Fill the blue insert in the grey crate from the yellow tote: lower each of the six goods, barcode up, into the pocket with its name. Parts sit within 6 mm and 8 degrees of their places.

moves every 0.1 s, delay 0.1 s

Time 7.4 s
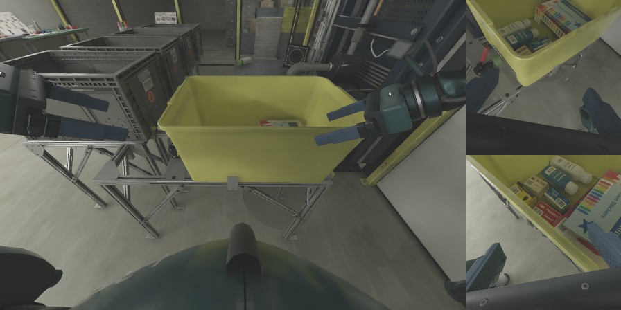C544 R552552323439568542558502581110e623565259 L446538309557563553567502426110e369557255 E503545

hold
E489499
E464498
E433496
E410495
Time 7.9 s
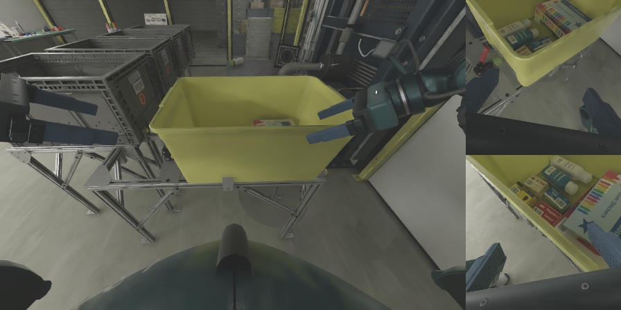C544 R541552329435568534548502588110e618565273 L437538303550563559575502434110e367557240 E496544

E407494
E428496
hold
hold
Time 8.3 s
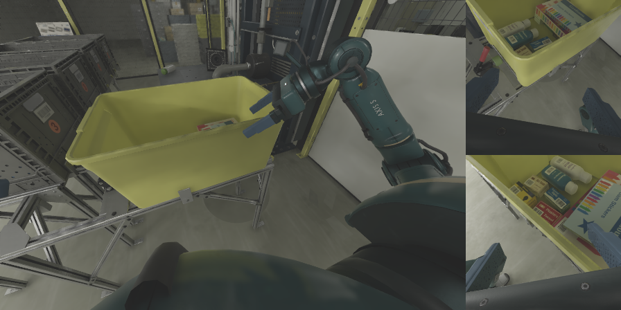C543 R505552337427568511517502599110e597566310 L416538278528563572593502462110e370558196 E477543

hold
hold
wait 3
R500499500 L500499500
R500495500e500495500 L500495500e500495500
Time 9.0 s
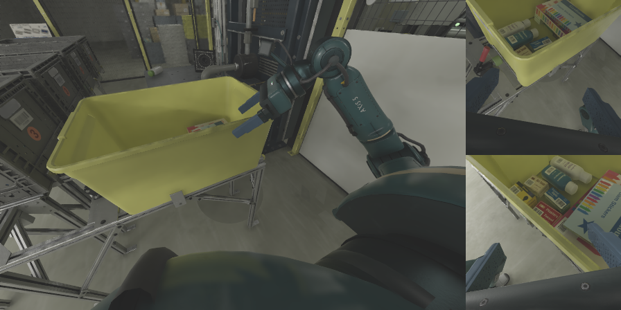C542 R503552337427568510515502599110e595566312 L415538276527563573593502464110e371557193 E476543

R500490500e500490500 L500490500e500490500
R500485500e500485499 L500485500e500486500
R500481500e500480499 L500481500e500481500
R500476500e500477500 L500476500e500476500
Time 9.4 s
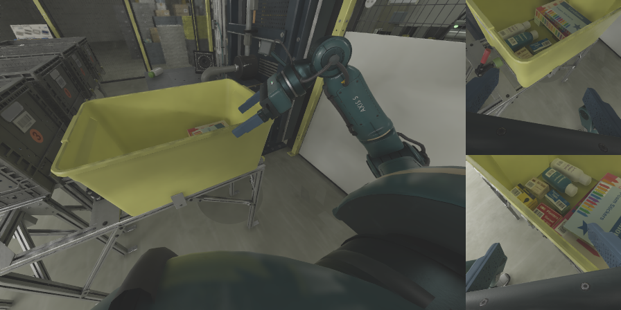C543 R503552337427568510515502599110e595566312 L415538276527563573593502464110e371557193 E476543

R500472500e499474502 L500472500e499470499
R500472500e498474503 L500472500e499469498
R500476500e499477501 L500476500e499475499
R500479500e500478500 L500478500e500479500
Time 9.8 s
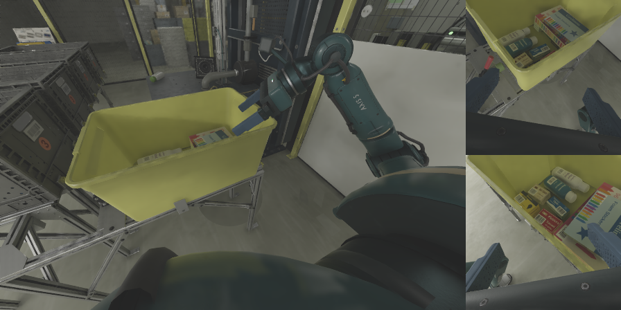C542 R503550337427568510515502599110e594564313 L415537276527563573593502464110e370554192 E476543

R500479500e500479500 L500479500e500479500
R500480500e500479500 L500480500e500480500
R500480500e500480500 L500480500e500481501
R500480500e500480500 L500479500e500480500
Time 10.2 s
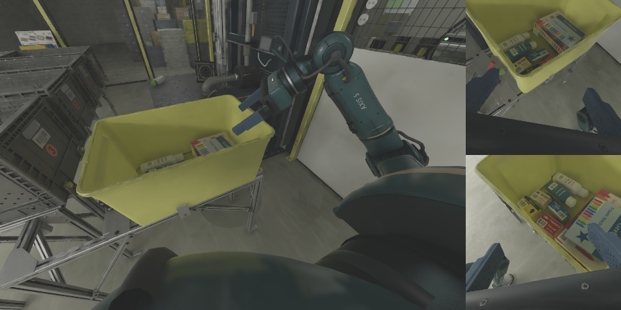C542 R503550337427568510515502599110e594564313 L415537276527563573593502464110e370554193 E476543

R500480500e500480500 L500480500e500479500
R500481500e500481500 L500481500e500481500
R500481500e500481500 L500482500e500482500
R500481500e500481500 L500482500e500482500
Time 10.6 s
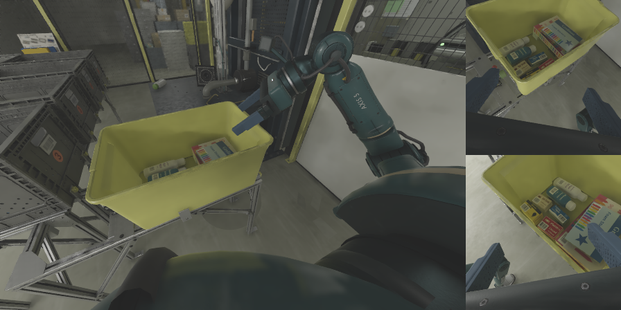C542 R503550337427568510515502599110e594564313 L415536276527563573593502464110e370554192 E476543

R500482500e500481499 L500482500e500482500
R500481500e500481499 L500481500e500481501
R500479500e500480500 L500479500e500479500
R500480500e500480500 L500479500e500479500
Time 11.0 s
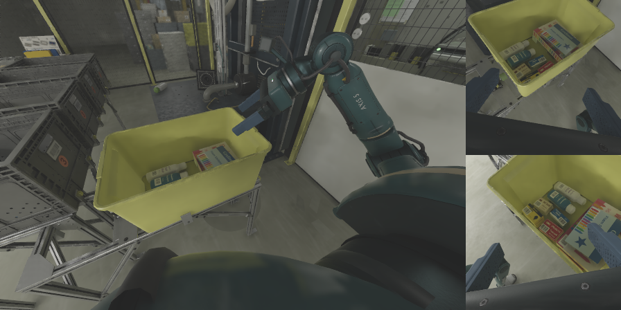C542 R503551337427568510515502599110e594565313 L415537276527563573593502464110e370555192 E476543

R500480500e500480500 L500480500e500480500
R500480500e500480500 L500480500e500480501
R500480500e500479500 L500480500e500480500
R500482500e501481499 L500481500e500482501
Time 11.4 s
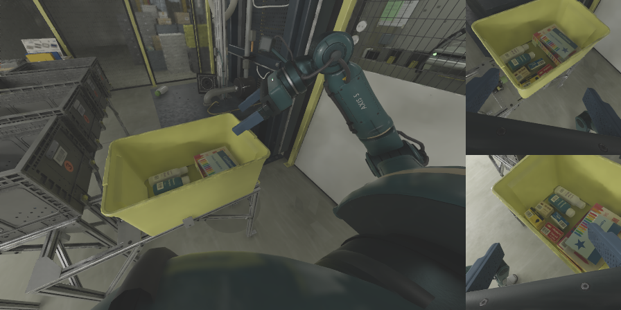C542 R503550337427568510515502599110e594564313 L415536276527563573593502464110e370554192 E476543

R500485500e501482498 L500485500e501486502
R500489500e502486497 L500489501e502492502
R500494500e501492498 L500495500
hold
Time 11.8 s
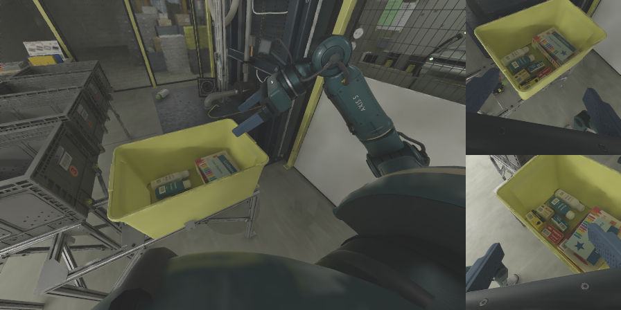C542 R503552337427568510515502599110e595566312 L415539276527563573593502464110e371558193 E476543

hold
hold
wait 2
R500500500
R500503501498502498500
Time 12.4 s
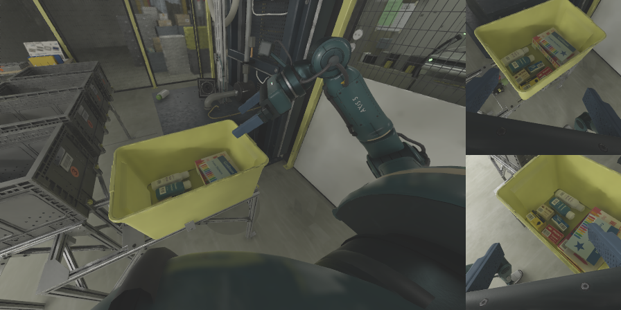C542 R503552337427568510515502599110e595566312 L415539276527563573593502464110e371558193 E476543

R502506503496506496500
R503510505494510494500
R505514506493514492500
R507517508491517490500e501489504
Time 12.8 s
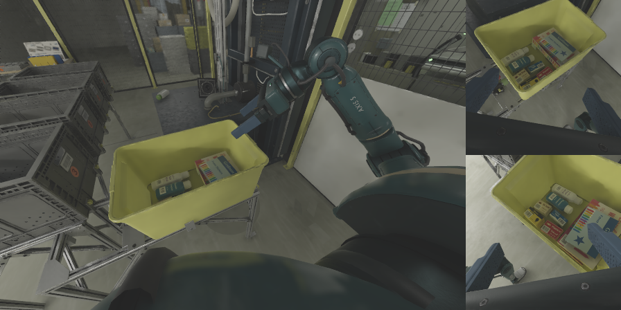C542 R504556338433573512525507596110e594564313 L415539276527563573593502464110e371558193 E476543

R510519510490522489500e502486504
R513520512491526488500e502486504
R517521513492530488500e501485504
R521520515493533488500e503486503
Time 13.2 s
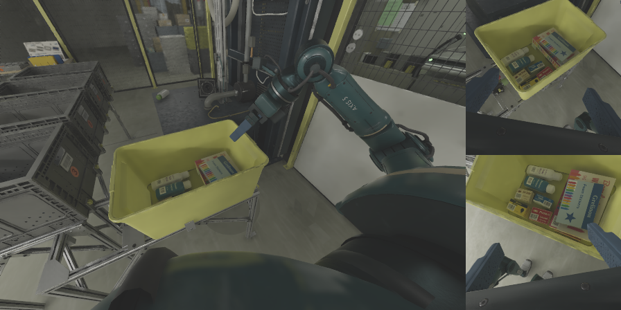C542 R508564343451585521558513581110e595558314 L415538276527563573593502464110e371558193 E476543

R525518516495536489500e502484503
R528516517497538490500e503484502
R531513516500539491500e504485501
R531510515503538493500e502485501
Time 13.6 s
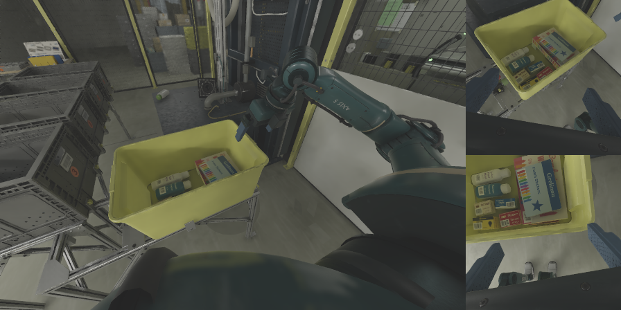C542 R520572350480592534592505539110e597552315 L415539276527563573593502464110e371558193 E476543

R532507514505538495500e503486500
R531504514507536496500e503488500
R530502512508533497500e504489499
R527501509509528498500e504490498
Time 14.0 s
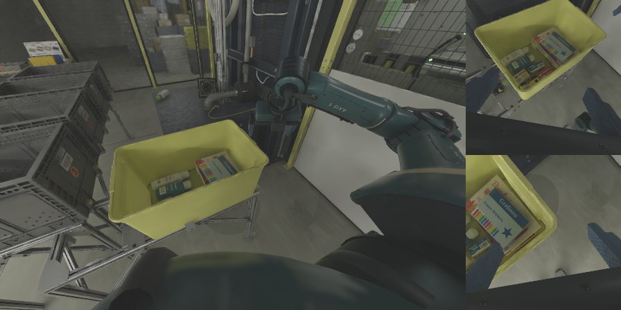C542 R533574355509589544599497486110e598546315 L415538276527563573593502464110e371558193 E476543

R524499507509524498500e502492499
R519499505508519499500e501494499
R513499504506514500500e502496499
R509499502504509500500e501497499
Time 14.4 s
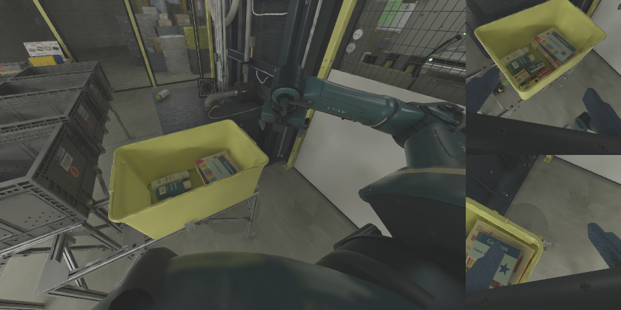C542 R542574358525584549590499456110e599544314 L415538276527563573593502464110e371558193 E476543

Re500499500
hold
hold
hold
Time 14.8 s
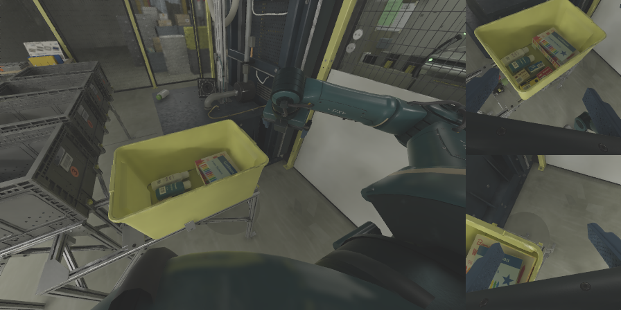C542 R544574358529582550586500449110e599543314 L415538276527563573593502464110e371557193 E476543

hold
B500501500
B501503501
R500500500 L500500500 B502506501
B503510502
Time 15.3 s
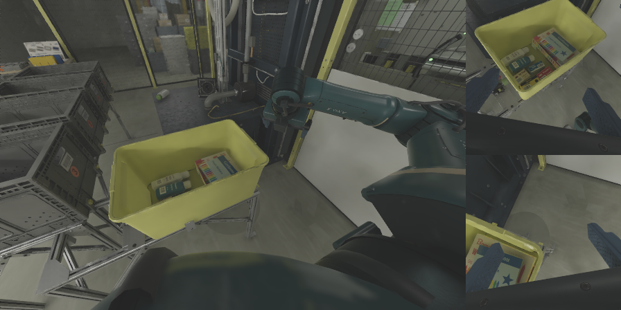C542 R544574358529582550586500449110e599543314 L415538276527563573593502464110e370557193 E476543

B503513502
B504516503
B505519503
B505521504
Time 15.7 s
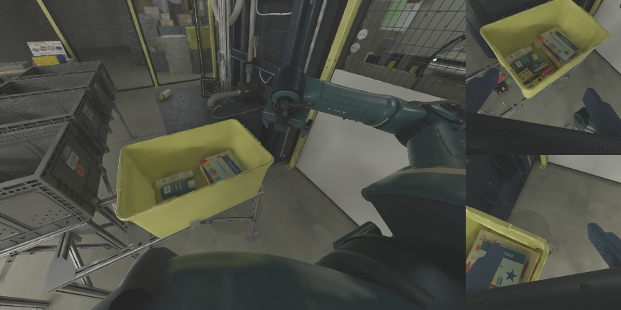C542 R544574358529582550586500450110e598543314 L415538276527563573593502464110e369557193 E476543

B506524504
B507527505
B508530505
B508532506
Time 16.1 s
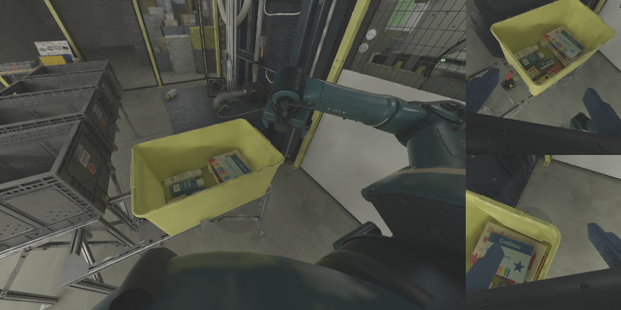C542 R544574358529582550586500449110e597543314 L415538276527563573593502464110e369557192 E476543

B508533506
B508534506
B509536506
B510538507
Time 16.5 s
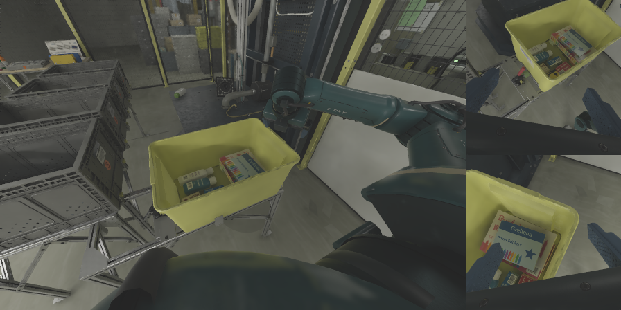C542 R544574358529582550586500449110e597543314 L415538276527563573593502464110e368557192 E476543

B510539507
B510540507
B510540507
B510541507
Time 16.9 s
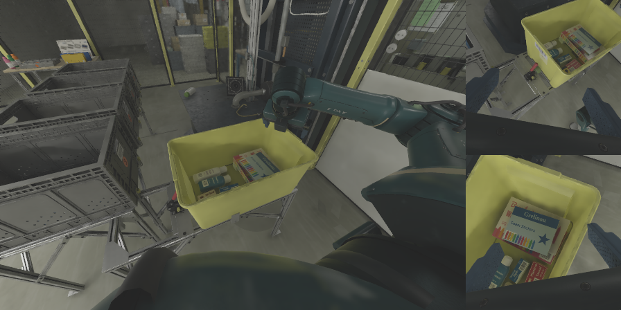C542 R544574358529582550586500449110e597543314 L415538276527563573593502464110e368557192 E476543

B510541507
B510540507
B510541507
B510540507
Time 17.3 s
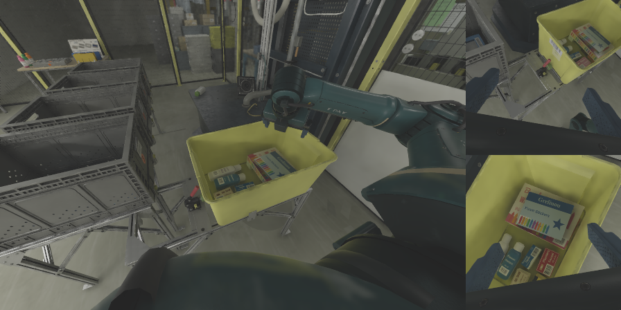C542 R544574358529582550586500449110e597543314 L415538276527563573593502464110e368557192 E476543

B510538507
B510537507
B509536507
B508534506
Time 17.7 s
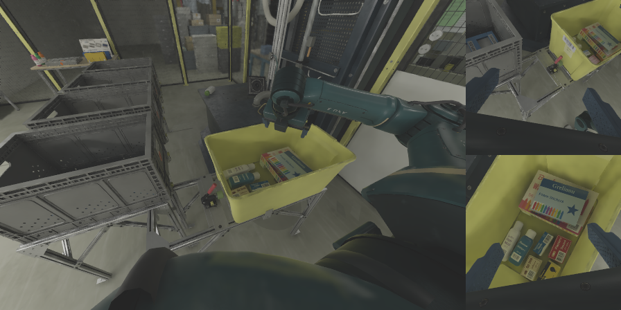C543 R544574358529582550586500449110e597543314 L415538276527563573593502464110e369557192 E476543

B508531505
B508530505
B507528505
B506525505
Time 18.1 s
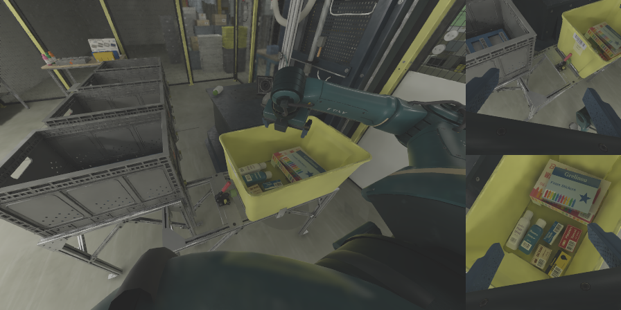C542 R544574358529582550586500449110e599543314 L415538276527563573593502464110e370557193 E476543

B505522504
B505520503
B504517503
B504513503
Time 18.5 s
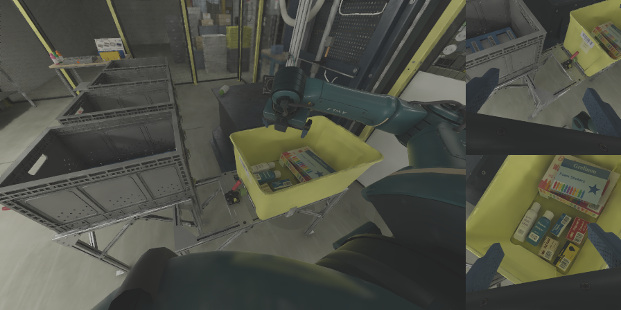C542 R544574358529582550586500449110e598543314 L415538276527563573593502464110e370557193 E476543

B503510502
B502507501
B501504500
hold
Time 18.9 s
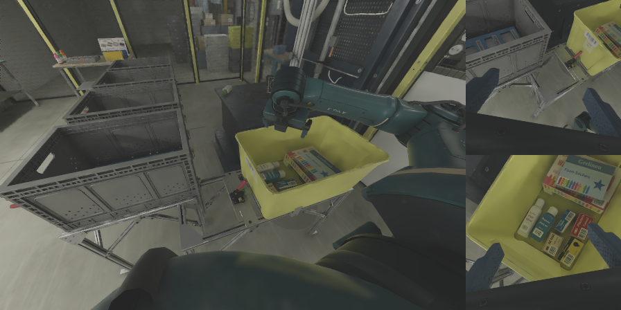C543 R544574358529582550586500449110e599543314 L415538276527563573593502464110e371557193 E476543

hold
hold
hold
hold
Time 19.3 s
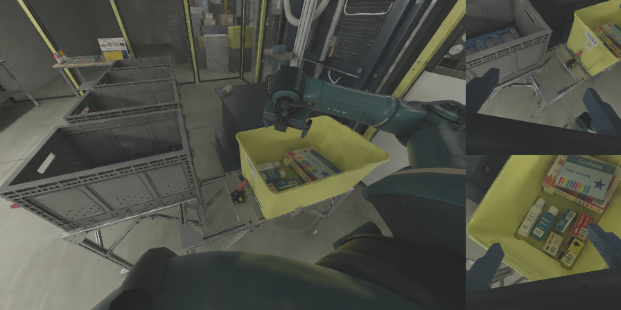C542 R544574358529582550586500449110e599543314 L415538276527563573593502464110e371557193 E476543

R506512503500503500460
R512525506499507501460
R518538509498511501460
R521546511498514501460
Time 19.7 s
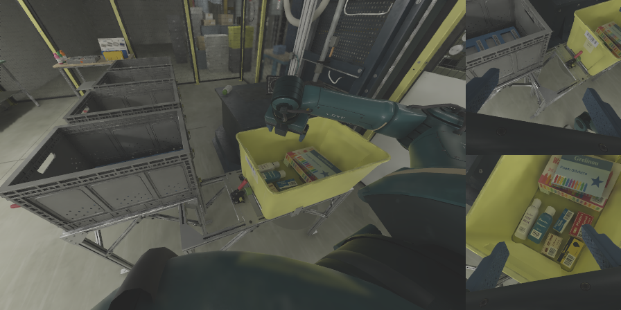C542 R547580360531583547583501444091e600545313 L415538276527563573593502464110e371557193 E476543

R523551512498515502468
R522552512498515502500
R522553511498516502500
R521553510499516502500
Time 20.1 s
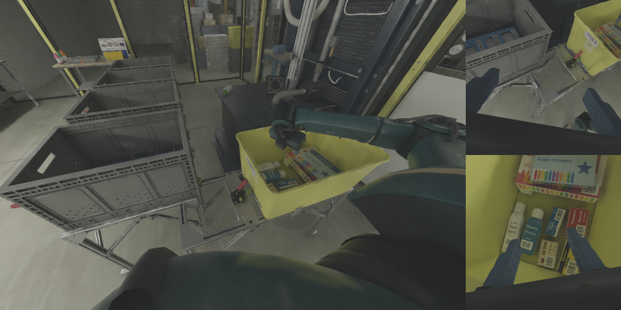C542 R558605366540585535566500425055e601551311 L415538276527563573593502464110e370557193 E476543

R520552510499515502500
R519553509498515502500e492512504
R518554509498516502500
R516553509499516502500
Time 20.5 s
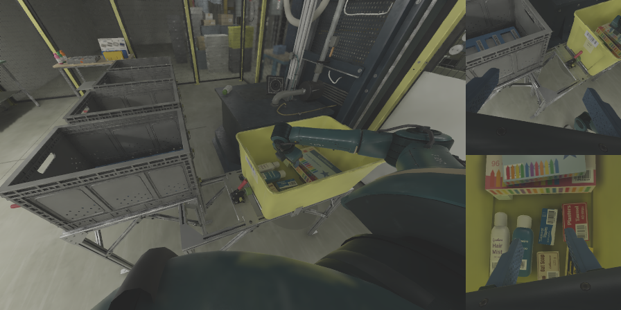C542 R567627370544587523547500411055e598557313 L415538276527563573593502464110e371557193 E476543

R515555507499516503500
R514553506499515503500
R510544504500512502500
R505532502500509501500
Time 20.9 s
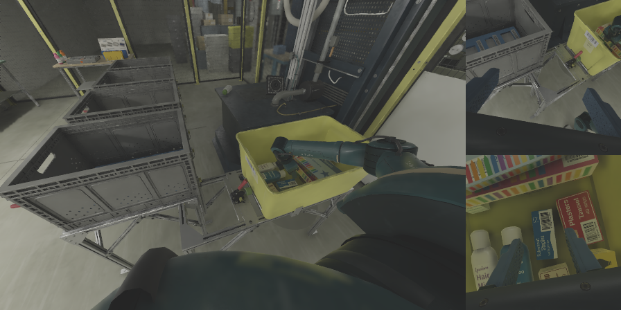C543 R573649373545588512526500404055e590567314 L415538276527563573593502464110e370557193 E476543

R501517501500505501500
R500505500
hold
hold
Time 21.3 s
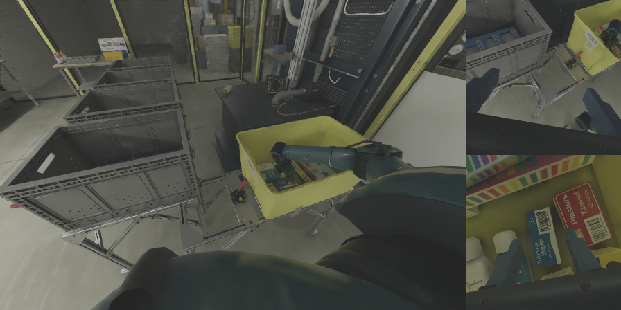C542 R574653373545589510522500402055e588569315 L415538276527563573593502464110e371557193 E476543

R502507504
R504516506
R503525505
R501529502
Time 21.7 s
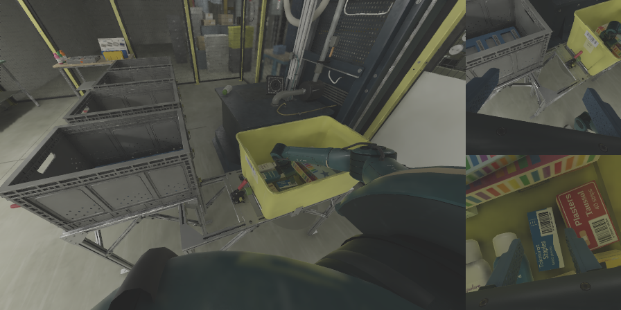C542 R575659375545589510522500402055e585572315 L415538276527563573593502464110e371557193 E476543

R500529500
R500526499
R499521500
R499516500
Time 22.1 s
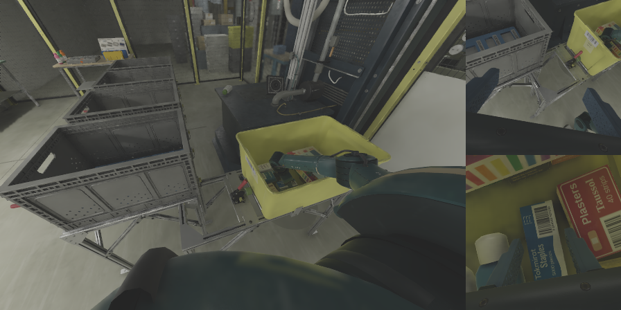C542 R575670375545589510522500402055e579578315 L415538276527563573593502464110e370557193 E476543

R500509500
hold
hold
hold
R500499500500500500492
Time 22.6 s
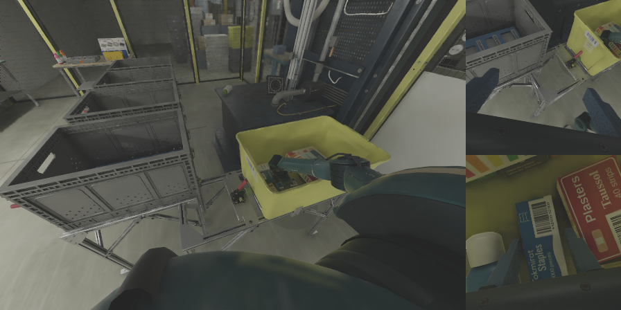C542 R575672375545589510522500403055e577579315 L415538276527563573593502464110e371557193 E476543

hold
hold
R500500500500500500492
hold
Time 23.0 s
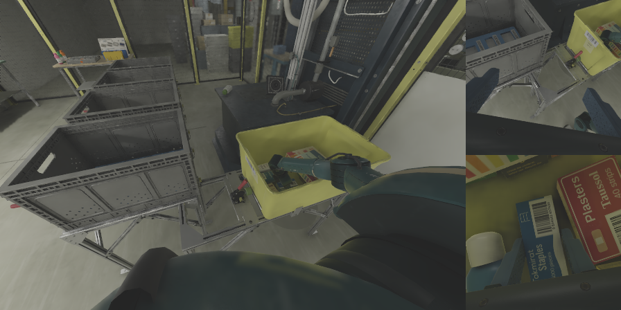C542 R575672375545589510522500403045e577579315 L415538276527563573593502464110e371557193 E476543

hold
R500496500
R500489501500500500492
R500473502
R500454501
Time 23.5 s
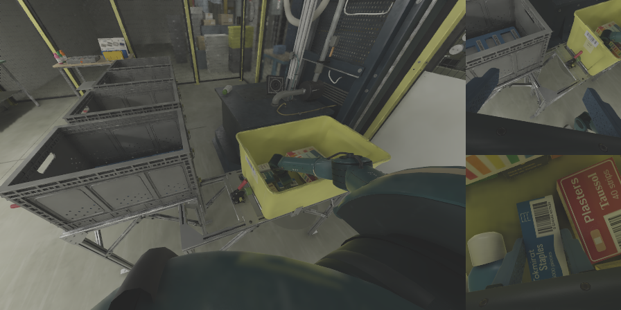C543 R575669375545589511522500403045e580577315 L415538276527563573593502464110e370557193 E476543

R499441502500495499500
R495437504501487498500
R490438505501481497500
R486439506501478496500e519471498
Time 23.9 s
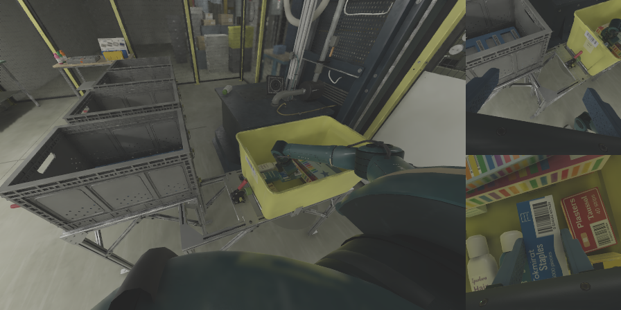C543 R573645376545588517534501406045e593564314 L415538276527563573593502464110e370557193 E476543

R483439508502477496500e515474498
R481441508502477497500e513477497
R479442508502477498500e511479497
R479442508502477497500
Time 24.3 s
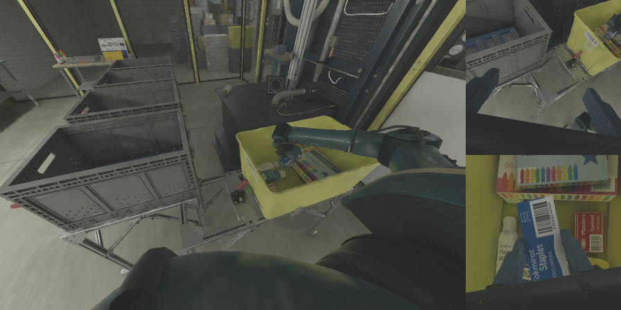C543 R566620379540585534564500423045e599554313 L415538276527563573593502464110e371557193 E476543

R478442508502477497500
R475441508503477498500
R478448506503480498500
R482460505502485499500
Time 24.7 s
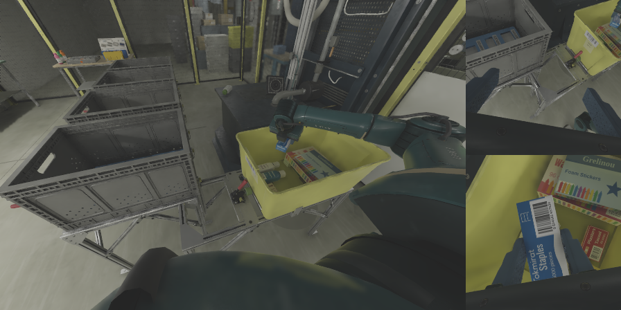C543 R556596382529582548586500448045e601548313 L415538276527563573593502464110e371557193 E476543

R489475504501490500500
hold
R499498500
hold
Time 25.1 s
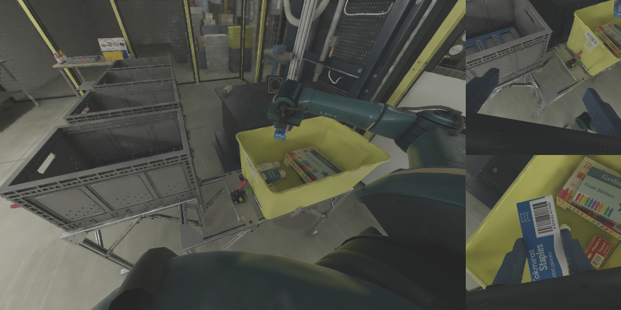C543 R552587383523582553591500459045e601546313 L415538276527563573593502464110e371557193 E476543

hold
B500501501
B502505506
B504511513
R499499500501500499500 B506517520
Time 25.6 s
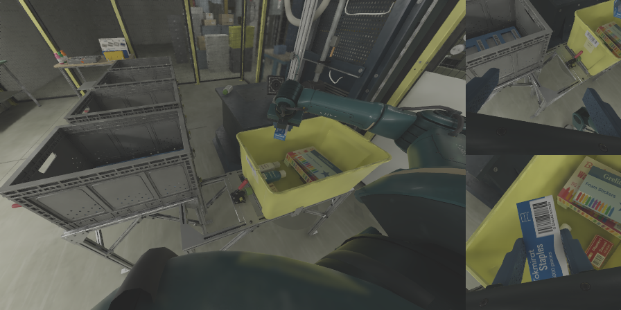C542 R552587383523582553591500459045e599546313 L415538276527563573593502464110e369557192 E476543

B507522526
B508527531
B509532536
B510534539
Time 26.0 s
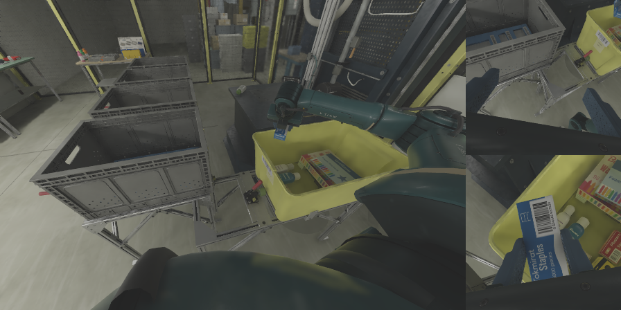C543 R552587383524581553591500459045e597546314 L415538276527563573593502464110e369557191 E476543

B511536541
R500499500 B511537543
B511538544
R499498499500500500500 B511536543
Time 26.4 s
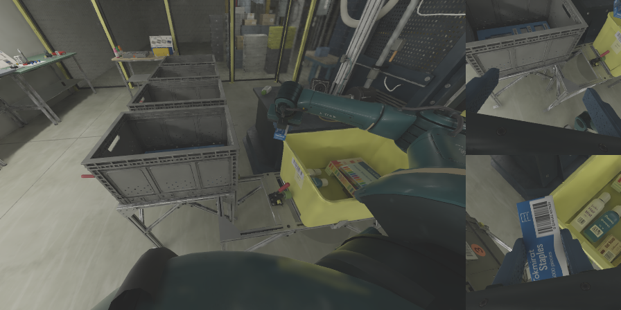C543 R552587383524581553591500459045e600546313 L415538276527563573593502464110e370557193 E476543

B511534540
R501500500 B510532537
B509528532
B507523527
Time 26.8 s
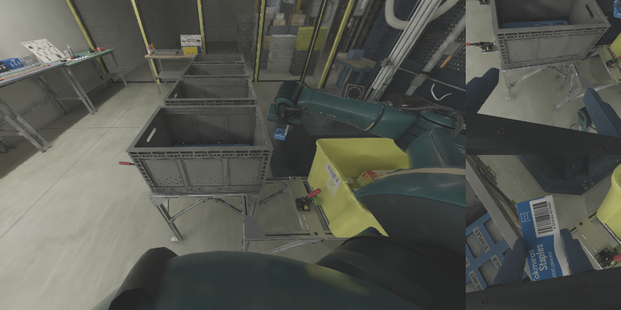C543 R552587383524581553591500459045e600546313 L415538276527563573593502464110e371557193 E476543

B505518521
B504513515
B502507508
B504503504
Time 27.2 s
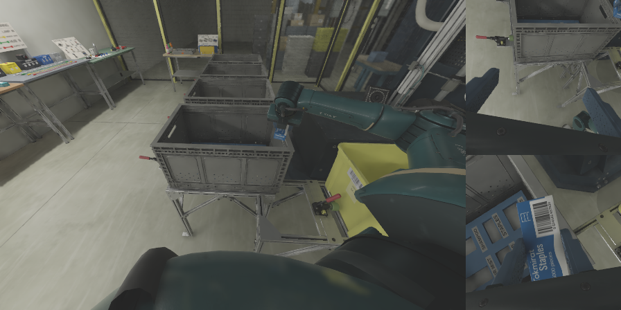C542 R552587383524581553591500459045e601546313 L415538276527563573593502464110e371557193 E476543

B512503504
B524508507
B537514512
B547518516
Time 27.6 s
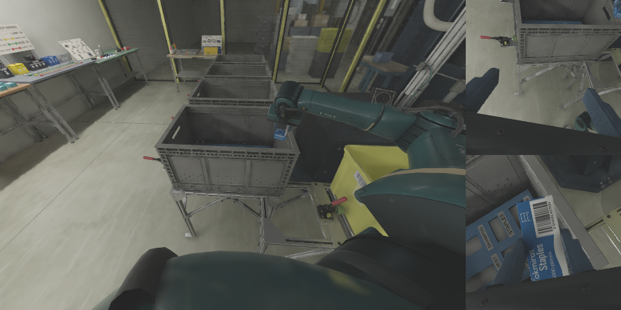C542 R552587383524581553591500459045e598546315 L415538276526563573593502464110e368557194 E476543

B555520518
B558521519
B560522520
B558521519
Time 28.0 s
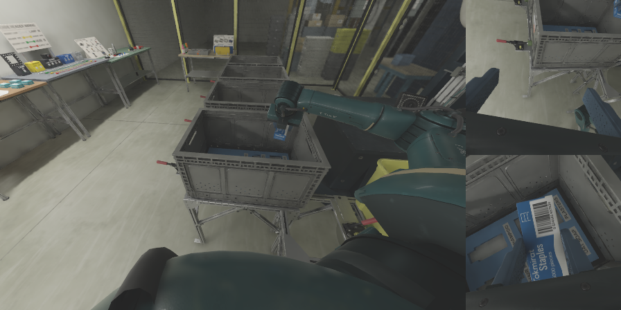C543 R552587383524581553591500459045e597546316 L415538276527563573593502464110e368557194 E476543

B553519518
B546517515
B535513512
B524509508
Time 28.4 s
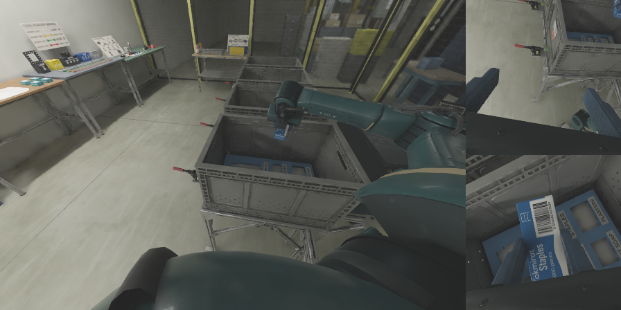C543 R552587383524581553591500459045e599546314 L415538276527563573593502464110e370557193 E476543

B511504504
hold
hold
hold
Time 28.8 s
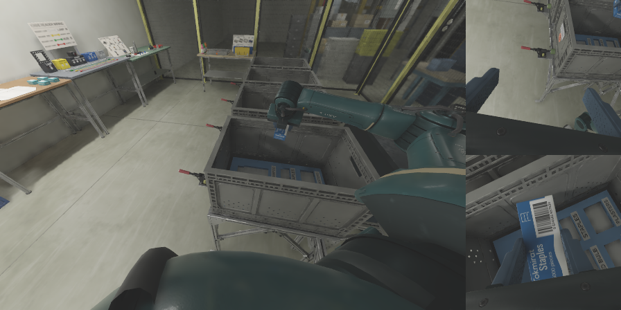C543 R552587383524581553591500459045e601546313 L415538276527563573593502464110e371557193 E476543

hold
hold
hold
R506512501499499500500
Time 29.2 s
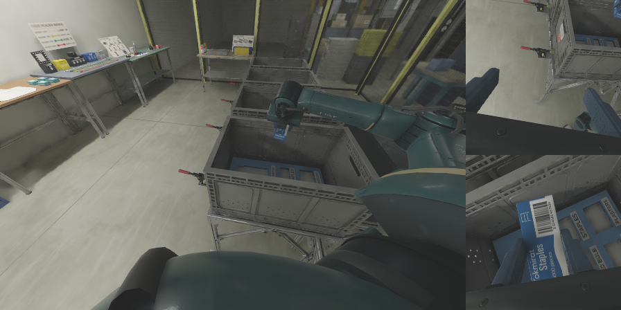C543 R552587383524581553591500459045e600546313 L415538276527563573593502464110e371557193 E476543

R511526503499497501500
R518541505498496501500
R522550506497495501500
R523556507497495501500
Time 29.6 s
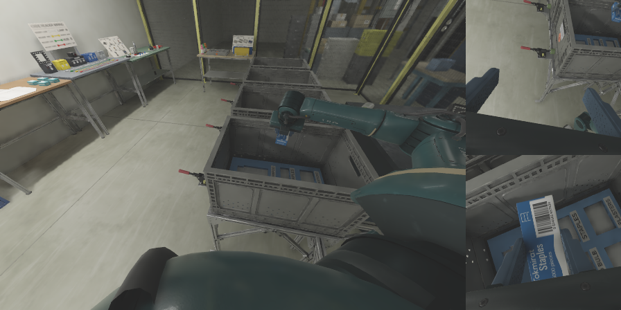C543 R556597384522582552593500462045e603548310 L415538276527563573593502464110e371557193 E476543

R522556507497495501500
R522557506497495501500
R520556505497495502500
R519558504497494501500
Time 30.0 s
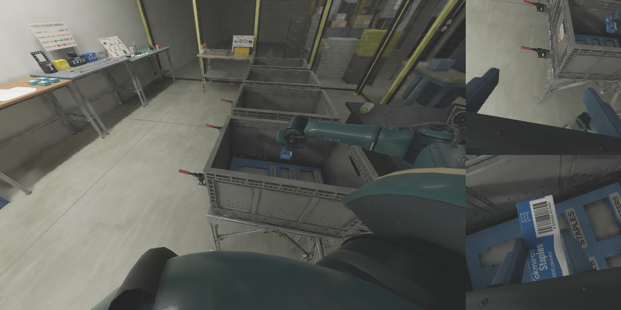C543 R567624388516585549595500470045e604554307 L415538276527563573593502464110e371557193 E476543

R517558504497494501500e490514506
R515560504497494501500e485518509
R512557503497495501500
R506546500
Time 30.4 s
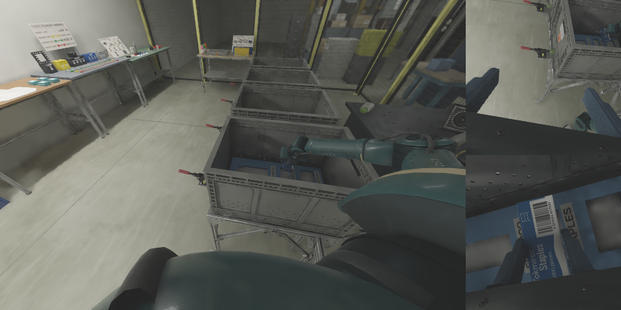C543 R574649390511588546598500478045e599562310 L415538276527563573593502464110e371557193 E476543

R502533500
R499517500
hold
hold
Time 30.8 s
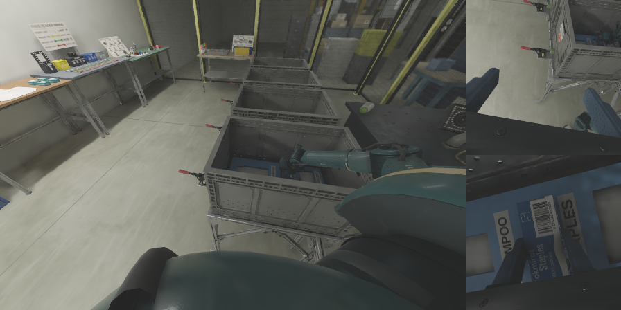C543 R575660390510588546598500479045e595567311 L415538276527563573593502464110e371557193 E476543

hold
hold
R501502501
R502505502
R502507502
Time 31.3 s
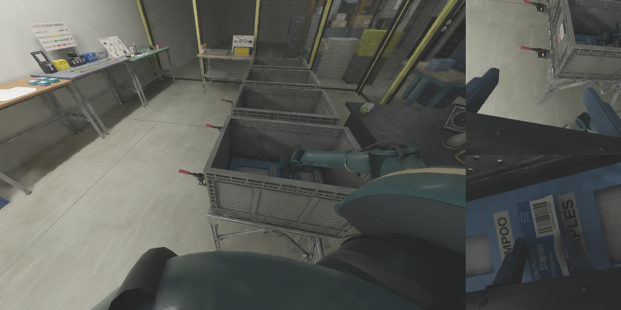C542 R576661390510588546598500479045e594567311 L415538276527563573593502464110e371557193 E476543

R500506501
R499505500
R500505500
R501507500
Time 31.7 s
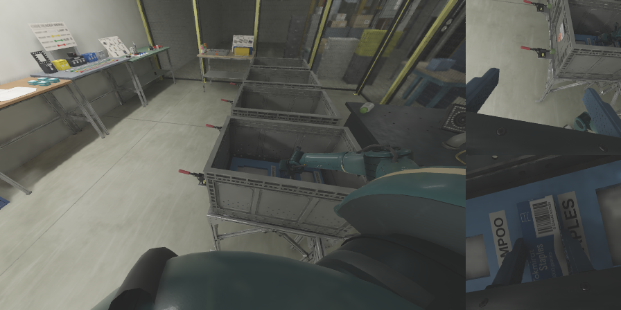C542 R576664391510588546598500479045e593569312 L415538276527563573593502464110e371557193 E476543

R500508500
R499509499
R500507499
R500504499
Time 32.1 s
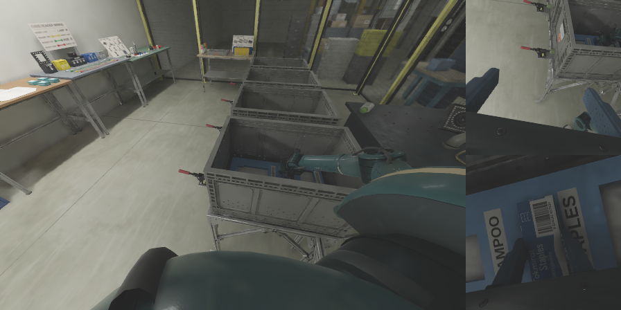C543 R576668391510588546598500479045e591571312 L415538276527563573593502464110e371557193 E476543

R500501500
hold
hold
R500500500500500500516
hold
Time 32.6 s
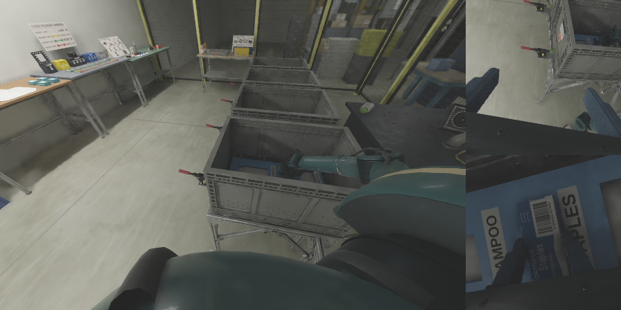C543 R576668391510588546598500479045e591572312 L415538276527563573593502464110e371557193 E476543

hold
hold
R500498500
R500488500
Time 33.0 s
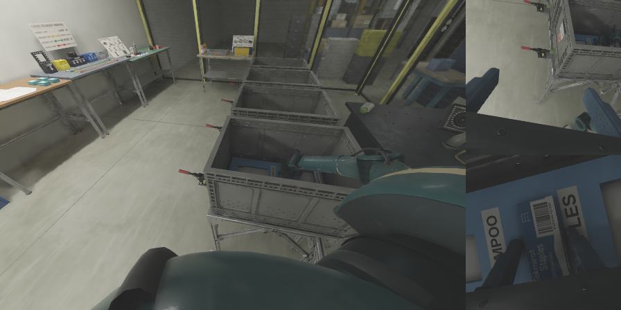C542 R576668391510588546598500479061e591572312 L415538276527563573593502464110e371557193 E476543

R501474500500501500521
R504459497501504500500
R508450492501507500500
R514449484501511499500
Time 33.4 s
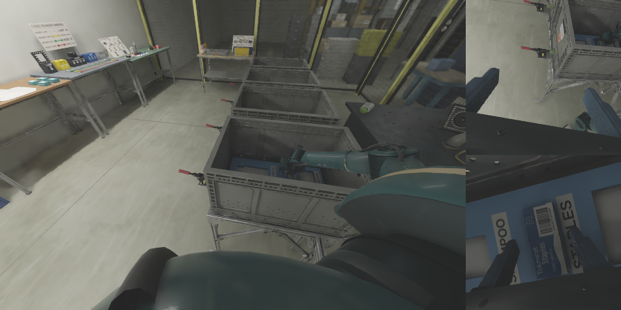C543 R577655389512588546597500475076e600563309 L415538276527563573593502464110e371557193 E476543

R519452476501515499500
R523454471501516500500
R524457469501516500500
R526457466501516499500
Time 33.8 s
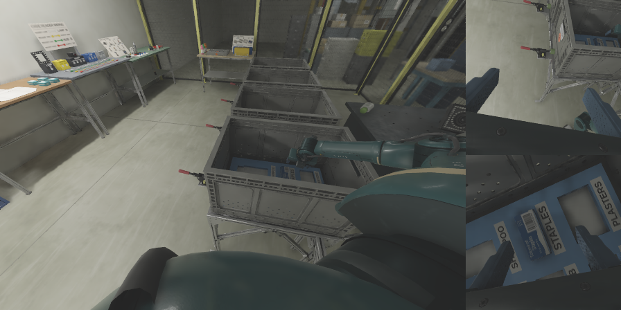C542 R585635379521587544590500456082e612550300 L415538276527563573593502464110e371557193 E476543

R526459465501515499500
R526460465501514499500
R527460465501514499500
R528461463500514499500
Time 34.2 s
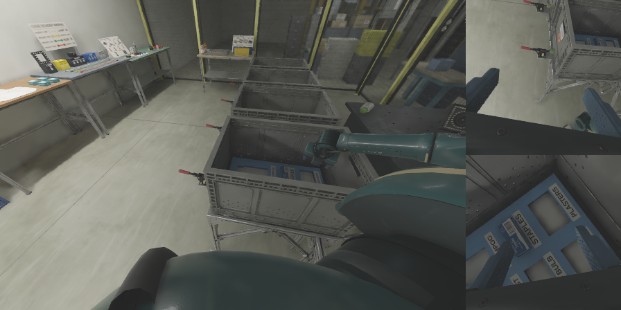C543 R595618364532586541579500438082e620537287 L415538276527563573593502464110e371557193 E476543

R527463463500514499500e512476464
R528463463500514499500e510478461
R528463462500514499500e507478460
R528464462500513499500e505479457
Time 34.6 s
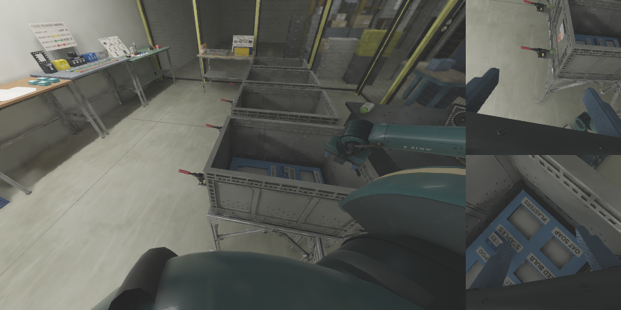C542 R606602348540585535565500424082e624527270 L415538276527563573593502464110e371557193 E476543

R527465462500513498500e502479457
R522472469500511499500e500484464
R517480478500508499500
R509490489
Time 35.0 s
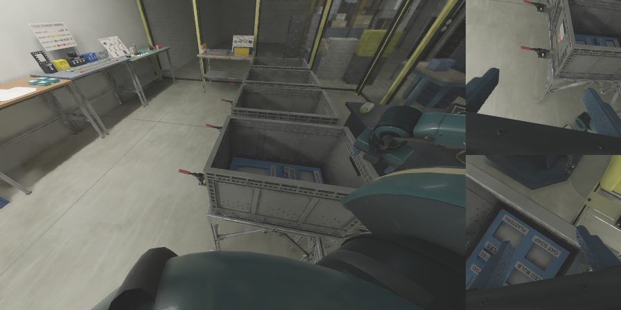C542 R616588334546584528551500414082e624520255 L415538276527563573593502464110e371557193 E476543

R503497496
hold
hold
B499500500
B492498500
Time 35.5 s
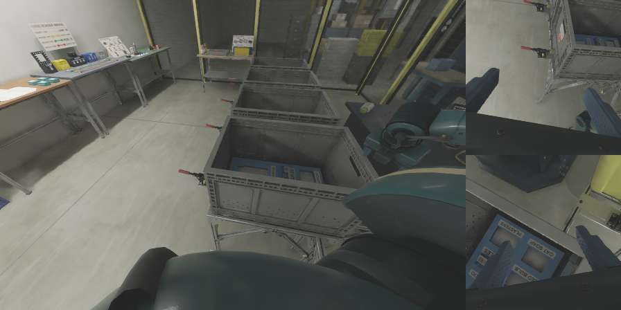C542 R617587332547584527550500413082e624520254 L415538276527563573593502464110e371557193 E476543

B480494500
B466489500
B455485500
B447483500
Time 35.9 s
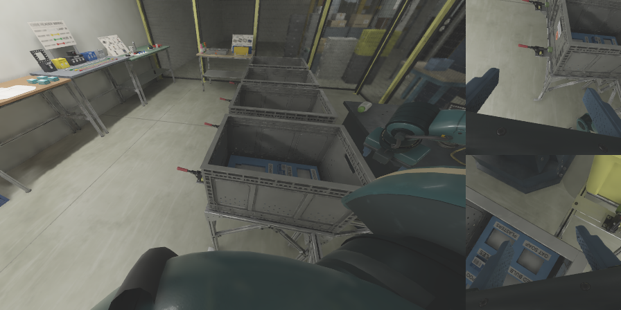C543 R617587332548584527549500413082e626520252 L415538276527563573593502464110e373557191 E476543

B442482500
B441481500
B446482500
B452485500
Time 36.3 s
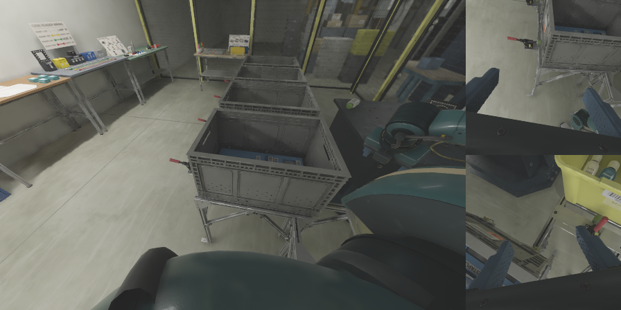C542 R617587332547584527549500413082e626520252 L415538276527563573593502464110e373557191 E476543

B463489500
B475492500
B489496500
B497497499
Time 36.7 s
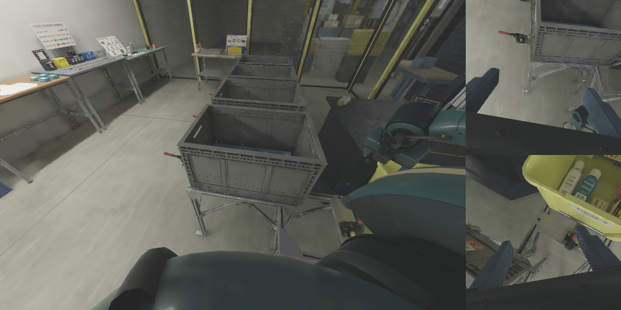C542 R617587332547584527550500413082e624520254 L415538276527563573593502464110e370557193 E476543

B497494497
B492488494
B487483492
B483478490
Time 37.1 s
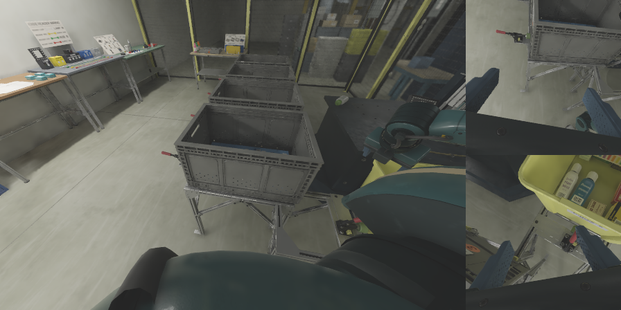C543 R618587332548584527549500413082e625520254 L415539276527563573593502464110e371557193 E476543

B480474488
B478471486
B476468485
B474465484
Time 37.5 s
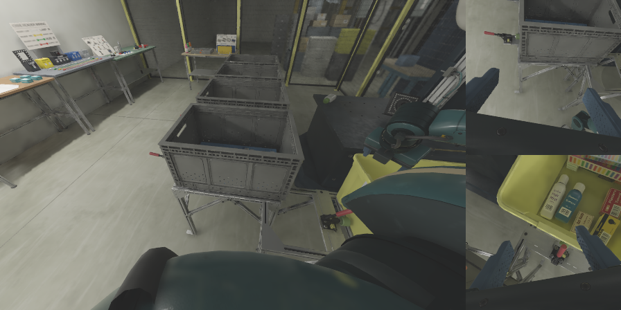C543 R617587332547584527549500413082e627520253 L415538276527563573593502464110e373557193 E476543

B473463484
B473463483
B472462482
B473463483
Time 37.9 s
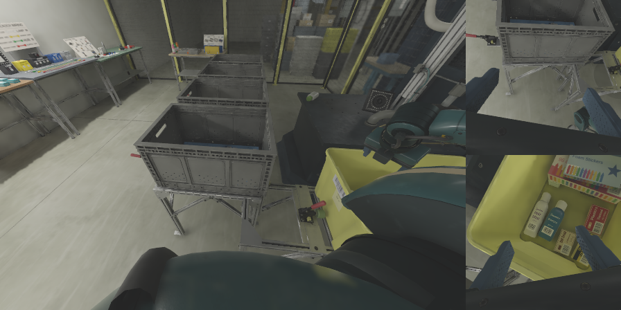C543 R617587332547584527549500413082e627520252 L415538276527563573593502464110e373557193 E476543

B474464484
B476467485
B477470486
B480473487
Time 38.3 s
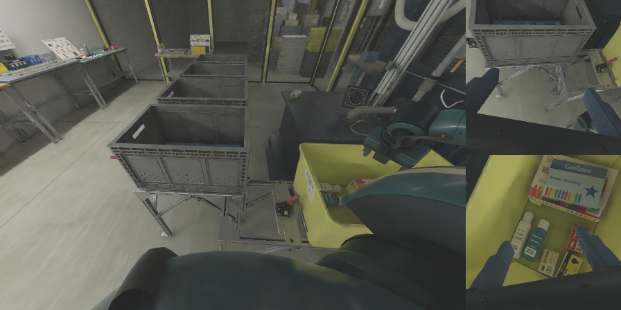C543 R617587332547584527550500413082e626520253 L415538276527563573593502464110e372557193 E476543

B482476489
B486481491
B490486493
B494491496
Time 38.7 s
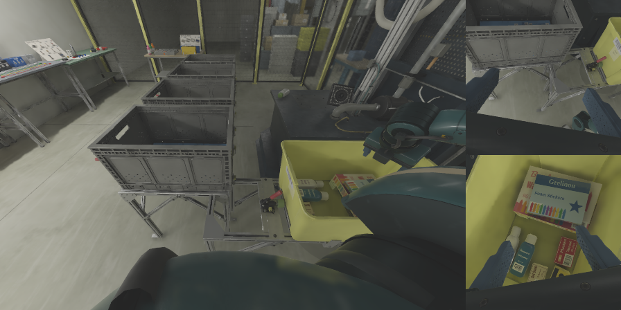C542 R617587332547584527550500413082e625520253 L415538276527563573593502464110e371557193 E476543

hold
hold
hold
hold
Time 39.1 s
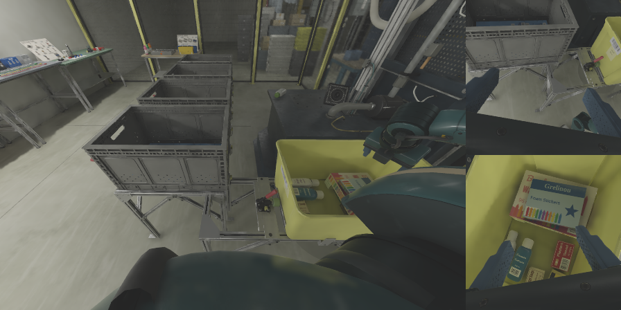C542 R617587332547584527549500413082e624520254 L415538276527563573593502464110e371557193 E476543

hold
R499514497499503501494
R497529494499506503500
R496545491498509504500
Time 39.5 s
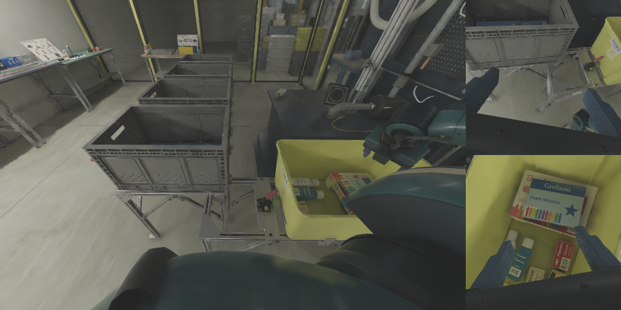C542 R617591331547585525547500412076e625520256 L415538276527563573593502464110e371557193 E476543

R495556489498511505500
R494562488498512506500
R494562488498513506500
R494560489498513506500
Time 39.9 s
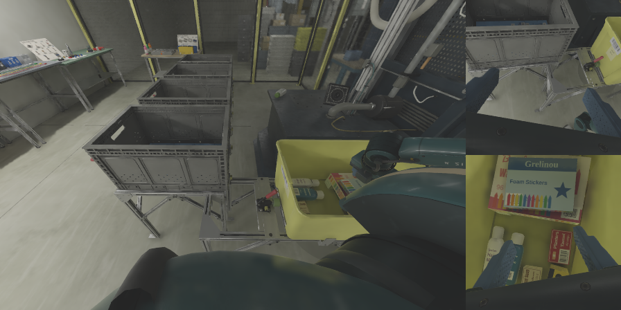C543 R615614327544588515532500405076e625526268 L415538276527563573593502464110e371557193 E476543

R493562489498513507500
R494561490499512507500
R495559491499512506500
R496548493499510505500
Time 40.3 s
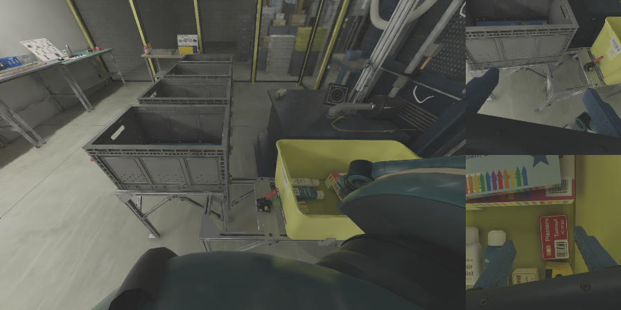C542 R613640323538592506514500401076e622536282 L415538276527563573593502464110e371557193 E476543

R497535496499507504500
R498517498500504502500
R499505499
hold
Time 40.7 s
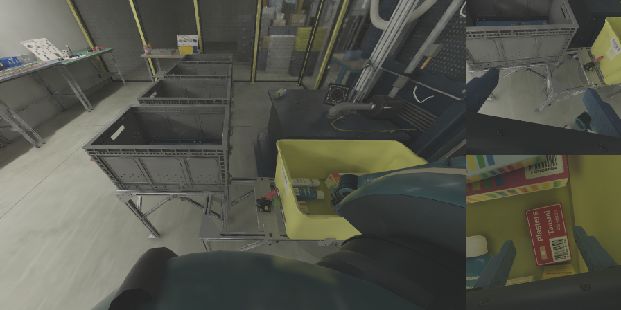C543 R612653321534594502504500400076e620541287 L415538276527563573593502464110e371557193 E476543

hold
R503508499
R506517498
R505526498
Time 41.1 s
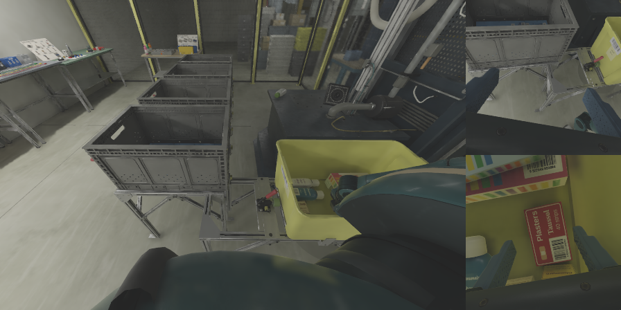C542 R613655321534594502505500400076e619542288 L415538276527563573593502464110e371557193 E476543

R502530499
R500529499
R499527499
R499522499
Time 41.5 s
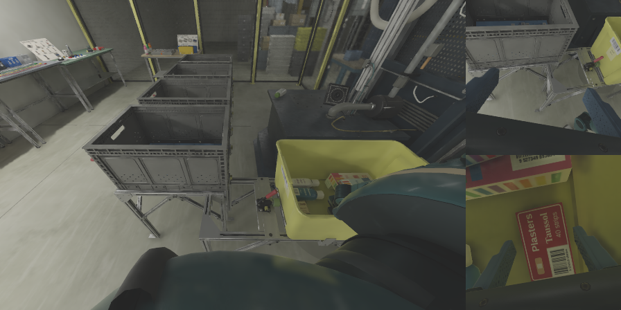C543 R614667320534594502505500400076e616550294 L415538276527563573593502464110e371557193 E476543

R500517500e492511510
R500510500
R499504500500500500500
hold
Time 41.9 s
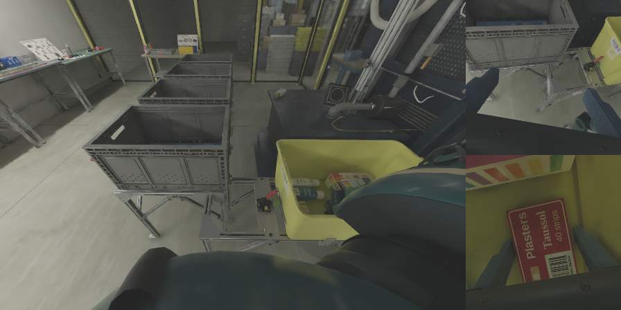C543 R613673321534594502505500400076e613553297 L415538276527563573593502464110e371557193 E476543

hold
R500499500500500500497
R500499499500500500497
R500500500500500500497
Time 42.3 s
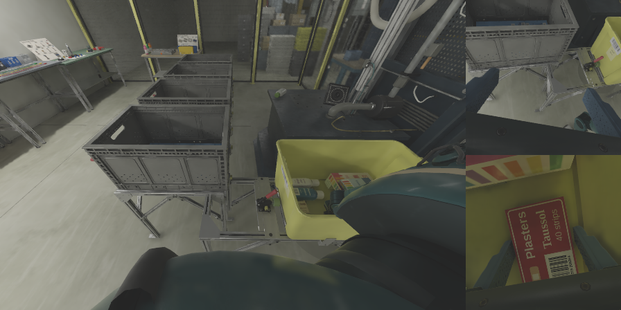C543 R613673320534594501504500400073e613553296 L415538276527563573593502464110e371557193 E476543

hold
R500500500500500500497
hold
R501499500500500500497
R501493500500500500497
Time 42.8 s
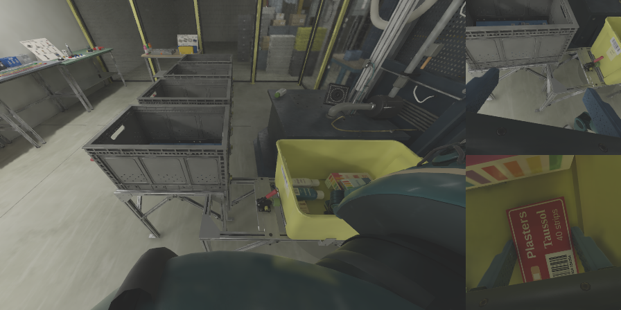C542 R614673320534594501504500400069e613553296 L415538276527563573593502464110e371557193 E476543

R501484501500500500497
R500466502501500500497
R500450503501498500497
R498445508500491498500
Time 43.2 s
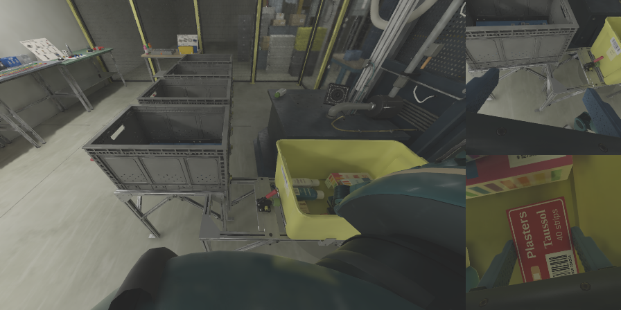C543 R614659321534594502505501400070e618544290 L415538276527563573593502464110e370557193 E476543

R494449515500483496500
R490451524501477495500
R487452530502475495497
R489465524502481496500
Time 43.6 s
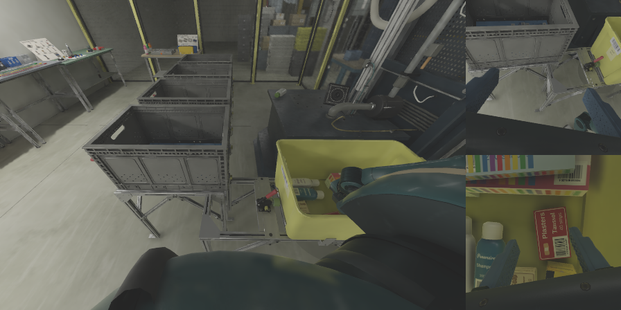C542 R610639329537592514534500406063e622536281 L415538276527563573593502464110e371557193 E476543

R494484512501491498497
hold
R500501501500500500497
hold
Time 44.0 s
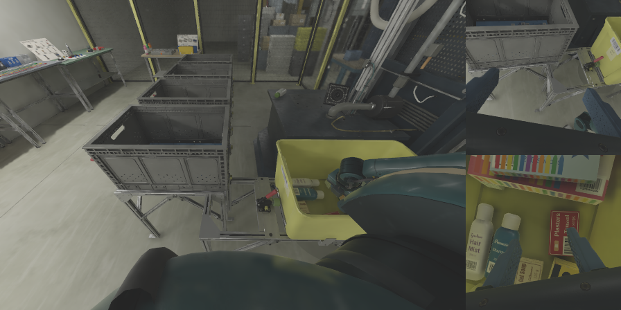C543 R608634332538591517541500409057e622535280 L415538276527563573593502464110e370557193 E476543

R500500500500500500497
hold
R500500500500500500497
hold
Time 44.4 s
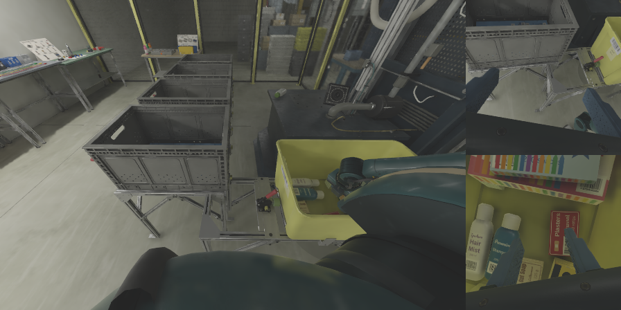C542 R608635332538591517541500409051e622535280 L415538276527563573593502464110e371557193 E476543

R500500500500500500537
R502507496500503501500
R505517491499506502500
R508529485498511503500
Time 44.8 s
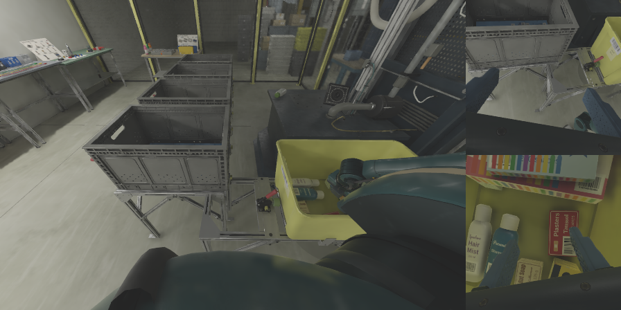C542 R609638331537592515537501407075e622535281 L415538276527563573593502464110e371557193 E476543

R510538482498514504500
R509537484499514504500
R506530488499512504500
R503518493499507502500
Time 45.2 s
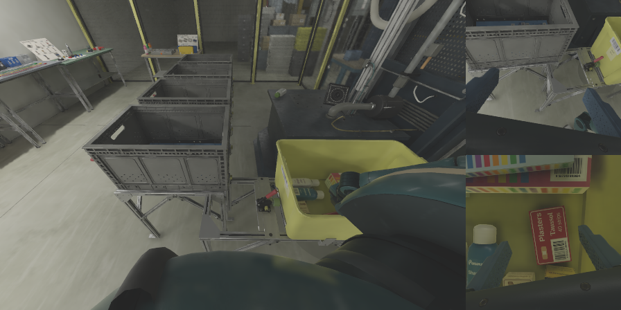C543 R613652325534594507519500402088e620540286 L415538276527563573593502464110e370557193 E476543

hold
hold
hold
R500507501
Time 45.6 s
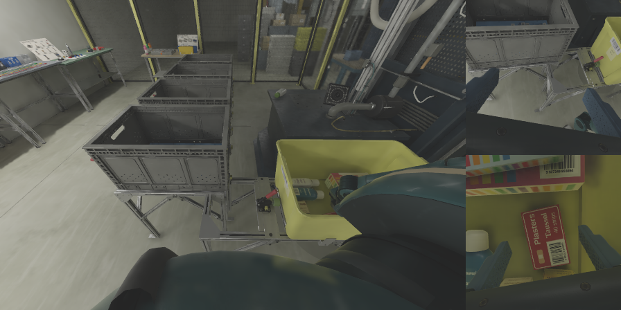C542 R613654324534594506517500401088e620541287 L415538276527563573593502464110e371557193 E476543

R501516501
R501524501500500501500
R500527500
R500528499
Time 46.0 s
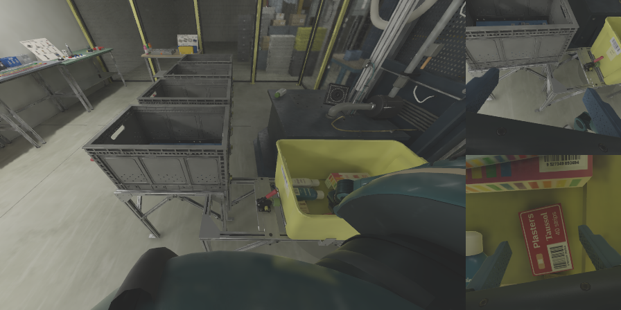C542 R613663324533594506517500401088e617546292 L415538276527563573593502464110e371557193 E476543

R500526499
R500521500
R499516500
R500509500
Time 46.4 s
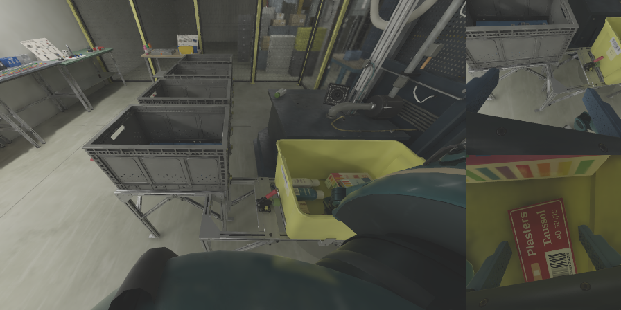C542 R613672324533594506517500401088e614553296 L415538276527563573593502464110e371557193 E476543

hold
hold
hold
R500499500500500500497
R500500500500500500497
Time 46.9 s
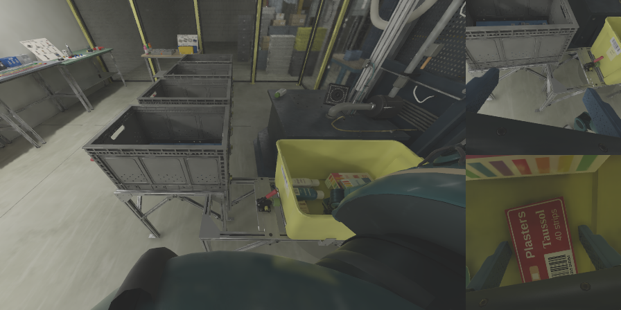C542 R614673324533594506517500401086e614553296 L415538276527563573593502464110e371557193 E476543

R500500500500500500497
R500500500500500500497
R500500500500500500497
R500500500500500500497
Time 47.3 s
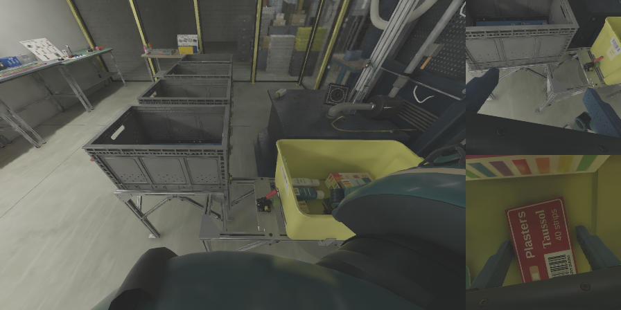C542 R614673324533594506517500401080e614553296 L415538276527563573593502464110e371557193 E476543

R500500500500500500497
R500500500500500500497
R500500500500500500497
R500500500500500500497
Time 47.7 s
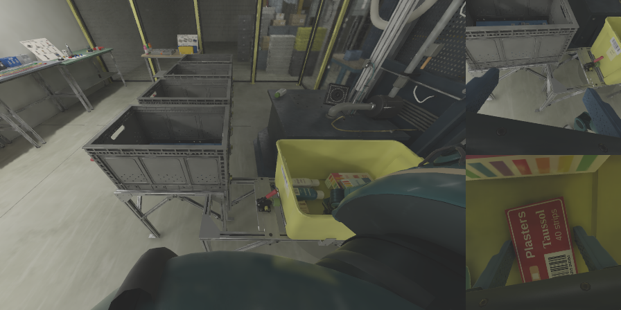C542 R614673324533594506517500401074e614553296 L415538276527563573593502464110e371557193 E476543

R500500500500500500497
R500500500500500500497
R500500500500500500497
R500500500500500500497
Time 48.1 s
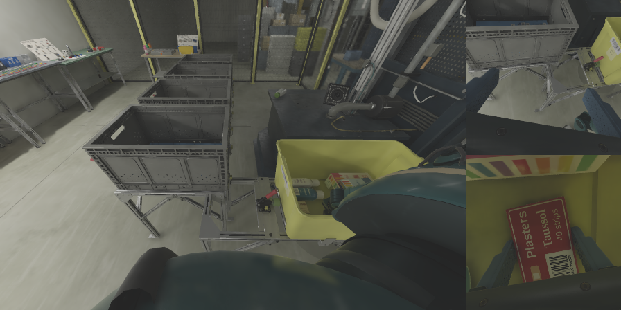C542 R614673324533594506517500401069e614553296 L415538276527563573593502464110e371557193 E476543

hold
R500500500500500500497
R500496500500500500497
R500488501500500500497
R501472502500500500497
R501453502500500500497
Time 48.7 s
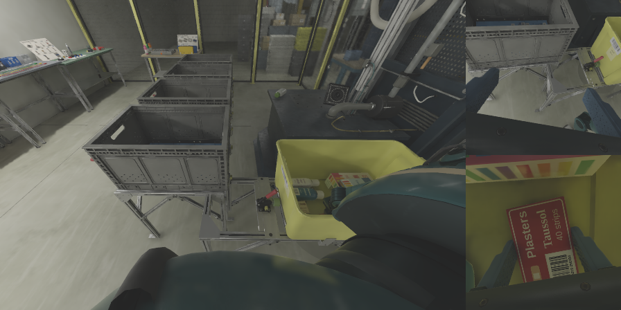C543 R614669324533594506517500401069e614552295 L415538276527563573593502464110e370557193 E476543

R498441506501494498497
R493440515501484496497
R488443525502476495497
R484445533502473494497e507486482
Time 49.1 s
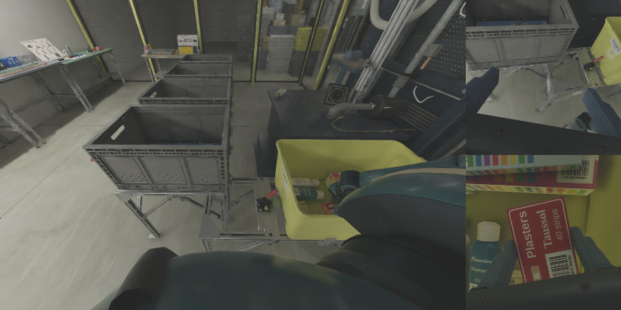C542 R611642330535592514536501407069e622536283 L415538276527563573593502464110e371557193 E476543

R481447536503473494497e505492485
R479450538504474495497
R478450540504474495497
R477451541504475495497
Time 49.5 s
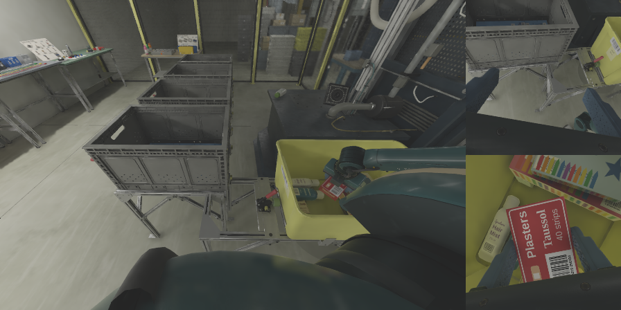C542 R602621346534589532568500427069e623534278 L415538276527563573593502464110e371557193 E476543

R476452541504476496497
R476454541504477497497
R475454542505477498497
R474454543505477498500
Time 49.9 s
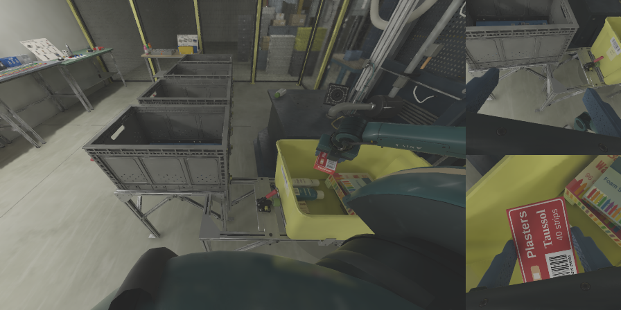C542 R592601363524585547589500454069e622534280 L415538276527563573593502464110e371557193 E476543

R476460537505480498500
R481468529504484499500
R488480519503490499500
hold
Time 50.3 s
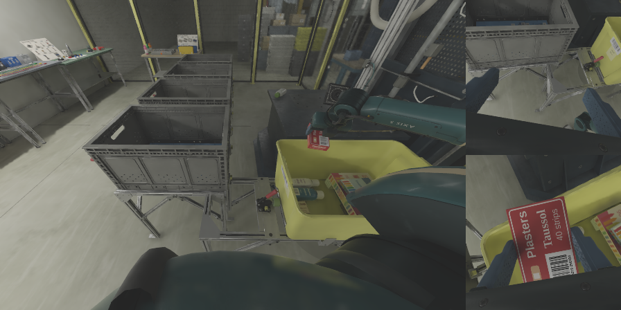C542 R584587376514582556597500476069e621536285 L415538276527563573593502464110e371557193 E476543

R499499502500499500500
R500500500500499500500
hold
hold
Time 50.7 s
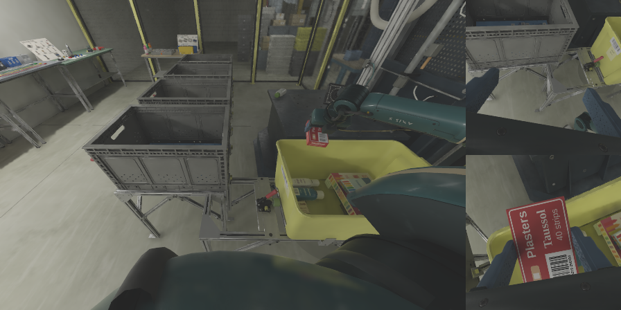C542 R584587376513582556598500478069e621537285 L415538276527563573593502464110e371557193 E476543

B501501500
B503504500
B506510501
B509515502
B512520502
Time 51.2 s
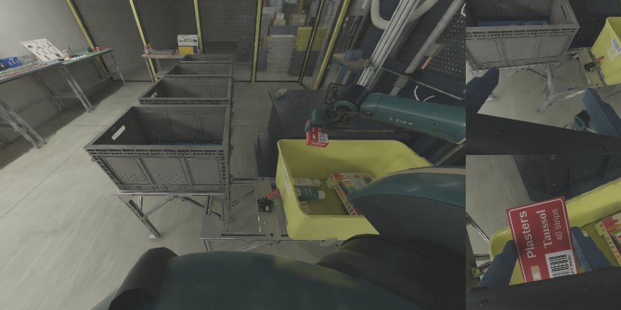C543 R584587376513582556598500478069e619537286 L415538276527563573593502464110e369557193 E476543

B515524502
R500500500 B518528502
B519531503
B521534503
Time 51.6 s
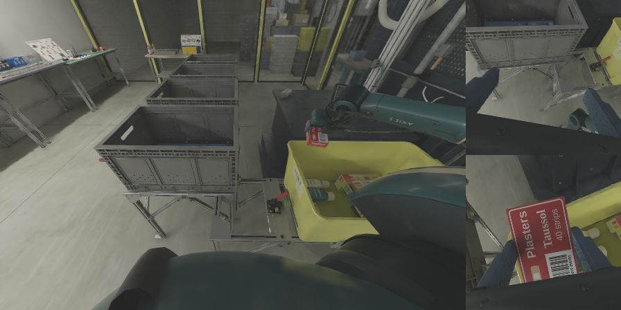C542 R584587376513582556597500478069e618537286 L415538276527563573593502464110e368557193 E476543

B522536503
B523537503
B524539503
B524538503
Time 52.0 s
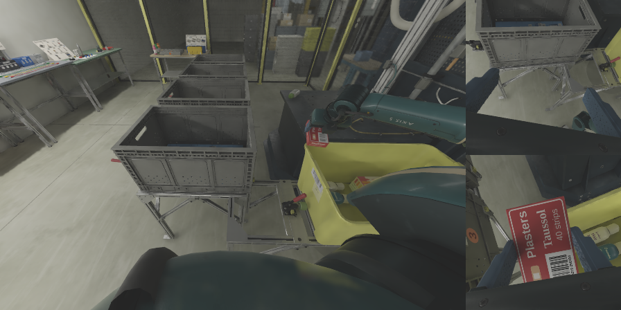C542 R584587376513582556597500478069e618537286 L415538276527563573593502464110e368557193 E476543

B523537503
B522535503
B520534503
B518530503
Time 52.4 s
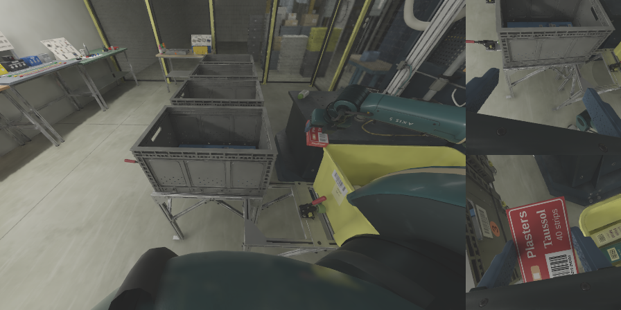C542 R584587376513582556597500478069e620537285 L415538276527563573593502464110e370557193 E476543

B517527503
B515523502
B512519502
B509514501
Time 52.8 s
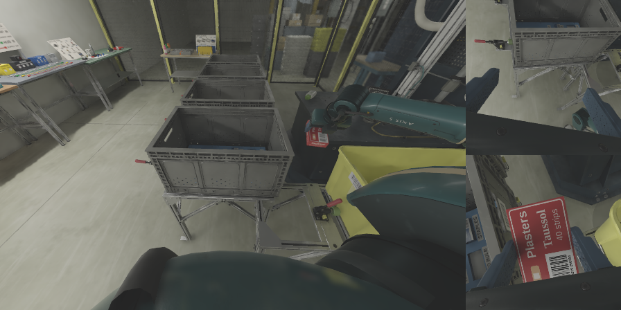C543 R584587376513582556597500478069e620537285 L415538276527563573593502464110e370557193 E476543

B506509501
B503504500
B506504500
B517508500
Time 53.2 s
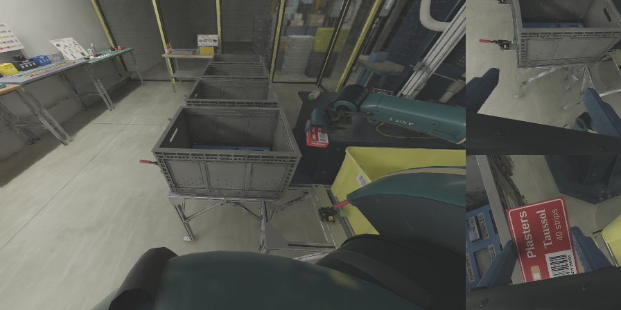C543 R584587376513582556597500478069e620537286 L415538276527563573593502464110e370557193 E476543

B531514500
B543519500
B551523500
B556525500
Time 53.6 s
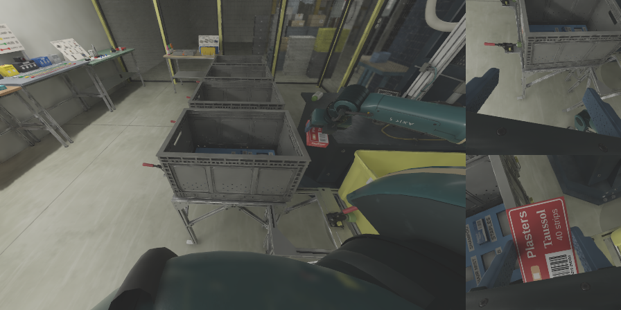C542 R584587376513582556598500478069e618537287 L415538276527563573593502464110e368557195 E476543

B558526500
B554524501
B547521501
B537517500
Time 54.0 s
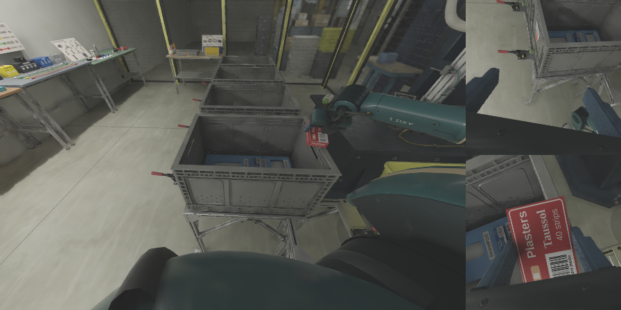C543 R584587376513582556597499478069e621536285 L415538276527563573593502464110e371557193 E476543

B526512500
B513506500
hold
hold
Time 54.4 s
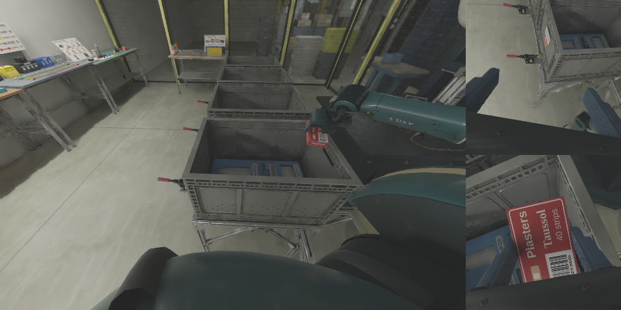C543 R584587376513582556597499478069e621536285 L415538276527563573593502464110e371557193 E476543

hold
hold
hold
hold
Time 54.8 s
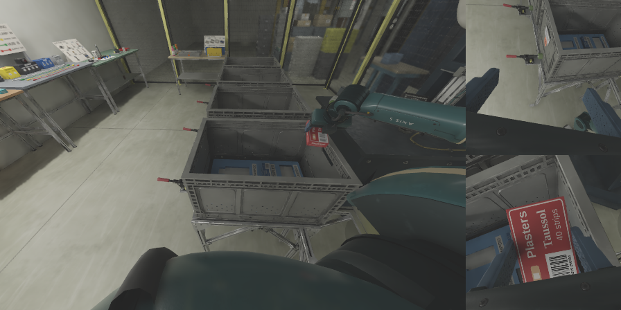C543 R584587376513582556597500478069e621537285 L415538276527563573593502464110e371557193 E476543

hold
hold
R499513505499499500500
R498527510497498501500
R497543516495497501500
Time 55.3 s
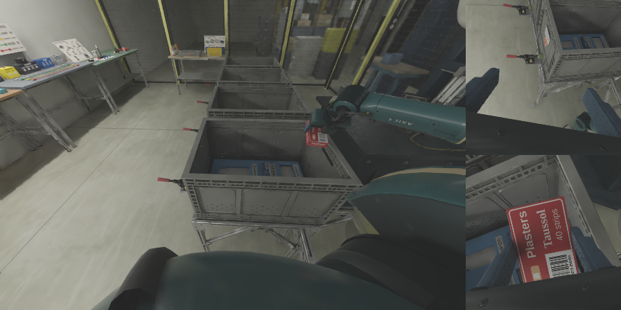C542 R584589377513582556598500478069e620537286 L415538276527563573593502464110e371557193 E476543

R496552519494497501500
R496557520494496501500
R496558519494496501500
R496557518494496501500
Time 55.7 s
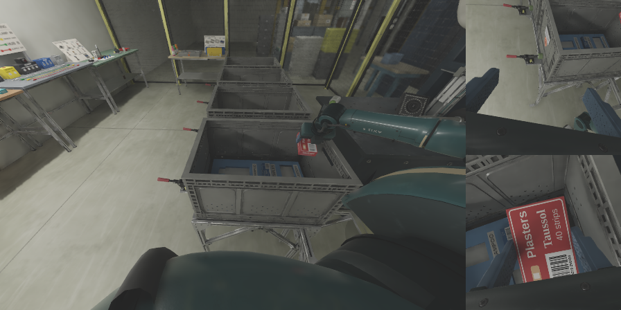C543 R582612386508587548599500484069e613546298 L415538276527563573593502464110e371557193 E476543

R496559517493496501500
R497559516494496501500
R497559514494496501500e470528524
R497559512494496501500
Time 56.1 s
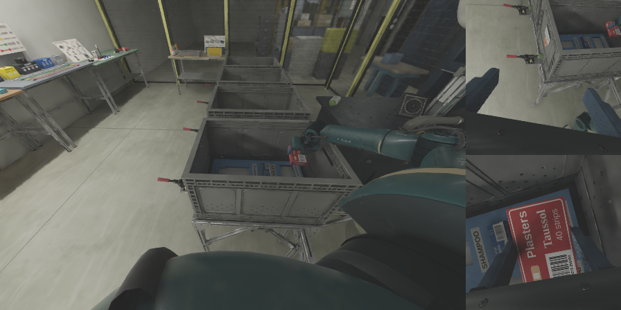C543 R581637393504591540599500489069e602557309 L415538276527563573593502464110e371557193 E476543

R497557510494496500500
R499547504496498500500
R500533501
R501516500
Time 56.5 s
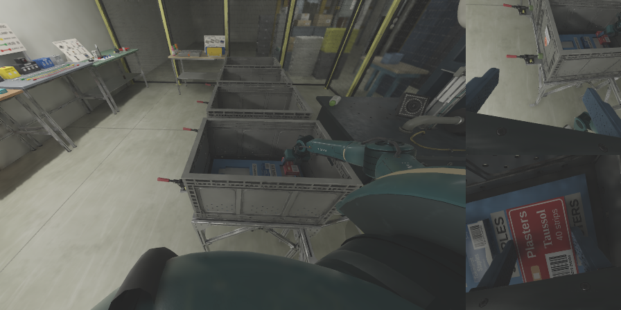C543 R580658396502594534600500494069e589569314 L415538276527563573593502464110e371557193 E476543

R500505500
hold
hold
R500503502
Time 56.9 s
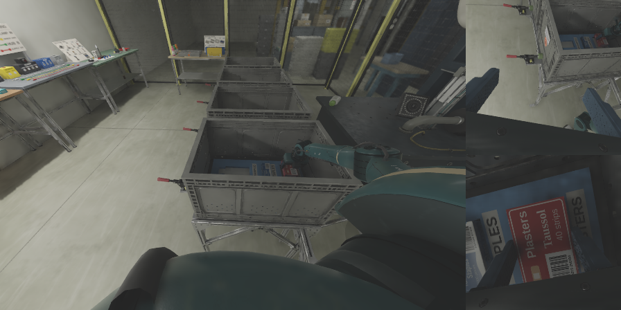C542 R581661396502594534600500493069e588570314 L415538276527563573593502464110e371557193 E476543

R501505503
R501506502
R501504501
R500505500
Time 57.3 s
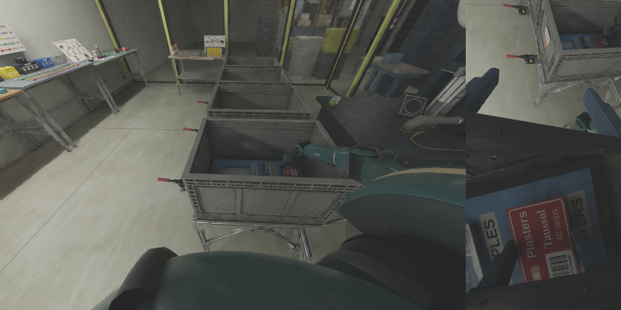C542 R581663397502594534600500493069e586572315 L415538276527563573593502464110e370557193 E476543

R500506500
R500508500
R500509500
R500510499
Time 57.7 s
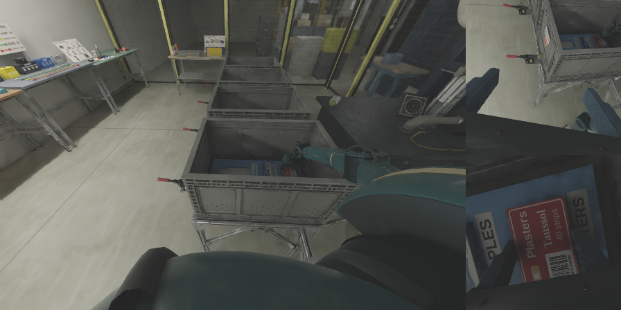C542 R581666397502594534600500493069e583574315 L415538276527563573593502464110e370557193 E476543

R500508499
R500505500
hold
hold
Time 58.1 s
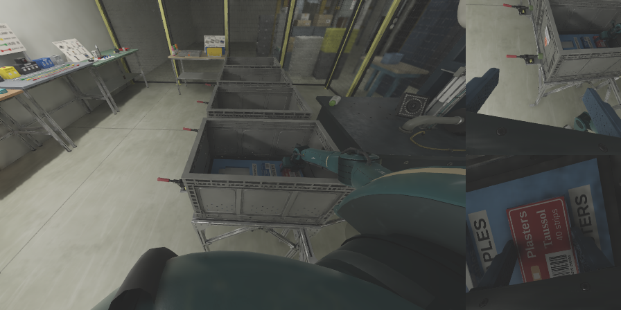C542 R581668397502594534600500494069e581576315 L415538276527563573593502464110e370557193 E476543

hold
R500499500500500500517
hold
R500500500
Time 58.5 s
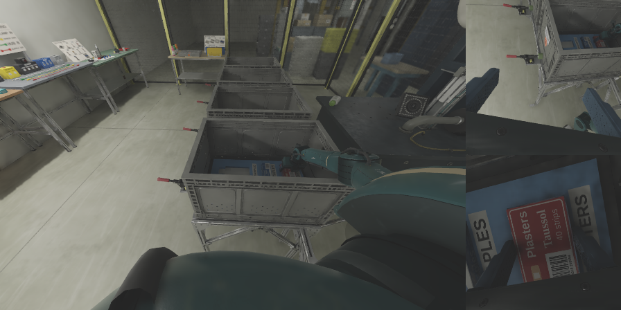C542 R581668397502594534600500493082e581576315 L415538276527563573593502464110e371557193 E476543

hold
R500494500
R500482501
R501465501
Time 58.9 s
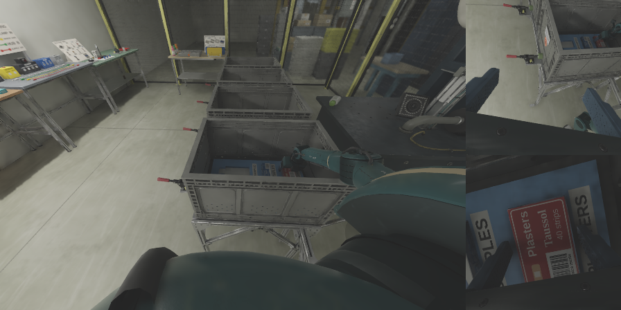C543 R581665397502594534600500494086e584573315 L415538276527563573593502464110e371557193 E476543

R501450500501502500500
R502441497502504500500
R503439494503507500500
R504438491503509499500
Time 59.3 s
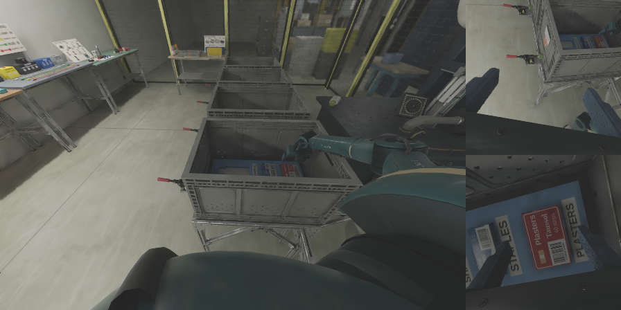C542 R582642396504593537599500488086e599559311 L415538276527563573593502464110e370557193 E476543

R504438488504511499500
R505440485505512499500
R507442481505513499500
R508443478505514498500
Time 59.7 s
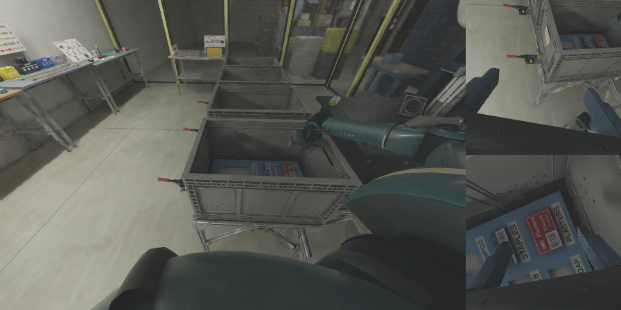C542 R584617389513590542596500471086e610548303 L415538276527563573593502464110e370557193 E476543

R509444474506516498500
R510447471506517497500
R512449466506518497500
R511458467506517497500
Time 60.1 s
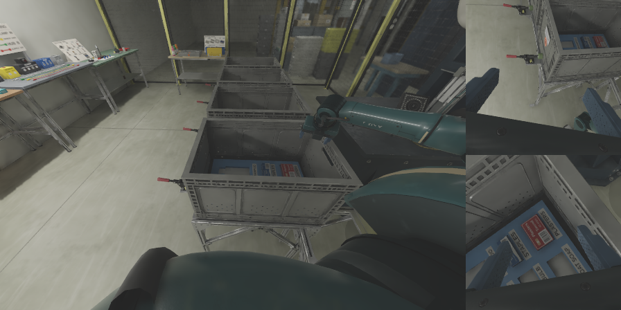C542 R587595376526585545586500449086e617540292 L415538276527563573593502464110e371557193 E476543

R510471470504514497500
R507483480503510497500
R503494491
hold
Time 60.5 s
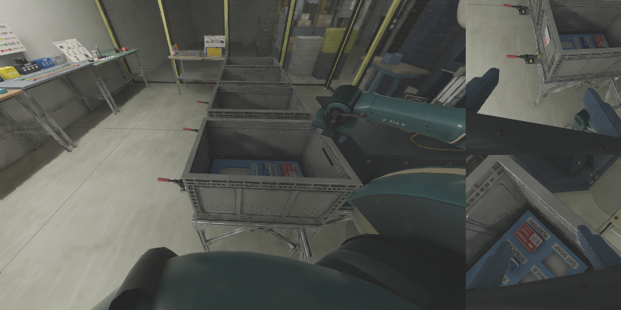C542 R590586368536582545578500437086e620537287 L415538276527563573593502464110e371557193 E476543

R500500500
hold
B496499498
B485495494
B471489487
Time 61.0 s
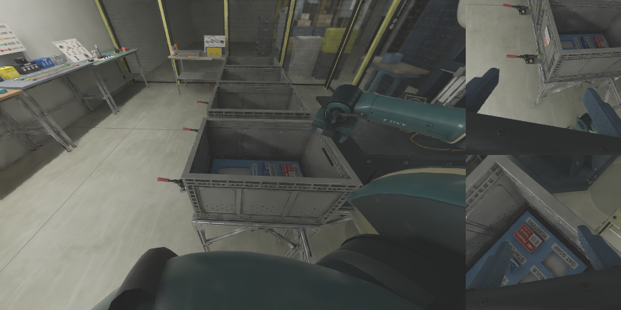C543 R590586367536582544578500437086e621537286 L415538276527563573593502464110e372557192 E476543

B457485481
B449482476
B446481475
B448482476
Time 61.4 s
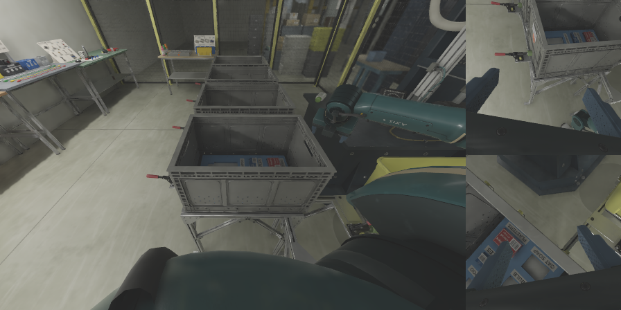C543 R590586367536582544578500437086e619537287 L415538276527563573593502464110e370557193 E476543

B457485481
B469490486
B485495493
B495496494
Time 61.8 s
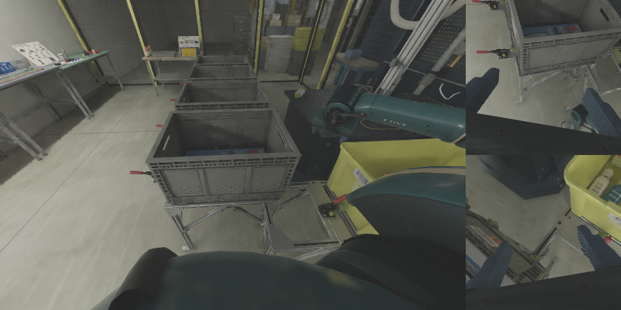C542 R590586368536582545578500437086e619537287 L415538276526563573593502464110e370557193 E476543

B498492486
B494485472
B489477460
B484471450
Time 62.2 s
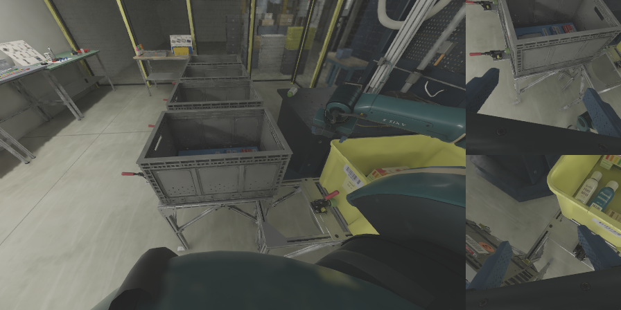C543 R590586367536582544578500437086e623537285 L415538276527563573593502464110e372557195 E476543

B482468444
B482468443
B483468443
B485471448
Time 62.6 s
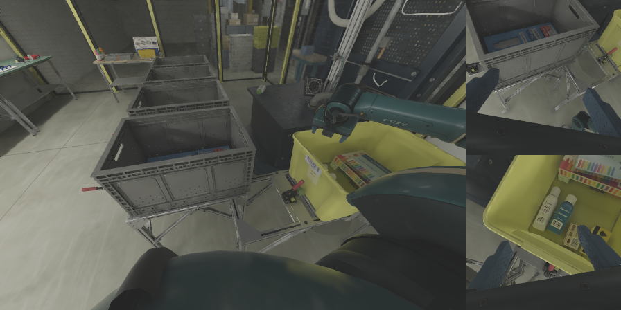C543 R590586367536582544578500437086e623537285 L415538276527563573593502464110e372557196 E476543

B487476457
B490482468
B494490481
hold
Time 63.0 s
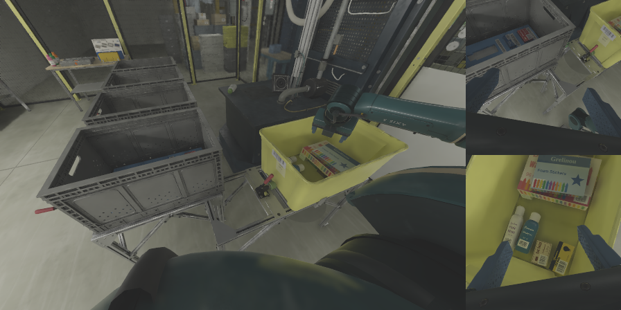C542 R590586368536582545578500437086e620537287 L415538276527563573593502464110e370557193 E476543

hold
hold
hold
hold
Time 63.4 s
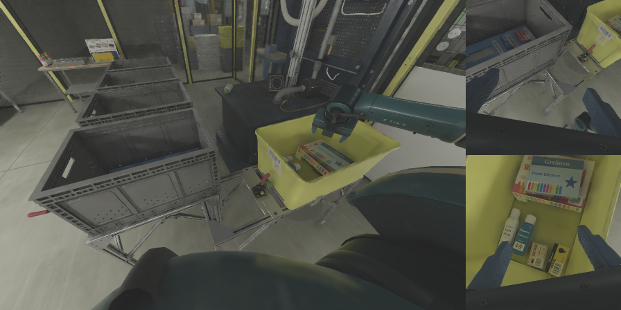C542 R590586367536582544578500437086e620537287 L415538276527563573593502464110e371557193 E476543

R497515502497503502497
R493531505494506505497
R490548508491508508497
R489558509489510510500
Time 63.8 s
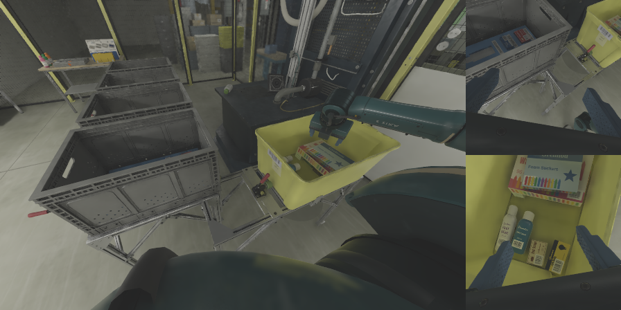C542 R588595369534586538574500433080e617541293 L415538276527563573593502464110e371557193 E476543

R487563509489512511497
R487562509490512512500
R487563508490511513497
R487564508490512514500
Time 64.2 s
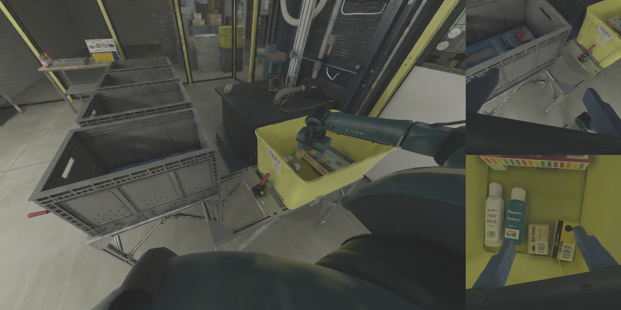C542 R583621373524595518562500422074e608551304 L415538276527563573593502464110e371557193 E476543

R488563507491512514497
R488562506491511513500e472528517
R491550504493509511497
R494536503496507509500
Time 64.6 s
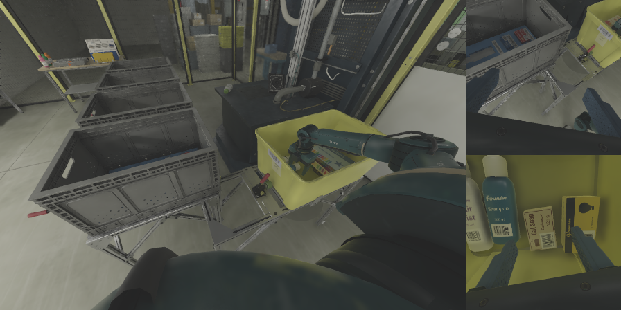C542 R578647376506600503548499412068e597563312 L415538276527563573593502464110e370557193 E476543

R498519501
hold
R500500501500500500500
hold
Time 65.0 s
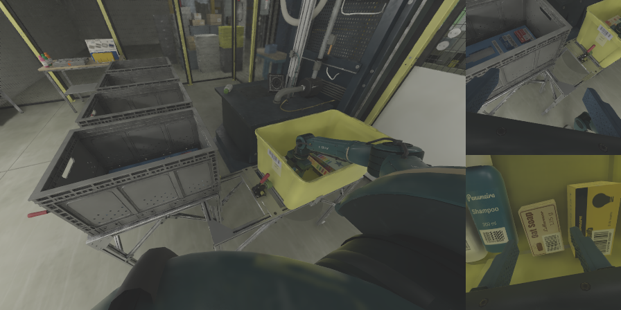C542 R577654377500600500544500410068e594566312 L415538276527563573593502464110e370557193 E476543

hold
hold
hold
R501507502
R501516503
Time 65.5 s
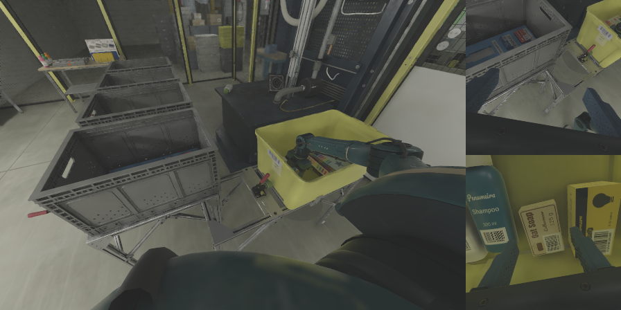C542 R577654377500600500544500410068e594566312 L415538276527563573593502464110e370557193 E476543

R500525502
R500529501
R500529500
R500525500
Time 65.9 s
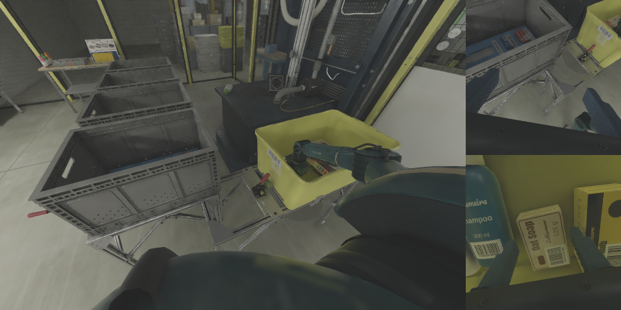C542 R578666378500600500544500410068e586573314 L415538276527563573593502464110e370557193 E476543

R500520500
R500516499
R500509500
R500503500
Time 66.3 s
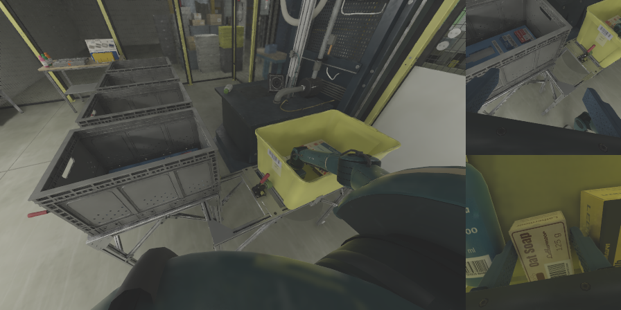C542 R578673378500600500544500410068e580577315 L415538276527563573593502464110e370557193 E476543

hold
hold
R500500500500500500492
hold
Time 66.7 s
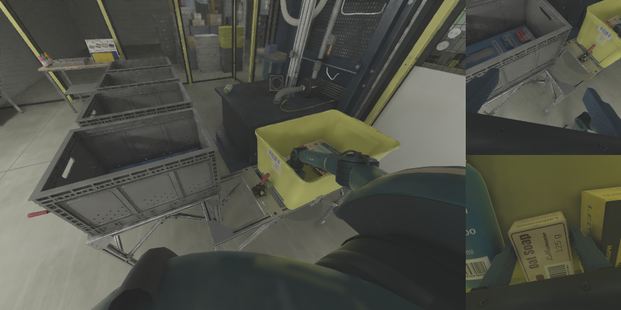C542 R578673378500600500544500410064e580577315 L415538276527563573593502464110e370557193 E476543

R500500500500500500492
hold
R500499500
R501493501500500500492
R501483501
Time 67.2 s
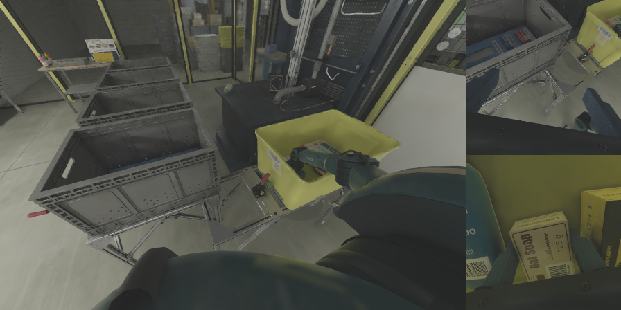C542 R578673378500600500544500410062e580577315 L415538276527563573593502464110e370557193 E476543

R501464501
R501447501
R501439501500500500500
R500438500
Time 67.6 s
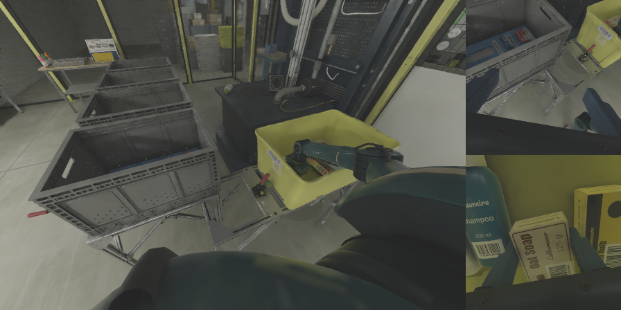C542 R578656378501600501544500410062e594565313 L415538276527563573593502464110e370557193 E476543

R500438500500499499500
R501439500501498498500
R500438499501497498500
R501438497501496497500
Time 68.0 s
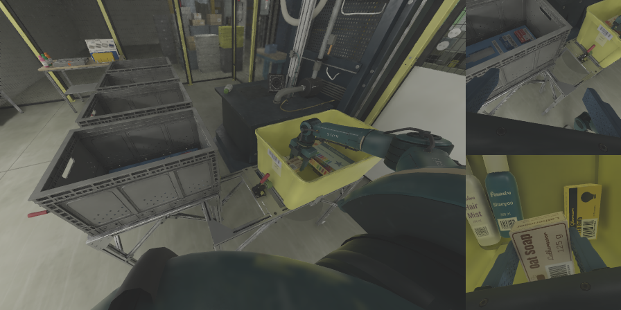C543 R578631378502600502546500411062e603554309 L415538276527563573593502464110e370557193 E476543

R501440495502495495500
R500440492504493494500
R500441487506490492500
R500444481507487490500
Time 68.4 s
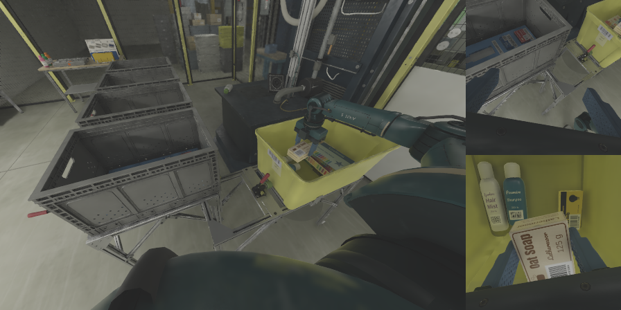C543 R578609375508600505552500415062e607548306 L415538276527563573593502464110e370557193 E476543

R499452474510484488500
R497461468512482486500
R496472463513481486500
R496481462514481488500
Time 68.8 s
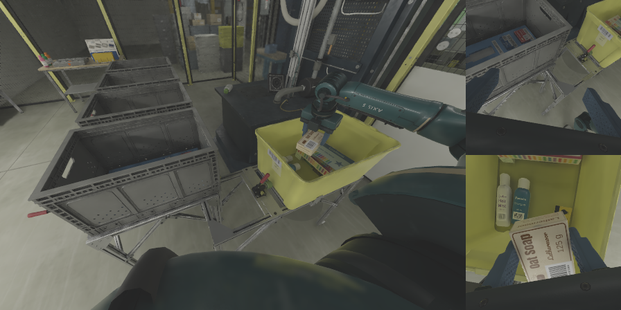C543 R577587363524593526572500431062e617540293 L415538276527563573593502464110e370557193 E476543

R496490467512484491500
R496496475508488494500
R497499487504493497500
R499500496
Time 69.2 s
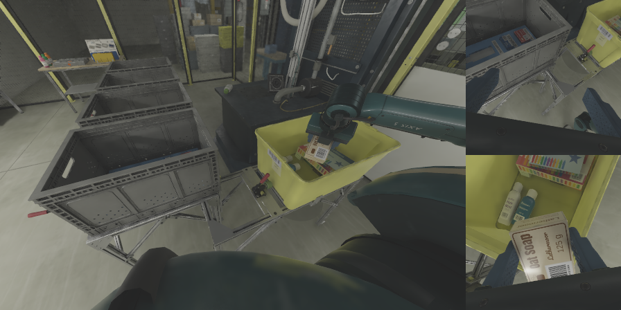C542 R575583350528585545585500448062e622535283 L415538276527563573593502464110e370557193 E476543

hold
hold
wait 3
R499500500
hold
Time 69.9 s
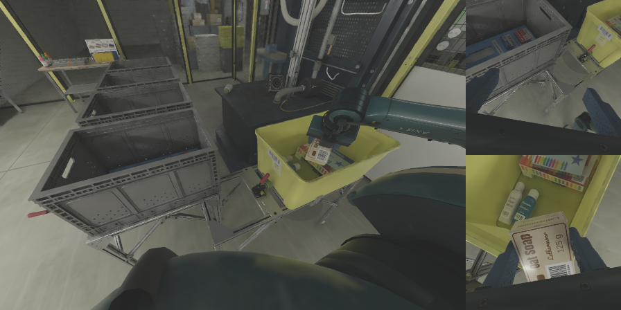C542 R575583350528584546586500448062e622535283 L415538276527563573593502464110e370557193 E476543

hold
hold
B501502502
B504507507
B507514513
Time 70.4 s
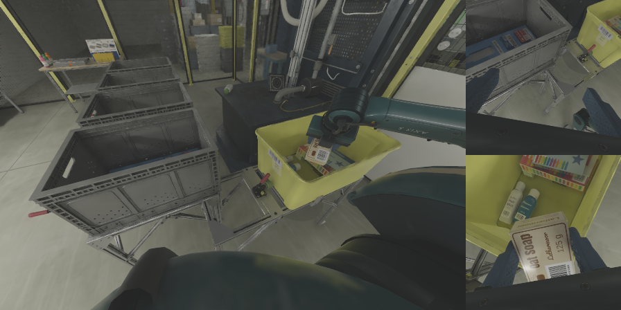C542 R575583350527585546586500448062e621535283 L415538276527563573593502464110e370557193 E476543

B511520520
B514526526
B516531531
B517535533
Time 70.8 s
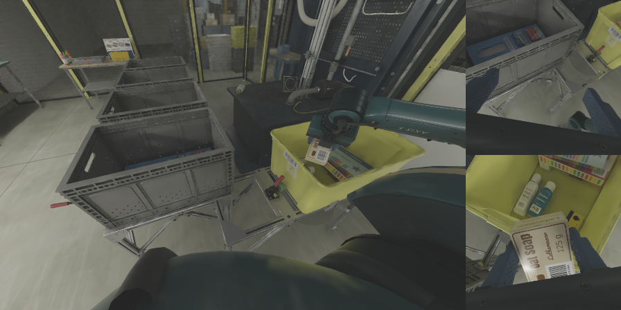C543 R575583350528585546586500448062e621535283 L415538276527563573593502464110e370557193 E476543

B518536535
B518534534
B517532533
B515529529
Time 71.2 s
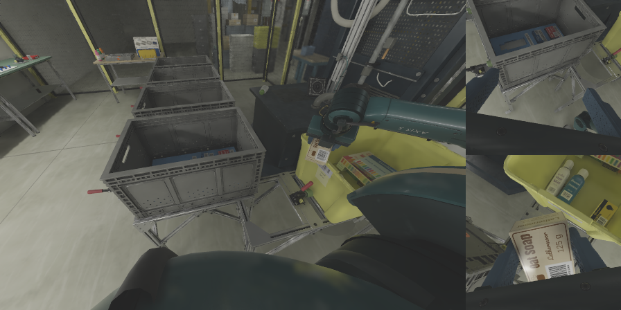C543 R575583350528584546586500448062e622535283 L415538276527563573593502464110e371557193 E476543

B512525524
B509519519
B506512512
B504505506
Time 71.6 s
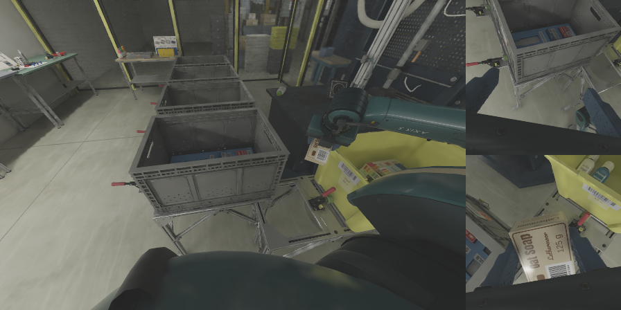C542 R575583350528584546586500448062e623535282 L415538276527563573593502464110e372557194 E476543

B508503503
B520506505
B535512509
B548516513
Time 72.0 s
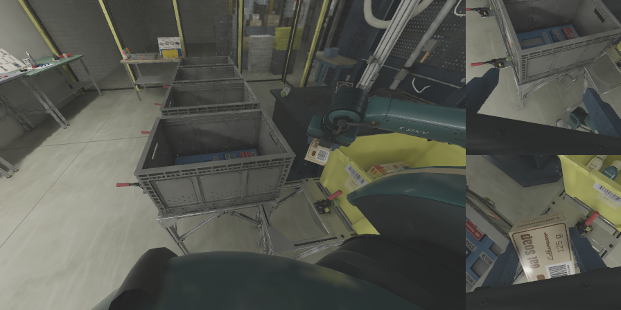C542 R575583350527584546586500448062e621535283 L415538276526563573593502464110e370557193 E476543

B555519515
B557520516
B553519515
B548516513
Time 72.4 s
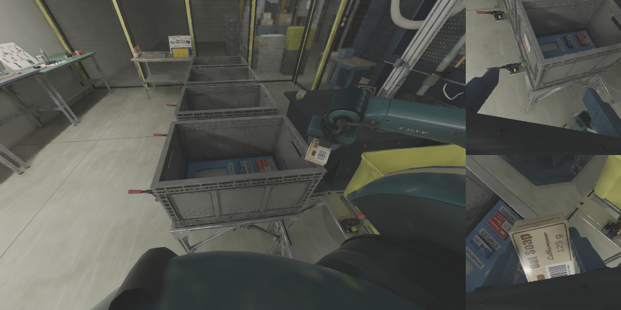C543 R575583350528584546586500448062e621535283 L415538276527563573593502464110e370557193 E476543

B536512510
B522507506
hold
hold
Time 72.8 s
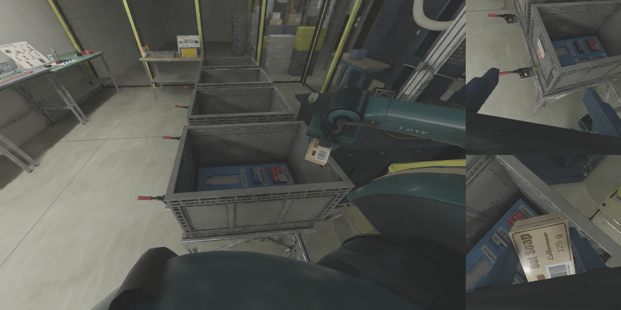C543 R575583350528584546586500448062e622535282 L415538276527563573593502464110e371557193 E476543

hold
hold
hold
hold
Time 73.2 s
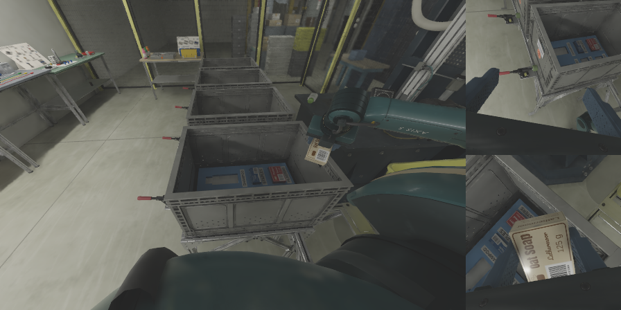C543 R575583350528584546586500448062e622535283 L415538276527563573593502464110e371557193 E476543

hold
R497514501497497502500
R494530503494493503500
R492546505491489504500
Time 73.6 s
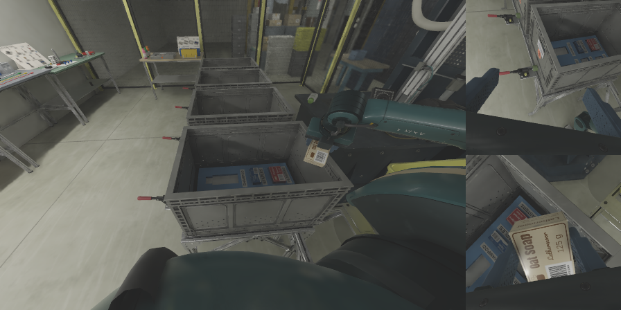C542 R574589351524587543588500452062e621535283 L415538276527563573593502464110e371557193 E476543

R489556506488486505500
R489562506487485506500
R489562505487485505500
R490562504486485504500
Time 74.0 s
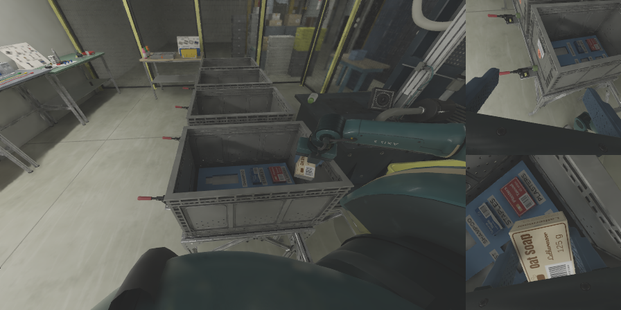C543 R570614353510595531596500471062e618540290 L415538276527563573593502464110e370557193 E476543

R490562504486484503500
R492561503486485503500
R493561502486485502500
R494560501486485501500e474530526
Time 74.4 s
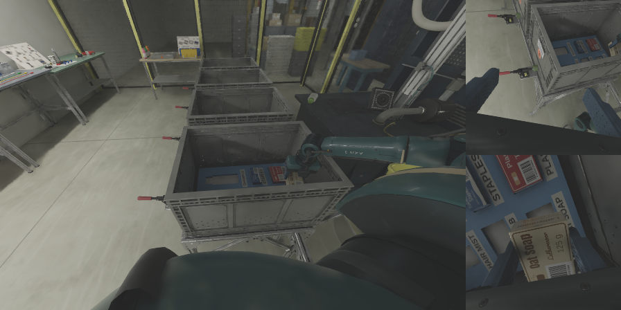C542 R567640355501599511600500494062e611551300 L415538276527563573593502464110e370557193 E476543

R495559500487486500500
R497545501493491500500
R499532498
R500516499
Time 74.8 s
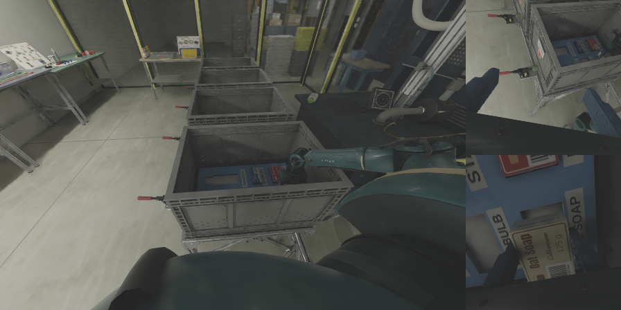C543 R565660355500600499600500507062e602562307 L415538276527563573593502464110e370557193 E476543

hold
hold
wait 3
R501499500
hold
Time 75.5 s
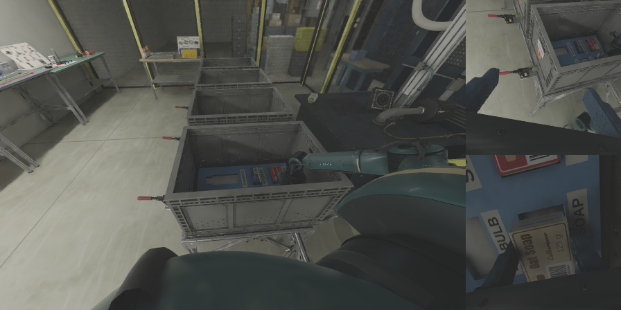C543 R565662355500600499600500507062e601563307 L415538276527563573593502464110e370557193 E476543

hold
R500499500
hold
R500500500
R501503501
R502506502
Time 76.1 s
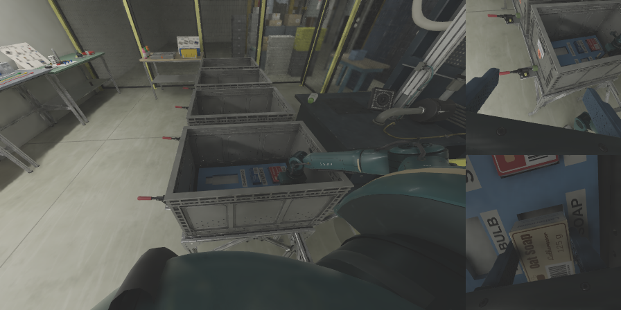C542 R566662355500600499600500507062e601562307 L415538276527563573593502464110e370557193 E476543

R502506501
R501505500
R500505499
R500506500
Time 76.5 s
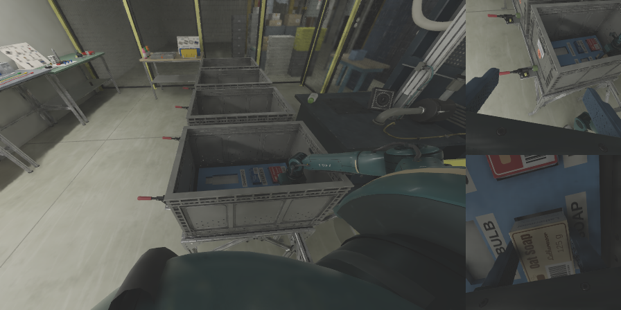C542 R566665356500600499600500507062e600564308 L415538276527563573593502464110e370557193 E476543

R500508500
R500509500
R500508500
R500507500
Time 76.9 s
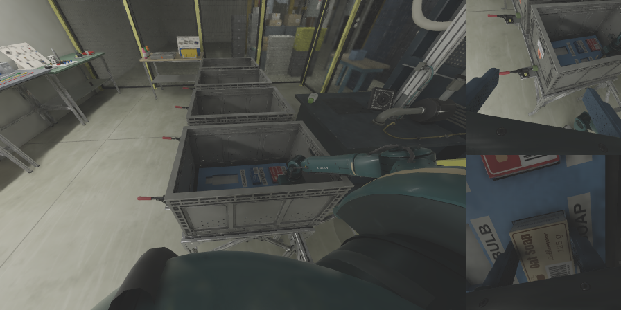C542 R566668356500600499600500507062e599566308 L415538276527563573593502464110e370557193 E476543

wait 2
R500500500
hold
R500500500500500500517
hold
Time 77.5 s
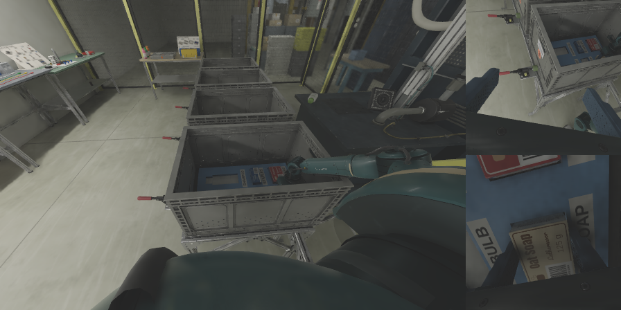C542 R566669356500600499600500507062e598567308 L415538276527563573593502464110e370557193 E476543

hold
hold
R500498500
R501487500
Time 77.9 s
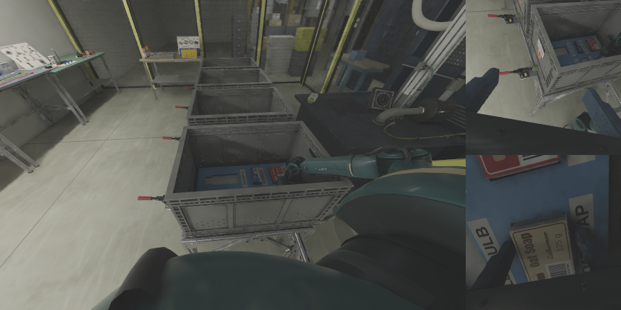C542 R566669356500600499600500507079e598567308 L415538276527563573593502464110e370557193 E476543

R501472500
R501455501501501500500
R501443501502502500500
R502437500504505500500
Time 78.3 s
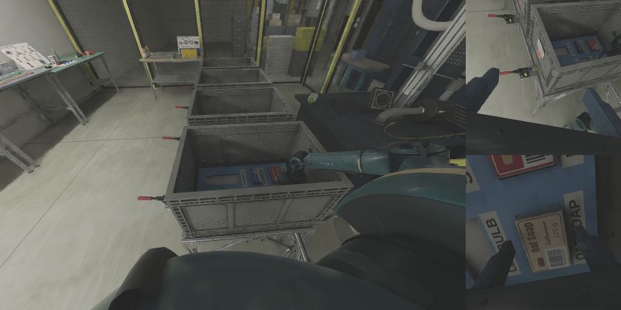C543 R566655356500600501600500506079e605558305 L415538276527563573593502464110e370557193 E476543

R503436499505508500500
R505437498507510500500
R507437497509512500500
R509437495511514499500
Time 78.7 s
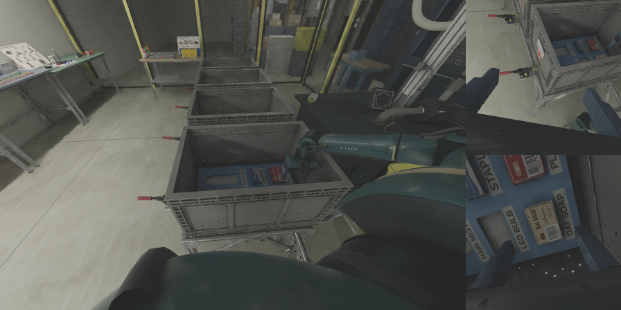C543 R568629355500600510600500495079e615545296 L415538276527563573593502464110e371557193 E476543

R511437494513517498500
R514440492515519496500
R517443490516521495500
R519451487516523494500e510488475
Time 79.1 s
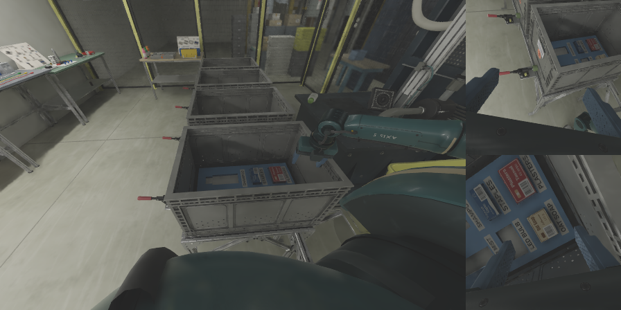C542 R573602352510595529595500470079e621535284 L415538276527563573593502464110e371557193 E476543

R520459486516523493500
R518473488513518493500
R514485491509513494500
R507494495504507497500
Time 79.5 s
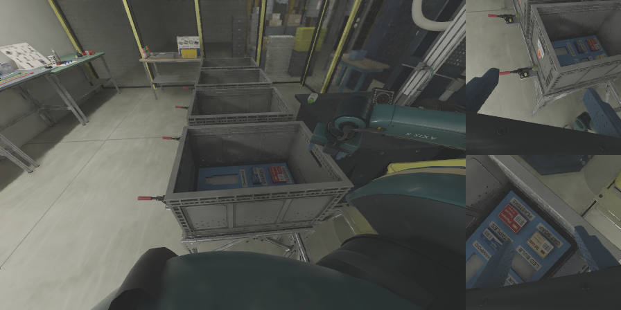C542 R580588346528586542583500444079e623533277 L415538276527563573593502464110e371557193 E476543

R502498498501503499500
hold
hold
hold
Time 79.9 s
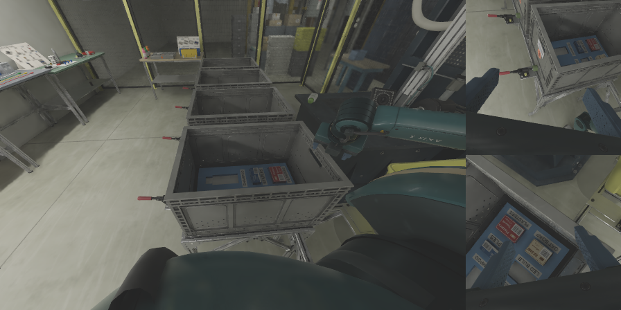C542 R581587345532585543580500440079e623533277 L415538276527563573593502464110e370557193 E476543

hold
R500501500
hold
R500501500
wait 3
B497499500
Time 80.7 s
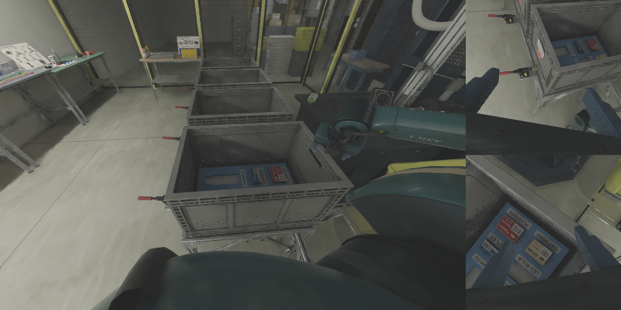C542 R581587345532585543580500440079e623533277 L415538276527563573593502464110e370557193 E476543

B488498500
B476495500
B463493500
B452490500
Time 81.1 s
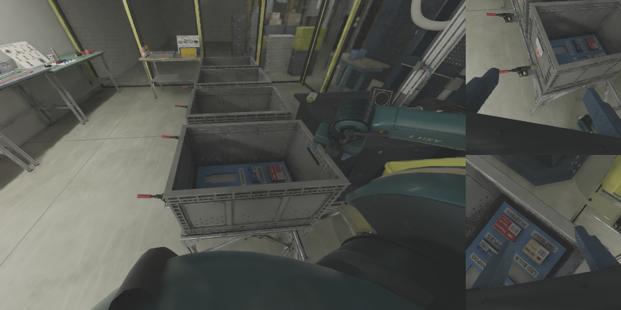C543 R582587345532585542580500440079e625533275 L415538276527563573593502464110e372557191 E476543

B443489500
B439487500
B436487500
B436487501
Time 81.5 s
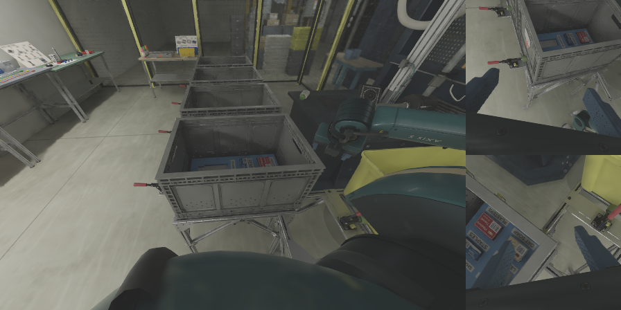C542 R581587345532585543580500440079e623533277 L415538276527563573593502464110e371557193 E476543

B438488501
B445489500
B453490500
B463492500
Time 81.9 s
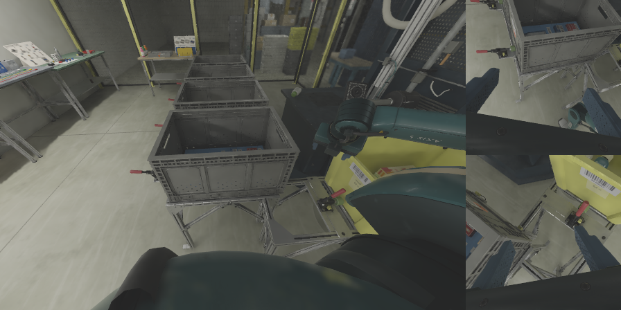C542 R581587345532585543580500440079e624533276 L415538276527563573593502464110e372557192 E476543

B475495500
B488498500
B498498500
B500496499
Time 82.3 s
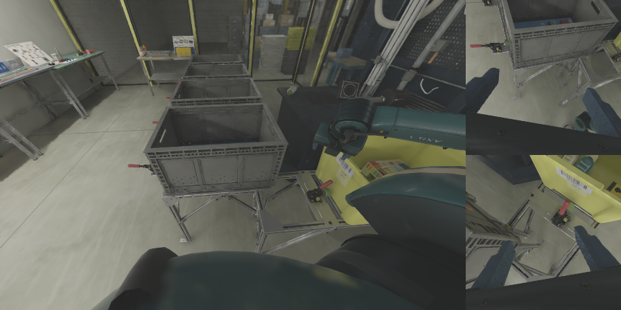C542 R581587345532585543580500440079e623533278 L415538276527563573593502464110e370557194 E476543

B499491498
B496486498
B495481497
B494477496
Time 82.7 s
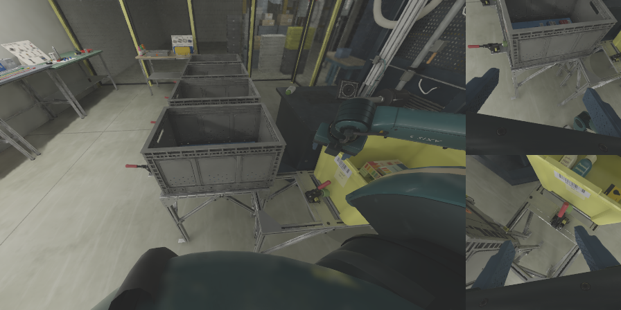C542 R581587345532585543580500440079e625533277 L415538276527563573593502464110e372557194 E476543

B494474496
B493471495
B493469495
B492466494
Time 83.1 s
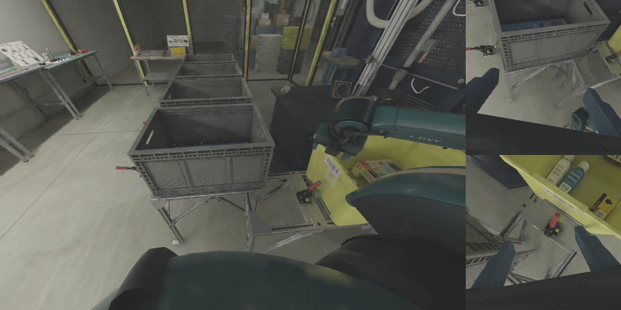C542 R581587345532585543580500440079e623533277 L415538276527563573593502464110e371557193 E476543

B491464494
B491462494
B491461494
R500500500 B491461493
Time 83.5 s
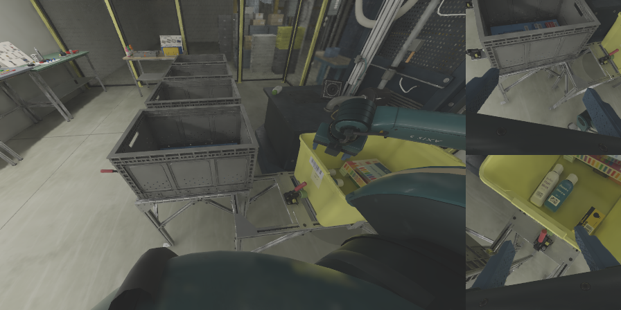C542 R581587345532585543580500440079e625533277 L415538276527563573593502464110e372557194 E476543

B491461493
B492462494
B492463494
B492465494
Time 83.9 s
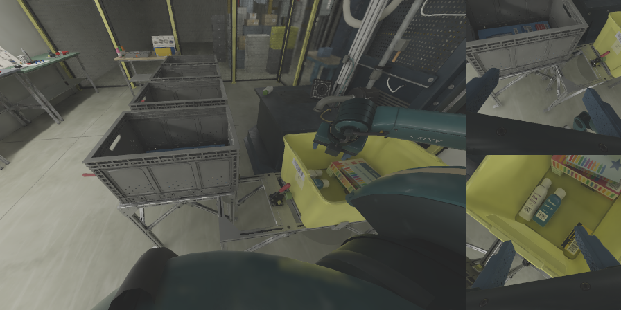C542 R582587345532585543580500440079e625533277 L415538276527563573593502464110e372557194 E476543

B492468495
B493470495
B494474496
B495476496
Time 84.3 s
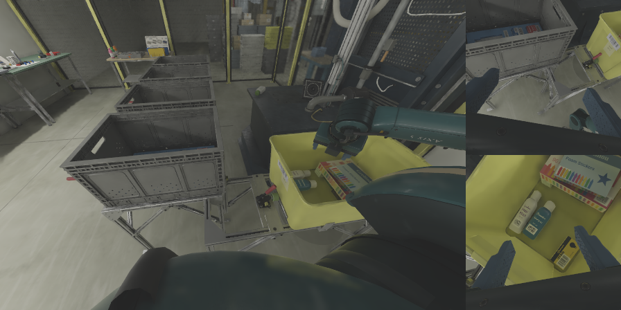C542 R582587345532585543580500440079e624533277 L415538276527563573593502464110e372557193 E476543

B495480497
B496485497
B498490498
B499494499
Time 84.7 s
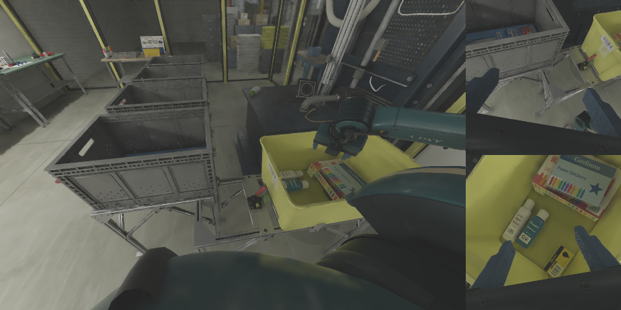C543 R581587345532585543580500440079e623533277 L415538276527563573593502464110e370557193 E476543

hold
hold
hold
hold
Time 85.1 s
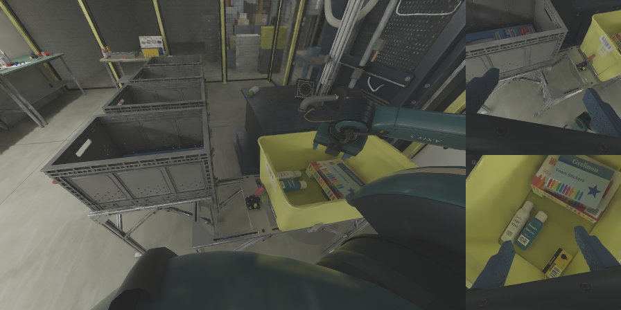C542 R582587345532585543580500440079e623533277 L415538276527563573593502464110e370557193 E476543

hold
hold
hold
R498513496498505502491
R495528492495511504500
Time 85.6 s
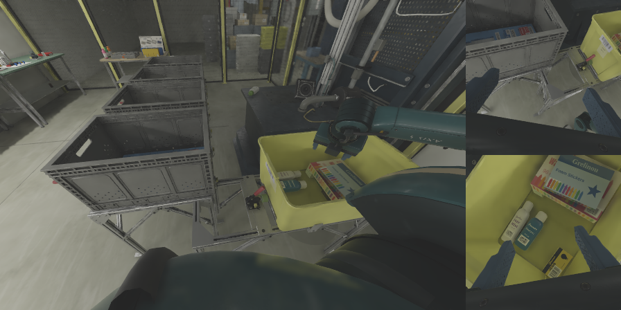C542 R582587345532585543580500440079e623533277 L415538276527563573593502464110e371557193 E476543

R493544488493516506500
R491553485492519508500
R490559484491522510500
R489559484492523511500
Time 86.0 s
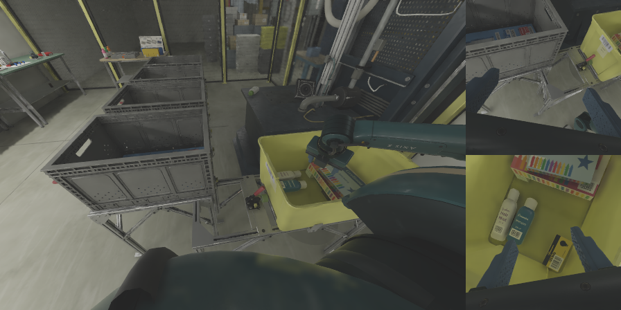C542 R578607340532591525563500422070e620538287 L415538276527563573593502464110e371557193 E476543

R489558485493522512500
R489559485494522512500
R490557488495522512500
R491556489496522513500
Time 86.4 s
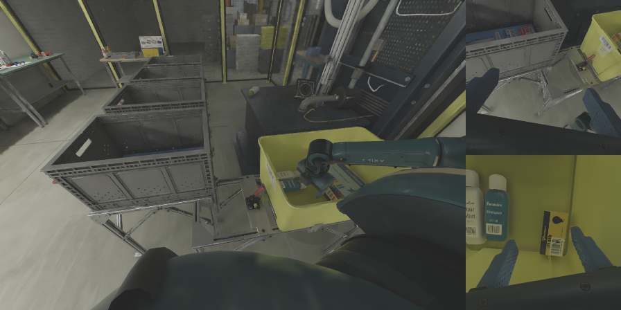C542 R574632334521597507534500406070e616545293 L415538276527563573593502464110e370557193 E476543

R493546492497518511500
R495533495499512508500
R497518498500506504500
R499506499500502501500
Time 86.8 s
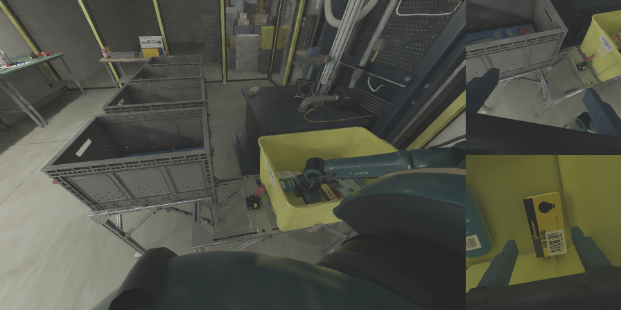C542 R571649331508600501511500401070e614550296 L415538276527563573593502464110e370557193 E476543

hold
R500499500
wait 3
R500499501
hold
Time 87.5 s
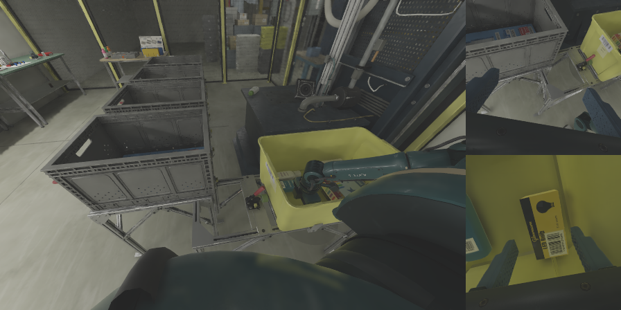C542 R571650331508600501510500401070e614550296 L415538276527563573593502464110e371557193 E476543

hold
hold
R502507499
R503515498500501500500
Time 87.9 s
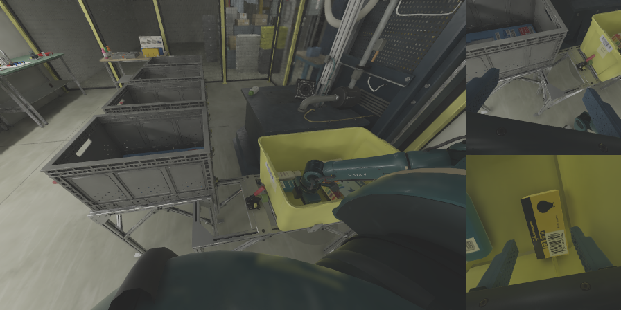C542 R572650331508600501511500401070e614550296 L415538276527563573593502464110e371557193 E476543

R503524498
R501529499e492511509
R500529500
R499525501
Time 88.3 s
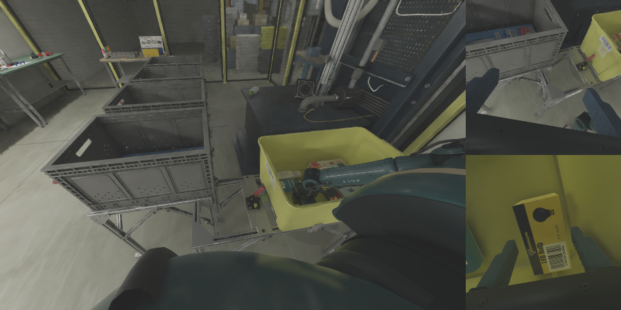C542 R572661331508600501510500400070e611555299 L415538276527563573593502464110e370557193 E476543

R500522499
R500516500
R500509500
R500503499
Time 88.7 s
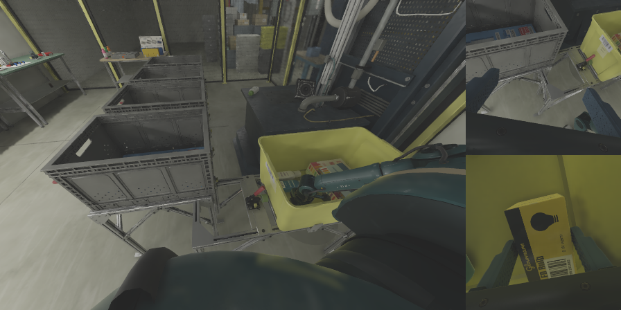C543 R572668331508600501510500400070e608559301 L415538276527563573593502464110e370557193 E476543

hold
hold
R501500499500500501497
R501500499500500501497
R501500499500500500497
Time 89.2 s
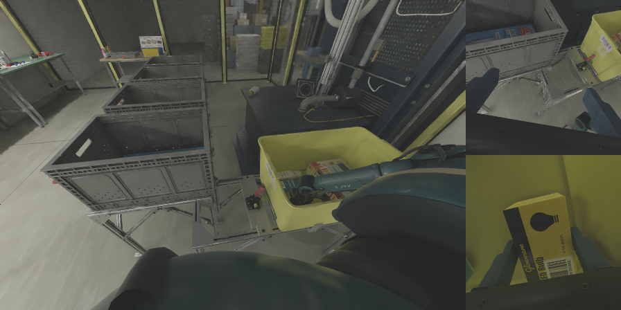C543 R572669331508600500510500400067e608559301 L415538276527563573593502464110e371557193 E476543

hold
R500500500501500500497
hold
R500500499500500500497
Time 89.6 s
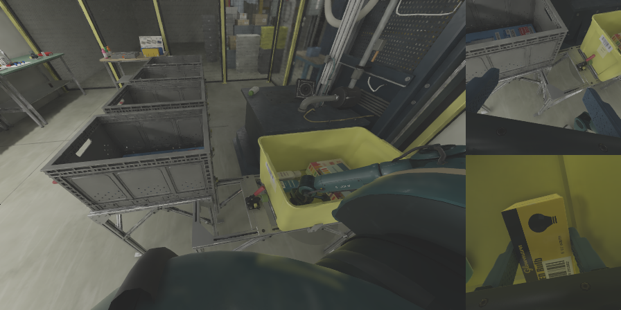C542 R572669331508600501510500401061e608559301 L415538276527563573593502464110e370557193 E476543

hold
R500500499500501500497
R500500499501501500497
R500496500501500500497
R500488501500500500497
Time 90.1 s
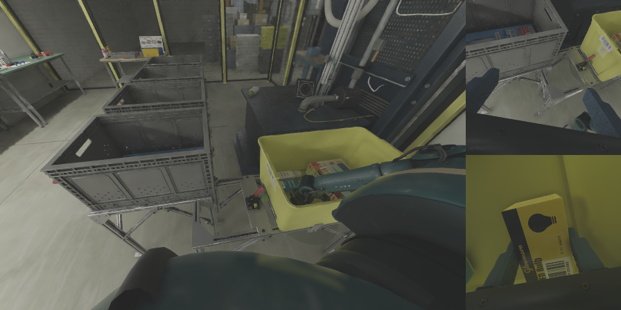C543 R572668331508600501510500400059e609559301 L415538276527563573593502464110e370557193 E476543

R500472502500500499497
R500452502501500499497
R501440504501496497497
R503436509502487493497
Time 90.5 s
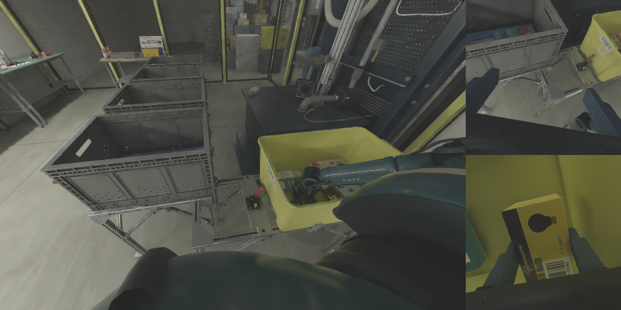C542 R572651332510599501512500401059e614550297 L415538276527563573593502464110e370557193 E476543

R504438514502480490497
R505438518503477488497
R505438521505476488497
R505438523506476488497
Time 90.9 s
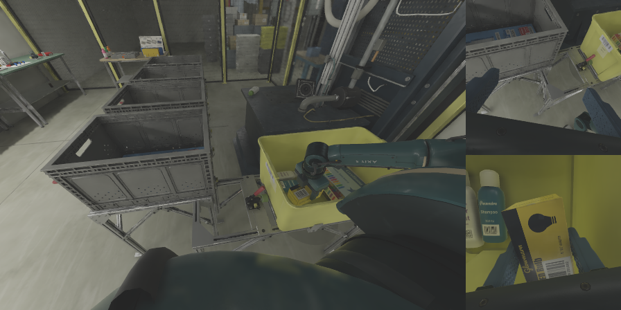C543 R574625338523597511542500409059e617542292 L415538276527563573593502464110e370557193 E476543

R505438525507476489497
R504439526507477489497
R503440527508477490497
R503439529509477491500
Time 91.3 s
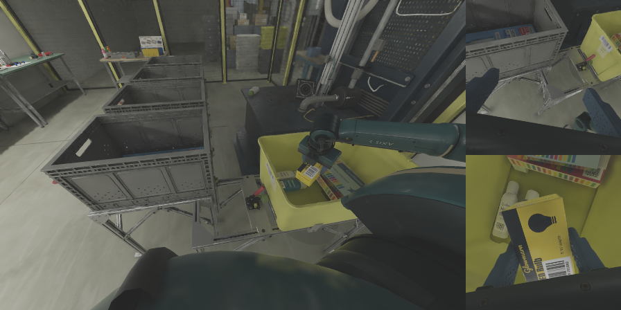C542 R576599348531590530570500428059e619539289 L415538276527563573593502464110e370557193 E476543

R502445526509480493497
R502458520507484494497
R501474513505490496500
R500488506
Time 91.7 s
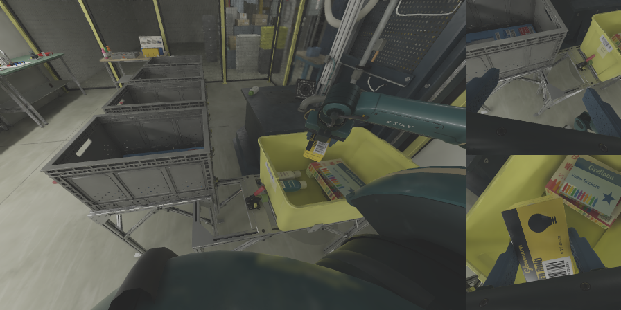C542 R576582356529584545584499446059e620537287 L415538276527563573593502464110e370557193 E476543

hold
hold
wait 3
R500501500
hold
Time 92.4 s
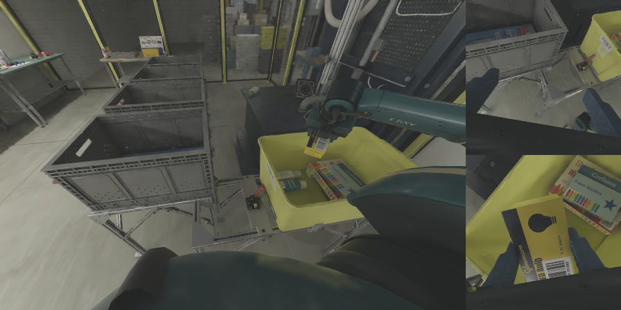C542 R576580357529583547585500447059e620537287 L415538276527563573593502464110e370557193 E476543

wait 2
B500501501
B502505504
B504511508
B506516512
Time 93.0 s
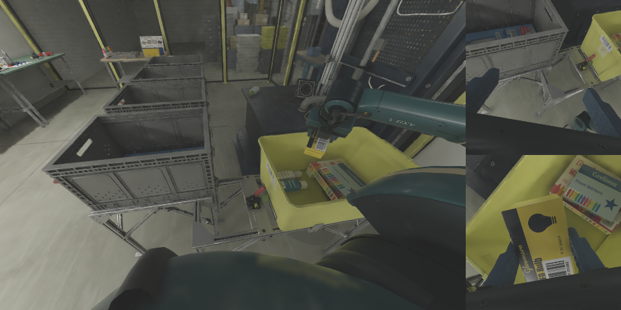C542 R576580357529584547585500447059e618537287 L415538276527563573593502464110e369557192 E476543

B507521516
B508526519
B510530522
B511533525
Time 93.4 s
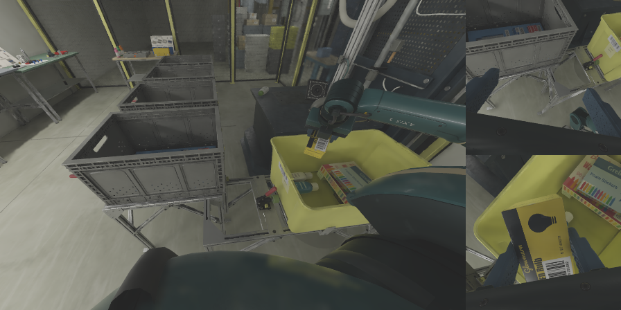C543 R576580357529584547585500447059e617537288 L415538276527563573593502464110e369557192 E476543

B511536527
B512538528
B512538528
B512538529
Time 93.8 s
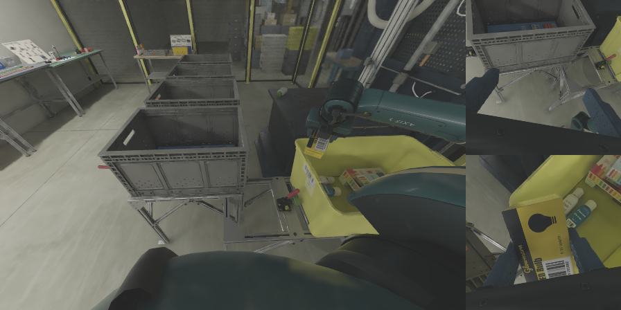C542 R576580357529583547585500447059e617537288 L415538276527563573593502464110e369557192 E476543

B512536528
B511534526
B510532524
B509528521
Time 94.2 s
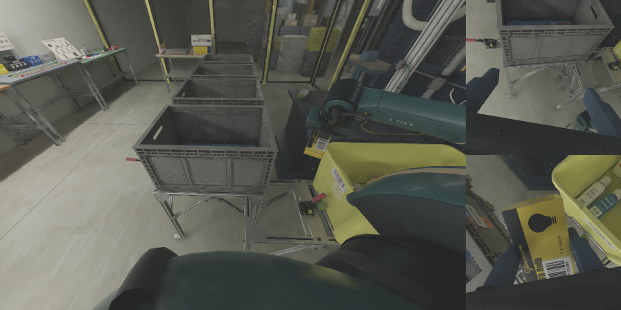C543 R576580357529583547585500447059e618537288 L415538276527563573593502464110e369557192 E476543

B508524518
B506519514
B505514511
B503507506
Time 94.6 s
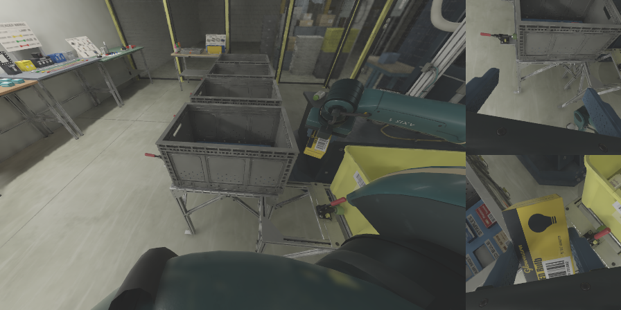C543 R576580357529583547585500447059e619537287 L415538276527563573593502464110e370557193 E476543

B502503503
B509503502
B522506505
B536510509
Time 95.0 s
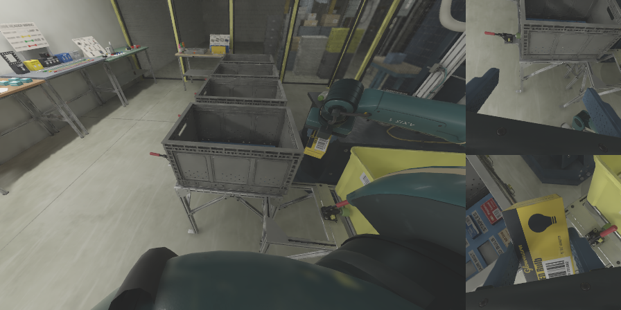C542 R576580357529583547585500447059e619537287 L415538276527563573593502464110e370557193 E476543

B547515512
B555517514
B559518514
B560518515
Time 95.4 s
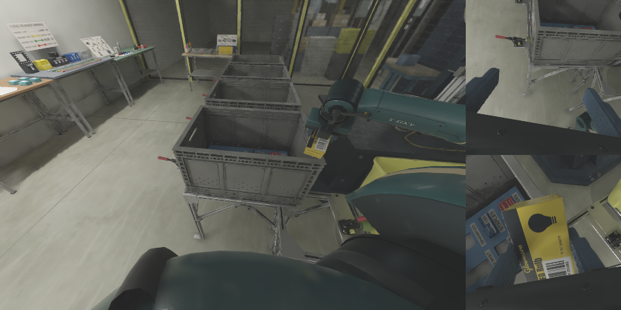C542 R576580357529583547585500447059e617537290 L415538276527563573593502464110e368557195 E476543

B557518514
B551516513
B542513510
B530509508
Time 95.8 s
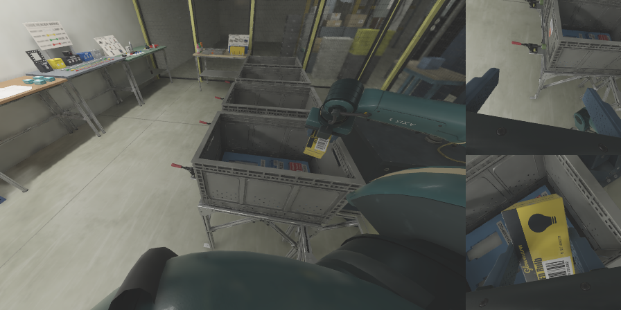C543 R577580357529584546585499447059e619537288 L415538276527563573593502464110e370557194 E476543

B516505504
hold
hold
hold
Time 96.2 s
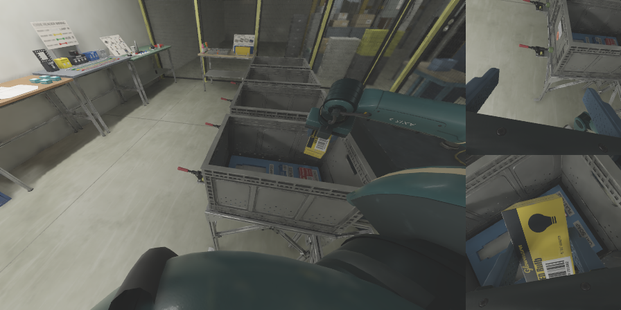C543 R576580357529583547585500447059e620537287 L415538276527563573593502464110e371557193 E476543

hold
hold
hold
hold
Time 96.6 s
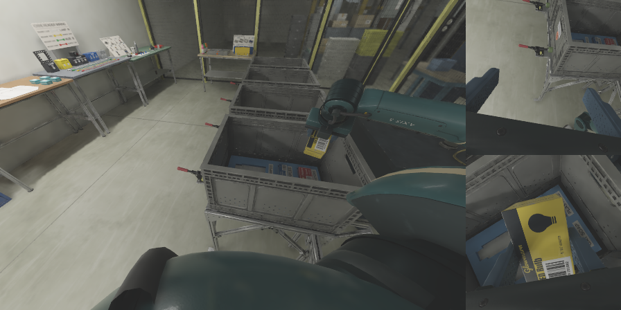C542 R576580357529583547585500447059e620537287 L415538276527563573593502464110e370557193 E476543

R497514500498498501500
R493529500495496503500
R490544500492494504500
R488555499490492506500
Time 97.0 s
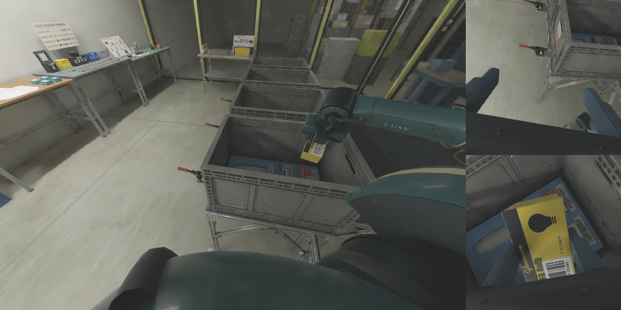C542 R575588357525586544587500451059e620537287 L415538276527563573593502464110e371557193 E476543

R488560499489492506500
R488559499489492505500
R489559498489491505500
R489560498489491505500
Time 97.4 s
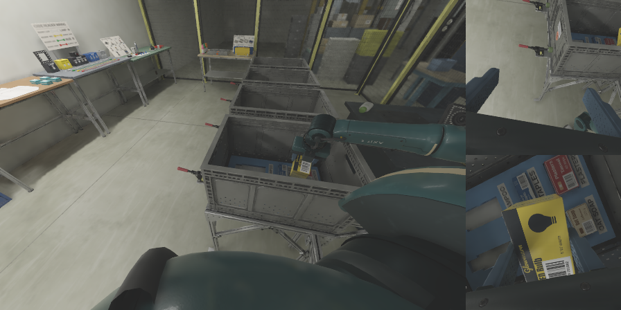C542 R569616357512595530593500463059e616543294 L415538276527563573593502464110e370557193 E476543

R490560498488492504500
R491559498488492504500
R492558498489492504500
R494556497490492503500e481523517
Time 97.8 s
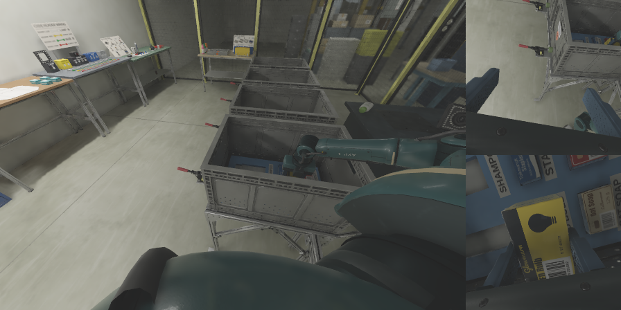C543 R565642357504599514597500474059e610554301 L415538276527563573593502464110e370557193 E476543

R496545498494495501500
R499531500
R500516499500500500500
hold
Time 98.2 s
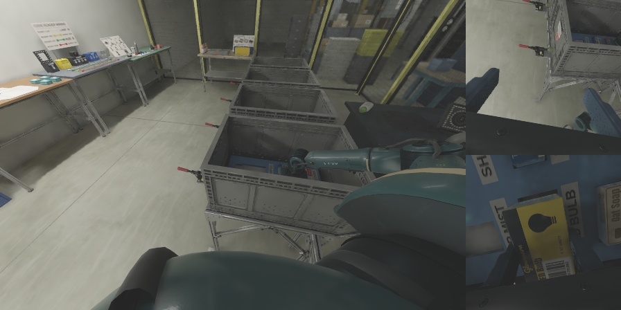C543 R564656356502600509598500479059e604560305 L415538276527563573593502464110e370557193 E476543

hold
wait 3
R501499500
hold
hold
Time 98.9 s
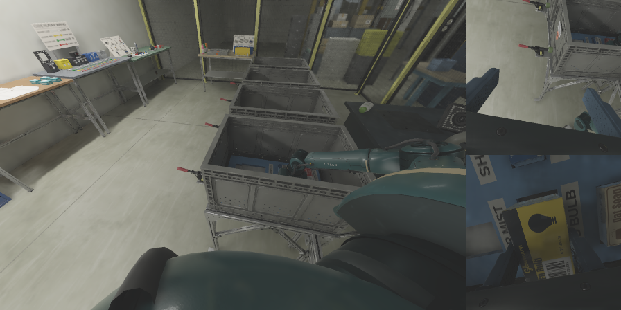C542 R565656356502600509598500479059e605560305 L415538276527563573593502464110e370557193 E476543

hold
R501503501
R502507502
R501508501
R500506500
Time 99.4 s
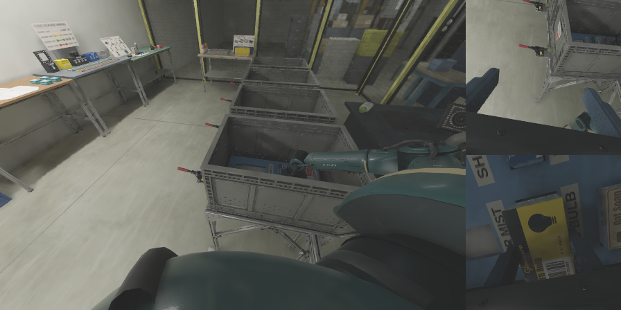C543 R565658357502600509598500479059e604561306 L415538276527563573593502464110e370557193 E476543

R500505500
R500506500
R500508500
R500509500
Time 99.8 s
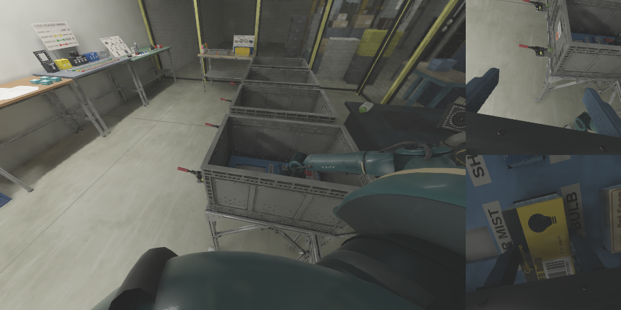C542 R565661357502600509598500479059e603562306 L415538276527563573593502464110e370557193 E476543

R500509500
R500508499
hold
R500501500
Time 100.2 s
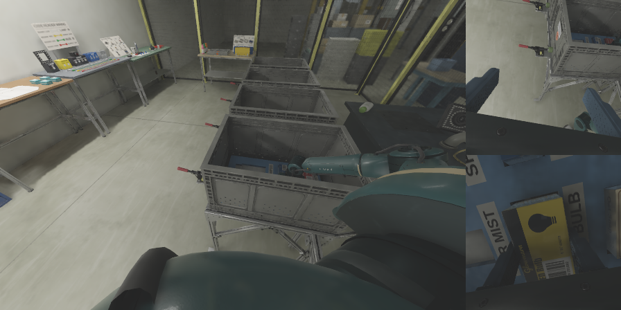C543 R565664356502600509598500479059e602564306 L415538276527563573593502464110e370557193 E476543

hold
hold
R500500500500500500517
hold
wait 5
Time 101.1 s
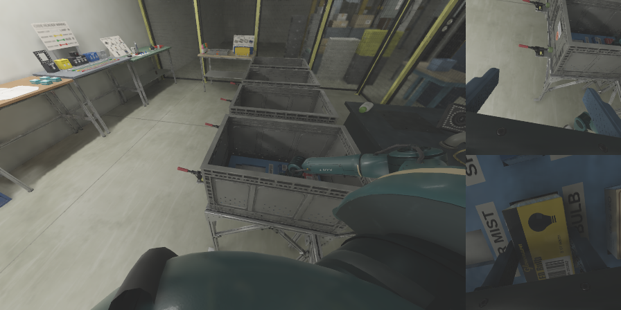C542 R565664357502600509598500479066e602564306 L415538276527563573593502464110e370557193 E476543

hold
R500493500
R501480500
R502464502502501500500
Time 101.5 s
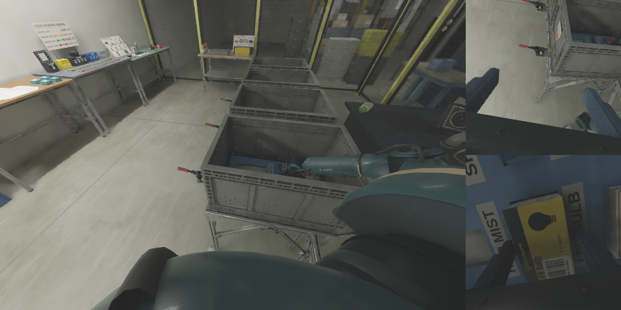C543 R565662357502600509598500479076e603562306 L415538276527563573593502464110e370557193 E476543

R503450504504504499500
R504442507508508498500
R506439510511511496500
R508439512512512495500
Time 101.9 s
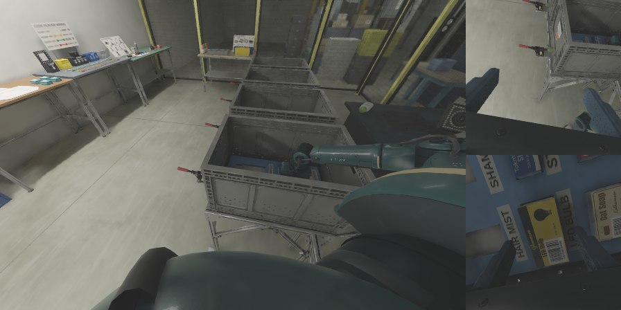C542 R567641358505598517596500471076e611552301 L415538276527563573593502464110e370557193 E476543

R509439514513513495500
R510439515513513495500
R511439515513513494500
R511439515512513493500
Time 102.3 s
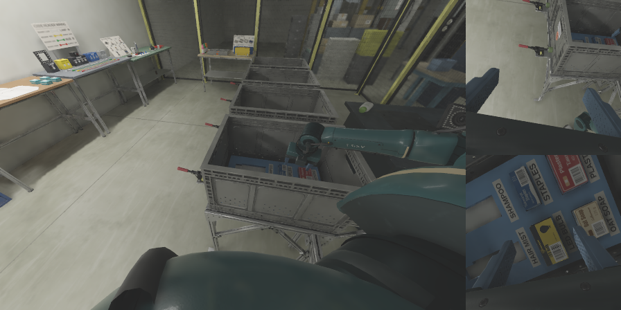C542 R570615364517593533589500454076e614545297 L415538276527563573593502464110e370557193 E476543

R512440515511513492500
R511446514510511493500
R508458511508509494500
R505474507505505496500
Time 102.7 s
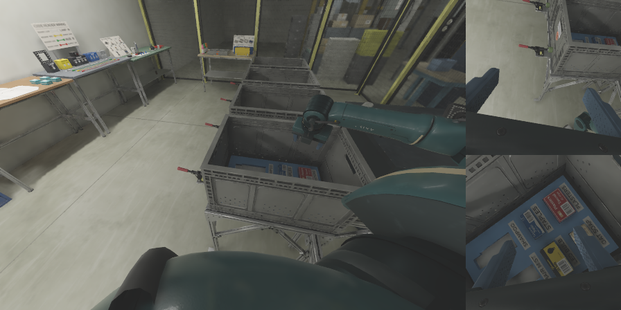C542 R575591369532585543580500440076e614543298 L415538276527563573593502464110e370557193 E476543

R503488504
R501498501
R500501500500501500500
hold
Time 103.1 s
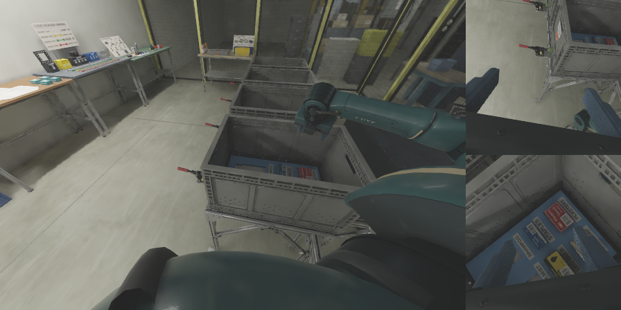C542 R576586371536582544578500437076e613543299 L415538276527563573593502464110e370557193 E476543

R500500500500500500500
R500500500 B496499499
B487496496
B474492491
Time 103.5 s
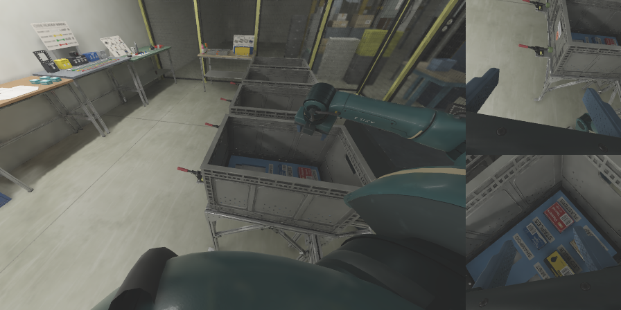C543 R576587370536582544577500437076e614543297 L415538276527563573593502464110e371557192 E476543

B461488487
B451485484
B444483482
B440482480
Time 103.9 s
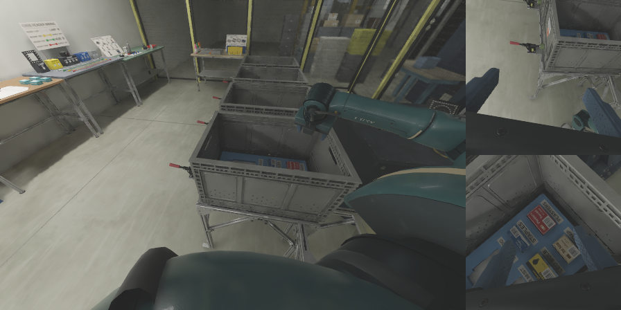C543 R576587371536582544577500437076e616543295 L415538276527563573593502464110e373557191 E476543

B440482480
B443483481
B450485483
B460489486
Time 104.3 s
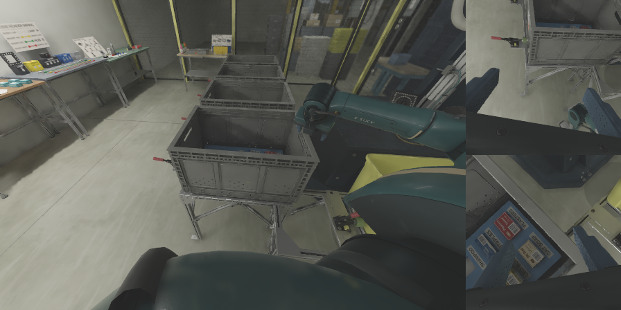C542 R576586371536582544577500437076e615543296 L415538276527563573593502464110e372557192 E476543

B472492490
B486496495
B496497496
B500493491
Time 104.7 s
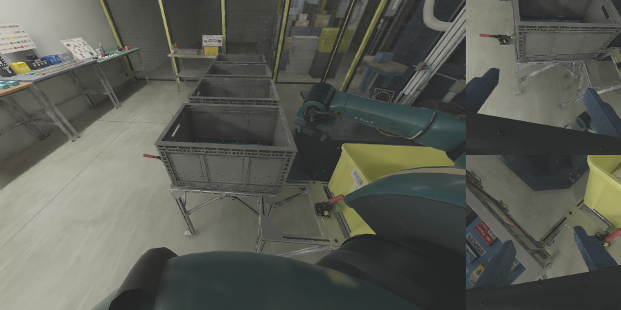C542 R576586371536582544578500437076e613543299 L415538276526563573593502464110e370557194 E476543

B499487481
B497480471
B495474463
B494469457
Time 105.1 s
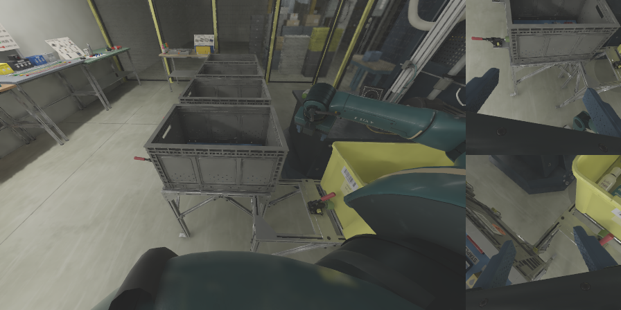C542 R576586371536582544577500437076e613543299 L415538276527563573593502464110e371557193 E476543

B493466452
B493465450
B493465450
B493467452
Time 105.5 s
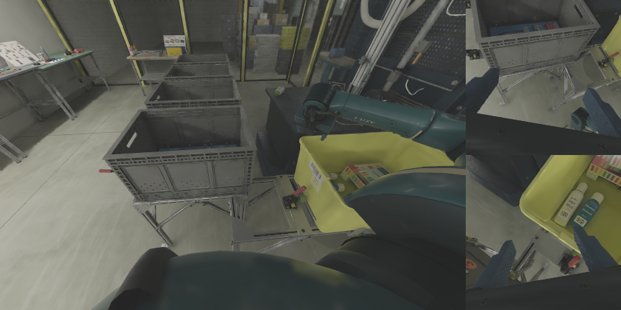C543 R576587371536582544577500437076e616543297 L415538276527563573593502464110e372557196 E476543

B494469455
B495474462
B496479470
B498486479
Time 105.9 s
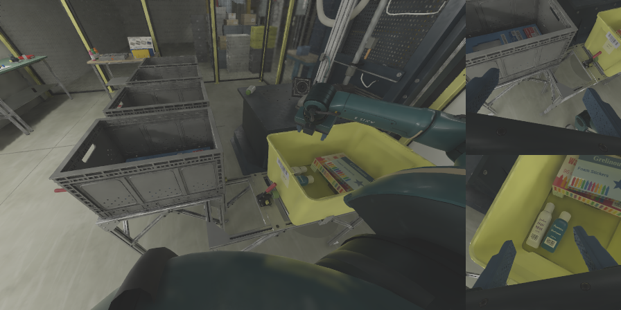C543 R576587371536583544578500437076e614543298 L415538276527563573593502464110e371557194 E476543

B499492488
hold
hold
hold
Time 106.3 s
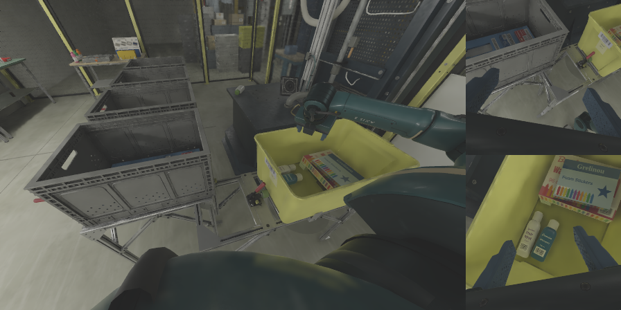C543 R576587371536583544578500437076e613543299 L415538276527563573593502464110e370557193 E476543

hold
hold
hold
hold
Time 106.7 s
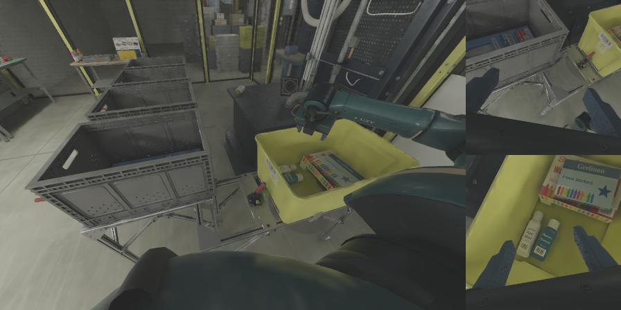C542 R576587371536582544577500437076e613543299 L415538276527563573593502464110e370557193 E476543

R501513502499503501497
R502528505498507502497
R502543508496511503497
R502551509496513504500
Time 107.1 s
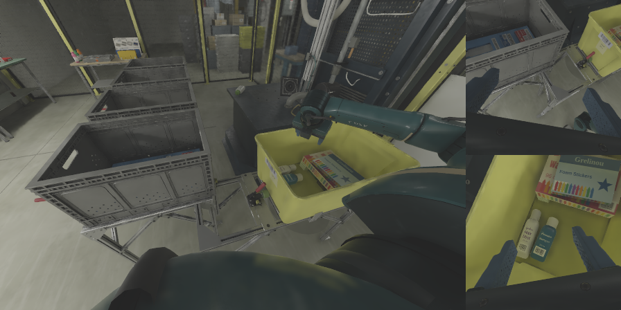C542 R577597373537585538571500430070e611546302 L415538276527563573593502464110e370557193 E476543

R502556509496514505496
R502557509496515505500
R502557509496515505500
R501558508497515505500
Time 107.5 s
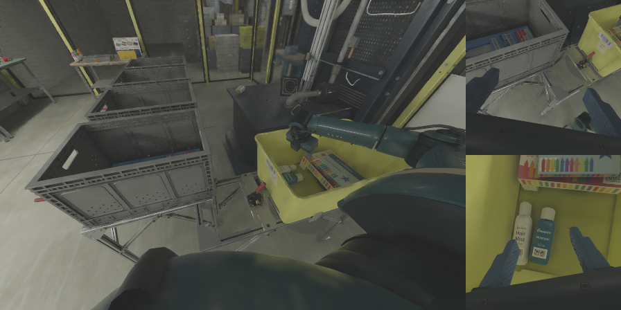C542 R578621377538589524555500416066e604556308 L415538276527563573593502464110e370557193 E476543

R501558508497515506500
R501558507497514506500
R501557506498514506500e474524511
R500556505498514506500
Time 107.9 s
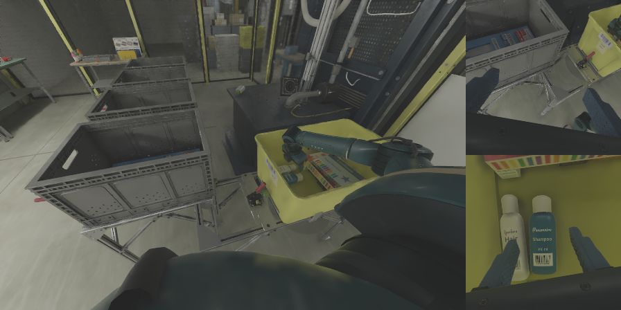C542 R578646380535593512535499406066e593567312 L415538276527563573593502464110e370557193 E476543

R499544504499512505500
R499533502499509503500
R500516502500504502500
R500506500
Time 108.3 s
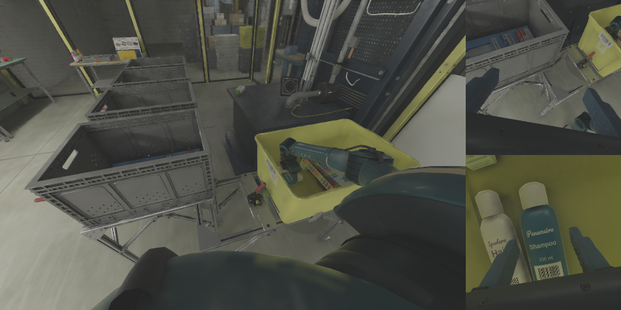C542 R578660381531595507522499403066e585573315 L415538276527563573593502464110e370557193 E476543

hold
hold
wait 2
R499500501
hold
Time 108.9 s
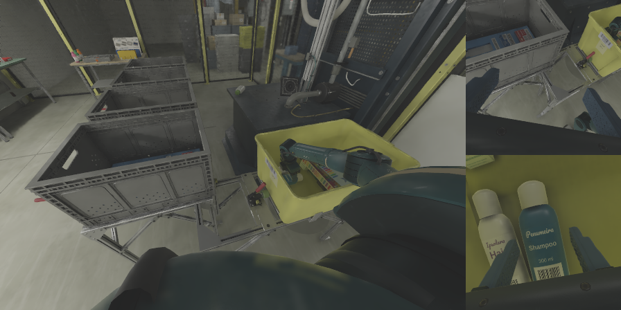C542 R578660381531595507523500403066e584574315 L415538276527563573593502464110e370557193 E476543

hold
hold
R501505503
R502510505
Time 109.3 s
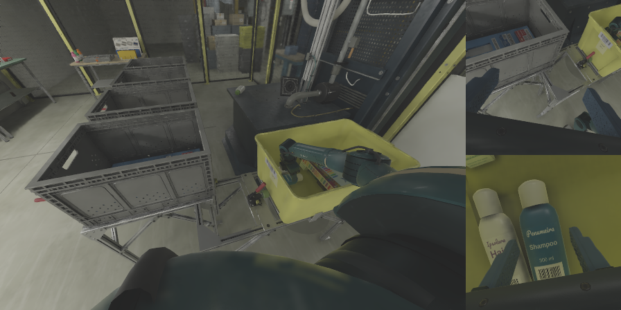C542 R578661382531595507523500403066e583575315 L415538276527563573593502464110e370557193 E476543

R501514504
R500515501
R500514499
R500512499
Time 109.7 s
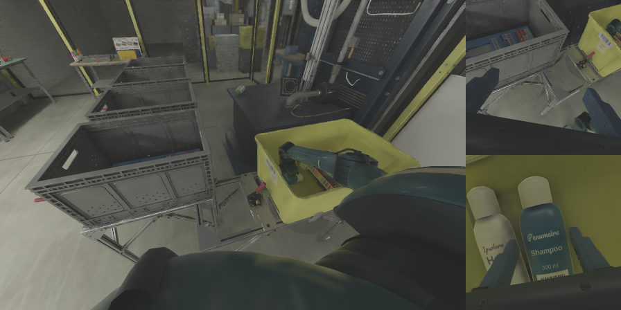C542 R579667383531595507523500403066e578578316 L415538276527563573593502464110e370557193 E476543

R500511500
R500510500
R500508500
R500507500
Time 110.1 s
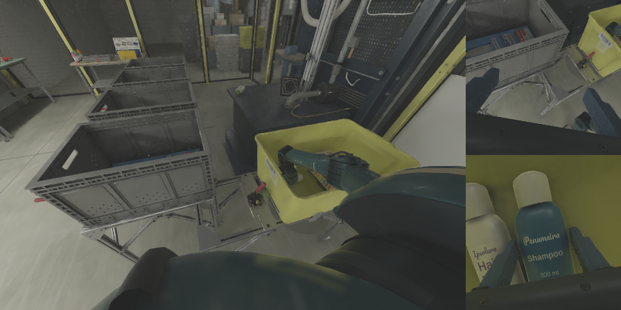C542 R579670383531595507523500403066e575579316 L415538276527563573593502464110e370557193 E476543

hold
hold
R500500500
hold
R500500500500500500460
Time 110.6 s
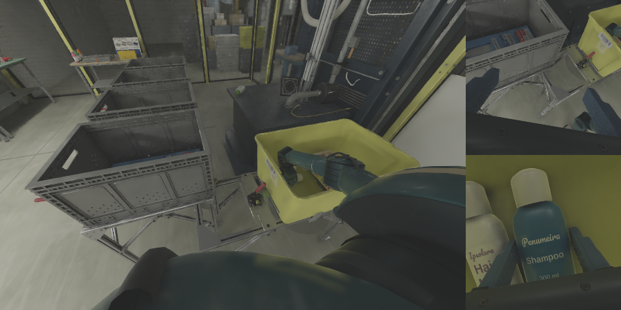C542 R579672383531595507523500403066e574580316 L415538276527563573593502464110e370557193 E476543

R500500500500500500460
R500500500500500500460
R500500500500500500490
R500499500500500500490
R500493501500500500490
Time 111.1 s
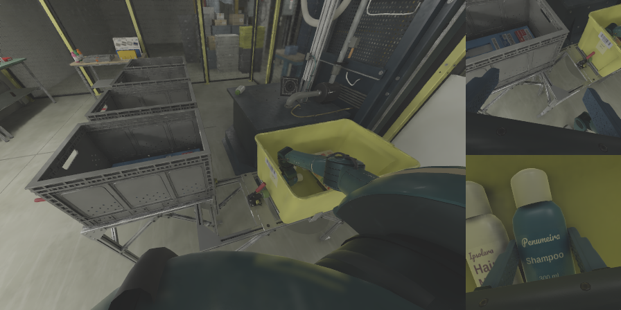C542 R579672383531595507523500403062e574580316 L415538276527563573593502464110e370557193 E476543

R499483502
R500464502
R500448501500499500500
R502444499501492498500
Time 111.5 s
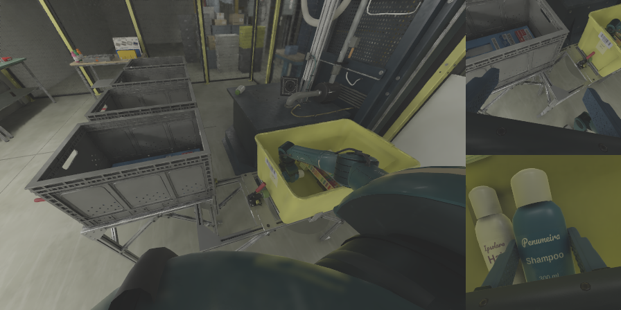C543 R578659383531595508523500403062e583574315 L415538276527563573593502464110e370557193 E476543

R502448497501484497500
R503452494502478496500
R503454493502475496500
R504454491502474496500
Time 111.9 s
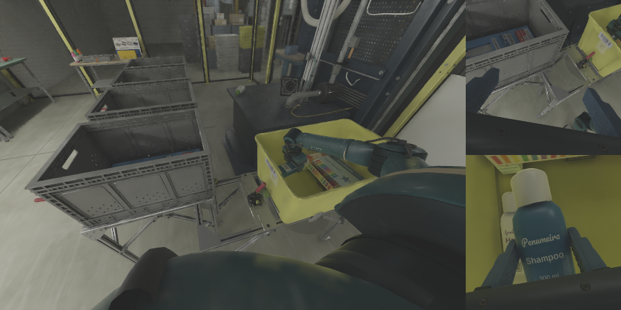C543 R579639380532593519551500414062e599562310 L415538276527563573593502464110e370557193 E476543

R503454490503474496500
R503454489504474496500
R503454488504474497500
R504454487504473497500
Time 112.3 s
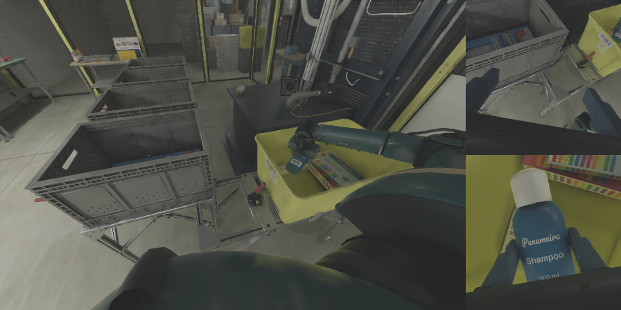C543 R581620376527590535579500439062e611550301 L415538276527563573593502464110e370557193 E476543

R503455487504474497500
R503454486504474498500
R502454485505474499500
R503455484505474499500
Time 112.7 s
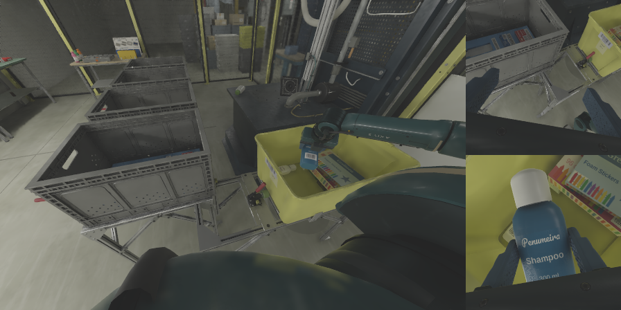C543 R582601369513586549596500473062e620536286 L415538276527563573593502464110e370557193 E476543

R502456484505475499500e513474459
R502463487504479499500e509482465
R501473491503485500500e504486476
R501486495501492500500e502492487
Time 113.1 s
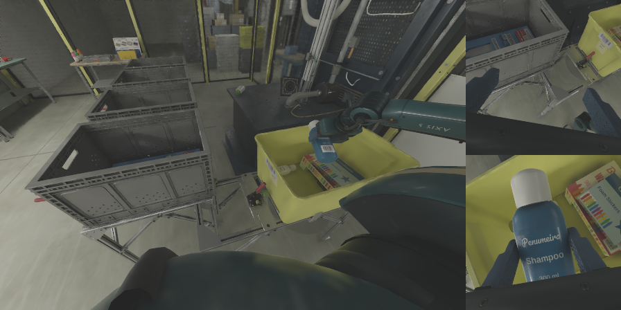C542 R582586364498583556600500503062e624527272 L415538276527563573593502464110e370557193 E476543

hold
hold
R500499500
hold
B501504505
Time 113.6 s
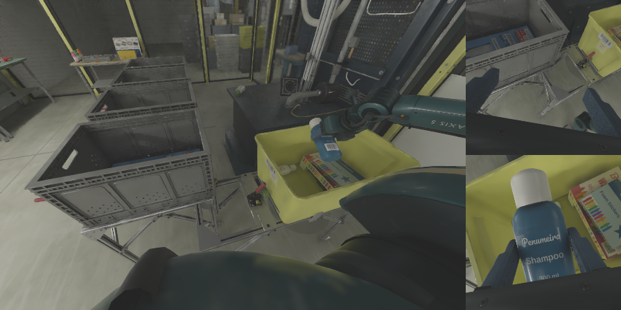C543 R582585363497583556600500505062e624527271 L415538276527563573593502464110e370557193 E476543

B501510513
B502517522
B503523530
B503528538
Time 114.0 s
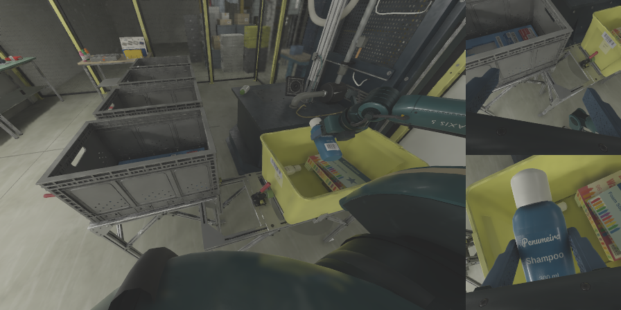C543 R582585363497583556600500505062e622527272 L415538276527563573593502464110e369557191 E476543

B503531542
B503534546
B504535547
B504535547
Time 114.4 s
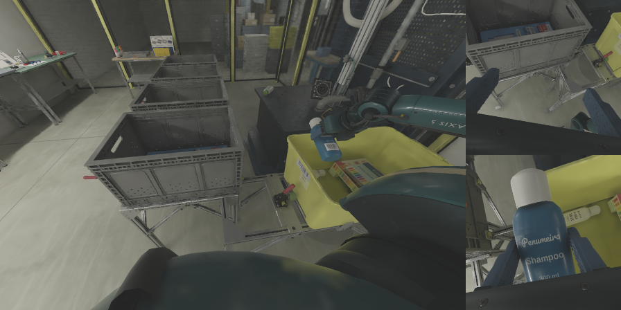C543 R582585363497583556600500505062e621527273 L415538276527563573593502464110e369557190 E476543

B504534545
B503530540
B502525534
B502519527
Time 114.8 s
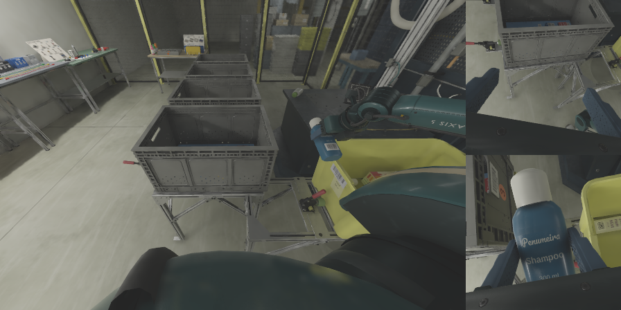C542 R583585363498583556600499505062e623527272 L415538276527563573593502464110e370557191 E476543

B502513519
B501507509
B504503503
B512504502
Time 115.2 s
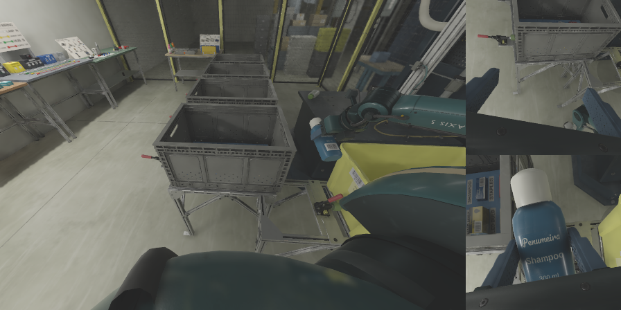C543 R583585363497583556600500505062e624527272 L415538276527563573593502464110e371557193 E476543

B523508505
B535512508
B544516510
B552519511
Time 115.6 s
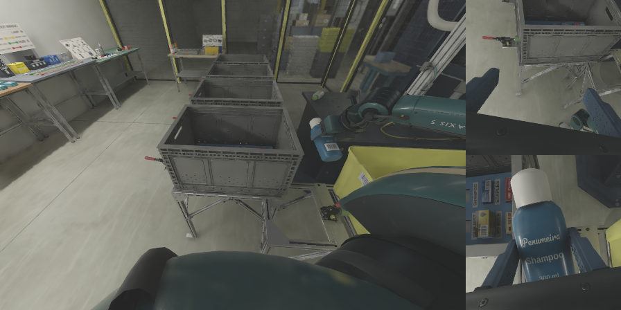C542 R582585363497583556600500505062e622527274 L415538276527563573593502464110e369557195 E476543

B558521512
B562522514
B564523515
B562522514
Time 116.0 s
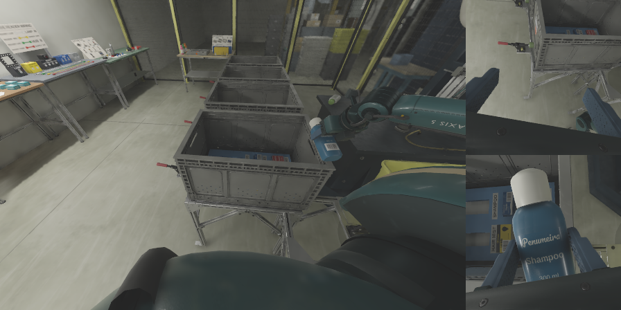C542 R582585363497583556600500505062e624527271 L415538276527563573593502464110e370557193 E476543

B561522513
B555520512
B549517511
B541514510
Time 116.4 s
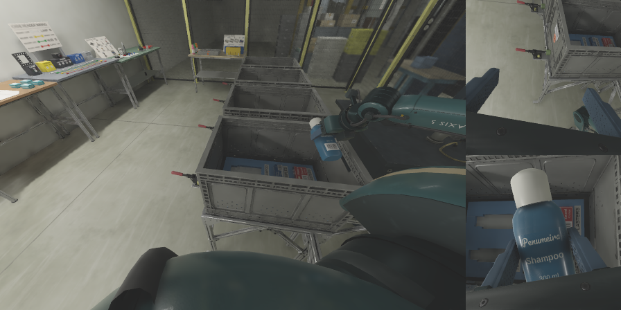C543 R583585363497583555600500505062e622527273 L415538276527563573593502464110e369557194 E476543

B532511507
B521508505
B510504502
hold
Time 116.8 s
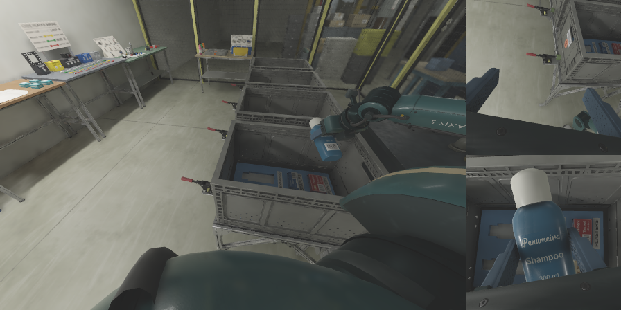C543 R583585363497583555600500505062e624527271 L415538276527563573593502464110e371557193 E476543

hold
hold
hold
hold
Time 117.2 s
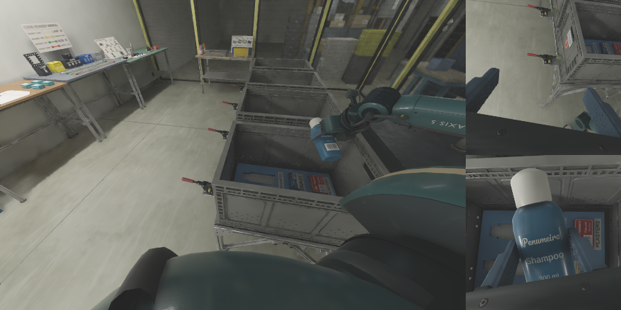C542 R582585363497583556600500505062e624527271 L415538276527563573593502464110e370557193 E476543

hold
R491510504499494500500
R480522509498488500500
R469534514496481499500
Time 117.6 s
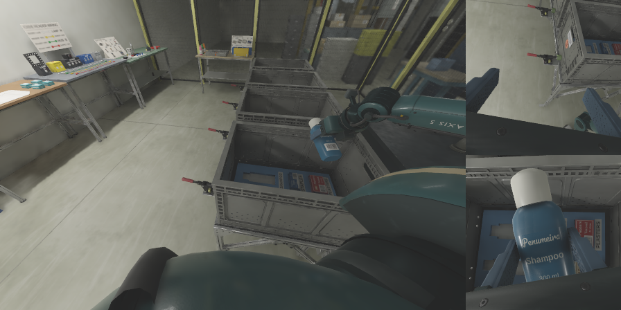C542 R580588365494584554599500511062e623529275 L415538276527563573593502464110e370557193 E476543

R463541517495477499500
R459547517495474498500
R460548517496473498500
R461549517495473498500
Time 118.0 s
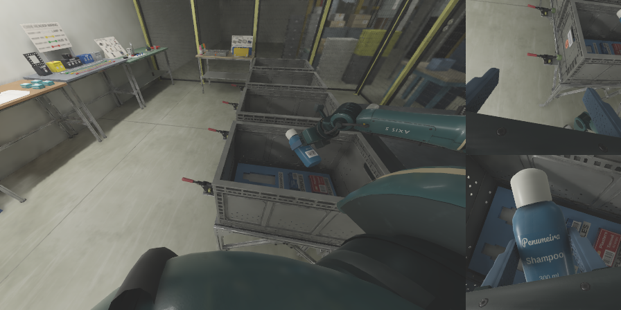C543 R565606372479587544590499544062e617541292 L415538276527563573593502464110e370557193 E476543

R462548517495473497500
R464549515496472496500
R465550514497472496500
R468550514497472496500
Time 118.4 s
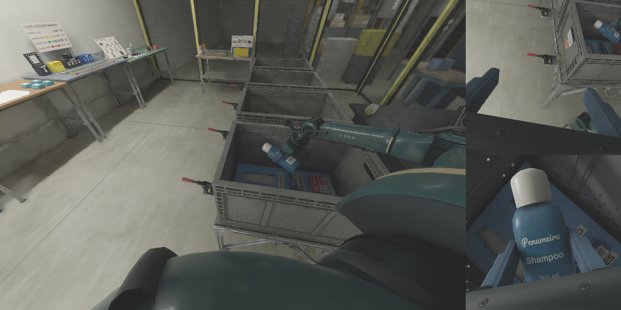C543 R549627379469591527565500576062e604557307 L415538276527563573593502464110e370557193 E476543

R471552512497471495500
R475552511498471494500
R480550508499474495500
R489540504500484497500
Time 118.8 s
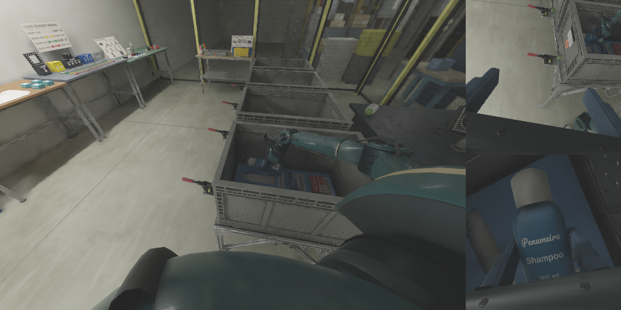C543 R538649385468594509529500596062e582572317 L415538276527563573593502464110e370557193 E476543

R497530501
R501516500500499499500
hold
hold
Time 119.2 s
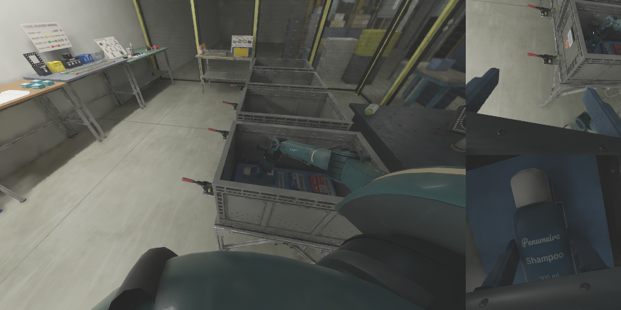C543 R536661385469595506519500598062e575576318 L415538276527563573593502464110e370557193 E476543

hold
R501499500
hold
R501501501
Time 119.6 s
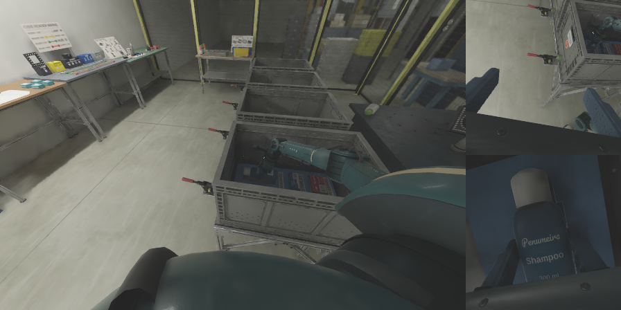C543 R536660385469595506519500598062e575576318 L415538276527563573593502464110e370557193 E476543

R501505502
R501507502
R501506501
R501505500
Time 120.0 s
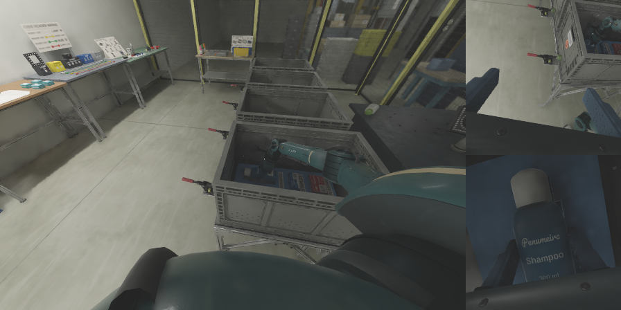C543 R536663386469595506519500598062e573577318 L415538276527563573593502464110e370557193 E476543

R501505500
R500507500
R499507500
R500508500
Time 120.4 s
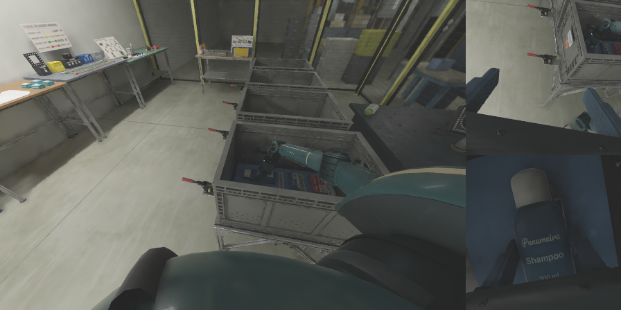C543 R536666386469595506519500598062e569579318 L415538276527563573593502464110e370557193 E476543

R501508500
R500506500
hold
R500501500500500500500
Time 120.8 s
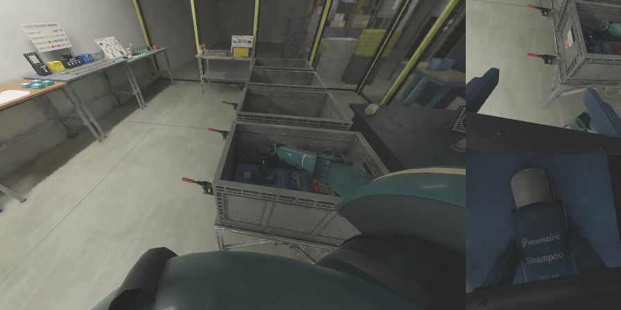C542 R536668386469595506519500598062e567580319 L415538276527563573593502464110e371557193 E476543

R500501499
hold
hold
R500502499499500500516
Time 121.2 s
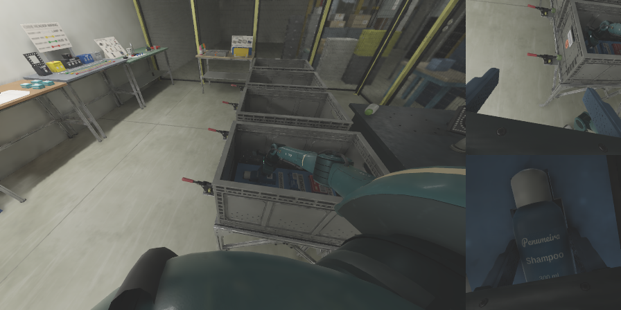C542 R536668386469595507519499598062e567580319 L415538276527563573593502464110e370557193 E476543

hold
hold
hold
hold
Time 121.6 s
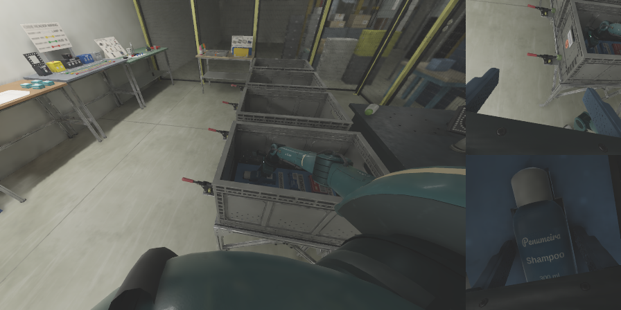C542 R536669386469595506519500598078e567580319 L415538276527563573593502464110e370557193 E476543

hold
R500493501
R500481502501500500500
R501467502501503501500
R503458500501509501500
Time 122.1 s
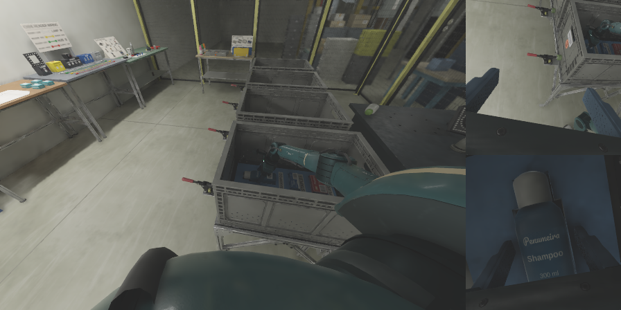C543 R536664386469595507520499598078e574576318 L415538276527563573593502464110e371557193 E476543

R506455500501516502500
R509459498501522503500e539474492
R512462497501526504500
R513464496501527505500
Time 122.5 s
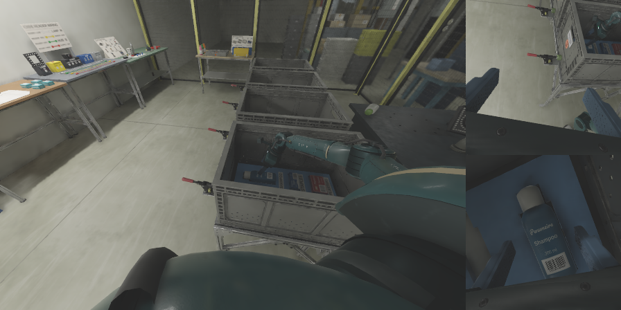C542 R539648386469594515540498592078e587568316 L415538276527563573593502464110e370557193 E476543

R515463496502528505500
R516463496502528504500
R517464496503528503500
R519464496503528503500
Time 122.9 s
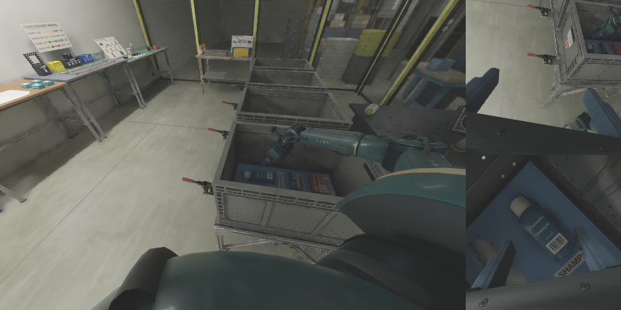C542 R546631384473591532576499565078e603557308 L415538276527563573593502464110e370557193 E476543

R520464495503528502500
R521464495503527502500
R522464494504528502500
R523464493504528501500
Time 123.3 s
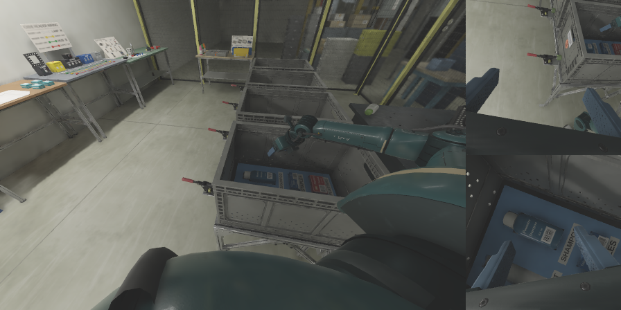C542 R555615381486588545595500530078e611549301 L415538276527563573593502464110e370557193 E476543

R524464493504527501500
R525464493504527500500
R525464492504528500500
R525464491504528499500
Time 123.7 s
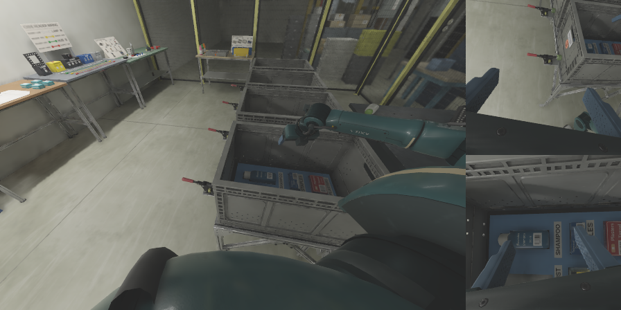C542 R565600378505585552600500490078e615544297 L415538276527563573593502464110e370557193 E476543

R523469491504525499500
R518476493503519499500
R512485496501512499500
R505493498
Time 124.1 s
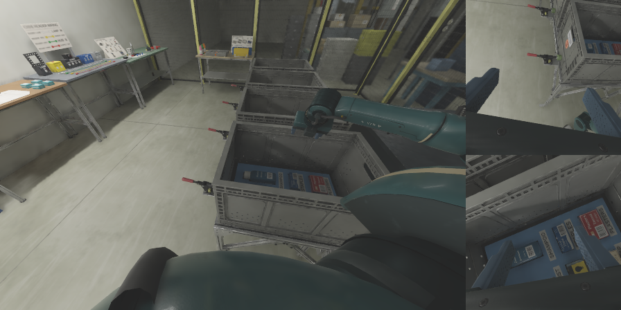C542 R573587374523582552591500459078e615542295 L415538276527563573593502464110e370557193 E476543

hold
R500500500500500500500
hold
B497499500
B490497499
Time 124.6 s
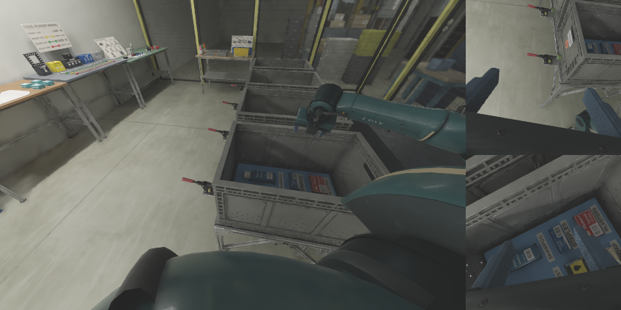C543 R574586374525582551590500457078e616542295 L415538276527563573593502464110e371557193 E476543

B479493497
R501500499 B467489495
B457486494
B450484494
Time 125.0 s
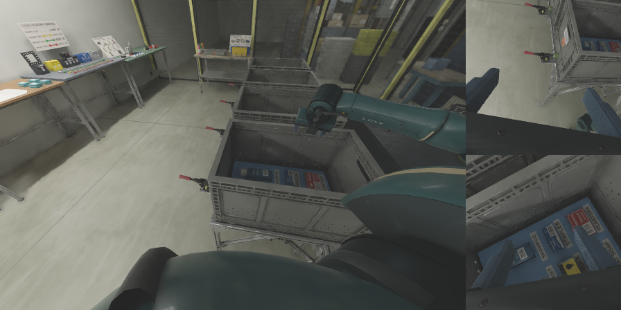C543 R574587374525582551590500457078e618542293 L415538276527563573593502464110e372557191 E476543

B444482493
B438481492
B436480492
B434480492
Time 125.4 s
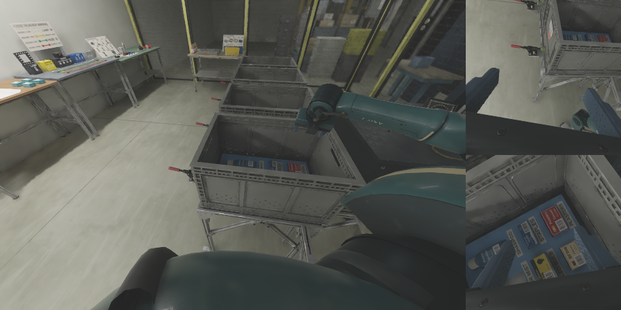C543 R574587374525582551590500457078e618542292 L415538276527563573593502464110e373557190 E476543

B437480492
B441481492
B447483493
B453485494
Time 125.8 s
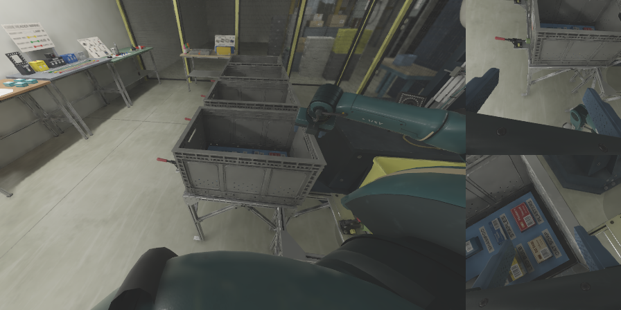C542 R574587374525582552590500457078e615542296 L415538276527563573593502464110e370557193 E476543

B462488495
B473491496
B484495498
B494498499
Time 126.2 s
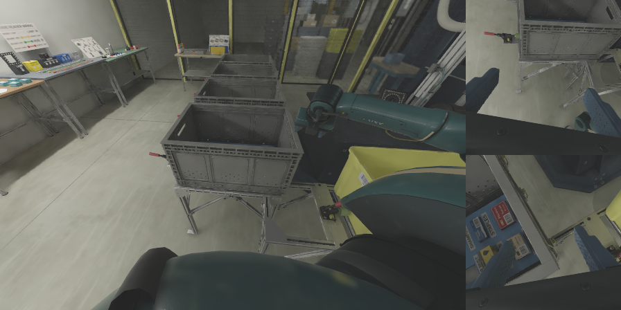C542 R574587374525582552590500457078e615542295 L415538276527563573593502464110e370557193 E476543

B499497498
B498492495
B495486491
B493480488
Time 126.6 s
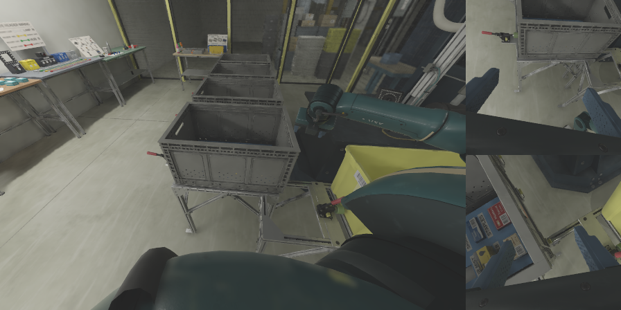C543 R574587374525582551590500457078e617542295 L415538276527563573593502464110e372557193 E476543

B492475485
B490471483
B489468481
B489467479
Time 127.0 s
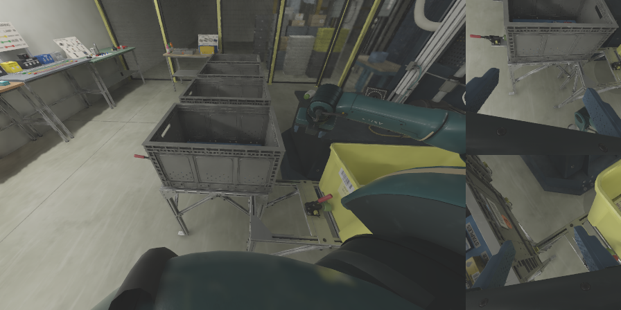C543 R574587374525582551590500457078e616542295 L415538276527563573593502464110e371557193 E476543

B488464477
B487463477
B487462477
B488464477
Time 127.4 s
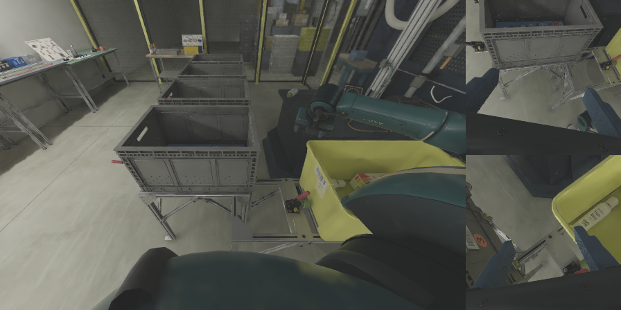C543 R574587374525582551590500457078e618542295 L415538276527563573593502464110e372557194 E476543

B488465478
B489467480
B490469481
B491473483
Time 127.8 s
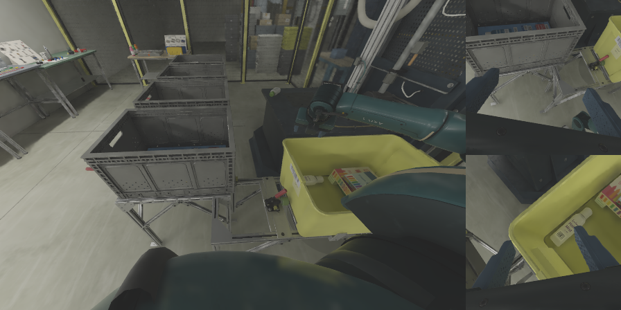C542 R574587374525582551590500457078e617542295 L415538276527563573593502464110e372557194 E476543

B492477486
B494482489
B496487492
B498493495
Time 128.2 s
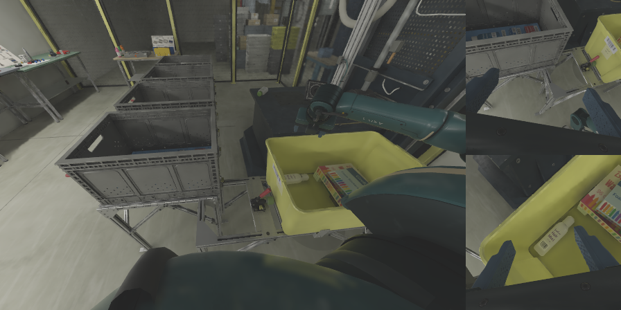C542 R574587374525582551590500457078e616542295 L415538276527563573593502464110e371557193 E476543

hold
hold
hold
R500500500
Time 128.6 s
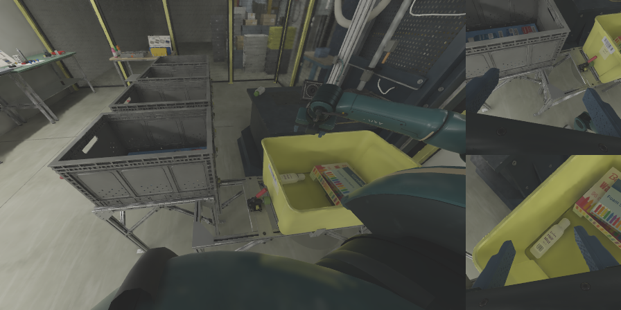C542 R574587374525582551590500457078e616542295 L415538276527563573593502464110e371557193 E476543

hold
hold
hold
R501513502499505502480
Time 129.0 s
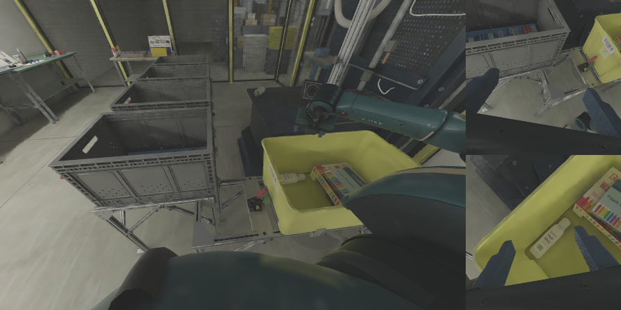C542 R574587374525582551590500457078e615542295 L415538276527563573593502464110e370557193 E476543

R501528504497511503500
R502544505495516505500
R502552506495519507500
R502557506496521508500
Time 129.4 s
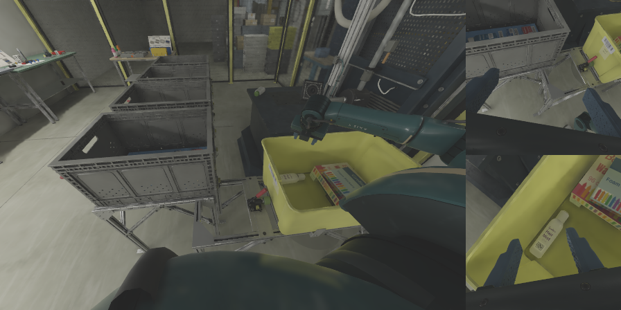C543 R575603376529587541579503439058e611547301 L415538276527563573593502464110e371557193 E476543

R501558506496522508500
R500558506496522508500
R500558506497521509500
R500558505498521509500
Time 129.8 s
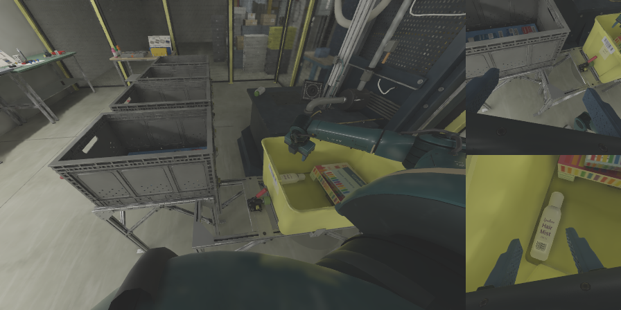C543 R575627379528592527555507417058e604558307 L415538276527563573593502464110e371557193 E476543

R500557505499521509500
R499556505500521509500e479524508
R499554504500520509500e478523507
R500545503501517507500
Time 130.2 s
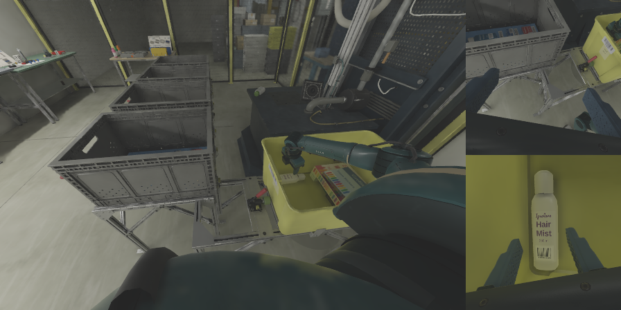C542 R575651381523596518526512404058e594569311 L415538276527563573593502464110e370557193 E476543

R500533501501512505500
R500516501501506503500
R499505500
hold
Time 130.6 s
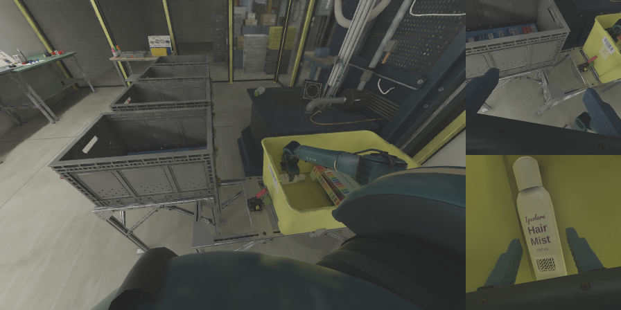C542 R575660381520597517514514402058e590574311 L415538276527563573593502464110e370557193 E476543

hold
R501505506
R501510511
R500514509
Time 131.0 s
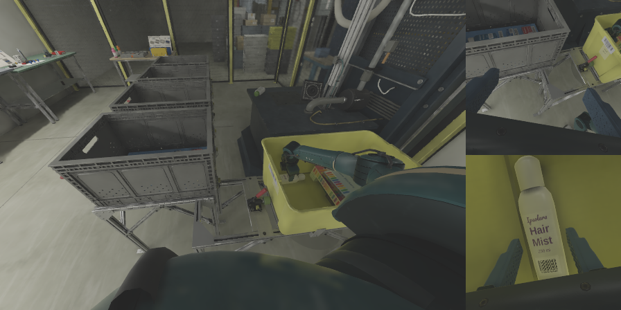C542 R575662384520597517514514402058e587575312 L415538276527563573593502464110e370557193 E476543

R500515503
R501514499
R501512499
R500511500
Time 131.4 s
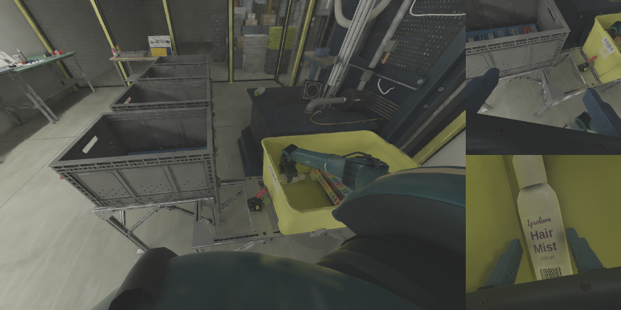C542 R576668384520596517514514402058e583578313 L415538276527563573593502464110e370557193 E476543

R499510500
R500507498498500499500
R500506497495500499500
R501504496493500499500
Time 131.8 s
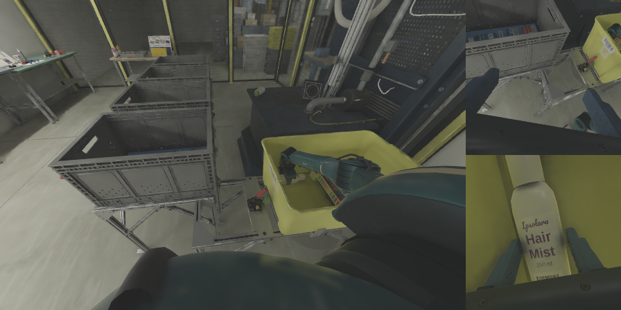C542 R576671384521597514514511402058e579580314 L415538276527563573593502464110e370557193 E476543

R501503494493500499500
R501501494494500499500
R500501495494499499500
hold
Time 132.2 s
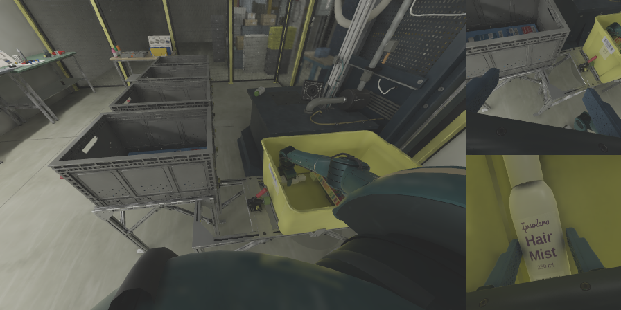C542 R576672382522597504515501401058e574581316 L415538276527563573593502464110e370557193 E476543

hold
hold
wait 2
R501500499
hold
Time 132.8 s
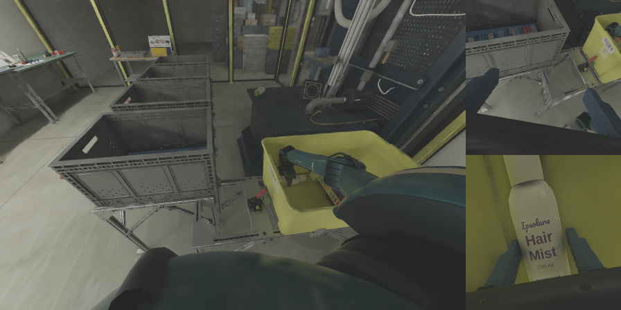C542 R576672381522597504515500401058e574581316 L415538276527563573593502464110e371557193 E476543

hold
R500500500
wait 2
R500500500500500500460
R500500500500500500460
R500500500500500500460
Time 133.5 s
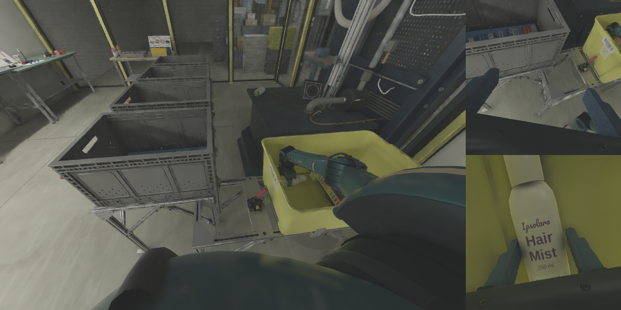C542 R576672381522597504515500401054e574581316 L415538276527563573593502464110e370557193 E476543

R500500500500500500490
R501496500500500500490
R501489500500500500490
R501474501
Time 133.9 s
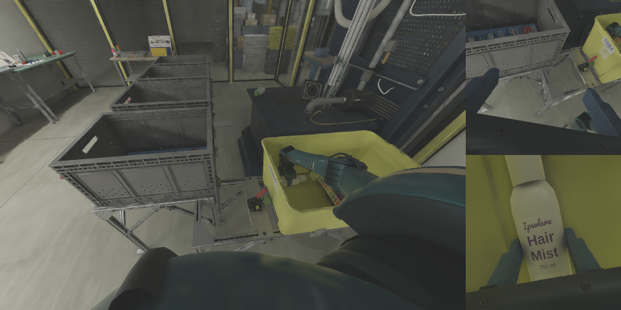C543 R576671381522597504515500401054e576580315 L415538276527563573593502464110e370557193 E476543

R501455501
R502443500501496499500
R504441496501488496500
R507443491501480494500
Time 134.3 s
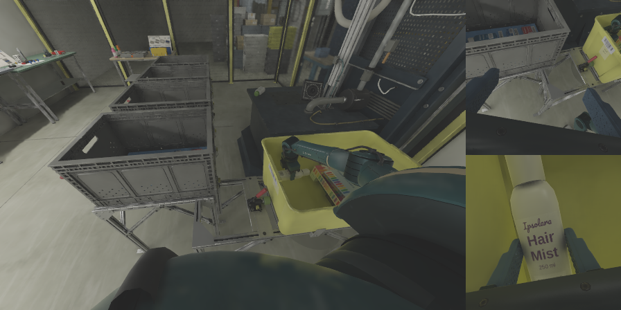C543 R577653381523597506519501402054e591569313 L415538276527563573593502464110e370557193 E476543

R510444487502476493500
R512444484503474493500
R512445482504474493500
R513445481504474494500
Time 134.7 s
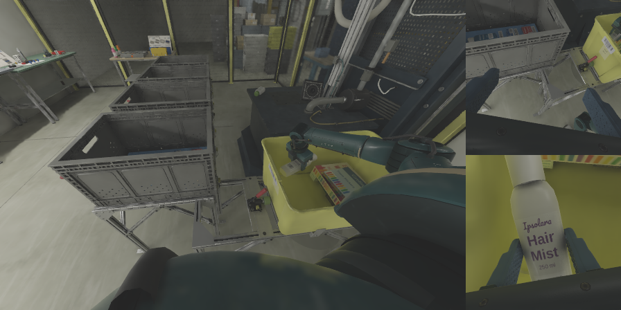C543 R581630375529594518552500415054e607555304 L415538276527563573593502464110e370557193 E476543

R513445480505474494500
R513446479506475495500
R513446478506475495500
R513447477506475495500
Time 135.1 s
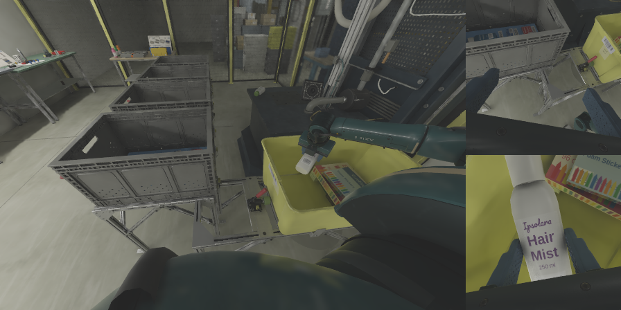C543 R586608366527589536579501439054e619538289 L415538276527563573593502464110e370557193 E476543

R512446476506474496500e517457445
R511453478506477497500
R509464483505483498500
R505477489503489499500
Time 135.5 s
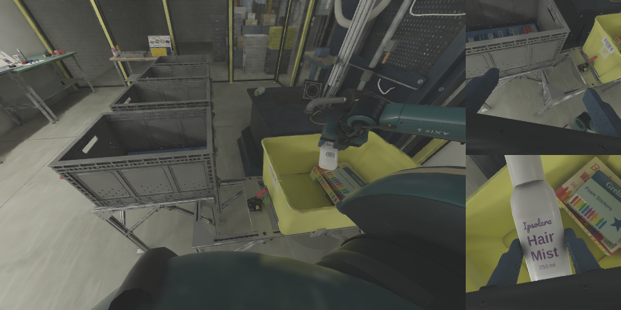C542 R591588356517585551595500469054e624523268 L415538276527563573593502464110e370557193 E476543

R502489496
hold
R500499501
hold
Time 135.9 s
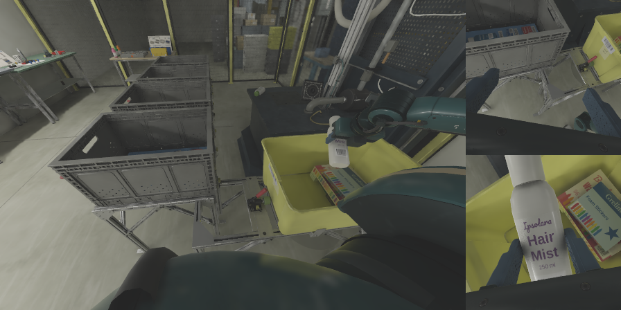C543 R592584354513584553597500476054e624521264 L415538276527563573593502464110e370557193 E476543

B501501502
B502505506
B505511513
B507517521
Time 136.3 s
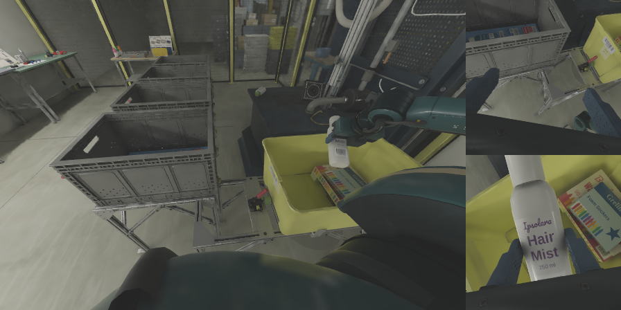C543 R591584354513584553597500476054e622521265 L415538276527563573593502464110e369557192 E476543

B510522528
B511526533
B513530538
B514533542
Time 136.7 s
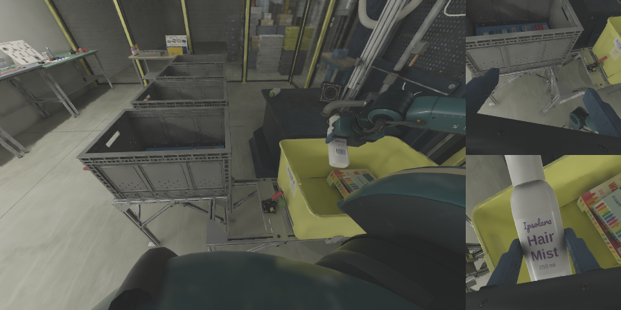C543 R592584354513584553597500476054e621521266 L415538276527563573593502464110e369557191 E476543

B515536545
B515537547
R500499499501500500500 B516537548
B516538549
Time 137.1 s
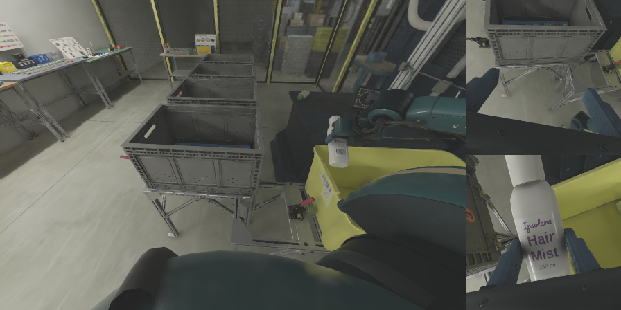C543 R592584355514584553597500475054e621521267 L415538276527563573593502464110e369557191 E476543

B515537547
B514534543
B514532541
B512528537
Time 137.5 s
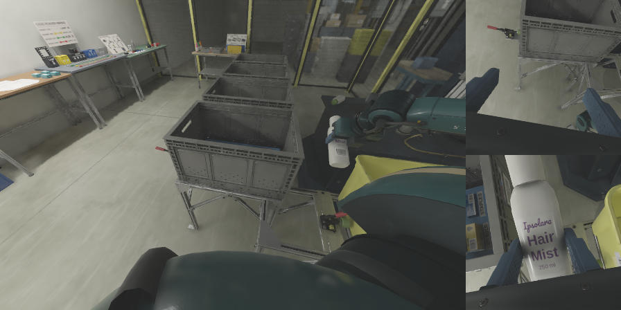C542 R592584354514583554597500475054e622521266 L415538276527563573593502464110e369557191 E476543

B510524530
B508519524
R501499499 B506514518
B504508511
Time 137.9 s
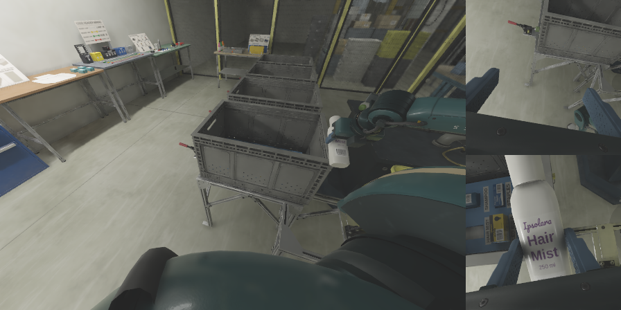C542 R592584354514583554597500475054e623521265 L415538276527563573593502464110e370557192 E476543

B504503505
B511500506
B524500512
B540501520
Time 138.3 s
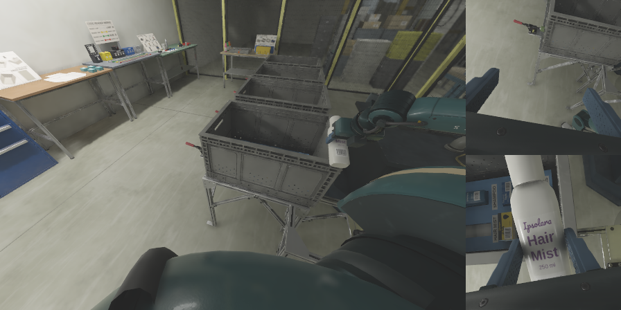C542 R592584355513583554597500476054e622521267 L415538276527563573593502464110e369557194 E476543

B552502527
B559502531
B560502531
B555502529
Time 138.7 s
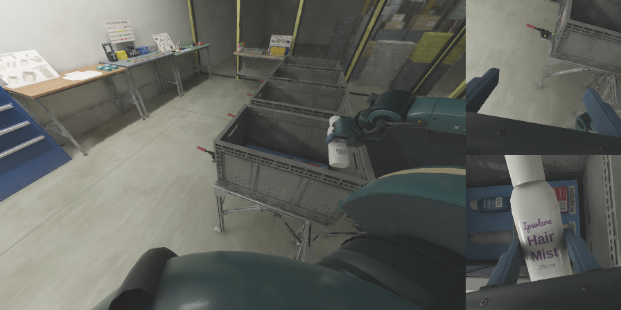C543 R592584354513583554597500476054e622521268 L415538276527563573593502464110e370557194 E476543

B547502525
B534501518
B518501510
hold
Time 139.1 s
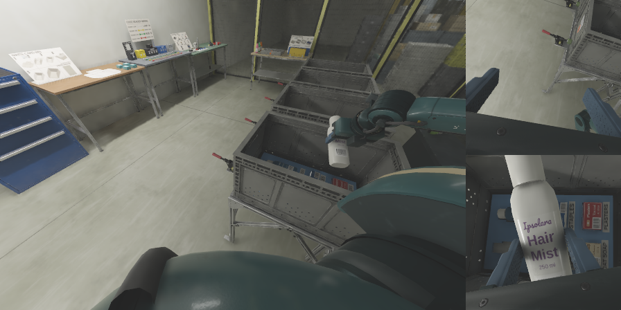C543 R592584354514584553597500475054e624521264 L415538276527563573593502464110e371557192 E476543

hold
hold
hold
hold
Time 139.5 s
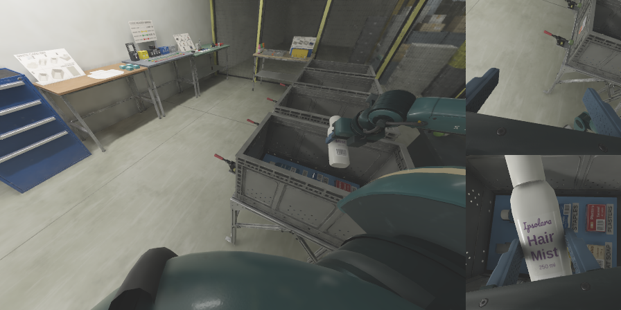C542 R592584354513583554597500476054e624521264 L415538276527563573593502464110e370557193 E476543

hold
hold
R492511504499494500500
R483524508497487501500
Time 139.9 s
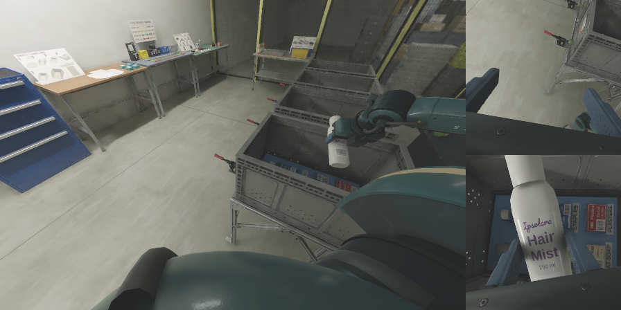C542 R591585355512584554598500479054e624521265 L415538276527563573593502464110e370557193 E476543

R474537513494481501500
R470544515493476500500
R467550515493473500500
R468551515493473499500
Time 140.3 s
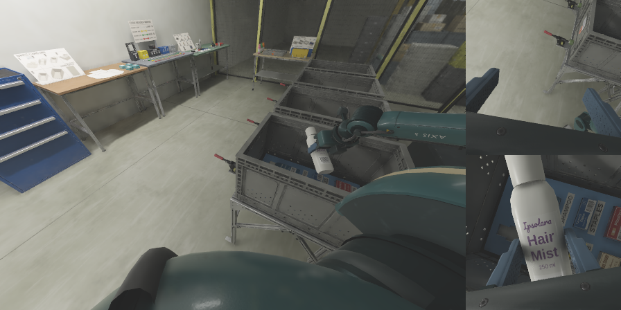C543 R579603361495589546599500511054e622529279 L415538276527563573593502464110e370557193 E476543

R469551514493473498500
R472549513494473498500
R473551512494473497500
R474550512494473496500
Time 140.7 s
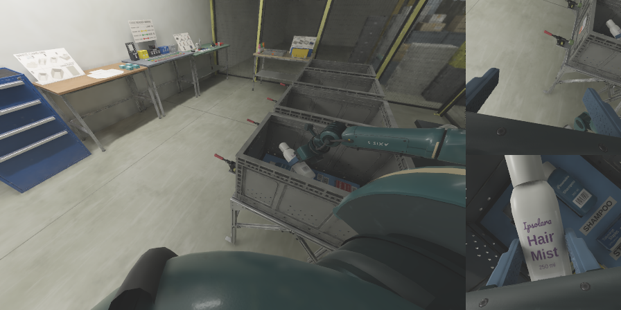C543 R568623367483593534589500545054e618541290 L415538276527563573593502464110e370557193 E476543

R476551511494472496500
R479550510495472495500
R483550507496473495500
R486547506497476495500e468529521
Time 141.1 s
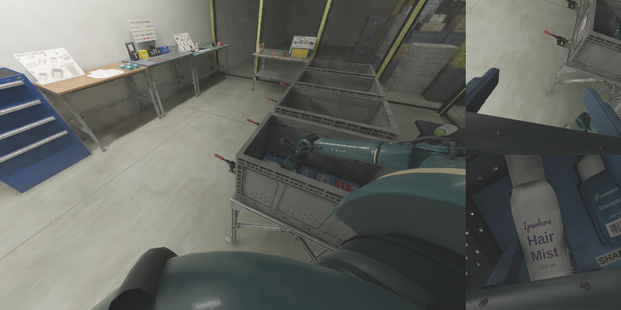C543 R558647372479596516561500579054e603561306 L415538276527563573593502464110e370557193 E476543

R493540503499485496500
R497529502500494498500
R501516499
hold
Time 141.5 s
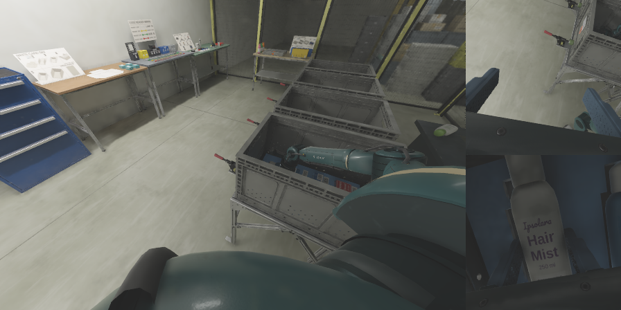C543 R556661373480597511549500587054e595569310 L415538276527563573593502464110e370557193 E476543

hold
hold
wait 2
R503500487
R506502477
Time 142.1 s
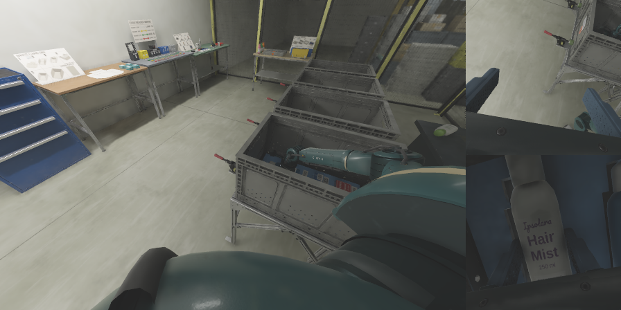C543 R556661371480597511549500587054e597568309 L415538276527563573593502464110e370557193 E476543

R506506479
R502509490
R500509497
R500508499
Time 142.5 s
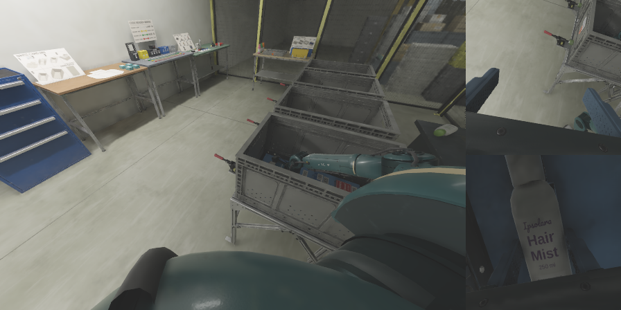C543 R558664365481597511549500587054e599568306 L415538276527563573593502464110e370557193 E476543

R500507500
R500508500
R500508500
R500507499
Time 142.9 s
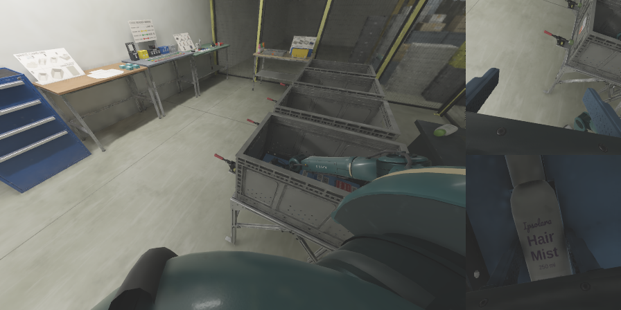C543 R558668365481597511549500587054e598570307 L415538276527563573593502464110e370557193 E476543

R500504499
hold
hold
R500501500500500500516
hold
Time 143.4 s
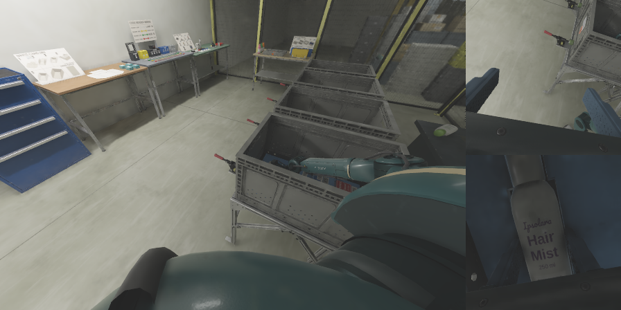C542 R558669365481597511549499587054e597571307 L415538276527563573593502464110e370557193 E476543

hold
hold
R500498500
R500487500
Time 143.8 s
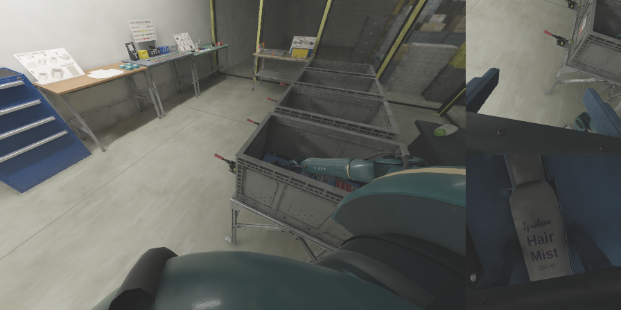C542 R558669365481597512549499587070e597571307 L415538276527563573593502464110e370557193 E476543

R500473501500501500500
R501458501501505501500
R502448500502511503500
R505444499504518505500
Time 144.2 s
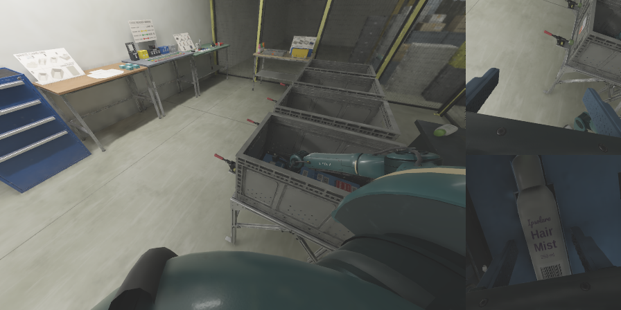C543 R558656365480597514554499584070e605562304 L415538276527563573593502464110e370557193 E476543

R507445498505523506500
R508445498506526507500
R509446497506526506500
R511446497506526505500
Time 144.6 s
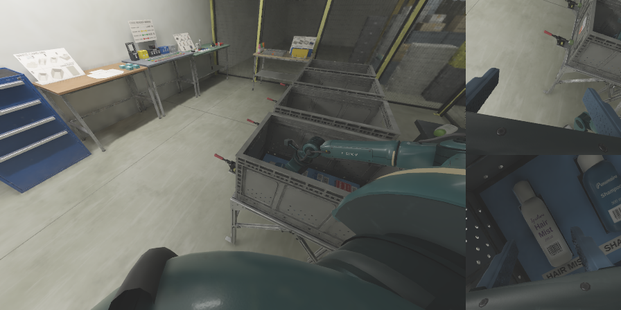C542 R560635365479594526576499565070e613550298 L415538276527563573593502464110e370557193 E476543

R512446497507526505500
R513445496508526504500
R513445495508526503500
R514445495508526502500
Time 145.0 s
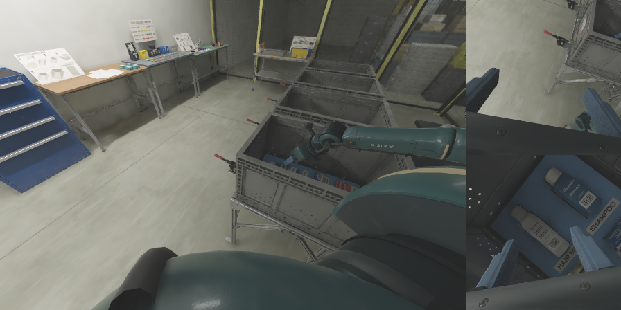C542 R566609362487588545596499528070e621534285 L415538276527563573593502464110e370557193 E476543

R516447495508525502500
R513457496507521501500e505491484
R510469497505516500500e503498491
R505485498502508500500
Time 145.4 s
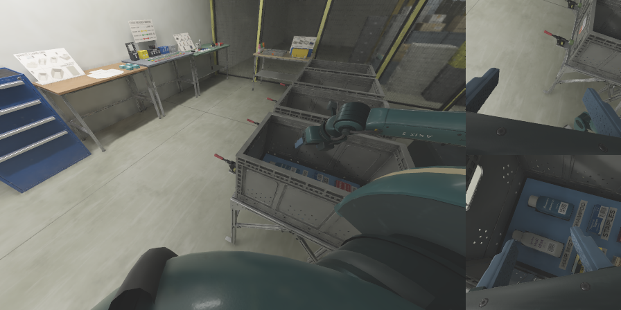C542 R571589360502582556600500496070e623529278 L415538276527563573593502464110e370556193 E476543

R502495500
R500500500
hold
hold
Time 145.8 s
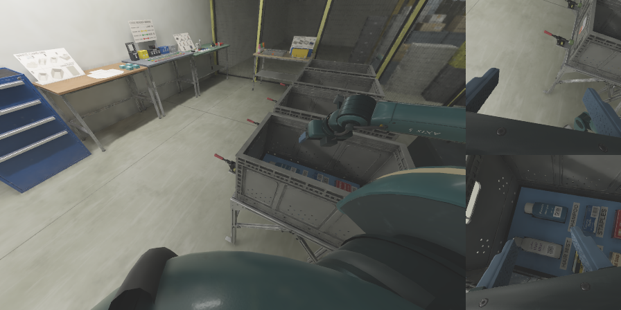C542 R572587360505582557600500491070e623529278 L415538276527563573593502464110e370557193 E476543

hold
hold
hold
hold
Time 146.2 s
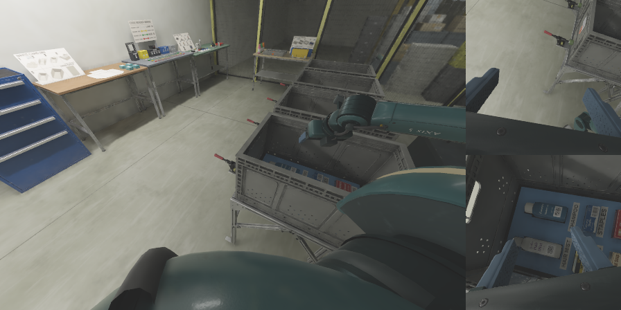C542 R572587360505582557600500491070e623529278 L415538276527563573593502464110e370557193 E476543

hold
hold
hold
hold
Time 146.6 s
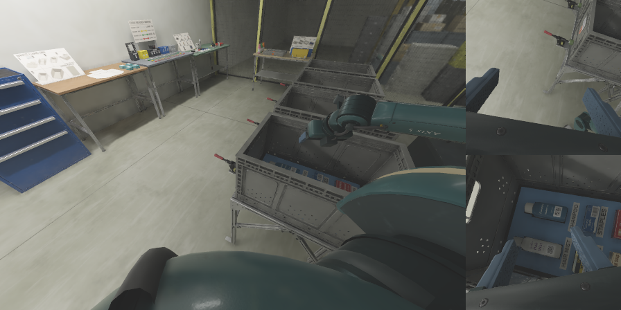C542 R572587360505582557600500491070e623529278 L415538276527563573593502464110e370557193 E476543

done
